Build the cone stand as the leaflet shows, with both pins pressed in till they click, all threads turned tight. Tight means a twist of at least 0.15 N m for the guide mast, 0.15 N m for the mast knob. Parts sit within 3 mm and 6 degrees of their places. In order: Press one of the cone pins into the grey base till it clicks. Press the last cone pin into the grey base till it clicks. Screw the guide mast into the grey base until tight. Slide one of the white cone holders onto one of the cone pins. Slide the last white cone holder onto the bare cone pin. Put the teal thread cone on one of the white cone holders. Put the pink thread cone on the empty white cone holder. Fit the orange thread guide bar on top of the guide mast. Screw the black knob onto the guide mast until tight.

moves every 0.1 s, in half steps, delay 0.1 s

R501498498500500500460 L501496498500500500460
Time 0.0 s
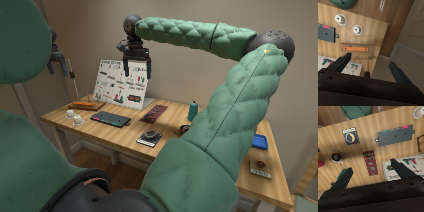C526 R475552432500600500409500542110e577515359 L353560476500600500409500542110e266542393

R519492492500500500460 L514494490500496500460
R546484485500500500460 L534490480500490500460e513490517
R574486476500502500460 L561498474500482500460e522478525
R594494472500502500463 L586516473500474500460e529460529
R602502472 L597530482500468500460
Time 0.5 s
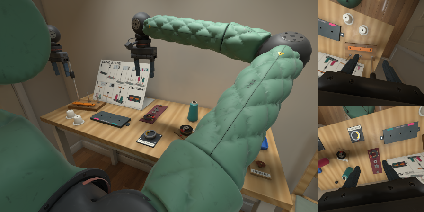C526 R486550429500600500410500543054e583516353 L363560473500600500406500533058e268540395

R604506472500502500500 L599540498500462500481
R600508471500504500500e553526441 L594546516500462500500
R602508472500504500500e550524437 L588548531500462500500
R602508470500504500500e548526436 L579548542501462498500
R600512471500504500500e543530440 L569548551501464498500
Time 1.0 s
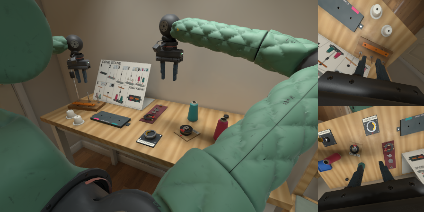C526 R517553421500600500411500546045e602523331 L390574478499600500400499495028e284524409

R600510471500504500500e540530438 L552544551502464499500
R604512470499506498500e538530437 L536538544502462499500e548510549
R604512470499506498500e536530437 L520526527502464499500e526538540
R600512471500506500500e532532439 L505518511499472498500e513540530
R600512471500506500500e530530439 L501504502502482499500e509522516
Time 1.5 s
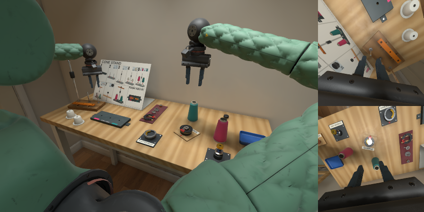C526 R544557414500600500413500550045e613531311 L399584488500600499407499464028e293526418

R604514470500506500500e526530440 L501498498
R602516470500506500500e522530446 L503496497
R602516472500506500500e520528446
R600516473501506498500
R600514473501506498500
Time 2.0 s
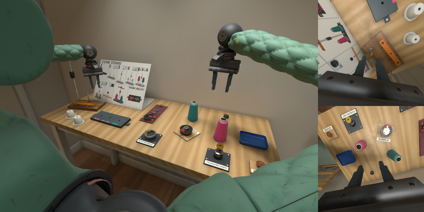C526 R570561407499600500416500554045e618537296 L399584488500600500408500461028e293528418

R602516470500508500500
R598518471500506500500e509520460
R602520472499506498500e508520462
R600518471499506498500e506518465
R598520471500504500500e505518467
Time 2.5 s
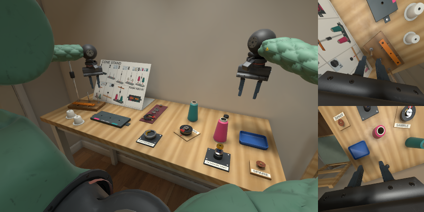C526 R597567400500600500420500559045e622543281 L399584487500600500408500461028e293528418

R600520473500504500500e504518472
R597522474500504500500e503518476
R592524473501504498500
R577526478501504498500
R556524484
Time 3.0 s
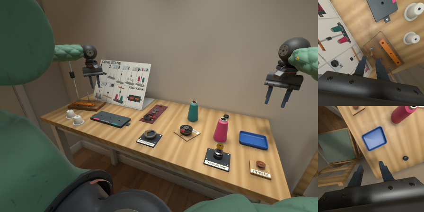C526 R625575393500600500422500563045e623549269 L399584487500600500408500461028e293528418

R535518490500502500500
R515510496 L498498499
R505504496
hold
hold
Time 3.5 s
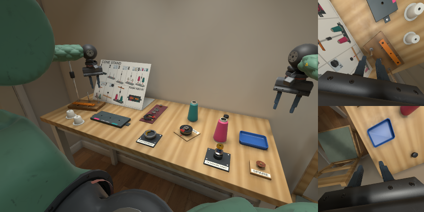C526 R630578391500600500423500563045e623550268 L399584487500600500408500461028e293528418

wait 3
R498494499 L498496499
L497496497
R498494499 L497496497
hold
hold
L498502499
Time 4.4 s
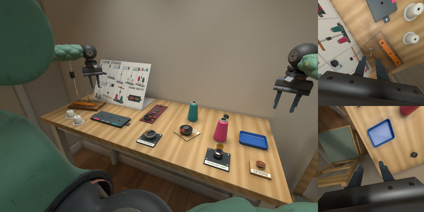C526 R630578392500600500423500563045e623550268 L399584487500600500408500461028e292528418

L496528499
L494560500e502532514
L494582500e501550518
L496590501e506544519
L498576499e508524514
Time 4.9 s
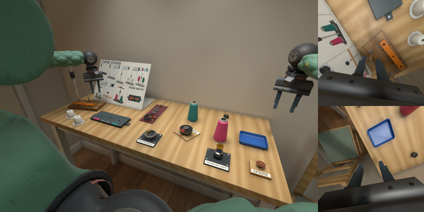C526 R630578392500600500423500563045e623550268 L398598488499600500408499461028e291536420

L499554496
L499532496
L499516498
L499506498
hold
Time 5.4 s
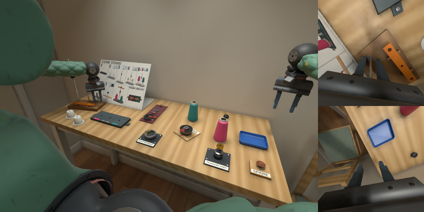C526 R630578391500600500423500563045e623550268 L398610487499600500408500461028e291539421

L498498501
hold
L499498498
hold
hold
hold
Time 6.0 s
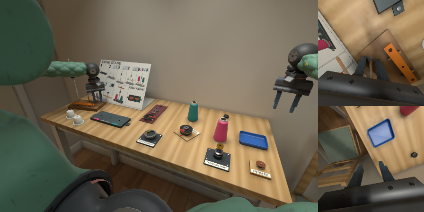C526 R630578392500600500423500563045e623550268 L398610488500600500408500461028e291539421

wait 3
L498498499500500500472
hold
hold
L499496498
hold
hold
L498490499
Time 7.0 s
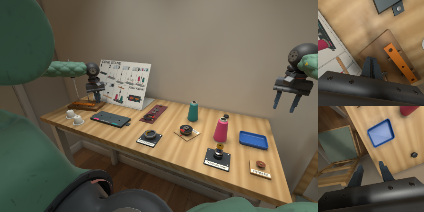C526 R630578392500600500423500563045e623550268 L398610488499600500408500461006e291539421

L498476499
L499464498
L499454498
L507450490e512480505
L521452473500498500500e517476508
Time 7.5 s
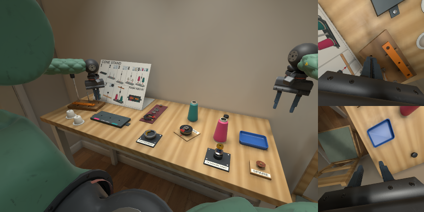C526 R630578392500600500423500563045e623550268 L398603488499600500408500461006e291538420

L540460451500496500500e520476511
L554470434500492500500e525476516
L562478421500490500500e533476520
L564486421498488499500e535476521
L566490420498486499500e540474524
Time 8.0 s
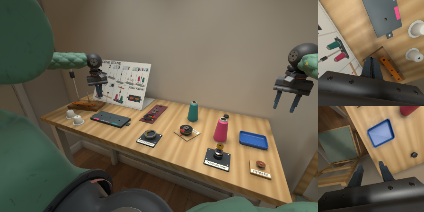C526 R630578391500600500423500563045e623550268 L412594472499600501411500455006e296530422

L562492421499486498500e542474523
L566496418499484498500e547472526
L564500419499482498500e554472528
L564506419500482500500e559472531
L564512421500482500500e563474531
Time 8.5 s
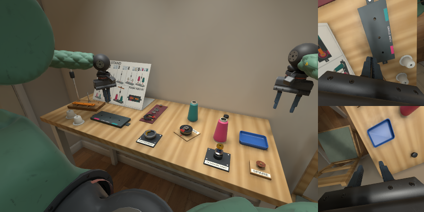C526 R630578391500600500423500563045e623550268 L430594450500600500419500442006e308522428

L560522426499484498500e565480531
L555534432499484498500e568486532
L539538449498486499500e556496529
L523540466498488499500
L510532483499490498500
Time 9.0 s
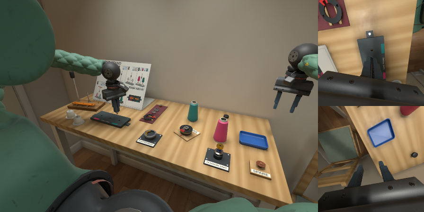C526 R631578392500600500423500563045e623550268 L444602433500600500428500431006e321519434

L502520493500492500500
L498508499500494500500
hold
hold
hold
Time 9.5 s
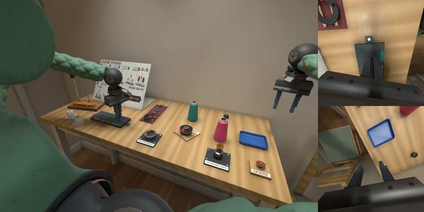C526 R630578391500600500423500563045e623550268 L445606432500600499432500427006e322520435

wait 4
L497500503
L497502503
L497504503
L496504501
L498506499
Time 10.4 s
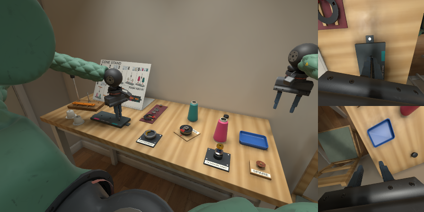C526 R630578391500600500423500563045e623550268 L445607433500600500432500427006e322520436

L498508499
L498510499
L498510499
hold
hold
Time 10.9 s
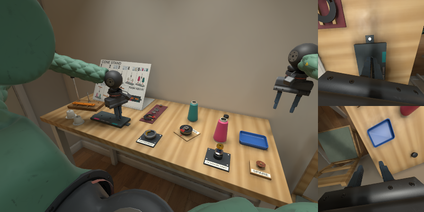C526 R630578391500600500423500563045e623550268 L445609433500600500432500427006e323522436

hold
L498510499
L498518499
L498524499
L498528499e515508510
L498528499
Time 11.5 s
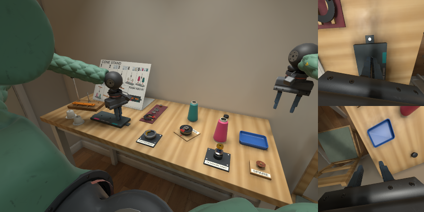C526 R630578391500600500423500563045e623550268 L445611433500600500432500427006e323522437

L498526499
hold
hold
L498514499
L498504499
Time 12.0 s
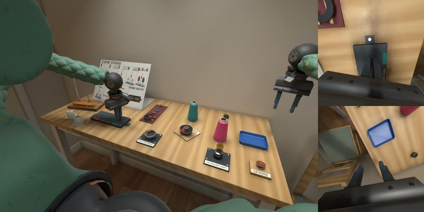C526 R630578391500600500423500563045e623550268 L445612433500600500432500427006e323522437

L498496499
L498492499
hold
hold
hold
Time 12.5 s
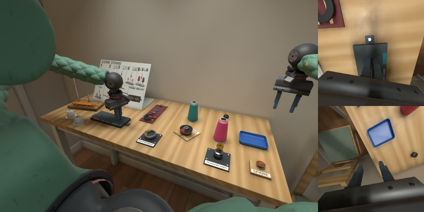C526 R630578392500600500423500563045e623550268 L445612433500600499432499427006e323522437

hold
L498492499502500499522
hold
hold
hold
hold
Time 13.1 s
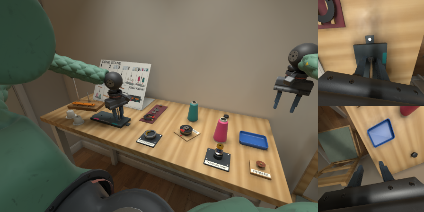C526 R630578391500600500423500563045e623550268 L445611433500600500432500427028e323522436

hold
hold
L483478513
L465460529500498500500
L445454547499494498500e446504472
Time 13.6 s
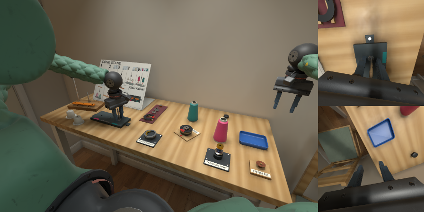C526 R631578392500600500423500563045e623550268 L443608435500600500432500427028e318522434

L434458559500492500500
L427462565500492500500
L428468567500490500500
L425470566500488500500e452520472
L424470568501486502500e457514473
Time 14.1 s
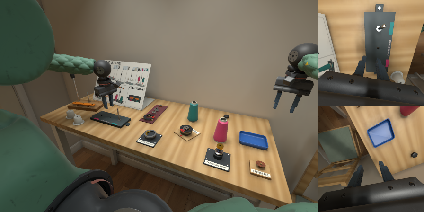C526 R630578391500600500423500563045e623550268 L425598451501600500438500421028e300527424

L425472566501484502500e462516476
L425474566500484500500e467518479
L424476568502484499500e469520480
L424478568502484501500e477514484
L424480568501484502500e482512487
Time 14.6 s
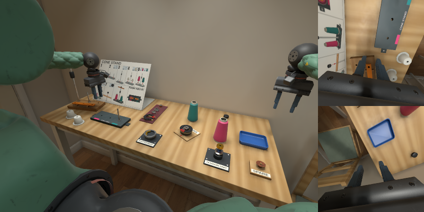C526 R630578391500600500423500563045e623550268 L405592470501600500451500413028e288532416

L424480568500484500500e484512488
L428484567500486500500
L431490562501488502500
L444500550502490501500
L462506534502490501500
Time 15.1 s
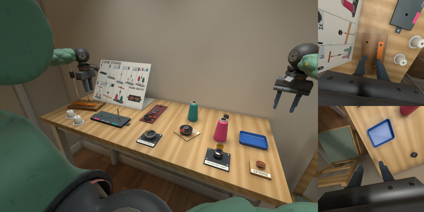C526 R630578392500600500423500563045e623550268 L385588488500600499462500407028e283537412

L480508516501492502500
L491506505500494500500
L496502501
hold
hold
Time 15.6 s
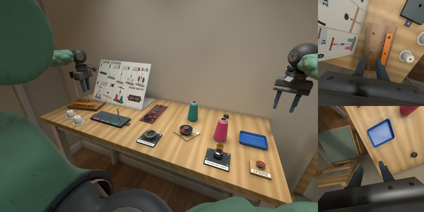C526 R630578392500600500423500563045e623550268 L381590492500600500468500405028e282538412

hold
hold
hold
L501496498
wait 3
L499522496
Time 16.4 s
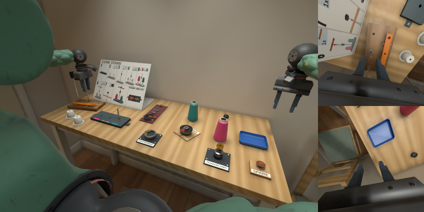C526 R630578392500600500423500563045e623550268 L382590492500600500467500405028e283538412

L499550496e506524513
L499568498
L498570499
L499554498
L499536496
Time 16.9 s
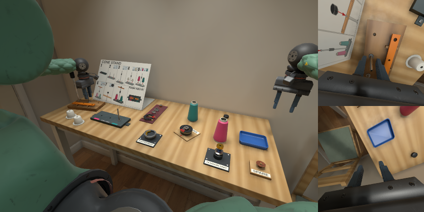C526 R630578392500600500423500563045e623550268 L381605492500600500467500405028e282543413

L499518498
L499510498
hold
hold
hold
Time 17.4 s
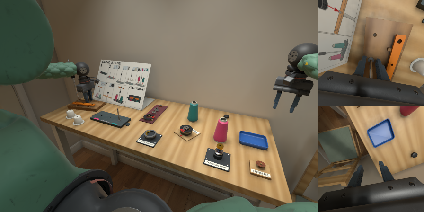C526 R630578392500600500423500563045e623550268 L382610492500600500467500405028e282545413

hold
hold
hold
L498498499500500500472
hold
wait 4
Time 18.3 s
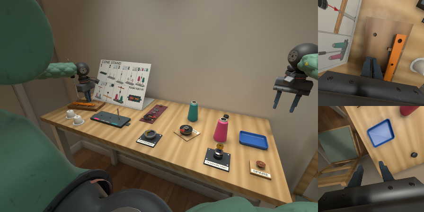C526 R630578392500600500423500563045e623550268 L381610492500600500467500405006e282545413

L499488498
L499476498
L499462498e513482509
L499452498
L509448487
L525452466
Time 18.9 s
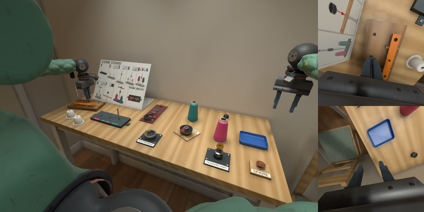C526 R630578392500600500423500563045e623550268 L382602491500600500468500405006e282543413

L542458444
L555468425e515476510
L565480414
L567486409500500500500
L567496409
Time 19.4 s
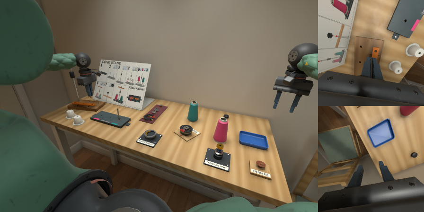C526 R630578391500600500423500563045e623550268 L396593473500600500468500405006e284538414

L568504411e533478526
L564516413e539474528
L561530417e540480530
L549542432e538490531
R498496499 L529546458
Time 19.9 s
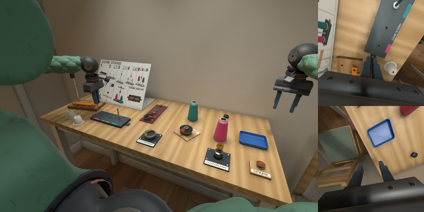C526 R630578392500600500423500563045e623550268 L412597452500600501468500405006e290534418

L513538480
L504526491
L499510498
hold
L498498499
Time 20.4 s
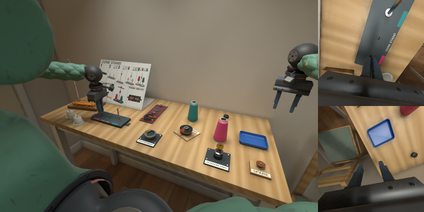C526 R630578392500600500423500563045e623550268 L417606446500600500467500405006e293535421

hold
hold
hold
hold
hold
L496498499
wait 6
L500504500
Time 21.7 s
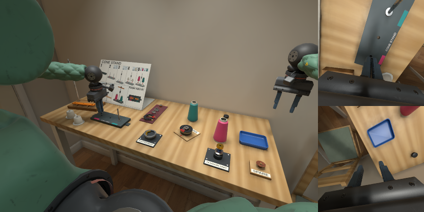C526 R630578391500600500423500563045e623550268 L416606447500600500467500405006e293535421

L500508500
L500510500
L498510499
L498510499
L498510499
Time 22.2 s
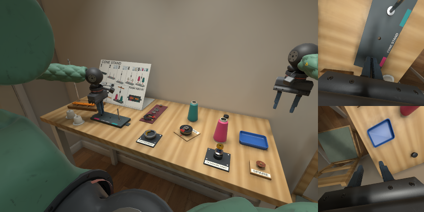C526 R630578392500600500423500563045e623550268 L416609447500600500468500405006e294536422

hold
hold
L499512498
L499520498
L499522498
L499528498e511502509
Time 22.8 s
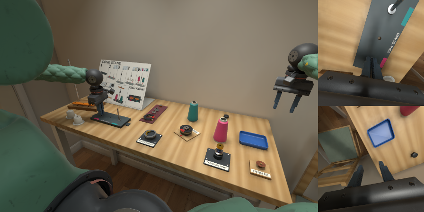C526 R630578391500600500423500563045e623550268 L416610447500600500468500405006e294537422

L500532500
L498526501
hold
hold
hold
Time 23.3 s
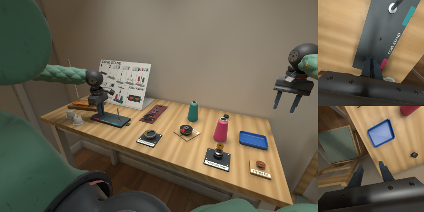C526 R630578391500600500423500563045e623550268 L416612447500600500467500405006e294536422

L498514499
L498504499
L499498498
L499492498
hold
hold
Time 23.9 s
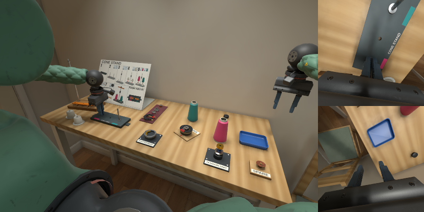C526 R630578392500600500423500563045e623550268 L416612447500600500467500405006e294537422

hold
hold
L500492500500500500522
hold
hold
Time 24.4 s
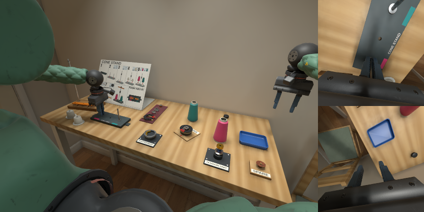C526 R630577391500600500423500563045e623550268 L417611447500600500468500405020e294536422

hold
L498500499
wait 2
L487470500500500500504
L478440502
L462420507e474490474
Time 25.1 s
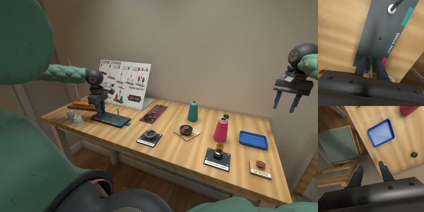C526 R630578392500600500423500563045e623550268 L415607447500600500468500405029e292536420

L449414511e468494468
L440414517e465502466
L438416522e468506470
L437418527e471502471
L438422529
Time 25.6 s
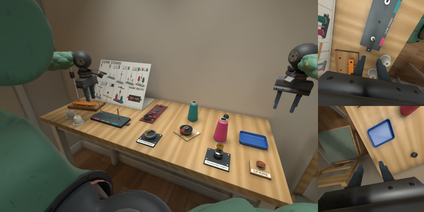C526 R630578391500600500423500563045e623550268 L401584451500600500467500405032e281537409

L439422533
L440422536
L441422540
L442426544
L445426547e504482499
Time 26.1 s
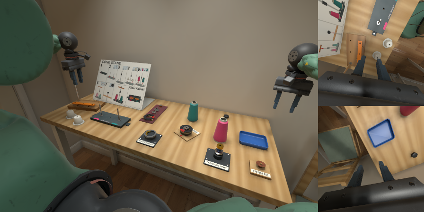C526 R630578391500600500423500563045e623550268 L386565461500600500468500405032e276538405

L446428551e506476500
L447426555
L450430558
L454434563
L456438569
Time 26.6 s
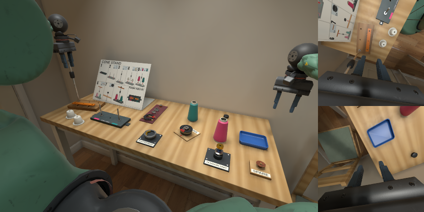C526 R630578392500600500423500563045e623550268 L372546475500600499467500405032e277534404

L461448572e531464522
L466462570e531466522
L476484555
L487508535
L493514519
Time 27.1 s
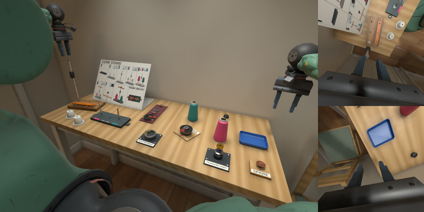C526 R630578392500600500423500563045e623550268 L362535495500600499468499405032e282528408

L497510505
L499504498
hold
hold
hold
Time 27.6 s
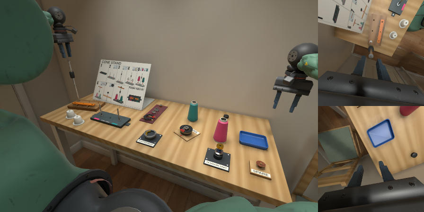C526 R630577392500600500423500563045e623550268 L361538496500600500468500405032e282528409

hold
hold
L501498496
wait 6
L499520498
L499544498
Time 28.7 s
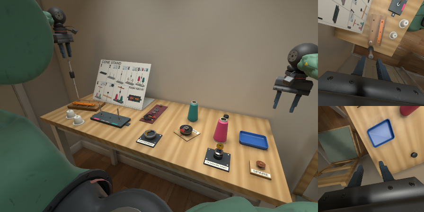C526 R630578392500600500423500563045e623550268 L361538496500600500468500405032e282529408

L499558498
L499560498e494518500
L499550498e499512502
L499530498e501508504
L499516496e504502505
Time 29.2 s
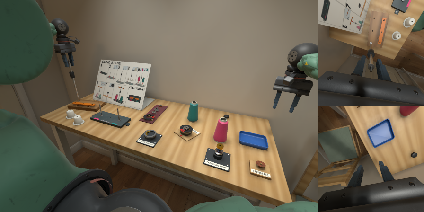C526 R630578392500600500423500563045e623550268 L361552497500600500468500405032e279534407

L499508498
hold
hold
hold
hold
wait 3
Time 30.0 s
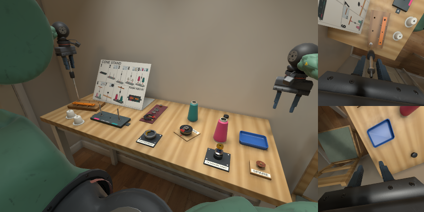C526 R630578392500600500423500563045e623550268 L361555497500600500468500405032e279535407

L499498496500500500468
hold
L499496498
hold
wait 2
L501488498
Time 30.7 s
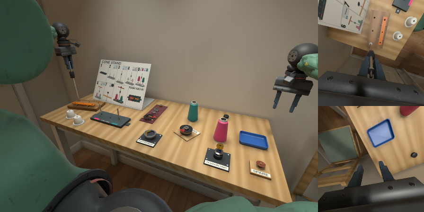C526 R630578392500600500423500563045e623550268 L361555497500600500468500405015e279535407

L501476498
L499462496
L499454496
L515450494
L542454488
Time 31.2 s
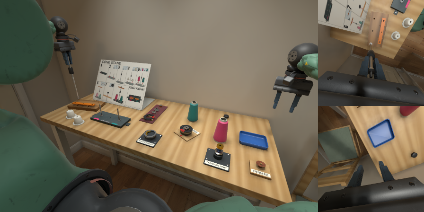C526 R630577392500600500423500563045e623550268 L362547496500600500468500405015e280533408

L570462477e538458524
L588472466e543458527
L596478457e543462527
L596486451e543464525
L594488443e542466523
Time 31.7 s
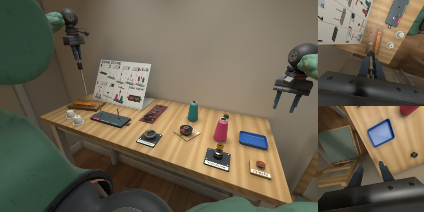C526 R630578392500600500423500563045e623550268 L386540487499600500468500405015e290522413

L588492439e540470522
L589494434e540470522
L584496430e539470520
L579500427e539472518
L575502422e536474517
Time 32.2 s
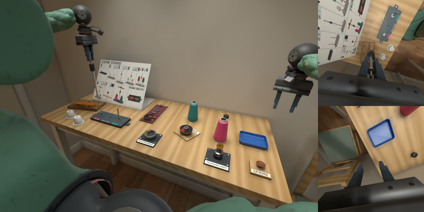C526 R630578392500600500423500563045e623550268 L410539470499600500468500405015e298514417

L570506417e536476517
L565512414e534478515
L560520412e533480513
L550528415e529484512
L537536427
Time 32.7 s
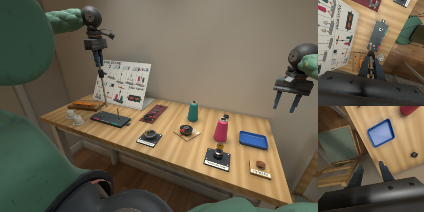C526 R630578391500600500423500563045e623550268 L427544447499600500468500405015e305508419

L521540450
L508536471499500498500
L501520489
L497510497
hold
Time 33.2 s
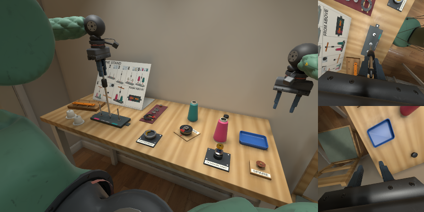C526 R630578392500600500423500563045e623550268 L431552440500600500468500405015e306509420

hold
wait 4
L496498499
L494498500
hold
hold
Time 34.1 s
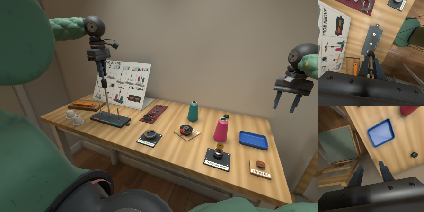C526 R630578391500600500423500563045e623550268 L430552440500600500467500405015e306510420

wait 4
L498500499
L499504498
L499508496
L497510497
L496510499
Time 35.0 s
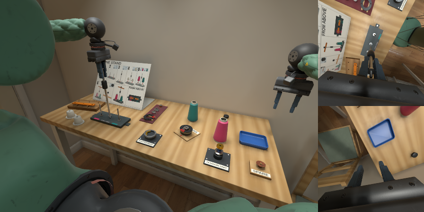C526 R630578391500600500423500563045e623550268 L431554439500600500467500405015e306510421

L498508499
L498504499
hold
hold
L498500499500532500500e509504508
L498502499500568500500
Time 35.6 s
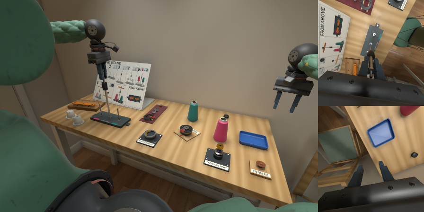C526 R630578391500600500423500563045e623550268 L431555439500600500465500406015e306511421

L496502499500588500500e509520516
L496502499500600500500
L498502499500604500500e509522518
L498502501500604500500
L498502501499606498500e509522516
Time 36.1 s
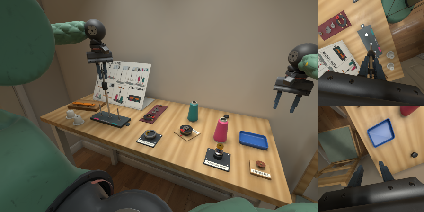C526 R630578391500600500423500563045e623550268 L431556440500600500403500476015e306517424

L496502501499604498500
L496502501500604500500
L498502501500602500500e513520517
L498502501500604500500
L498502501500606500500e511520516
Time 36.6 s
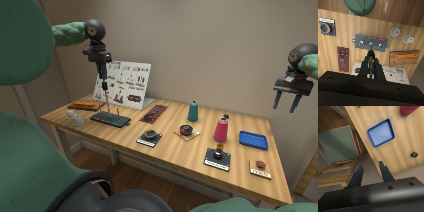C526 R630578391500600500423500563045e623550268 L431556440500600500425500566015e307522427

L498502501500606500500
L498502501500604500500e513520515
L498502501500604500500
L498502501500606500500e513522515
L498502501500604500500
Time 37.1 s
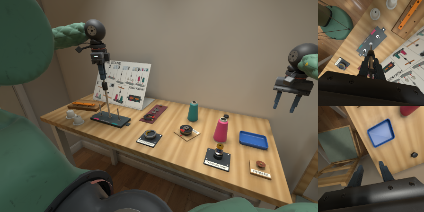C526 R630578391500600500423500563045e623550268 L431556440500600500513500599015e308527430

L500502500500606500500e513520515
L500502500500606500500
L500502500500604500500e512518513
L500502500500604500500
L500502500500604500500e512520513
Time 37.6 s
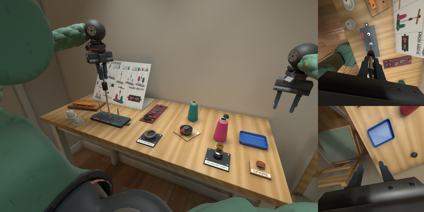C526 R630578391500600500423500563045e623550268 L431556440500600500590500544015e309532432

L500502500500602500500
L499502498500604500500e512520513
L499502498500604500500
L499502498500604500500e514520513
L499502498500606500500
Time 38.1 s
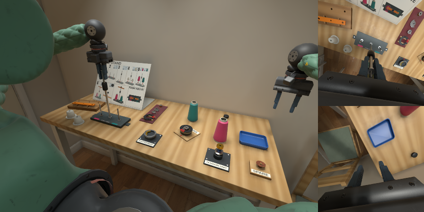C526 R630578392500600500423500563045e623550268 L431556440500600500587500451015e310537434

L499502498500602500500e512520511
L498502499500594500500
L498502499500578500500
L498502499500550500500
hold
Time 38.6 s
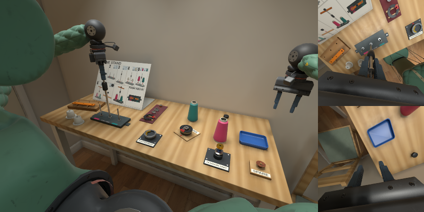C526 R630578391500600500423500563045e623550268 L431556440500600500531500405015e311541435

hold
hold
L498502499500500500510
L498502499500500500509
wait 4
L498498499
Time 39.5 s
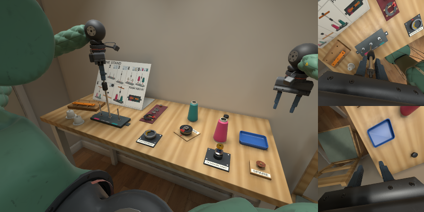C526 R630578391500600500423500563045e623550268 L431556440500600500530500404024e311541436

hold
L498496499500482500500
L498498499500450500500e504486499
L498498499500420500500
L498498499500400500500
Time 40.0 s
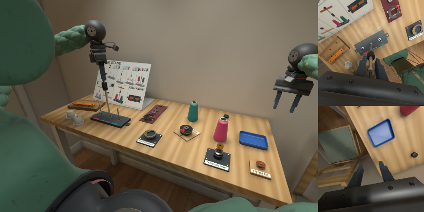C526 R630578391500600500423500563045e623550268 L431556440500600500545500411024e311540435

L498498499500394500500e501486498
L498498499500390500500
L496496499500390500500e501482496
L496496499500390500500
L498496499502390499500e503482497
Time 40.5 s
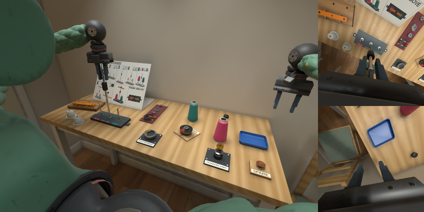C526 R630578391500600500423500563045e623550268 L431556440500600500600500499024e309534433

L498498499500390500500
L498498499500390500500e503482497
L498498501500390500500
L498496499500390500500e503480495
L498498499500392500500
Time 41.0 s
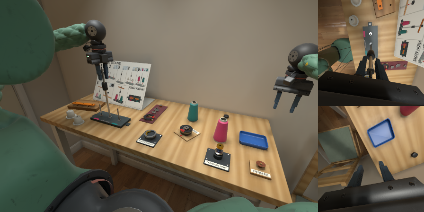C526 R630578391500600500423500563045e623550268 L431556440500600500560500580024e308530431

L498498499500388500500e503482495
L498498499500390500500
L498496499500390500500e503482497
L498496499500390500500
L498498499500392500500e505480494
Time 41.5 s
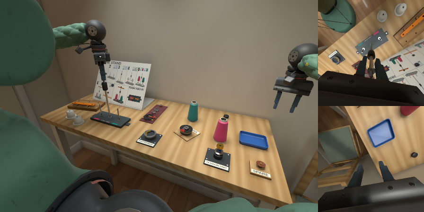C526 R630578391500600500423500563045e623550268 L431556440500600500452500588024e307523428

L496498499500390500500
L496496501502392499500e505480494
L498498501502390499500
L498496499500390500500e505478494
L498498499500390500500
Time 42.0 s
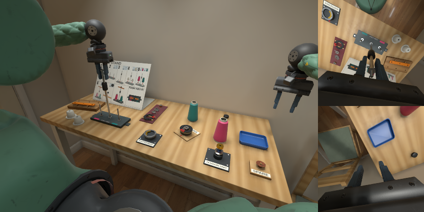C526 R630578391500600500423500563045e623550268 L431556440500600500401500515024e306519426

L498496499500388500500e507476494
L498498499500390500500
L498496499500396500500e507476494
L498498499500408500500
L498498499502432499500
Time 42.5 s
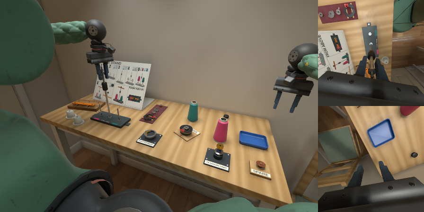C526 R630578391500600500423500563045e623550268 L431556440500600500435500424024e306513423

L498498499502470499500
hold
L496498499499500498500
hold
L496498499500500500500
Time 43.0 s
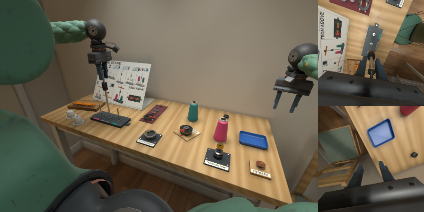C526 R630578392500600500423500563045e623550268 L431556440500600500461500408024e306511421

L498498499500500500476
hold
hold
hold
L498498501500518500500
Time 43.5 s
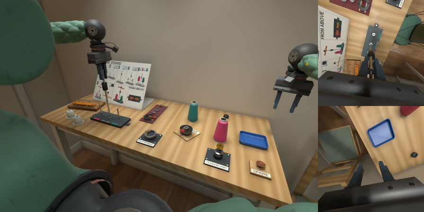C526 R630578391500600500423500563045e623550268 L431556440500600500461500408015e306511422

L498498501500552500500e511506509
L498498501500582500500
L498498501500600500500
L498498501500610500500e509522518
L498498501500610500500
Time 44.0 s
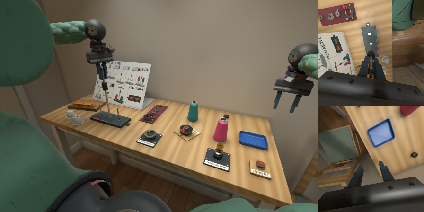C526 R630578391500600500423500563045e623550268 L431556440500600500414500449015e306516424

L498498501500612500500e509522518
L498498501500612500500
L501498502500612500500e511522518
L501498502498612501500
L500498500498612501500e509522516
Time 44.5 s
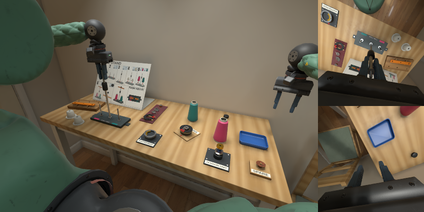C526 R630578391500600500423500563045e623550268 L431556440500600501413500549015e307522427

L500498500500612500500
L500498500500612500500e511520516
L500498500498610501500
L500498500498612501500e513520515
L500498500500614500500
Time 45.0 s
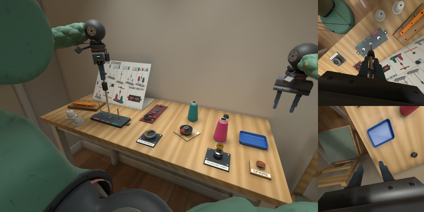C526 R630578391500600500423500563045e623550268 L430556440500600500498500600015e307527429

L502498499500610500500e513520515
L500498500500610500500
L500498500500612500500e513520515
L502498499500612500500
L499498498500610500500e512518513
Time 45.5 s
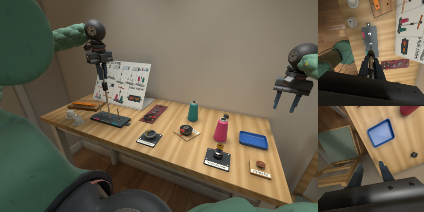C526 R630578392500600500423500563045e623550268 L431556440500600500585500552015e309532432

L499498498500610500500
L499498498500612500500e512520513
L499498498500612500500
L499498498500610500500e512522513
L499498498500612500500
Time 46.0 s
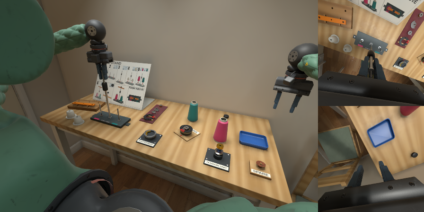C526 R630578391500600500423500563045e623550268 L431556440500600500592501462015e310536434

L499498498500606500500e512518511
L498498499500592500500
L498498499500566500500
L498498499498532501500
hold
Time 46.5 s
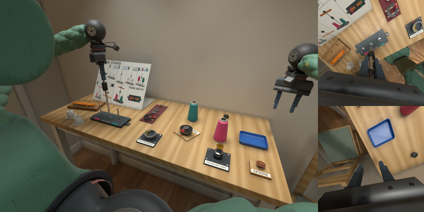C526 R630578391500600500423500563045e623550268 L431556440500600501528501404015e311541436

hold
L498498501499500498510
L498498501499500498509
hold
L498498499
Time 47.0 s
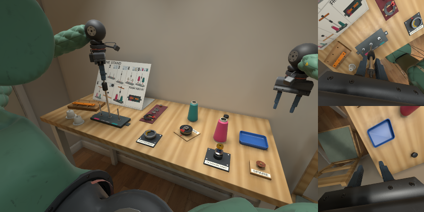C526 R630578391500600500423500563045e623550268 L431556440500600500526500404025e311541436

L497498497500494500500
L497498497500466500500
L498498499500434500500e504486499
L498498499500408500500
L498496499500396500500
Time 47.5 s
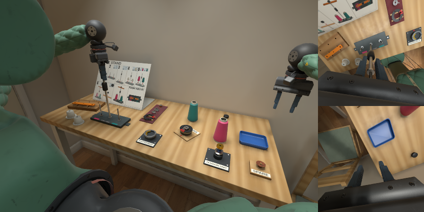C526 R630578391500600500423500563045e623550268 L431556440500600500565500424024e311538435

L498498499500392500500e499484496
L496498499500392500500
L496496499500390500500e501482496
L498498499500392500500
L498498499502388499500e503484497
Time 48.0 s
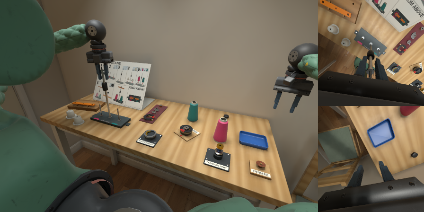C526 R630578391500600500423500563045e623550268 L431556440500600500600500506024e309535433

L498498499500388500500
L498496499500392500500e503482497
L498498499500392500500
L498498499500388500500e503480495
L496498499500390500500
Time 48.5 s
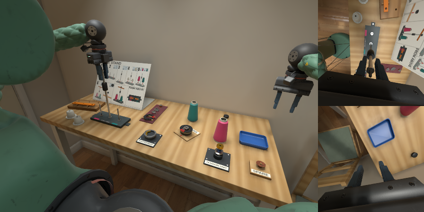C526 R630578391500600500423500563045e623550268 L431556440500600500536500593024e308528430

L496496499500392500500e503482495
L498498499500392500500
L498498499500388500500e505480496
L498498499500388500500
L498498499500388500500e505478494
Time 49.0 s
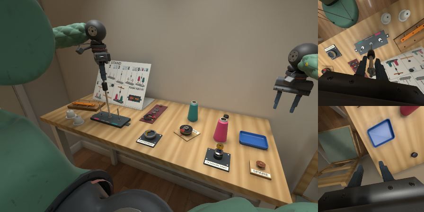C526 R630578392500600500423500563045e623550268 L431556440500600500447500585024e307524428

L498498499500390500500
L498496499502390499500e505480494
L498498499502390499500
L498498499500390500500e505478494
L496498501500392500500
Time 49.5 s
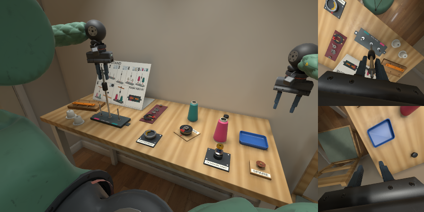C526 R630578391500600500423500563045e623550268 L431556440500600500401500488024e306517425

L496496499500390500500e506476492
L498498499499392498500
L498498499502400499500
L498498499500416500500e507480496
L498498499500452500500
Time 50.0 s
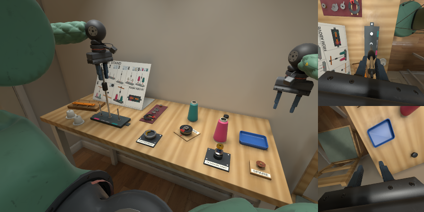C526 R630578391500600500423500563045e623550268 L431556440500600500445500416024e306513422

hold
hold
hold
L498498499500500500476
hold
hold
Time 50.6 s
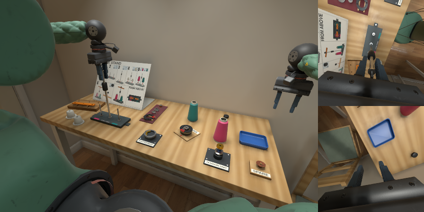C526 R630578391500600500423500563045e623550268 L431556440500600500458500409023e306511422

hold
L498498501499518498500
L498498501499552498500
L498498501500580500500e509518516
L498498501500598500500
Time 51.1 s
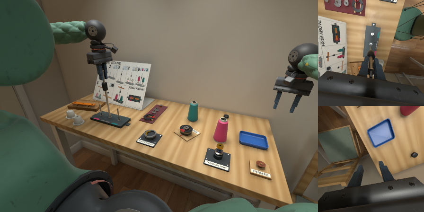C526 R630578391500600500423500563045e623550268 L431556440500600500443500418015e306513422

L498498501500606500500e509522518
L498498501500610500500
L499498502500612500500e509522516
L499498502499610498500
L501498502498612501500e511522518
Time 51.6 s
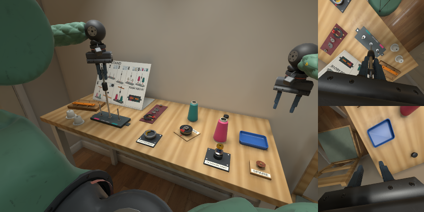C526 R630578391500600500423500563045e623550268 L431556439500600501401500512015e306520426

L501498502498608501500
L501498502500612500500e511518516
L501498502500610500500
L500498500500612500500
L500498500498612501500e515520516
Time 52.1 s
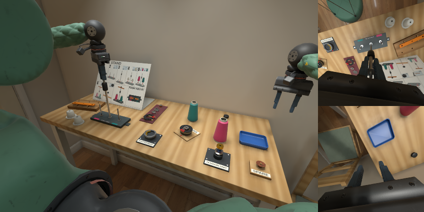C526 R630578392500600500423500563045e623550268 L430556440500600500458500591015e307526429

L500498500498612501500
L500498500500612500500e515518514
L502498499500612500500
L502498499500610500500e513520515
L500498500500612500500
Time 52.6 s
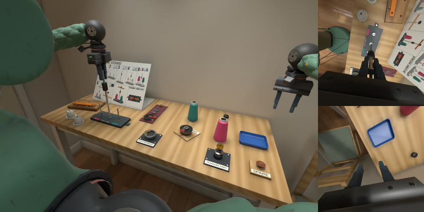C526 R630578391500600500423500563045e623550268 L430556440500600500548500588015e308529431

L500498500500612500500e513522515
L499498498500610500500
L499498498500612500500e512518513
L499498498500612500500
L499498498500612500500e512520513
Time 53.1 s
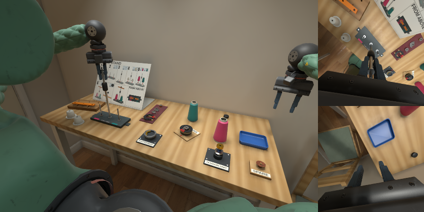C526 R630578392500600500423500563045e623550268 L431556440500600500600500494015e310535433

L499498498500612500500
L499498498500608500500e510520512
L499498498499604498500
L498498499499594498500
L498498499500566500500e511514509
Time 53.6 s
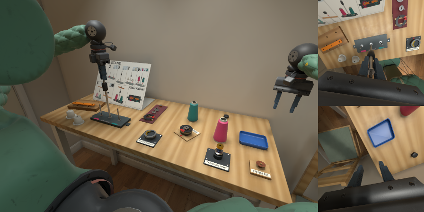C526 R630578391500600500423500563045e623550268 L431556440500600500549500413015e311541435

L498498499500532500500
hold
hold
L498498499500500500510
L498498499500500500509
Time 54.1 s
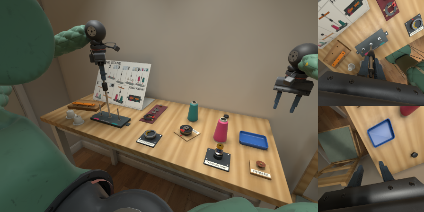C526 R630578391500600500423500563045e623550268 L431556440500600500529500404015e311541436

hold
hold
L498498499500494500500
L498498499500464500500
L498498499500432500500e502490499
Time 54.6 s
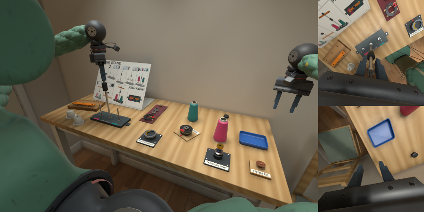C526 R630578391500600500423500563045e623550268 L431556440500600500539500408024e311541436

L496498499500410500500
L496496499500396500500e499484496
L498498499500390500500
L498496499502390499500e501480496
L498498499500392500500
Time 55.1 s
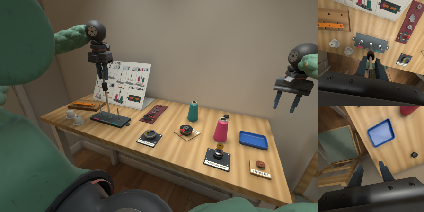C526 R630578391500600500423500563045e623550268 L431556440499600500595501469024e310537434

L498498499500392500500
L498498499500390500500e499484496
L498498499502390499500
L496496499502392499500e501482496
L498496499500392500500
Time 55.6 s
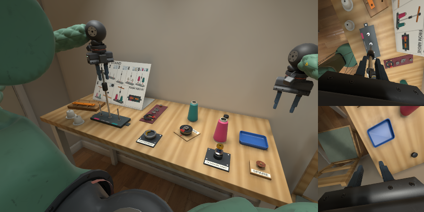C526 R630578391500600500423500563045e623550268 L431557440500600500576500565024e309532432

L498498499499388498500e503482495
L498498499500390500500
L496498499500390500500e503482495
L498498499500392500500
L497498497500392500500e503480495
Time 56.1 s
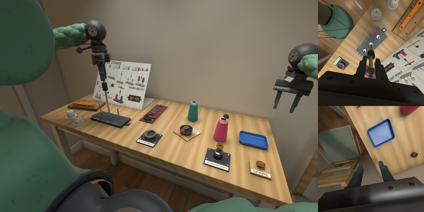C526 R630578391500600500423500563045e623550268 L431556440500600500473500596024e307525429

L498498499500388500500
L498496499500388500500
L498498499500392500500e503482495
L496498499502390499500
L496498499502390499500e505480494
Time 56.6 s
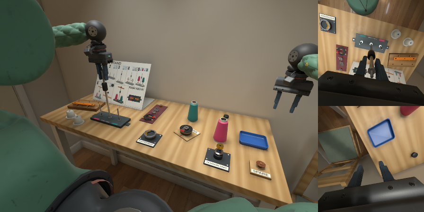C526 R630578391500600500423500563045e623550268 L431556440500600500403500525024e306520426

L498498499500390500500
L498496499500392500500e505478494
L498498499500388500500
L498496499502390499500e506476492
L498498499502400499500
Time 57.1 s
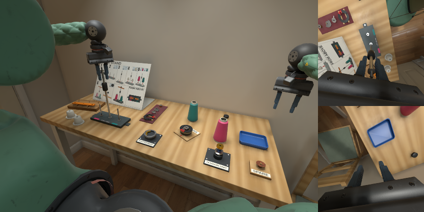C526 R630578391500600500423500563045e623550268 L431556440499600500429500430024e306514423

L497498497499416498500e507480494
L498498499499450498500
hold
L496498499500498500500
hold
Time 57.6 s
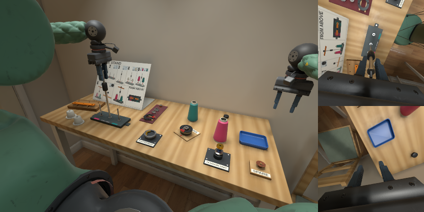C526 R630578391500600500423500563045e623550268 L431556440500600500462500408024e306511421

L498498499500500500476
hold
hold
hold
L498498499500506500500
L498498499500534500500
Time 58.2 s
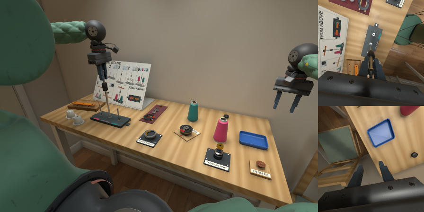C526 R630578391500600500423500563045e623550268 L431556439500600500461500408015e306511421

L498498499500568500500
L498498499500592500500e507520517
L498498499499604498500
L498498499499610498500e509524516
L498498501500612500500
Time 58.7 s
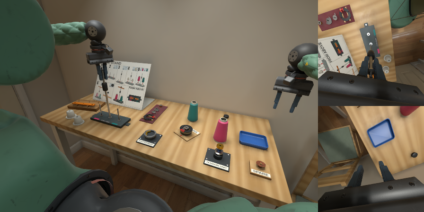C526 R630578391500600500423500563045e623550268 L431556439500600500409500459015e306517424

L498498501500610500500e509520516
L498498501499612498500
L498498501500610500500
L500498500500612500500e509522516
L500498500500610500500
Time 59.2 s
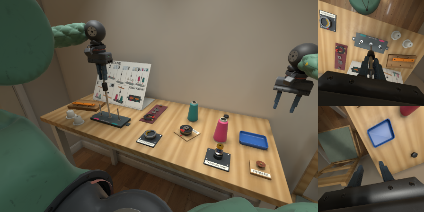C526 R630578391500600500423500563045e623550268 L430556439500600500418500557015e307523427

L500498500500612500500e511520516
L500498500498612501500
L499498498500610500500e510520514
L499498498500612500500
L499498498500612500500e513522515
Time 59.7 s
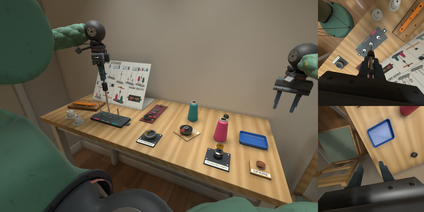C526 R630578392500600500423500563045e623550268 L430557440500600500508500600015e307528430

L499498498500612500500
L501498498500610500500e512516513
L501498498500610500500
L499498496500612500500
L499498496500612500500e512520513
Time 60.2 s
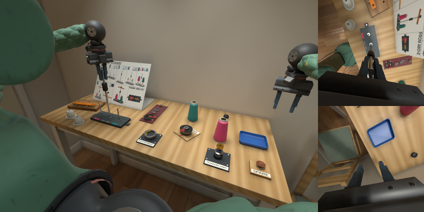C526 R630578391500600500423500563045e623550268 L431557440500600500590500543015e309534432

L499498496500610500500
L499498496500610500500e514518513
L499498496500612500500
L499498496500610500500e512522513
L499498496500610500500
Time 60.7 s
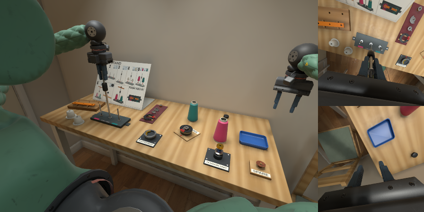C526 R630578391500600500423500563045e623550268 L431557440500600500588500453015e310537434

L497498497500598500500e512520511
L498498499500582500500
L498498499500548500500
hold
hold
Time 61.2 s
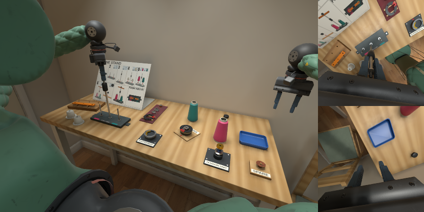C526 R630578391500600500423500563045e623550268 L431557440500600500528500404015e311541436

hold
L498498499500500500510
L498498499500500500509
hold
hold
L498498499500482500500e502494501
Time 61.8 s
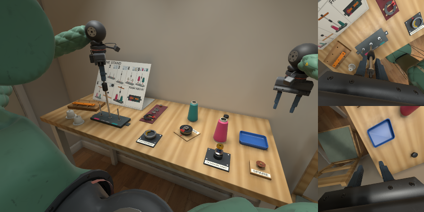C526 R630578391500600500423500563045e623550268 L431557440500600500527500404024e311542436

L498498499500450500500
L497498497500420500500
L498498499500402500500e497486497
L496496499500394500500
L496496499500392500500
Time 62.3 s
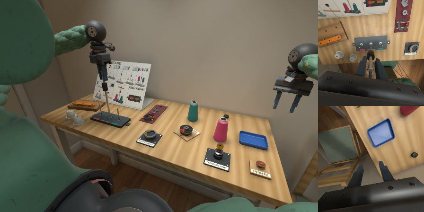C526 R630578391500600500423500563045e623550268 L431557439499600500585500447024e310537434

L498498499502390499500e499484496
L498498499502392499500
L498498499500390500500e501482496
L498498499500392500500
L498496499500392500500e501484498
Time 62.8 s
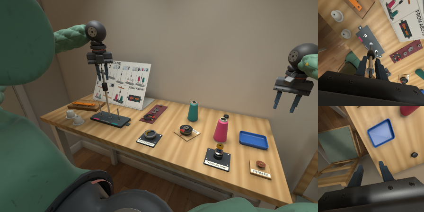C526 R630578391500600500423500563045e623550268 L431557440500600500593501537024e309533432

L498498499500392500500
L498498499500392500500e499484496
L498500499500390500500
L496496499502388499500e503482495
L498498499502388499500
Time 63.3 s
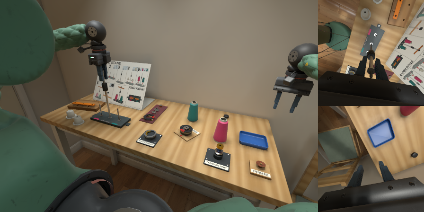C526 R630578391500600500423500563045e623550268 L431557439500600500507500600024e308527430

L498498499500390500500e503480495
L498498499500392500500
L498496499500390500500e503480495
L498498499499390498500
L496498499500390500500e503482495
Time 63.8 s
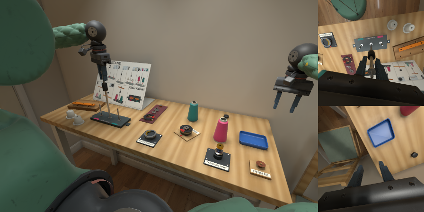C526 R630578391500600500423500563045e623550268 L431557439500600500424500565024e307523428

L496496499500390500500
L498496499502390499500e505478494
L498498499502392499500
L498498499500392500500e507478494
L498498501500388500500
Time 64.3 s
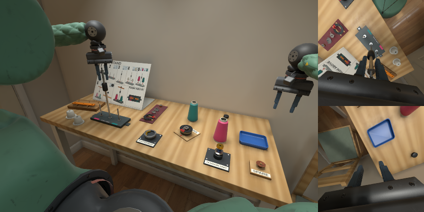C526 R630578391500600500423500563045e623550268 L431557439500600500409500459024e306516424

L498496499500396500500e507478494
L498498499500406500500
L498498499502436499500
L498498499501470498500
L498498499499492498500
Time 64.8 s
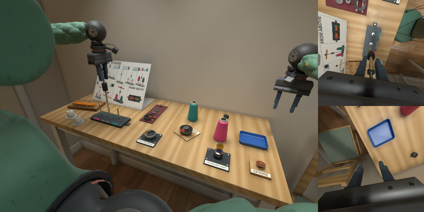C526 R630578391500600500423500563045e623550268 L431557440500600500456500410024e306512422

L496498499
hold
L498498499500500500476
hold
hold
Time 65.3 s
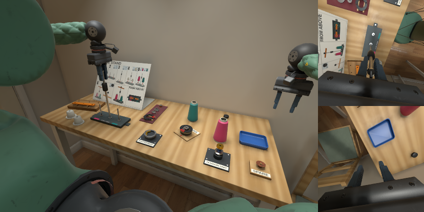C526 R630578391500600500423500563045e623550268 L431557439500600500457500410015e306513422

hold
L498498499500520500500e508498506
L498498499500552500500
L498498499500580500500
L498498499500598500500e507522517
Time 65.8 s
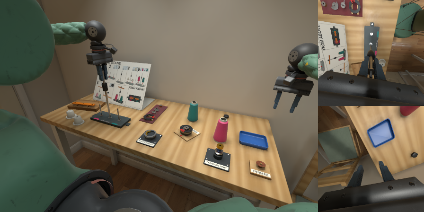C526 R630578391500600500423500563045e623550268 L431557439500600500435500424015e306513422

L498498499500606500500
L498498499500610500500e509522516
L498496499499610498500
L498496499499610498500e508520514
L498496501500610500500
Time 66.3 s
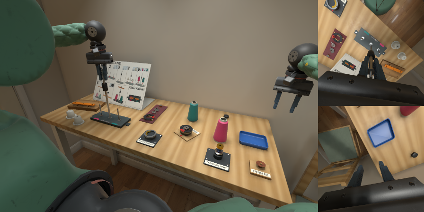C526 R630578392500600500423500563045e623550268 L431557439500600500403500523015e306520426

L500496500500610500500
L500496500500608500500e511520516
L499496498500608500500
L499496498500608500500e510518514
L499496498500610500500
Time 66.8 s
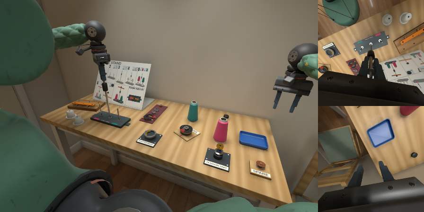C526 R630578392500600500423500563045e623550268 L430557440500600500460500591015e307525428

L499496498500612500500e513520515
L499496498500612500500
L499496498500610500500e512516513
L498496499500610500500
L496496499500612500500
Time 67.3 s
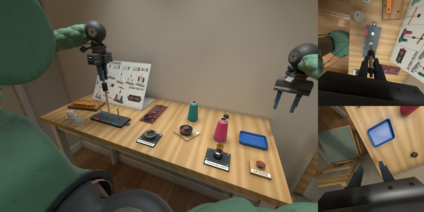C526 R630578391500600500423500563045e623550268 L431557439500600500566500575015e308530431

L496498501498610501500e510522514
L498498501498608501500
L498498499500610500500e512520513
L498498499500610500500
L498498499500610500500e510520512
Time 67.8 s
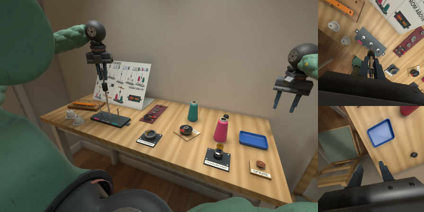C526 R630578392500600500423500563045e623550268 L431557439500600500600500493015e309535433

L498498499500610500500
L499498498500610500500e512522513
L499498498500604500500
L499498498500596500500e512518511
L498498499500568500500
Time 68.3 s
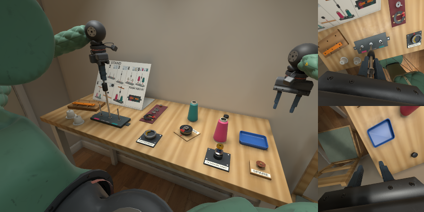C526 R630578392500600500423500563045e623550268 L431557440500600500549500413015e311540435

L497498497500532500500
hold
L498498499
hold
L498498499500502500510
L498498499500502500509
hold
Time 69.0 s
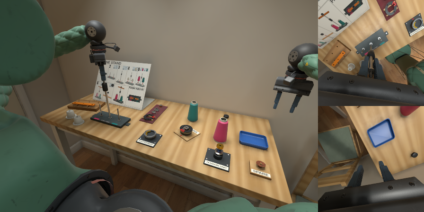C526 R630578391500600500423500563045e623550268 L431557440500600500528500404020e311541436

hold
hold
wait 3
L476494497499490502538
L450492494497480505500
L423506493496472507500e449508469
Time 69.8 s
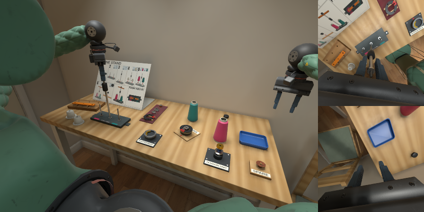C526 R630578392500600500423500563045e623550268 L429556439499600500531500405024e310541435

L406526492495466510500
L401542489495464510500
L405550490495464510500
L412560490493464510500
L418570491491464511500
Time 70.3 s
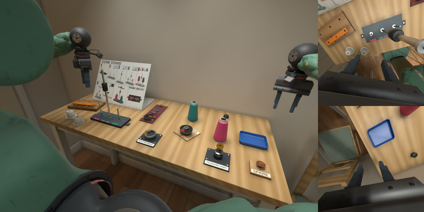C526 R630577391500600500423500563045e623550268 L406564437491599494558500419062e292547423

L433578491492464509500e449532454
L443586492492464509500e457528459
L458592491490464507500
L473588493490466507500
L484572496490466507500
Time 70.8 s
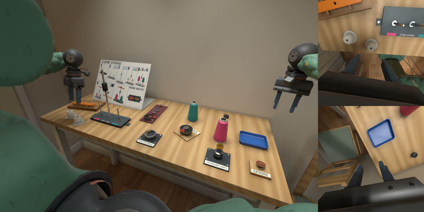C526 R630578391500600500423500563045e623550268 L389587435488597481582500443062e277557410

L493554496491464505500
L498532494490462503500
L500514494490466503500
L501504496492480502500
hold
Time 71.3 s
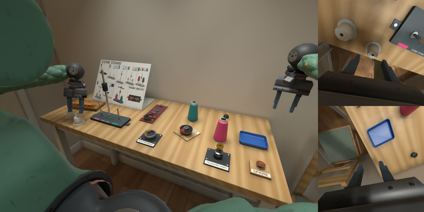C526 R630578392500600500423500563045e623550268 L387601434492594468596500474062e274561406

hold
hold
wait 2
L501496498
hold
hold
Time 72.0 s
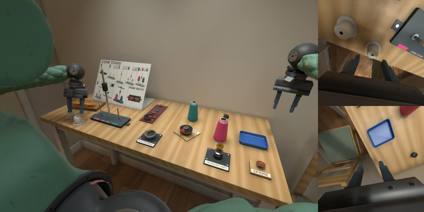C526 R630578392500600500423500563045e623550268 L387601434492594466597500476062e274561407

hold
L502504493
L504514491
L502532493
L501544496
L499546496
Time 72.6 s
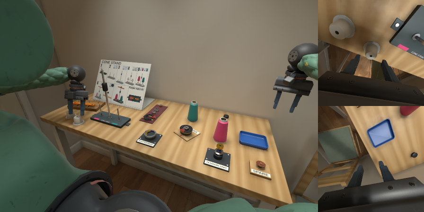C526 R630578391500600500423500563045e623550268 L388606433492594466597500476062e274563407

L498538499e506502505
L498524499
L499510498
L499504498
hold
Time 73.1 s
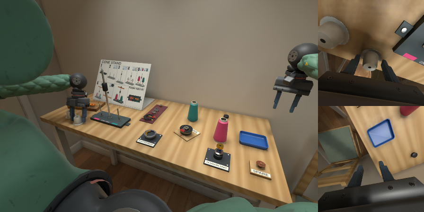C526 R630578392500600500423500563045e623550268 L388613433492594466597500476062e274563407

hold
L498498499500500500496
hold
hold
L500498500502500499496
hold
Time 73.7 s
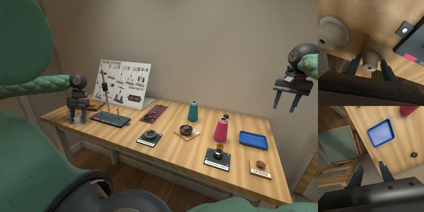C526 R630578392500600500423500563045e623550268 L388614433492594466597500476054e274563407

L499498498500500500496
hold
L499498498500500500496
hold
L498498499500500500496
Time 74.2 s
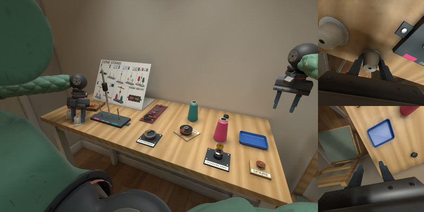C526 R630578392500600500423500563045e623550268 L388614433492594467597500476046e274563407

hold
L499498498500500500496
hold
L499496498500500500496
L498494499
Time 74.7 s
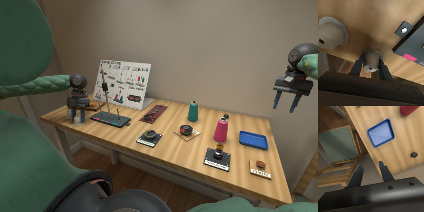C526 R630578392500600500423500563045e623550268 L388614433492594467597500476041e274563407

L498484499
L502470499
L517450508500494500500
L534434515500490500500
L548426521500482500500
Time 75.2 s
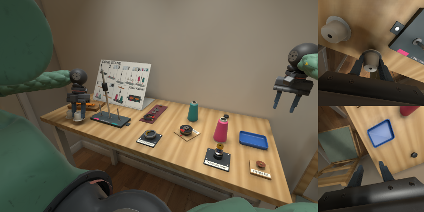C526 R630577391500600500423500563045e623550268 L392604434493594466598500480041e277561410

L562420528500474500500e551474554
L572420531500468500500e559470558
L574428533500464500500e557470554
L565452531500464500500e550476544
L558476527500462500500e542490536
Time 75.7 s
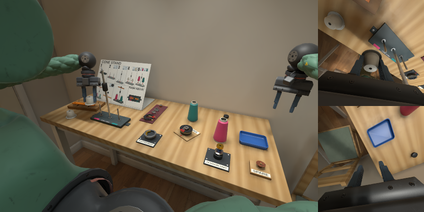C526 R630578392500600500423500563045e623550268 L410586443503594466600501510041e290554422

L540504517502464499500e523504520
L522526510502468499500e509508508
L507526504499474498500e500508500
L502514499499480498500
L499506498
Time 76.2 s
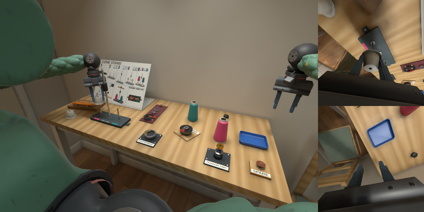C526 R630578391500600500423500563045e623550268 L417590446512594467594500535041e292554424

hold
L498498501500498500500
hold
hold
hold
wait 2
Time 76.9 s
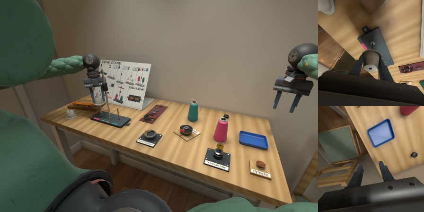C526 R630578392500600500423500563045e623550268 L417590446513594468592500538041e291555423

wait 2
L497502497
L497504497
L498508499
L498508499
L498510499
L499508498
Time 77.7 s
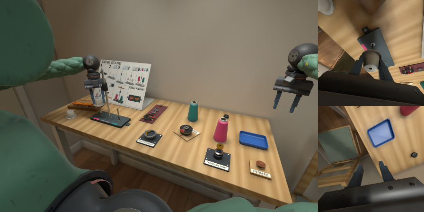C526 R630578392500600500423500563045e623550268 L416592446513594468592500538041e290556423

L499504498
hold
L498498499
hold
L498504499
L498532499
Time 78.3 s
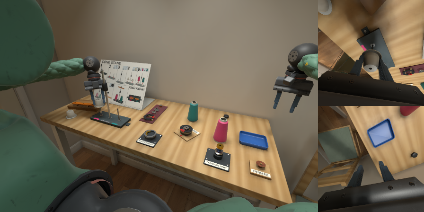C526 R630578391500600500423500563045e623550268 L416594446513594468592500538041e290556423

L498560499
L498564499
L499554498e504512505
L499534498
L499516498
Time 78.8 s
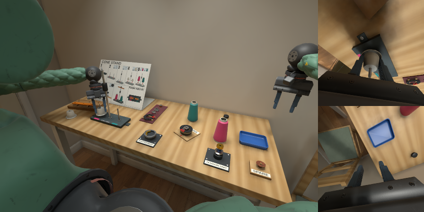C526 R630577392500600500423500563045e623549268 L416608446513594468592500538041e290560423

L498506499
hold
hold
L499498498500500500521
hold
hold
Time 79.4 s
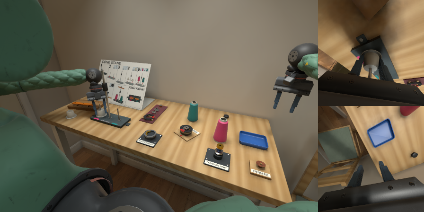C526 R630578391500600500423500563045e623549268 L416609446513594468592500538059e290560423

hold
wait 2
L498482501502492499500
L498466501502480499500
L496454501500470500500
L493448504500466500500
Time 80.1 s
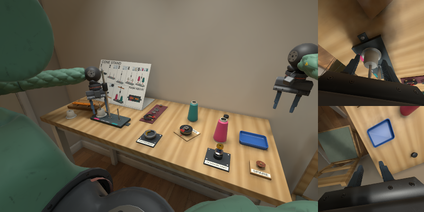C526 R630578392500600500423500563045e623549268 L416605446516594470588500547062e288559421

L483452507500462500500
L475464507500462500500
L462476511500462500500
L447486511500462500500
L440494509500462500500
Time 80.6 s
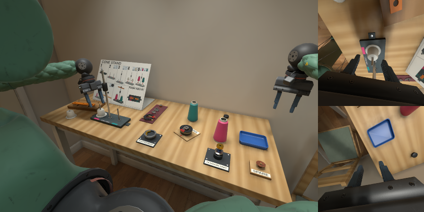C526 R630578391500600500423500563045e623549268 L411596448524594477569500573062e281558414

L435498506500462500500
L437500504500464500500
L436500502500462500500
L434502503500462500500
L436502502500464500500
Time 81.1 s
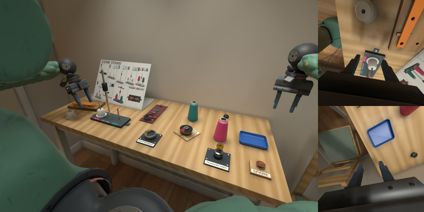C526 R630578392500600500423500563045e623549268 L393596450532594488535500594062e265561394

L436502502500462500500
L436502502500462500500e469516443
L440506501500462500500e470516446
L446508501500462500500e476514455
Re501502510 L457508502501462502500e483510463
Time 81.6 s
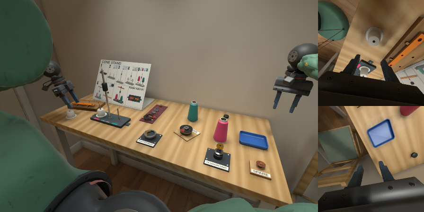C526 R630577391500600500423500563045e623550268 L376598451534594500500500600062e255565376

L469510501501462502500
L480508502500462500500
L485508500500462500500
L490504501500462500500
L494500502500466500500
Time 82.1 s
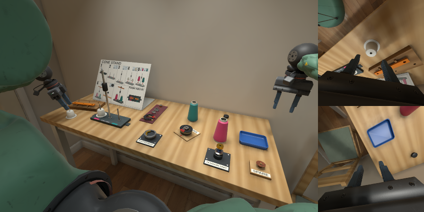C526 R630578392500600500423500563045e623551268 L369600452532594512464500593062e252566369

L498498499500480500500
hold
hold
hold
L503504495
L504514491
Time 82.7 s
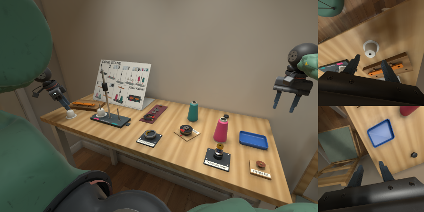C526 R630578392500600500423500563045e623551268 L369601452530594516453500588062e252566368

L504530493
L501544496
L499544498
L499536498
L499524498
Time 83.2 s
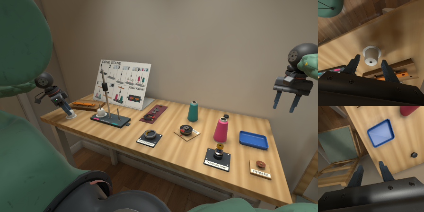C526 R630578392500600500423500563045e623551268 L369611451530594515453500588062e252566367

L499510498
L499504498
hold
hold
hold
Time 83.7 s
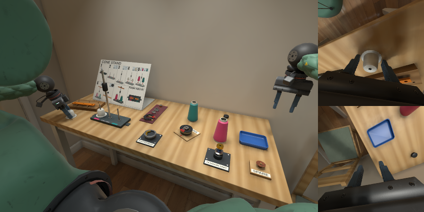C526 R630578392500600500423500563045e623551268 L369614451530594516453500588062e252566367

L499496498502498499496
hold
L499496498500500500500
L499498498500500500496
L499498498500500500500
L501498498500500500496
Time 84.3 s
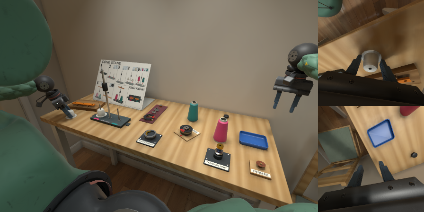C526 R630578392500600500423500563045e623551268 L369614451530594516452500588054e251566367

hold
L499496498500500500496
hold
L499498498500500500496
L499498498
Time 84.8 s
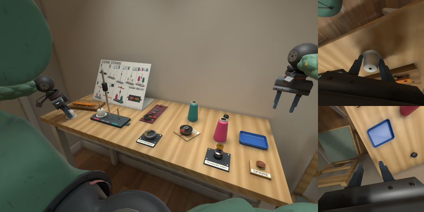C526 R630578392500600500423500563045e623551268 L369614451530594516452500588042e252566367

L499498498500500500496
hold
L499496498500500500496
L499490498
L499476498e505506511
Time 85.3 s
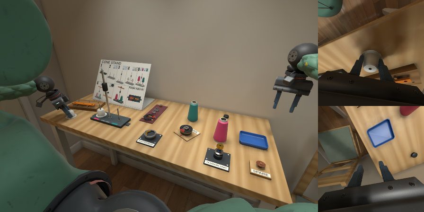C526 R630578392500600500423500563045e623551268 L369614451530594516452500588041e252566367

Re500494506 L504458501
L513438502500498500500e512500528
L526422505500494500500
L540414509500490500500
L554408513500486500500
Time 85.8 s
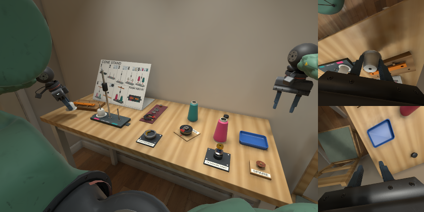C526 R630577392500600500423500563045e623550268 L375596453529594517449500586041e255565375

L561414517500484500500
L568420518500480500500
L572424519500476500500
L575428520502474499500e565464595
L577434521502470499500e571458594
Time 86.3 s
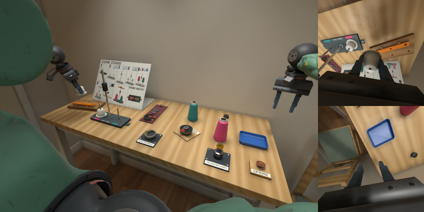C526 R630578392500600500423500563045e623550268 L393575458525594523432500574041e268558398

L583438520502468499500e580456595
L586444523500466500500e588456595
L588452522500466500500e590454588
L592458523502464499500
L595466518502462499500
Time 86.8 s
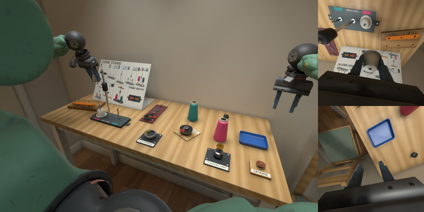C526 R630578392500600500423500563045e623550268 L418561465516594530412500548041e291545422

L596478514500462500500
L596486501500464500500e609458566
L596496485502464499500
L589508463502464499500
L577520444500464500500
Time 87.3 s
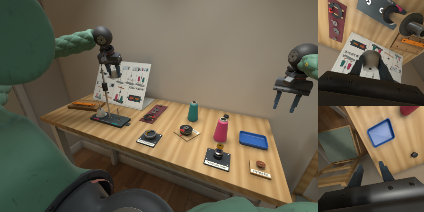C526 R630578391500600500423500563045e623550268 L444560463504594534401499515041e318535438

L561530430500464500500e587482535
L543540419499464498500e570486525
L518548418499468498500
L489560420500470500500
L470568432500474500500
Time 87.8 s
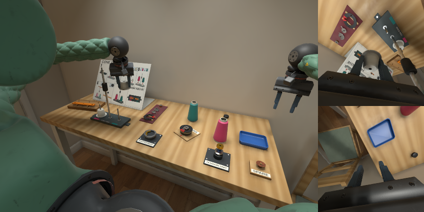C526 R630578391500600500423500563045e623550268 L453572442493594534401499483041e333533444

L459574445499476498500
L462570461498478499500e488526501
L472556475498482501500e495520504
L483536484500486500500
L489522491500488500500
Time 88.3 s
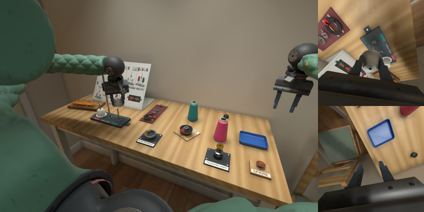C526 R630578391500600500423500563045e623550268 L446588433488594532406500466041e330538444

L494510495
L498502499500498500500
hold
L498496499
hold
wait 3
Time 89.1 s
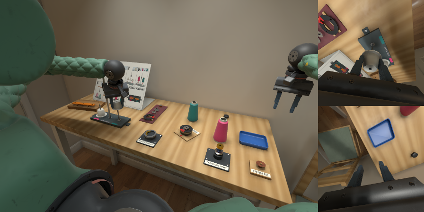C526 R630578391500600500423500563045e623550268 L445590432487594531407499462041e330539444

hold
L496498499
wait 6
L496500501
L497504503
L496508501
L498508499
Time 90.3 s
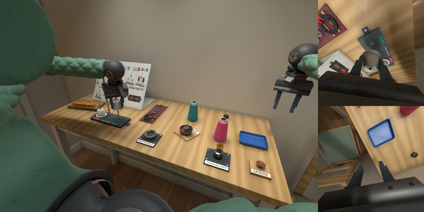C526 R630578391500600500423500563045e623550268 L445591433487594531407499462041e329540444

L498508499
L498508499
hold
L498500499
hold
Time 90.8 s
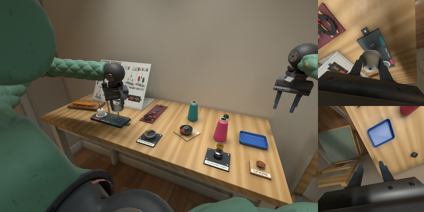C526 R630578391500600500423500563045e623550268 L445594433487594532407500462041e330541445

hold
L498532499
L498564499
L496568501
L498552499e506524507
L498534499
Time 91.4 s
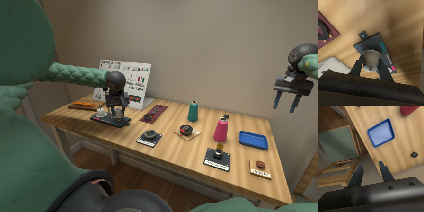C526 R630578392500600500423500563045e623550268 L445606433486594531407499462041e330548446

L498516499
hold
L498500499
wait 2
L498498499500500500521
hold
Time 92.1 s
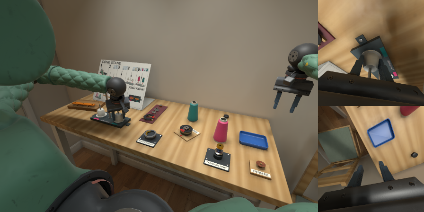C526 R630578391500600500423500563045e623550268 L445609433487594532407500462041e330549446

hold
hold
L498498501
hold
hold
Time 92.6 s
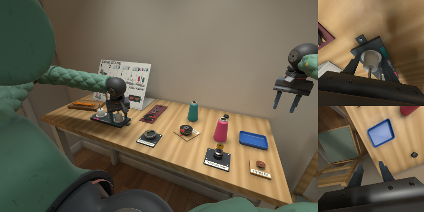C526 R630578391500600500423500563045e623550268 L445610433487594532407499462062e330549446

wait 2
Le510476499
Le507452496
Le511446495
Le513452494
Le515450494
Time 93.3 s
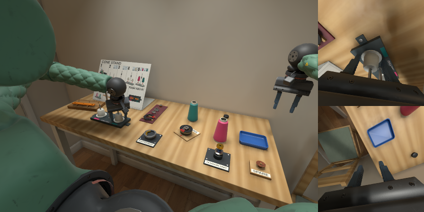C526 R630578391500600500423500563045e623550268 L445610433486594532407499462062e331537444

Le515454494
Le516446491
Le518448491
Le518450491
Le520450490
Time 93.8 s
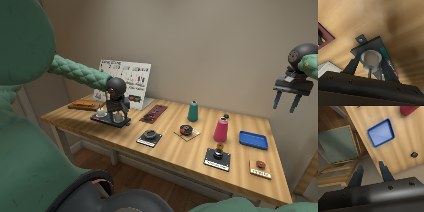C526 R630578391500600500423500563045e623550268 L445610433486594532407499462062e334522441

Le520454490
hold
hold
hold
L498498499
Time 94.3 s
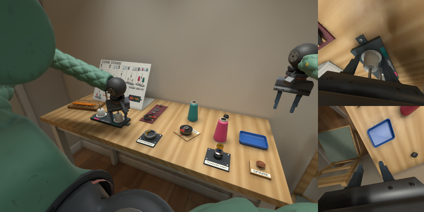C526 R630578391500600500423500563045e623550268 L445610433487594532407499462062e335516439

hold
hold
L498464499500498500504
L499430498e496470485
L506410498e498456480
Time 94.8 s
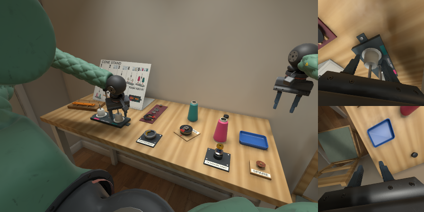C526 R630578392500600500423500563045e623550268 L445602433486594532408500461066e334513437

L518412499500498500500
L551424502500496500500
L580442504500496500500
L599458504500496500500e610466514
L603468503500494500500e616470512
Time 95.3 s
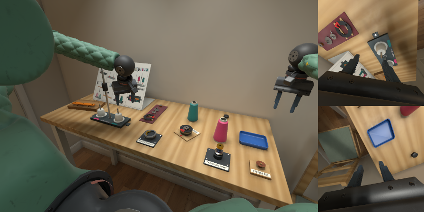C526 R631578392500600500423500563045e623550268 L461585434485594531409499459066e348502436

L605474503500494500500e620480513
L607480502502494499500e620488513
L607484502501494498500e619494509
L607488502499494498500e618500505
L607490504499494498500e619504501
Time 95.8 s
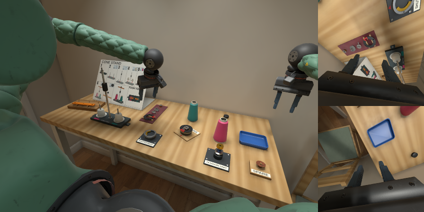C526 R630578391500600500423500563045e623550268 L491580435483594530412499453066e379496438

L607492504501494498500e618510497
L607492502502494499500e619512492
L609494503502494499500e622518489
L609498503501494498500e619524488
L609500503501494498500e618528484
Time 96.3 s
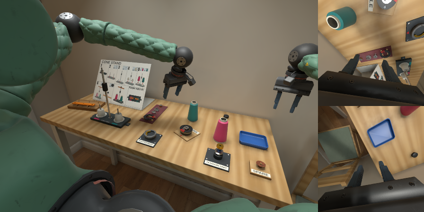C526 R630578391500600500423500563045e623550268 L522579436481594529415499448066e409498435

L606504505e617532480
L601508504500496500500e612536478
L580512502
L554514501501496498500
L528512502
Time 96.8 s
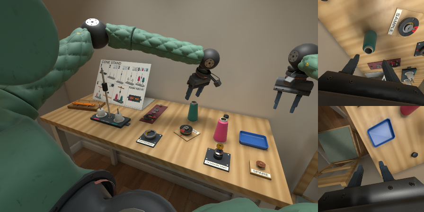C526 R631578391500600500423500563045e623550268 L546582437480594528417499444066e432504430

L511508501
hold
L500500500
hold
L498498499
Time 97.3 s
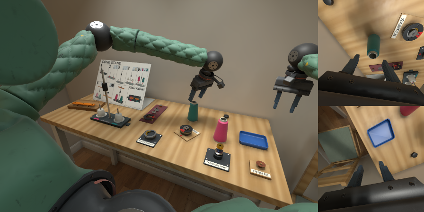C526 R630578391500600500423500563045e623550268 L548584437481594528417500444066e434506429

hold
hold
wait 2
L493504498
L489514497
L491534498
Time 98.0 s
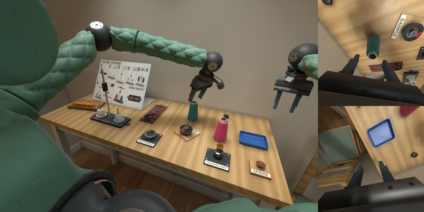C526 R630578391500600500423500563045e623550268 L547585437481594528417500444066e433506430

L494550500e523534506
L496554499e524532503
L498546499
L498530499
L498514499
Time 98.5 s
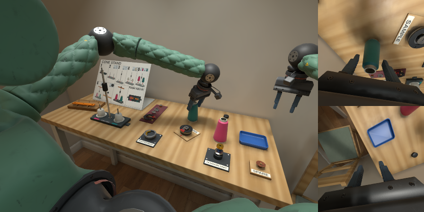C526 R630578391500600500423500563045e623550268 L547598437481594528417500444066e435511432

L498504499
hold
L498496499
hold
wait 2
L498496499500500500496
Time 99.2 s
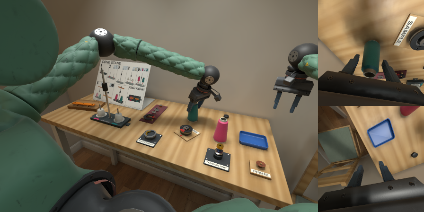C526 R630578391500600500423500563045e623550268 L547599437481594528417500444066e435512432

hold
L498498499500500500496
hold
L498496499500500500496
L498496499
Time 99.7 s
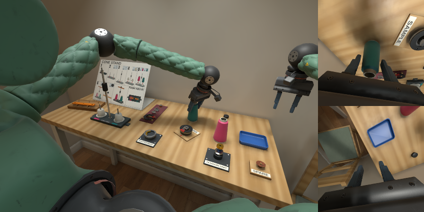C526 R630578391500600500423500563045e623550268 L547599437480594528417500444054e435512432

L498496499500500500496
hold
L498498499500500500496
hold
L496498499500500500496
hold
L498490499
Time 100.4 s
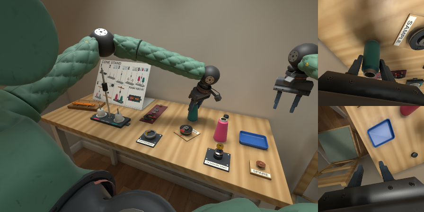C526 R630578391500600500423500563045e623550268 L547599437480594528417500444048e435512432

L498476501
L483464499
L460456497
L432452497e451474510
L412456497e433472513
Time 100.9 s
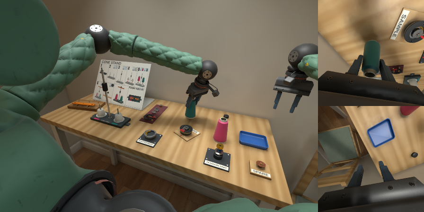C526 R630578392500600500423500563045e623550268 L539591436480594528417500444048e427506433

L401462496e423476516
L397468497e420482517
L399470496500498500500e418482513
L394472495e414486513
L392472494e411488509
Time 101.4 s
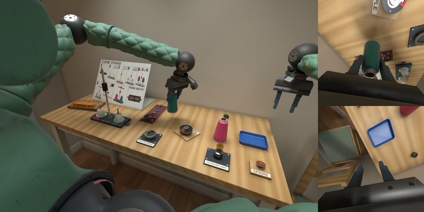C526 R630578391500600500423500563045e623550268 L512583435481594529417500444048e400498436

L394474495e412492507
L393476496e410494506
L394478495e411498503
L394478495e408500500
L393480496e407504496
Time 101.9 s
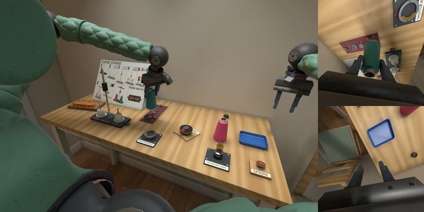C526 R630578391500600500423500563045e623550268 L484577434481594529417501444048e372494436

L393480496e404506493
L393482496e404510491
L393486496e400516487
L396490495e406520486
L409496495e419522488
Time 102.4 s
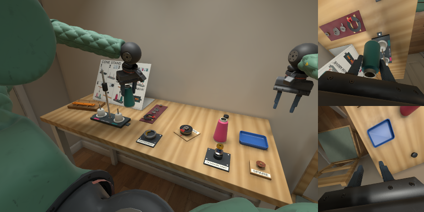C526 R630578391500600500423500563045e623550268 L458574433481594528418500443048e348496433

L432502497e444520493
L458508498e470518498
L477508498e488514501
L489504499e499508504
L496500499
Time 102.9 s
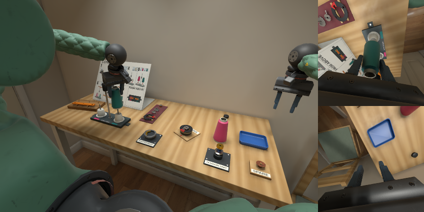C526 R631578391500600500423500563045e623550268 L445575433480594528418500443048e332500430

hold
hold
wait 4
L498520499
L496546499
L496564499
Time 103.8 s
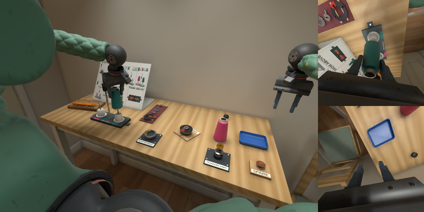C526 R630578391500600500423500563045e623550268 L445577433480594528418500443048e332501430

L498566499e521526523
L498552499e520520519
L498534499e515516514
L498518499
L498508499
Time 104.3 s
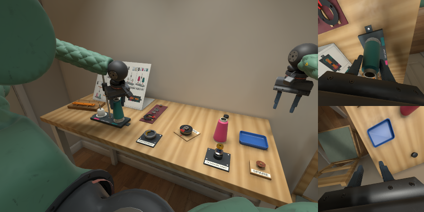C526 R630578391500600500423500563045e623550268 L444593433480594528418500443048e335507435

L498502499
hold
hold
hold
L498498499500500500518
hold
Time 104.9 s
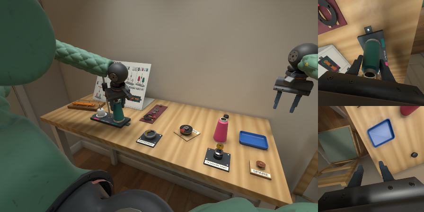C526 R630578391500600500423500563045e623550268 L445594433480594528418500443048e335507435

hold
hold
hold
hold
L514484477500502500500
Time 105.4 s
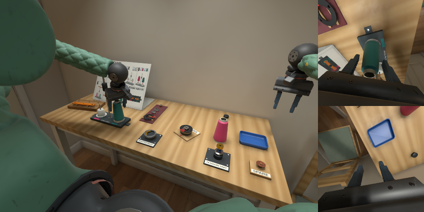C526 R630578391500600500423500563045e623550268 L445594433480594528418500443066e335507435

L532470453500504500500
L552468437500508500500e575466507
L567474428500510500500e592464509
L575478428500512500500e602468508
L577482429499514498500e606472505
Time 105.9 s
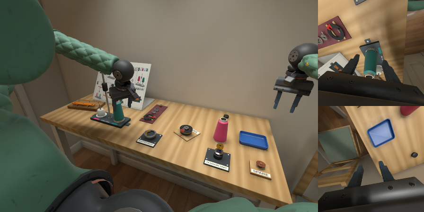C526 R631578391500600500423500563045e623550268 L458588419482594530414500449066e354498436

L581484435499518498500e607478504
L584484438499520498500e611484501
L590486443500522500500e612488499
L591486448500524500500e608494498
L594488452499526498500e605500496
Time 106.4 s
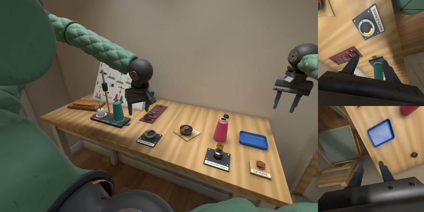C526 R630578391500600500423500563045e623550268 L479585404487594532407500463066e377492435

L598488457499528498500e602502493
L598488463500528500500e602508491
L599488467500530500500e597512490
L604490470499530498500e595516489
L603492476499530498500e591522490
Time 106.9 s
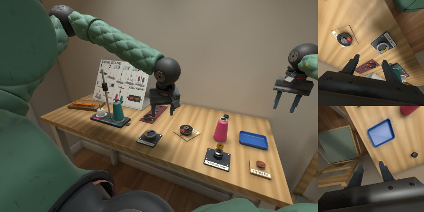C526 R630578391500600500423500563045e623550268 L509582392496594534400499491066e408492431

L603492482499530498500e586526489
L602492487499528498500e583526486
L604492491499528498500
L607494496499528498500
L603496503501524498500
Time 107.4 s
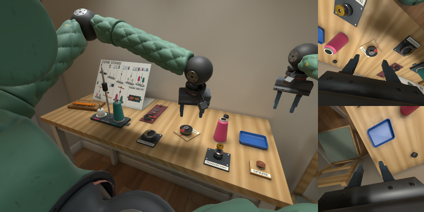C526 R630578391500600500423500563045e623550268 L539580388506594533402500518066e429497427

L605498509501522498500e578536481
L602500514502520499500e577536479
L592504517500518500500e570540482
L574508518499516498500
L550510515501514498500
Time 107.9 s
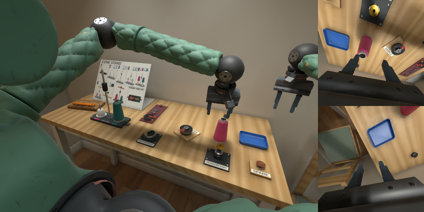C526 R630578391500600500423500563045e623550268 L564581390511594532406499535066e444503422

L526508511501510498500
L512504505499506498500
L502500501499504498500
hold
hold
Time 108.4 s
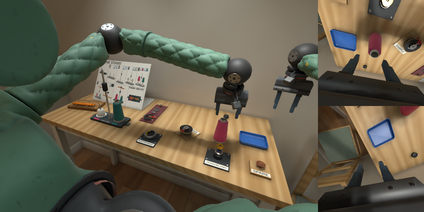C526 R630578391500600500423500563045e623550268 L572584393515594530410500543066e448508422

L489504497
L482512497
L487532498
L494550500e520532505
L498556499e523534502
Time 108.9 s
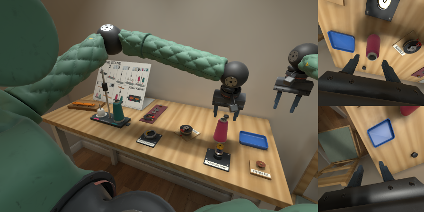C526 R630578391500600500423500563045e623550268 L570588392515594531410500543066e447509424

L498546499
L496530499
L496514499
L498504499
hold
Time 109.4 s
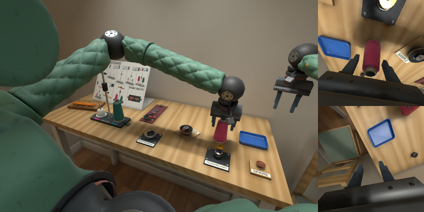C526 R630578391500600500423500563045e623550268 L570599392515594531410500543066e449514425

hold
hold
L498496499500500500496
hold
hold
L498496499500500500496
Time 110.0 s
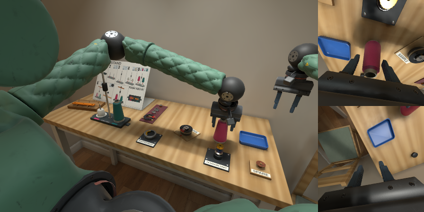C526 R630578391500600500423500563045e623550268 L570599392515594530410500543062e450514425

hold
L498496499500500500496
hold
L498498499500500500496
hold
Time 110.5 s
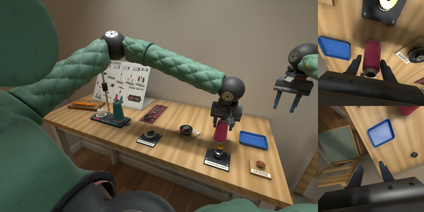C526 R630578391500600500423500563045e623550268 L570599392515594530410500543054e450514424

L498498499502500499496
hold
L496496499500500500496
hold
hold
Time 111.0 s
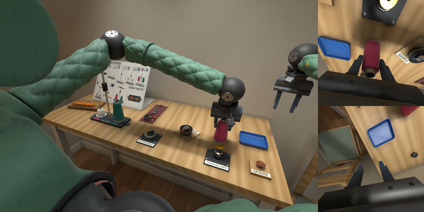C526 R630578391500600500423500563045e623550268 L570599392514594531410500543047e450514424

L498488499
L498476499
L488458501
L466442506500502500500e475480507
L440436509500504500500e451470516
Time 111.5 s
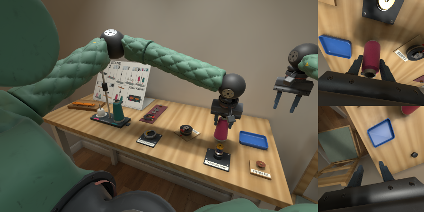C526 R631578391500600500423500563045e623550268 L569593392514594531410500544047e446510425

L418438511500508500500e431472526
L404446513500512500500e416480533
L396452516500514500500e408484535
L394458516500516500500e402492537
L396462516498520501500e399496534
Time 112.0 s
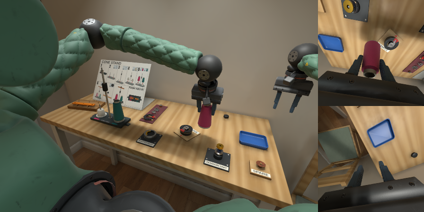C526 R630578391500600500423500563045e623550268 L548580396518594530414500551047e425503432

L392466515499522502500
L392468515501524502500
L392470515500528500500e386516529
L390472516500530500500e380520525
L392474515500530500500e381526520
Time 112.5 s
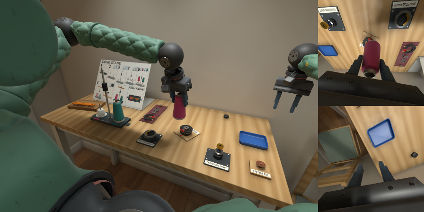C526 R630578391500600500423500563045e623550268 L517571401525594524429500571047e386502441

L390476515501532502500e376534518
L390478515499534502500e376540511
L390480515498536501500e370546505
L390482515500536500500e372550498
L389486514501536502500e375554493
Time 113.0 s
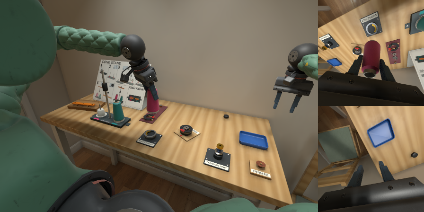C526 R630578391500600500423500563045e623550268 L491566405530594516452500587047e357509442

L387488514501536502500e373556485
L387488514500536500500e374560476
L386490517500536500500e374564468
L386494517500536500500e381568462
L390496515498536501500e389562455
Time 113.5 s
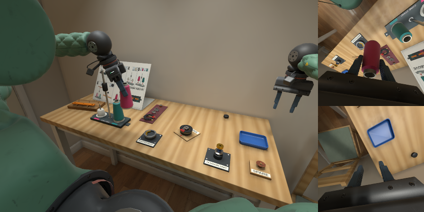C526 R630578391500600500423500563045e623550268 L460563409534594506484500599047e320524436

L388498516499536502500
L387498519501534502500
L389502520500532500500
L393504531500532500500
L399508546500530500500e428548438
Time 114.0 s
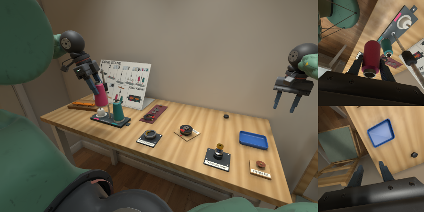C526 R630578391500600500423500563045e623550268 L428563414534594494519500598047e285544416

L415510565501526502500e447538453
L434514582501524502500e472528475
L463520594501524502500
L499528596500520500500
L524534581500516500500
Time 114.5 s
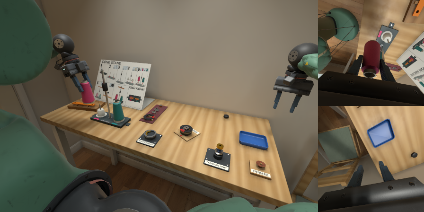C526 R630577391500600500423500563045e623550268 L411568435531594485542500591047e278551410

L531534556501514502500
L526528532502512501500
L515518514502508499500
L506506505
L501500502500502500500
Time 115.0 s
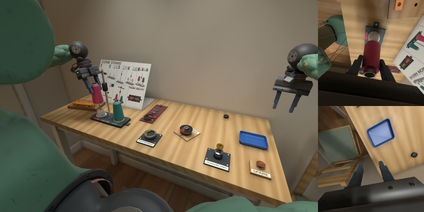C526 R630578392500600500422500563045e623550268 L416575446529594482552500586047e283552416

hold
hold
hold
hold
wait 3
L499520496e501502502
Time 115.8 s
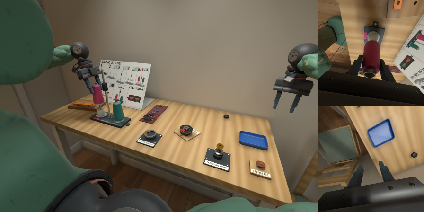C526 R630578391500600500423500563045e623550268 L417576446529594482553500585047e284552417

L499546496e496510499
L498562499e496516499
L498566499e498516501
L498552499
L498534499
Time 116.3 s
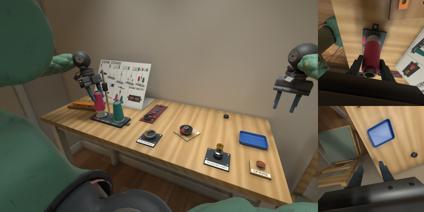C526 R630578391500600500423500563045e623550268 L417588446529594482553500585047e282554415

L499518498
L499510498
L498502499
hold
hold
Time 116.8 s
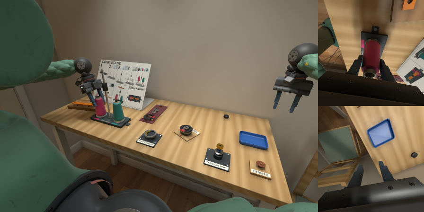C526 R630578392500600500423500563045e623550268 L417594446529594482553500585047e282556415

L499498498
hold
hold
L498496499500500500519
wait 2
L499498498
hold
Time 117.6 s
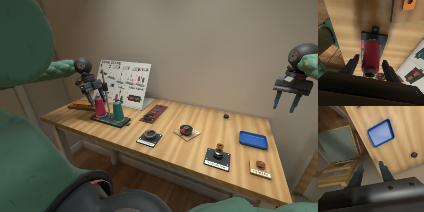C526 R630578391500600500423500563045e623550268 L417594446529594482553500585066e282556415

hold
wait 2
L477484513502498501500
L450472529503494503500
L427482544504490507500
L414498556508488512500
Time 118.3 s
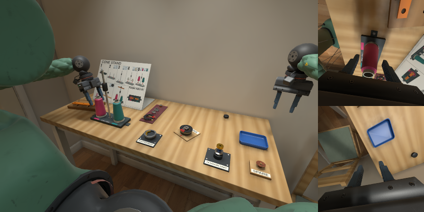C526 R630578392500600500423500563045e623550268 L410591450528595484550500587066e278557411

L409508566509484516500
L411512574509482518500e490500486
L416516577508480521500e494496493
L421516573508480521500
L439518555508482521500
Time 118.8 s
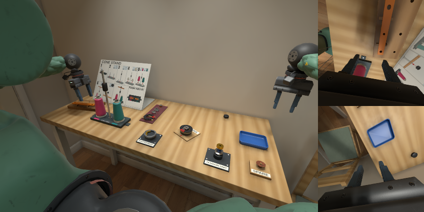C526 R630578392500600500423500563045e623550268 L389594468516599493537500593066e273558406

L455520538508482519500
L473516522506486515500
L486508510503490512500
L495502504502494508500
hold
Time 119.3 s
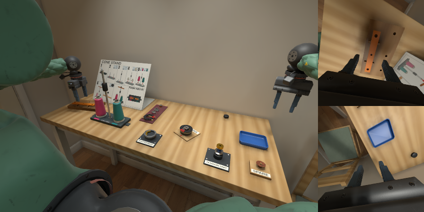C526 R630578392500600500423500563045e623550268 L378599477501600499524500597066e274558406

hold
hold
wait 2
L501498496
hold
L501496498
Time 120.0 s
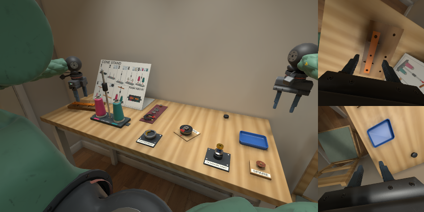C526 R630578392500600500423500563045e623550268 L378599477500600500523500597066e274558406

hold
hold
L499520498500500500496
L499542498500502500500
L498544501
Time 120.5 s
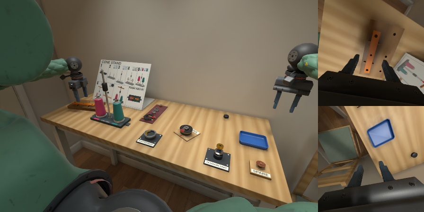C526 R630578392500600500423500563045e623550268 L378601477500600500523500597066e274558406

L498534501
L499520498502500499496
L499508498
L499502498500500500496
hold
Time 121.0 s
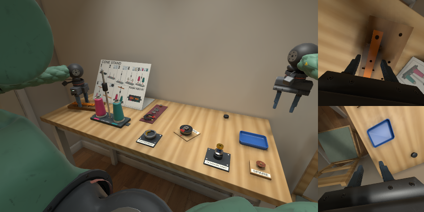C526 R630578392500600500423500563045e623550268 L378609478500600501524499597054e274560406

L499498498500500500496
hold
L499496498500500500496
hold
L499498498500500500496
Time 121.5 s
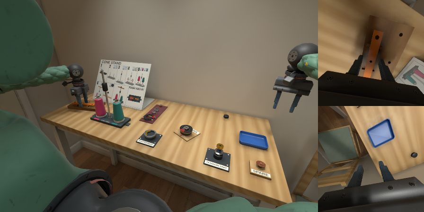C526 R630578392500600500423500563045e623550268 L378609478500600500524500597046e274560406

L499498498500500500460
L499498498500500500460
L499496498500500500478
hold
L499492498
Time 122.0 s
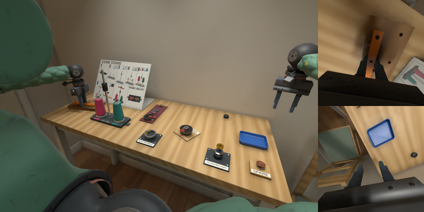C526 R630578392500600500423500563045e623550268 L378609478500600500524500597021e274560406

L499480498
L501462498
L508442493e512480513
L521426486e519480522
L535412477500502500500e527476530
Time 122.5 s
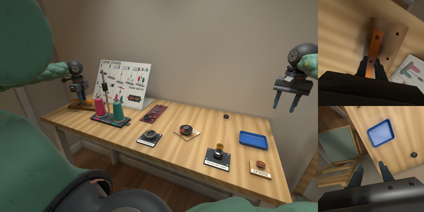C526 R630578392500600500423500563045e623550268 L379600477500600500524500597021e275557407

L548412471500504500500e533474536
L555410467500506500500e538468539
L558416464500506500500
L560420464500508500500
L562420463499508498500
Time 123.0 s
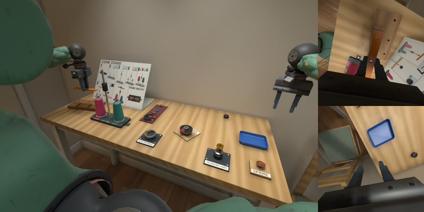C526 R630578392500600500423500563045e623550268 L393577469500600501528500596021e284549416

L564424463499508498500
L566424462500508500500e556456542
L567424459500508500500
L567426459500508500500
L565432460498508501500
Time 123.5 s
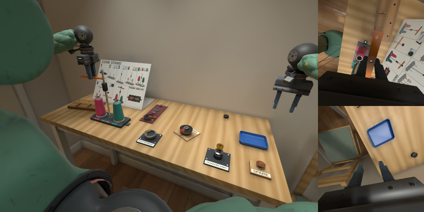C526 R630578392500600500423500563045e623550268 L412557459500600501535499594021e297538426

L567432459498508501500e564454535
L567436459499508498500e567450530
L564444461499506498500
L549464469500506500500
L535480477
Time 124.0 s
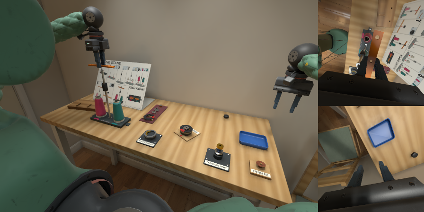C526 R630578391500600500423500563045e623550268 L430541448500600500542500591021e313527433

L518496489499502498500
L507502494499502498500
hold
hold
hold
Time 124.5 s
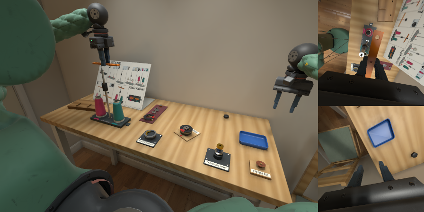C526 R630578392500600500423500563045e623550268 L434540446500600500544500590021e315526434

hold
L498498499
L496498499
L494498500
hold
hold
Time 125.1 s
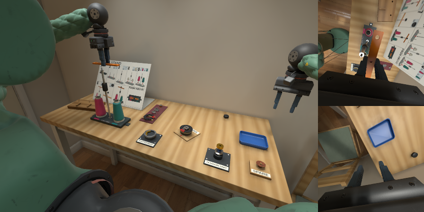C526 R630578391500600500423500563045e623550268 L434540446500600500544500590021e315526434

hold
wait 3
L488500481500498500500
L479502462500496500500
L479500464
L487500477500498500500
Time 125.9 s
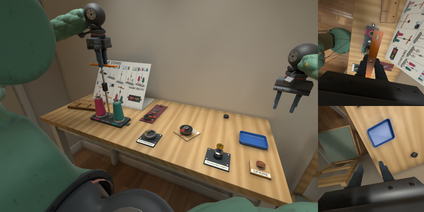C526 R630578391500600500423500563045e623550268 L432541441500600500542500591021e313527433

L493502490
L497502497
L498504499
L498504499
L496504499e502500501
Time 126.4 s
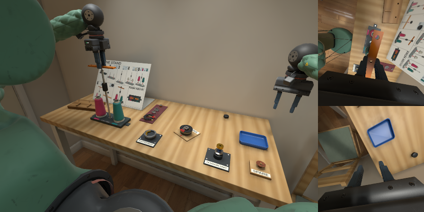C526 R630578392500600500423500563045e623550268 L431542440500600500541500591021e311527432

L496504499
L497502497
hold
hold
hold
L498506499
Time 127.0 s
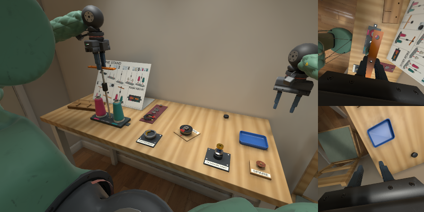C526 R630578391500600500423500563045e623550268 L431543439500600500541500591021e311527432

L498512499
L496510499
L496506499
L498502499
hold
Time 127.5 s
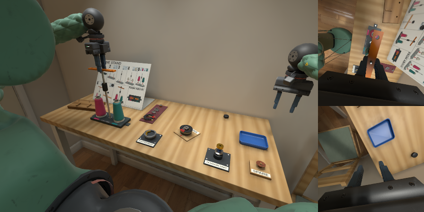C526 R630578391500600500423500563045e623550268 L431546439500600500541500591021e310528432

hold
hold
L498498499500500500519
hold
hold
hold
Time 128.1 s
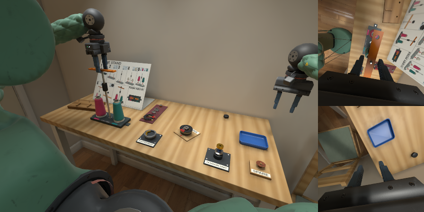C526 R630578391500600500423500563045e623550268 L431546439500600500541500591040e311528432

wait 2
R487490514 L485474504
R476486532500496500500 L469450509
R459496558499492498500 L443444519
R450516573499490498500e494490579 L420456525e455508474
R442528581500486500500 L405466532e441506461
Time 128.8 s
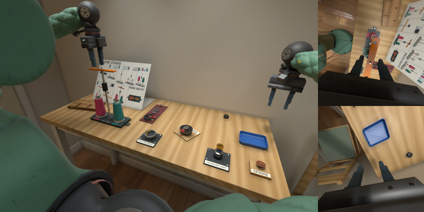C526 R626577398500600500421500561045e623549275 L425538442500600500541500591040e307528429

R446532578500484500500 L403476532e439502455
R446540580500482500500 L403482531e442514459
R448540578502482499500 L403488531e448528465
R450544577502480499500 L403492532e453528466
R450546577502480499500 L401494533e450516456
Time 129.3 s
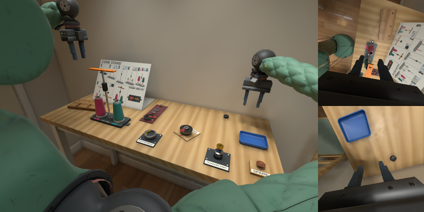C526 R611588422500600500412500547045e620549299 L397532452500600500541500591040e287533415

R452548570500482500500 L403498532e453506453
R458548562500482500500 L403498531e454500449
R469540544502484499500 L410500528e462500455
R481536528502486499500 L412502528e464502456
R493522512502490499500 L416508527e470506463
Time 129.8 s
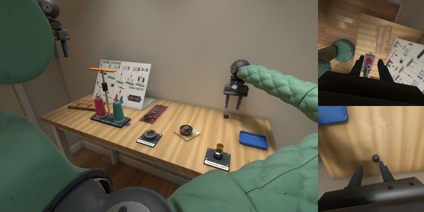C526 R599601439500600500405501532045e616553314 L370533461501600499542500591040e273535400

R497514503500492500500 L416510527e470508463
L431516522e480508475
R499500498 L452518514e487510485
L475514507e494510495
L490508503e501502502
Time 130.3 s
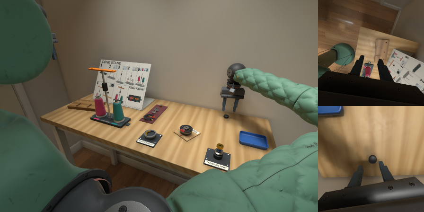C526 R598604441501600500404501527045e616553315 L353537467500600500541500591040e267539393

hold
hold
L501496496
hold
hold
hold
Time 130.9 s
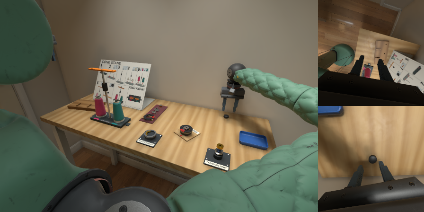C526 R598604441501600500404501527045e616553315 L351539468500600500541500591040e267540393

R501498498
R503498497 L505496494
hold
hold
R501498498 L501496498
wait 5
R491504492
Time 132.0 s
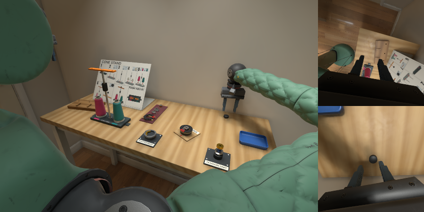C526 R599604441501600500404501527045e616553315 L352539468500600500541500591040e267540393

R483512490
R488524493
R496534495
R501532496
R501526498
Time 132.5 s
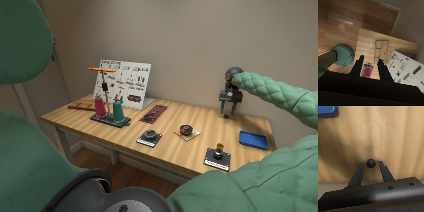C526 R596611440501600499404501527045e616556314 L352539468500600500541500591040e267540393

R501516498
R501508498 L501496496
hold
hold
hold
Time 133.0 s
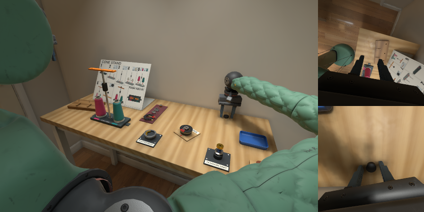C526 R597614440501600500404501527045e616558314 L352539468500600500541500591040e267540393

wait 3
R499498498500498500460
R499498498500498500460
R501498498501500502460
R501498498502502501473
R501498498502500499500
hold
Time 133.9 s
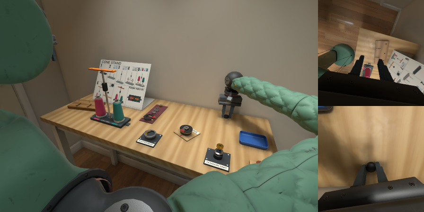C526 R596614440500600500404500527026e616558314 L352539468500600500541500591040e267540393

R501490498
R501478498
R487462498
R462448497
R437442498500496500500
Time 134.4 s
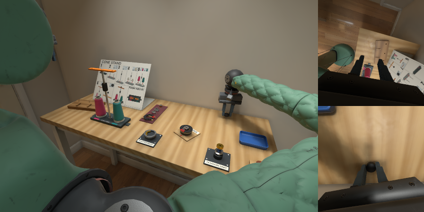C526 R594609440501600500404500526026e616555315 L352539468500600500541500591040e267540393

R418440499498494501500
R406440500498492501500e482472539
R404440499500490500500e482470537
R404442499501490502500e480474539
R404444499501488502500
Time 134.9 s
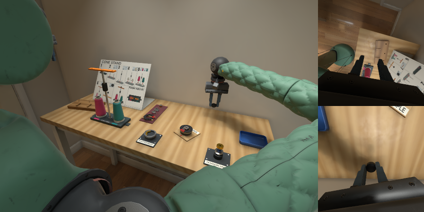C526 R573595440501600500402501520026e613549320 L352539468500600500541500591040e267540393

R399444498501484502500
R399444498500482500500
R402446499498482501500
R402446499499480502500e466470554
R401448498501478502500
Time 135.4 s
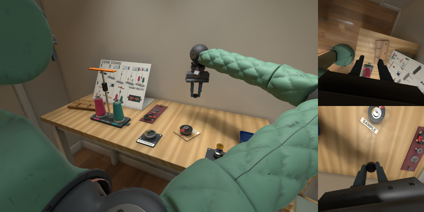C526 R546580440501600500400501506026e607542331 L352539468500600500541500591040e267540393

R401448498500478500500
R399448498500478500500
R400448500501478502500
R401450498501476502500e452474558
R399448498500474500500e447470559
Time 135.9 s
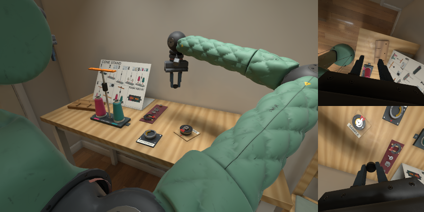C526 R519567441500600500401500485026e597534344 L352539468500600500541500591040e267540393

R399448498500476500500e443472561
R399452498501476502500e440474559
R399450498501476502500
R401452498500478500500
R398454499500476500500
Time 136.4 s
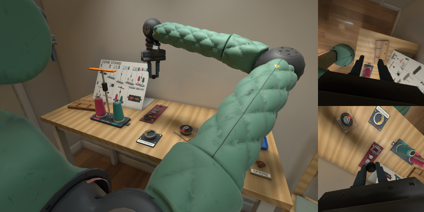C526 R491554441500600500407500463026e583524358 L352539468500600500541500591040e267540393

R398454499501478502500
R399454498501480502500e423472552
R397454497502480499500
R395456497502480499500
R395460497501482502500
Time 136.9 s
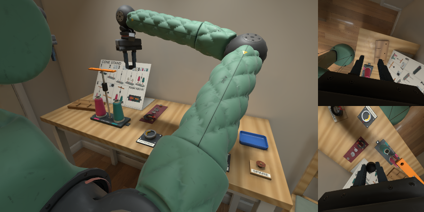C526 R460541441500600500418500443026e559514373 L352539468500600500541500591040e267539393

R396464499501484502500e409480545
R396472499500486500500e408480541
R410484497500490500500e417490537
R430500495501490502500e438504531
R458510498501492502500
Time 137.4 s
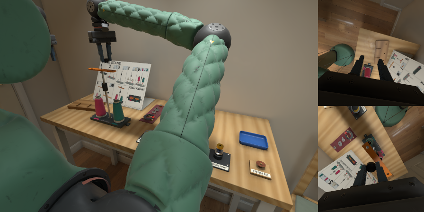C526 R433534442500600500426500433026e539510382 L352539468500600500541500591040e267539393

R480512497500494500500
R494506495
hold
R499498496
hold
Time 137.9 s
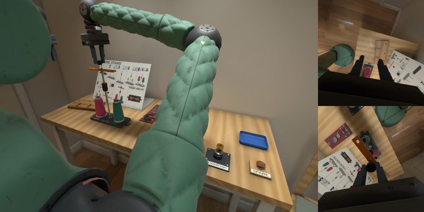C526 R428537442500600499429500430026e537510383 L352539468500600500541500591040e267539393

hold
hold
hold
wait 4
R508498491
R514502485
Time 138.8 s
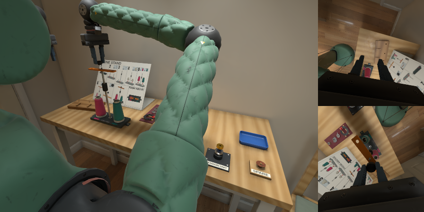C526 R428537442500600499429500430026e538511383 L352539468500600500541500591040e267539393

R514502485
R512502490
R505502494
R501504496
R501506496
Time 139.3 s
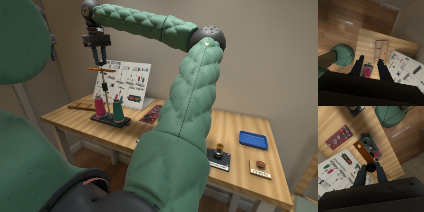C526 R431538440500600500429500430026e540511383 L352538468500600500541500591040e267539393

R501508498
R501508498
R501510498
hold
hold
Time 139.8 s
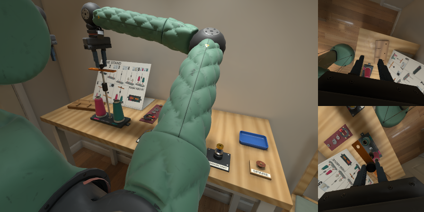C526 R431541439500600499429500430026e541513383 L352539468500600500541500591040e267539393

R501500498
hold
R501500498501504502500
R501500498501532502500
R501500498500566500500e492478494
R501500498500590500500
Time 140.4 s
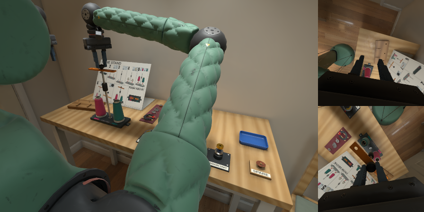C526 R431541439499600500418499442026e541512383 L352539468500600500541500591040e267539393

R501500498500604500500
R501500498500606500500e487462485
R501500498500610500500
R503500497500610500500e484456482
R503500497500608500500
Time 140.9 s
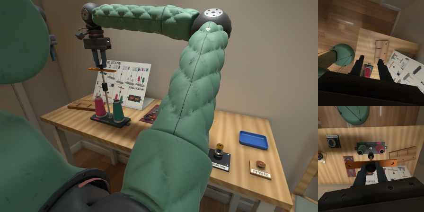C526 R431541439500600500406500535026e540501377 L352539468500600500541500591040e267539393

R503500497500608500500
R503500497500608500500e475454478
R503500497499608498500
R503500497499608498500
R503500497499608498500e466452477
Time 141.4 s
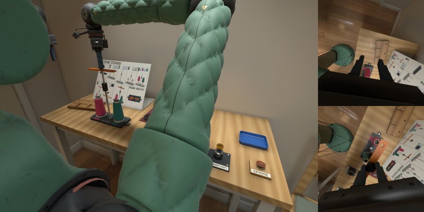C526 R430541439500600500481500598026e537487369 L352539468500600500541500591040e267539393

R503500495499606498500
R503500495499608498500e457452475
R503500495500608500500
R503500495500606500500e451454475
R503500495499608498500
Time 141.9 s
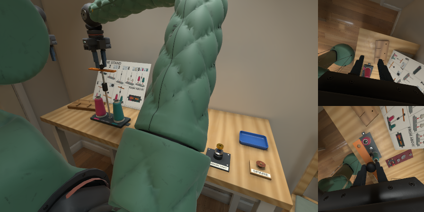C526 R430541440500600500579500561026e527469357 L352539468500600500541500591040e267539393

R503500495499608498500e438454472
R501500496499610498500
R501500496499606498500
R503500495500610500500e427460471
R501500496500608500500
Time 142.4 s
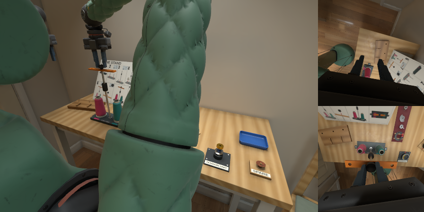C526 R431541440500600500597500475026e516458348 L352539468500600500541500591040e267539393

R501502496499608498500
R501502496499606498500e412472471
R501502496500608500500
R501502496500606500500
R501502496499606498500e399486475
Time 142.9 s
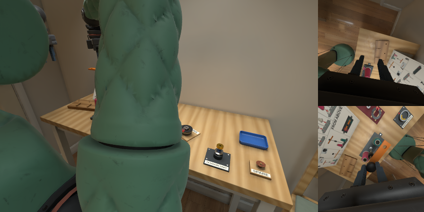C526 R431541439499600500519500402026e492446334 L352539468500600500541500591040e267539393

R501500496499602498500e414492485
R501500496500600500500e441500497
R501500498500592500500e479508512
R501500498500582500500e512514526
R501500498501554502500e519514528
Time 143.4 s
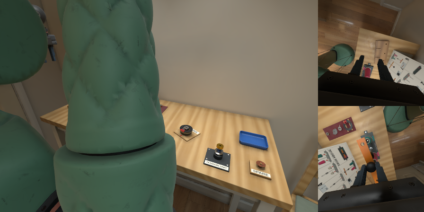C526 R431541439500600500441500419026e480444329 L352539468500600500541500591040e268539393

R501500496500520500500
R501500496500504500500
hold
R501500498500498500511
hold
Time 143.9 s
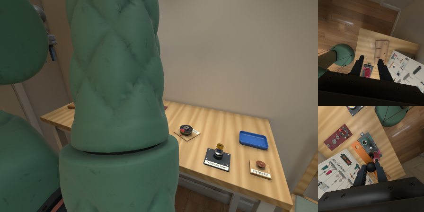C526 R431541439500600500428500430026e483444330 L352539468500600500541500591040e268539393

hold
hold
R499498496500496500500
R498498494500472500500e548520542
R501496496500438500500
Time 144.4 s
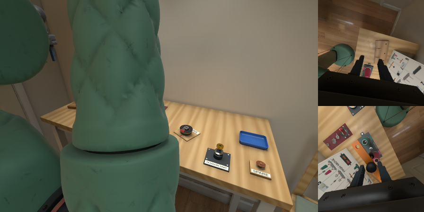C526 R430542439500600500431500428037e483444330 L352539468500600500541500591040e268539393

R506496498501412502500
R501498498500396500500
R501498496500392500500
R499496496500390500500
R501496496500392500500
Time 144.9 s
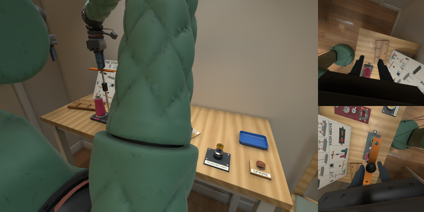C526 R431542439500600499513500401037e506452342 L352539468500600500541500591040e267539393

R501498498500390500500
R501498498500388500500
R501498498500388500500
R501498496500390500500e538562553
R501498496500390500500
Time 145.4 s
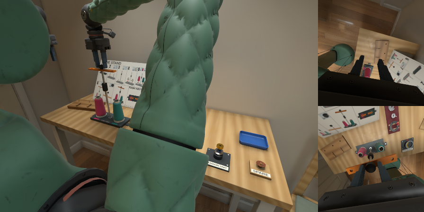C526 R431542439501600500596499472037e526469357 L352539468500600500541500591040e267539393

R499498496500392500500e527562550
R501498498500390500500
R501498498500390500500e520564548
R501498498498392501500
R501498496498396501500
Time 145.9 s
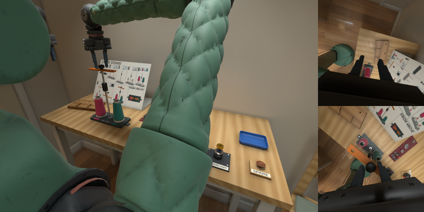C526 R431542440501600500573499568037e535484368 L352539468500600500541500591040e267539393

R501498496500402500500e505542532
R501498498501400502500e501532525
R501496496500396500500
R501498498500390500500
R501498498500390500500e502560537
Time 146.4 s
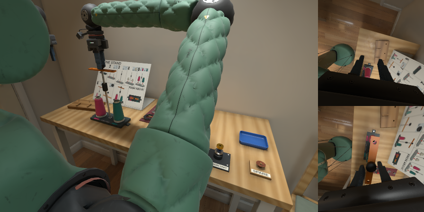C526 R431542439501600500494500600037e538492372 L352538467500600500541500591040e267539393

R501498498500390500500
R501496496500388500500
R501498496500396500500e494550531
R501498496500408500500
R499496496500432500500
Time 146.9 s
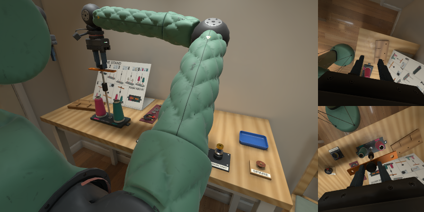C526 R431542439500600500409500542037e541508381 L352539468500600500541500591040e267539393

R499498498500470500500
R501498498500494500500
hold
hold
R501496496500500500463
hold
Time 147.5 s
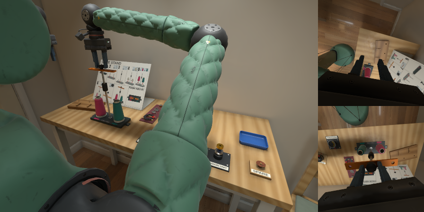C526 R431542439500600500404500529037e541510381 L352539468500600500541500591040e267539393

hold
R501498498
hold
hold
R501498498500520500500
R501498498500552500500
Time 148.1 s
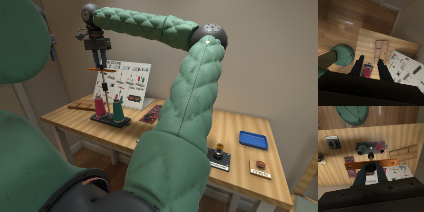C526 R431542439500600500405500530027e541510382 L352539468500600500541500591040e267539393

R501498498500582500500e488468489
R501498498500600500500
R503498495502608499500
R503498497502608499500
R503498497500612500500e480454481
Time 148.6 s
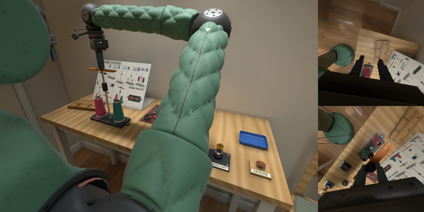C526 R431542439500600500469500595027e540498376 L352539468500600500541500591040e267539393

R501498498500610500500
R501498496500610500500
R501498498500610500500e473454479
R503498497500610500500 L501496498
R503498495500610500500
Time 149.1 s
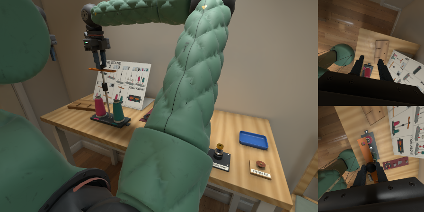C526 R431542439500600500566500575027e535484367 L352539468500600500541500591040e267539393

R501498498500612500500e461450474
R501498498499610498500
R501498496499610498500
R501498496500610500500e450454473
R503498497500610500500
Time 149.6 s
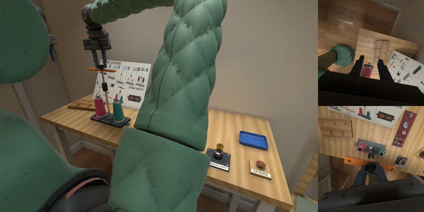C526 R431542439500600499598500481027e526468357 L352539468500600500541500591040e267539393

R501498496499610498500
R501498496499612498500e431454470
R503498497499608498500
R501498496499608498500
R501498496499610498500
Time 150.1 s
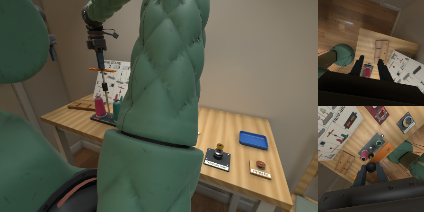C526 R431542439499600500543500410027e514457347 L352538468500600500541500591040e267539393

R501498498499610498500e412468469
R501498498499610498500
R501498496500604500500
R503498495500594500500
R503498497500566500500
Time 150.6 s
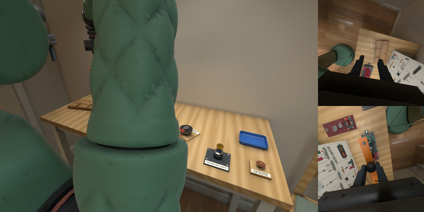C526 R431542439499600500440500420027e490446333 L352539468500600500541500591040e268539393

R501498498500532500500
hold
hold
hold
R501498496500498500510
hold
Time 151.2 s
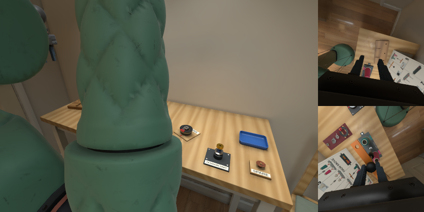C526 R431542440499600500429500429027e487445332 L352538468500600500541500591040e268539393

hold
hold
R501496498500484500500
R501496498500452500500
R501498498500424500500
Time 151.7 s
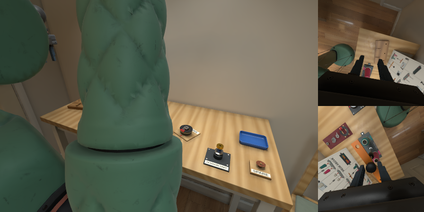C526 R431542439500600500433500426037e488445332 L352538468500600500541500591040e268539393

R503498497500408500500
R503498497500402500500e562538555
R501496496500398500500
R499496496500400500500
R499498496500400500500
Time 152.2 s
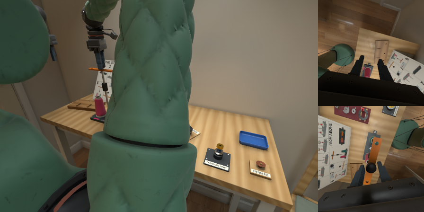C526 R431542439500600500522500402037e510454345 L352538468500600500541500591040e267539393

R501498498500400500500e550552556
R501498498500396500500
R501496496500396500500
R501498496500396500500e538560553
R501498498500398500500
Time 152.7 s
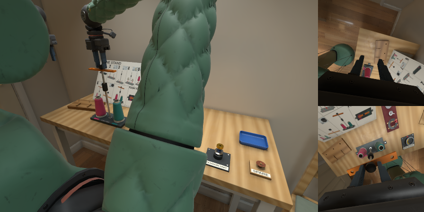C526 R431542439501600500588499453037e522465354 L352539468500600500541500591040e267539393

R501498498500400500500e529558548
R501496498498398501500
R501496496498398501500
R501498496500396500500e519560544
R501498496501398502500
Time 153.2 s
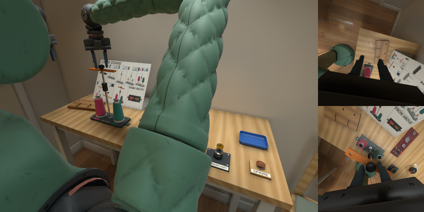C526 R431542440501600499589500546037e533479364 L352538468500600500541500591040e267539393

R501496496500400500500
R501498498500398500500e507556540
R501498498500396500500
R501498498500398500500
R501498498500398500500e502556535
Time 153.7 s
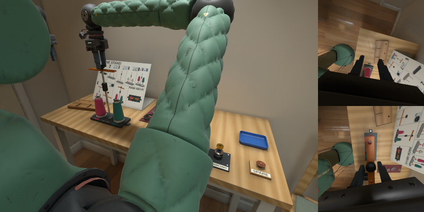C526 R431542439500600500503500600037e539495374 L352539468500600500541500591040e267539393

R501496496500398500500
R501496496500396500500
R501498498500396500500e497552532
R501498498500402500500
R501496496500414500500
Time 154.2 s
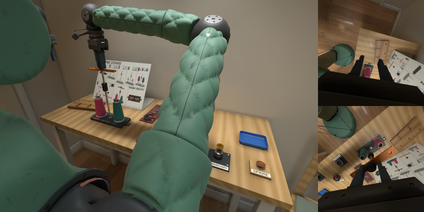C526 R431542440500600501425500567037e541505379 L352538468500600500541500591040e267539393

R499498496500438500500
R499498496500472500500
hold
hold
hold
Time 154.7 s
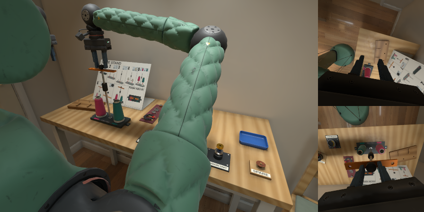C526 R431542439500600500404500527037e541511382 L352538468500600500541500591040e267539393

R501496498500500500463
hold
hold
hold
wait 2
R501498498500518500500
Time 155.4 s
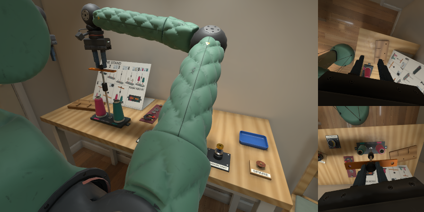C526 R431542440500600500404500527026e541511382 L352539468500600500541500591040e267539393

R501498498500552500500e490480495
R501498496500582500500
R503498495500600500500
R503498497500608500500
R501498498500612500500e482454482
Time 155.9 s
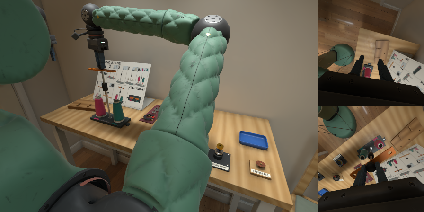C526 R431542439500600500449500586026e541502378 L352539468500600500541500591040e267539393

R501498498500610500500
R501498496500612500500
R503498497499608498500e475456480
R503498497499610498500
R501498496500612500500
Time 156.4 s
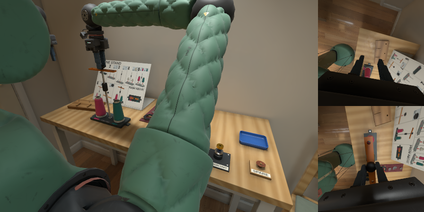C526 R431542440500600500538500592026e538491371 L352539468500600500541500591040e267539393

R501498498500610500500e466452477
R501498498500610500500
R501498496499612498500
R501498498499610498500e453450474
R501498498501608498500
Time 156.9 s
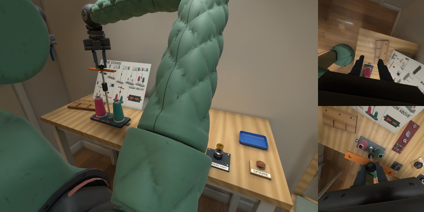C526 R431542439500600499600501504026e529473360 L352538468500600500541500591040e267539393

R503498495501612498500
R503498497499610498500
R501498498499610498500e433454470
R501498496499610498500
R503498495499612498500
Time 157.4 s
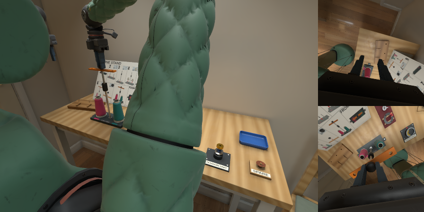C526 R431542439499600500562500422026e519461351 L352539468500600500541500591040e267539393

R503498497499610498500
R501498498499610498500e412466469
R501498496499610498500
R501498496499602498500
R503498497500592500500
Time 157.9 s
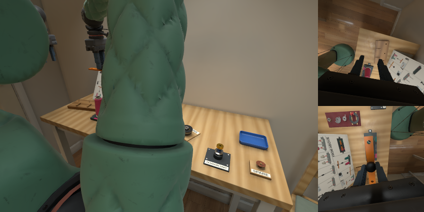C526 R430542439500600500464500407026e499449338 L352539468500600500541500591040e267539393

R503498497500566500500
R501498498500530500500
hold
hold
hold
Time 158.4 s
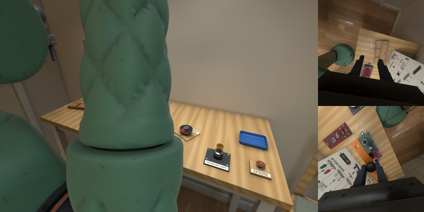C526 R431542440499600500431500428026e489445333 L352538468500600500541500591040e268539393

R501498496500500500511
hold
hold
hold
R501496498500482500500
R501496498500450500500
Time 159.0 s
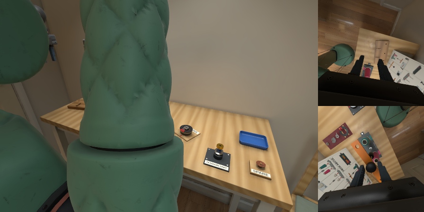C526 R430542439500600500434500425037e490445333 L352538468500600500541500591040e268539393

R503496497500424500500
R503496497500406500500e561534551
R501498496500400500500
R499498496500398500500
R501496496500400500500
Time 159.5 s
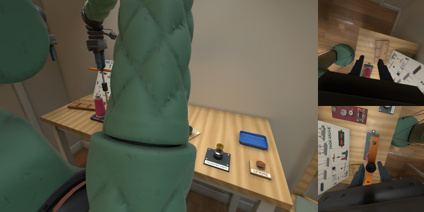C526 R431542439500600499513499401037e508453343 L352538468500600500541500591040e267539393

R501496496501398502500
R501498496501398502500e547554555
R501498498500396500500
R499496496500398500500
R501496498500396500500
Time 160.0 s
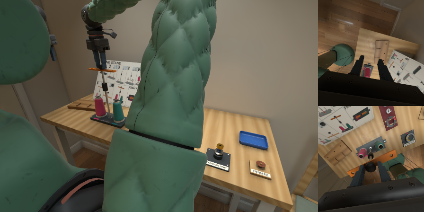C526 R431542439500600499589500455037e524466355 L352538468500600500541500591040e267539393

R501498498500398500500e531558549
R501498496500396500500
R501498496500400500500
R501498498500398500500e522560546
R501498498500398500500
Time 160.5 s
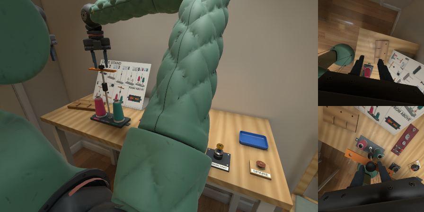C526 R431542439501600500592499539037e532477363 L352538468500600500541500591040e267539393

R501496496500398500500
R501498496500398500500e512558540
R501498496500398500500
R499496496498400501500
R501496498498400501500e502554537
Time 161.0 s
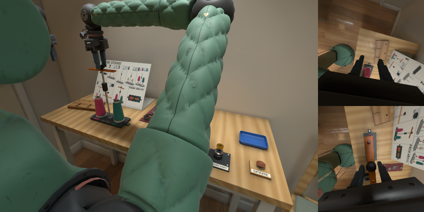C526 R431542439501600500511500599037e539494373 L352538468500600500541500591040e267539393

R501498498500396500500
R501498496500396500500
R501498496500396500500e496552530
R501498496500396500500
R501496496500404500500
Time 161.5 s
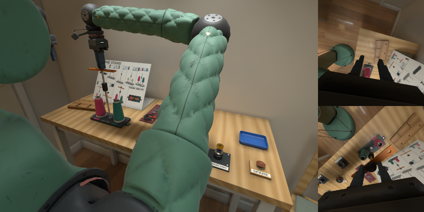C526 R431542439500600501431500572037e541504378 L352539468500600500541500591040e267539393

R501496496500412500500
R501498498500436500500
R499498498500472500500
hold
hold
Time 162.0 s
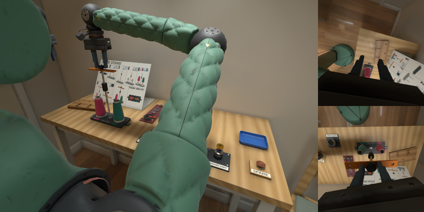C526 R431541439500600500403500524037e541512383 L352539468500600500541500591040e267539393

R501498496
R501498496500500500463
hold
hold
hold
hold
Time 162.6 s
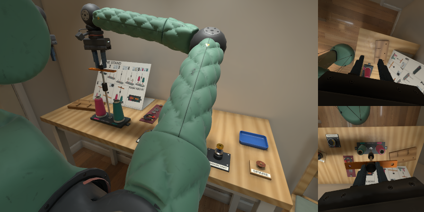C526 R430542439500600500403500524026e541512383 L352539468500600500541500591040e267539393

hold
R501496498500520500500e492494500
R501496498500552500500
R501496498500582500500
R501496498500598500500e490464486
R503496497500608500500
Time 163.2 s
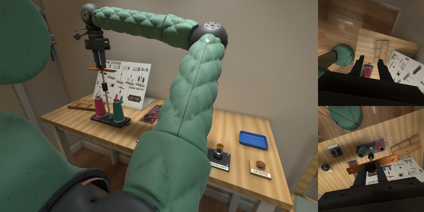C526 R430542439500600500423500564026e541505379 L352538468500600500541500591040e267539393

R503498497502610499500
R503498497500610500500e482454480
R503498497500610500500
R503498495499610498500
R503498495499612498500
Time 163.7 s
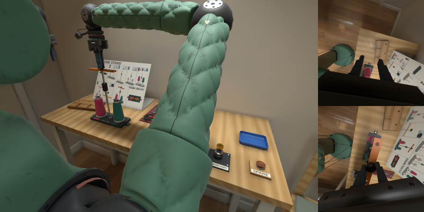C526 R430542439500600500516500599026e538492372 L352539468500600500541500591040e267539393

R503498495499610498500e470450477
R505498494500610500500
R504498493499610498500
R502498493499610498500e459452474
R502498493499608498500
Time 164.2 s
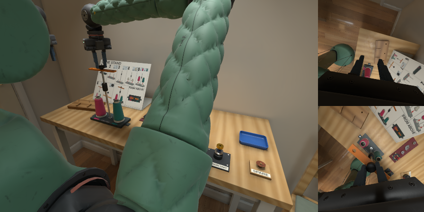C526 R430542440500600500589500545026e534480365 L352539468500600500541500591040e267539393

R502498493499608498500e450450473
R502498491499612498500
R500498492499610498500
R500498494498608499500e435456471
R500498492498612499500
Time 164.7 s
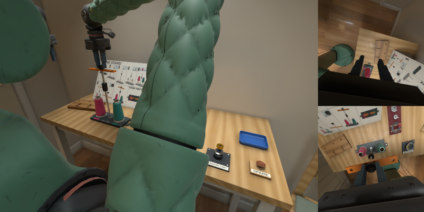C526 R431542440500600500578500438026e520462351 L352539468500600500541500591040e267539393

R500498492498610499500
R500498494498610499500
R500498494498610501500
R498498494500610500500e410468470
R498498494499606498500
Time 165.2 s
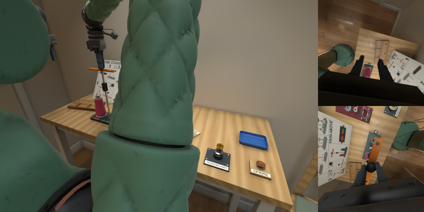C526 R431542439499600500487500401026e502450339 L352538468500600500541500591040e267539393

R499498496498594499500
R499498496500566500500
R501498496500530500500
hold
R501496496500500500500
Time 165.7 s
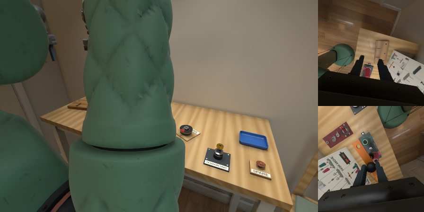C526 R431542439500600500433500426026e490446333 L352538468500600500541500591040e268539393

hold
R499496496500500500511
hold
hold
hold
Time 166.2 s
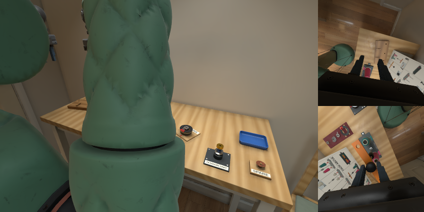C526 R430542439500600500433500426037e490445333 L352538468500600500541500591040e267539393

R501498498500482500500
R501498498500452500500
R503498497500424500500
R503498497501406502500
R503498497501400502500
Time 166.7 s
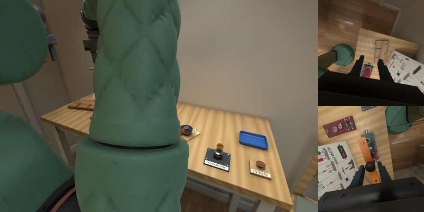C526 R430542439500600500460500408037e498448337 L352538468500600500541500591040e268539393

R501498496500398500500e556546557
R499498496499398498500
R499496496500398500500
R501498498500396500500
R503498497500396500500e543558556
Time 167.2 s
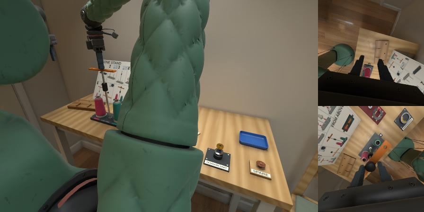C526 R430542439500600500552500415037e516459349 L352539468500600500541500591040e267539393

R501498498500396500500
R501496496500396500500
R501498496500398500500e529558550
R501498498500398500500
R501498496500398500500
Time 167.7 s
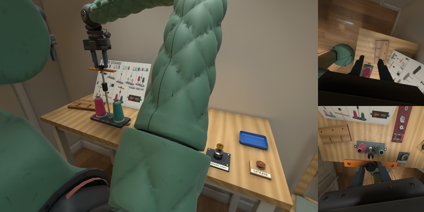C526 R431542439501600500600499505037e531475362 L352538468500600500541500591040e267539393

R501498496500396500500e520562546
R501498498498396501500
R499496498498396501500e510558543
R501498498501398502500
R501498496500398500500
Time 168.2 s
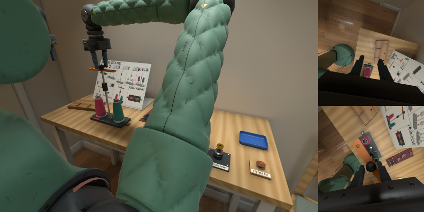C526 R431542439501600500552500586037e538490371 L352538468500600500541500591040e267539393

R501498496500398500500e502556537
R499498498500396500500
R501496498500396500500
R501498498500396500500e499554532
R501498496500398500500
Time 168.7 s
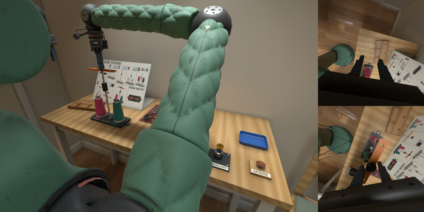C526 R431542439500600500458500591037e540503378 L352539468500600500541500591040e267539393

R501498496500398500500
R501496498500404500500e493546527
R501498498500412500500
R501498496500438500500
R501498496500472500500
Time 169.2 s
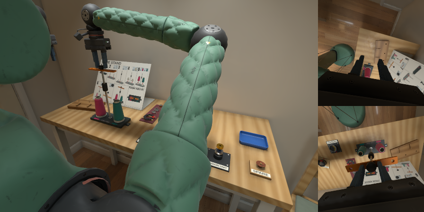C526 R431542439500600500403500526037e541513383 L352538468500600500541500591040e267539393

hold
hold
R499496498500500500463
hold
R501498496
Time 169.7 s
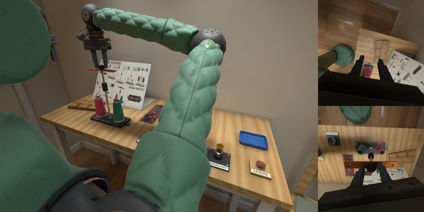C526 R430542439500600500402500519036e541513383 L352538468500600500541500591040e267539393

hold
hold
hold
R501498498500506500500
R501498498500532500500
R501498496500564500500
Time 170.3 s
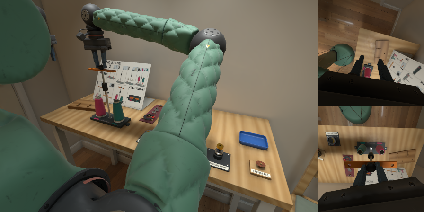C526 R431542439500600500402500521027e541513383 L352539468500600500541500591040e267539393

R501498496500584500500e490468488
R501498498500596500500
R503498497500602500500
R503498495500602500500
R503498495499604498500e482456482
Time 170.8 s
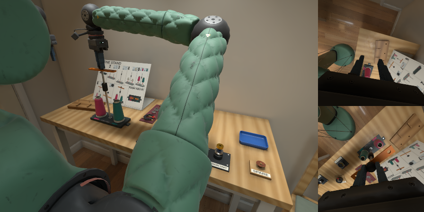C526 R430542439500600500445500583027e541504378 L352538468500600500541500591040e267539393

R503498495499604498500
R503498495500602500500
R503498495500602500500e476458482
R503498495500604500500
R503498495499602498500
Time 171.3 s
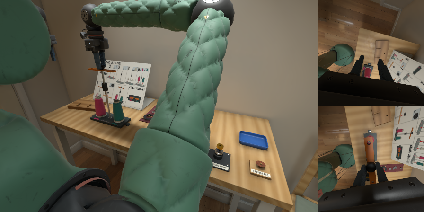C526 R430542439500600500547500588027e537488370 L352539468500600500541500591040e267539393

R503498495499604498500e467454480
R503498495500602500500
R502498493500604500500e460454476
R502496493499602498500
R500496494499600498500
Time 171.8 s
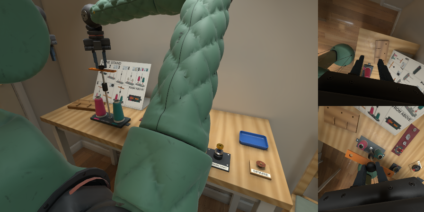C526 R431542440500600500598500520027e532477362 L352539468500600500541500591040e267539393

R500496494499604498500e449454475
R502496493499604498500
R501496496500604500500e442456473
R501496498500604500500
R503496497500606500500
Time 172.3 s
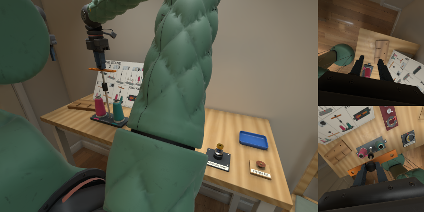C526 R430542439500600500567500426027e518460350 L352538467500600500541500591040e267539393

R503496497500608500500e427460471
R503496495500606500500
R503496495499606498500
R501496496498604499500
R501496496500596500500
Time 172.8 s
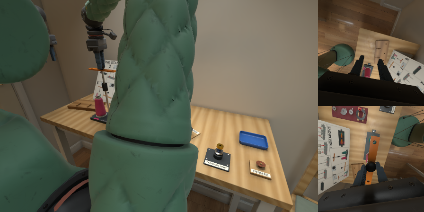C526 R431542439500600500477500403027e501449339 L352539468500600500541500591040e267539393

R501496496500582500500
R503496495500548500500
R501496496500518500500
hold
hold
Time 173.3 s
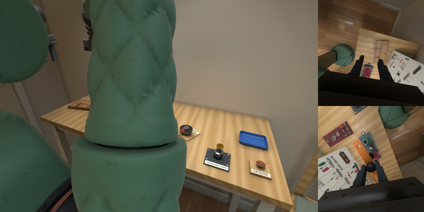C526 R431542439500600500435500424027e492446334 L352538468500600500541500591040e268539393

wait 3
R498496494
hold
hold
R498494494499500502510
hold
hold
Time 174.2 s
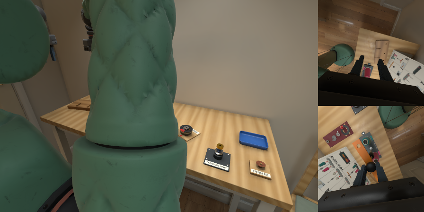C526 R431542439500600500435500424030e492446334 L352539468500600500541500591040e267539393

R501496496500502500500
hold
R501498498500500500500
hold
R503498497
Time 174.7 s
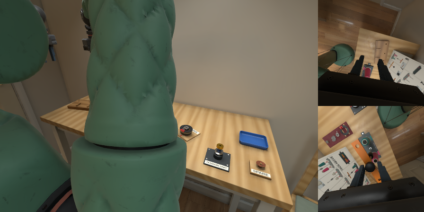C526 R430542439500600500434500425037e492446334 L352539468500600500541500591040e267539393

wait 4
R501498498
hold
hold
hold
R501484498500500500533
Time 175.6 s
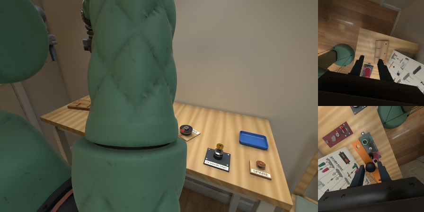C526 R430542439500600500434500425037e492446334 L352539468500600500541500591040e267539393

R505472494
R520460484500496500500
R539452470500490500500
R557446454500482500500
R573448443500476500500e562488457
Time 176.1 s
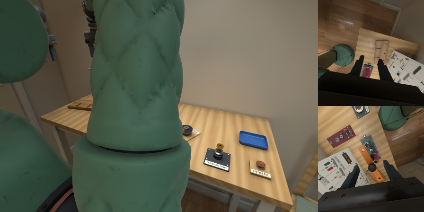C526 R438532434500600500440500420070e501443327 L352539468500600500541500591040e268539393

R577454442500472500500e576494461
R573460443500470500500e605510480
R562474455500470500500e598520494
R545488468500472500500e565518502
R523498479499476498500
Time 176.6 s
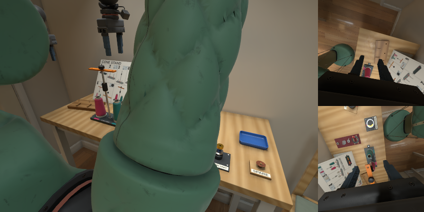C526 R456524421499600500464500407070e525443317 L352538468500600500541500591040e267539393

R509502489499482498500
R502502493500490500500
hold
hold
R503496497500500500500
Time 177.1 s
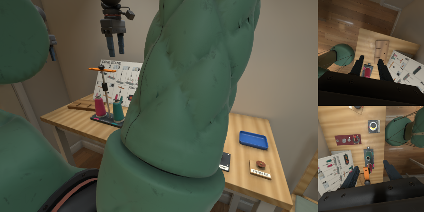C526 R457524420500600500472500404070e528444317 L352539468500600500541500591040e267539393

hold
hold
hold
hold
hold
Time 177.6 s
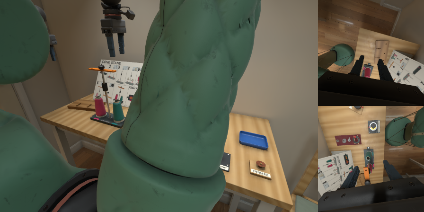C526 R457524420500600500472500404070e528444317 L352539468500600500541500591040e267539393

hold
hold
hold
hold
hold
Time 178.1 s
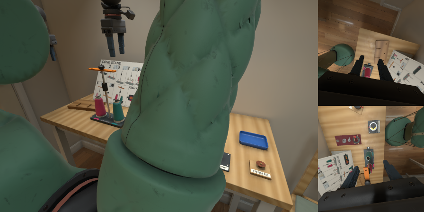C526 R457524420500600500472500404070e528444317 L352538468500600500541500591040e267539393

done
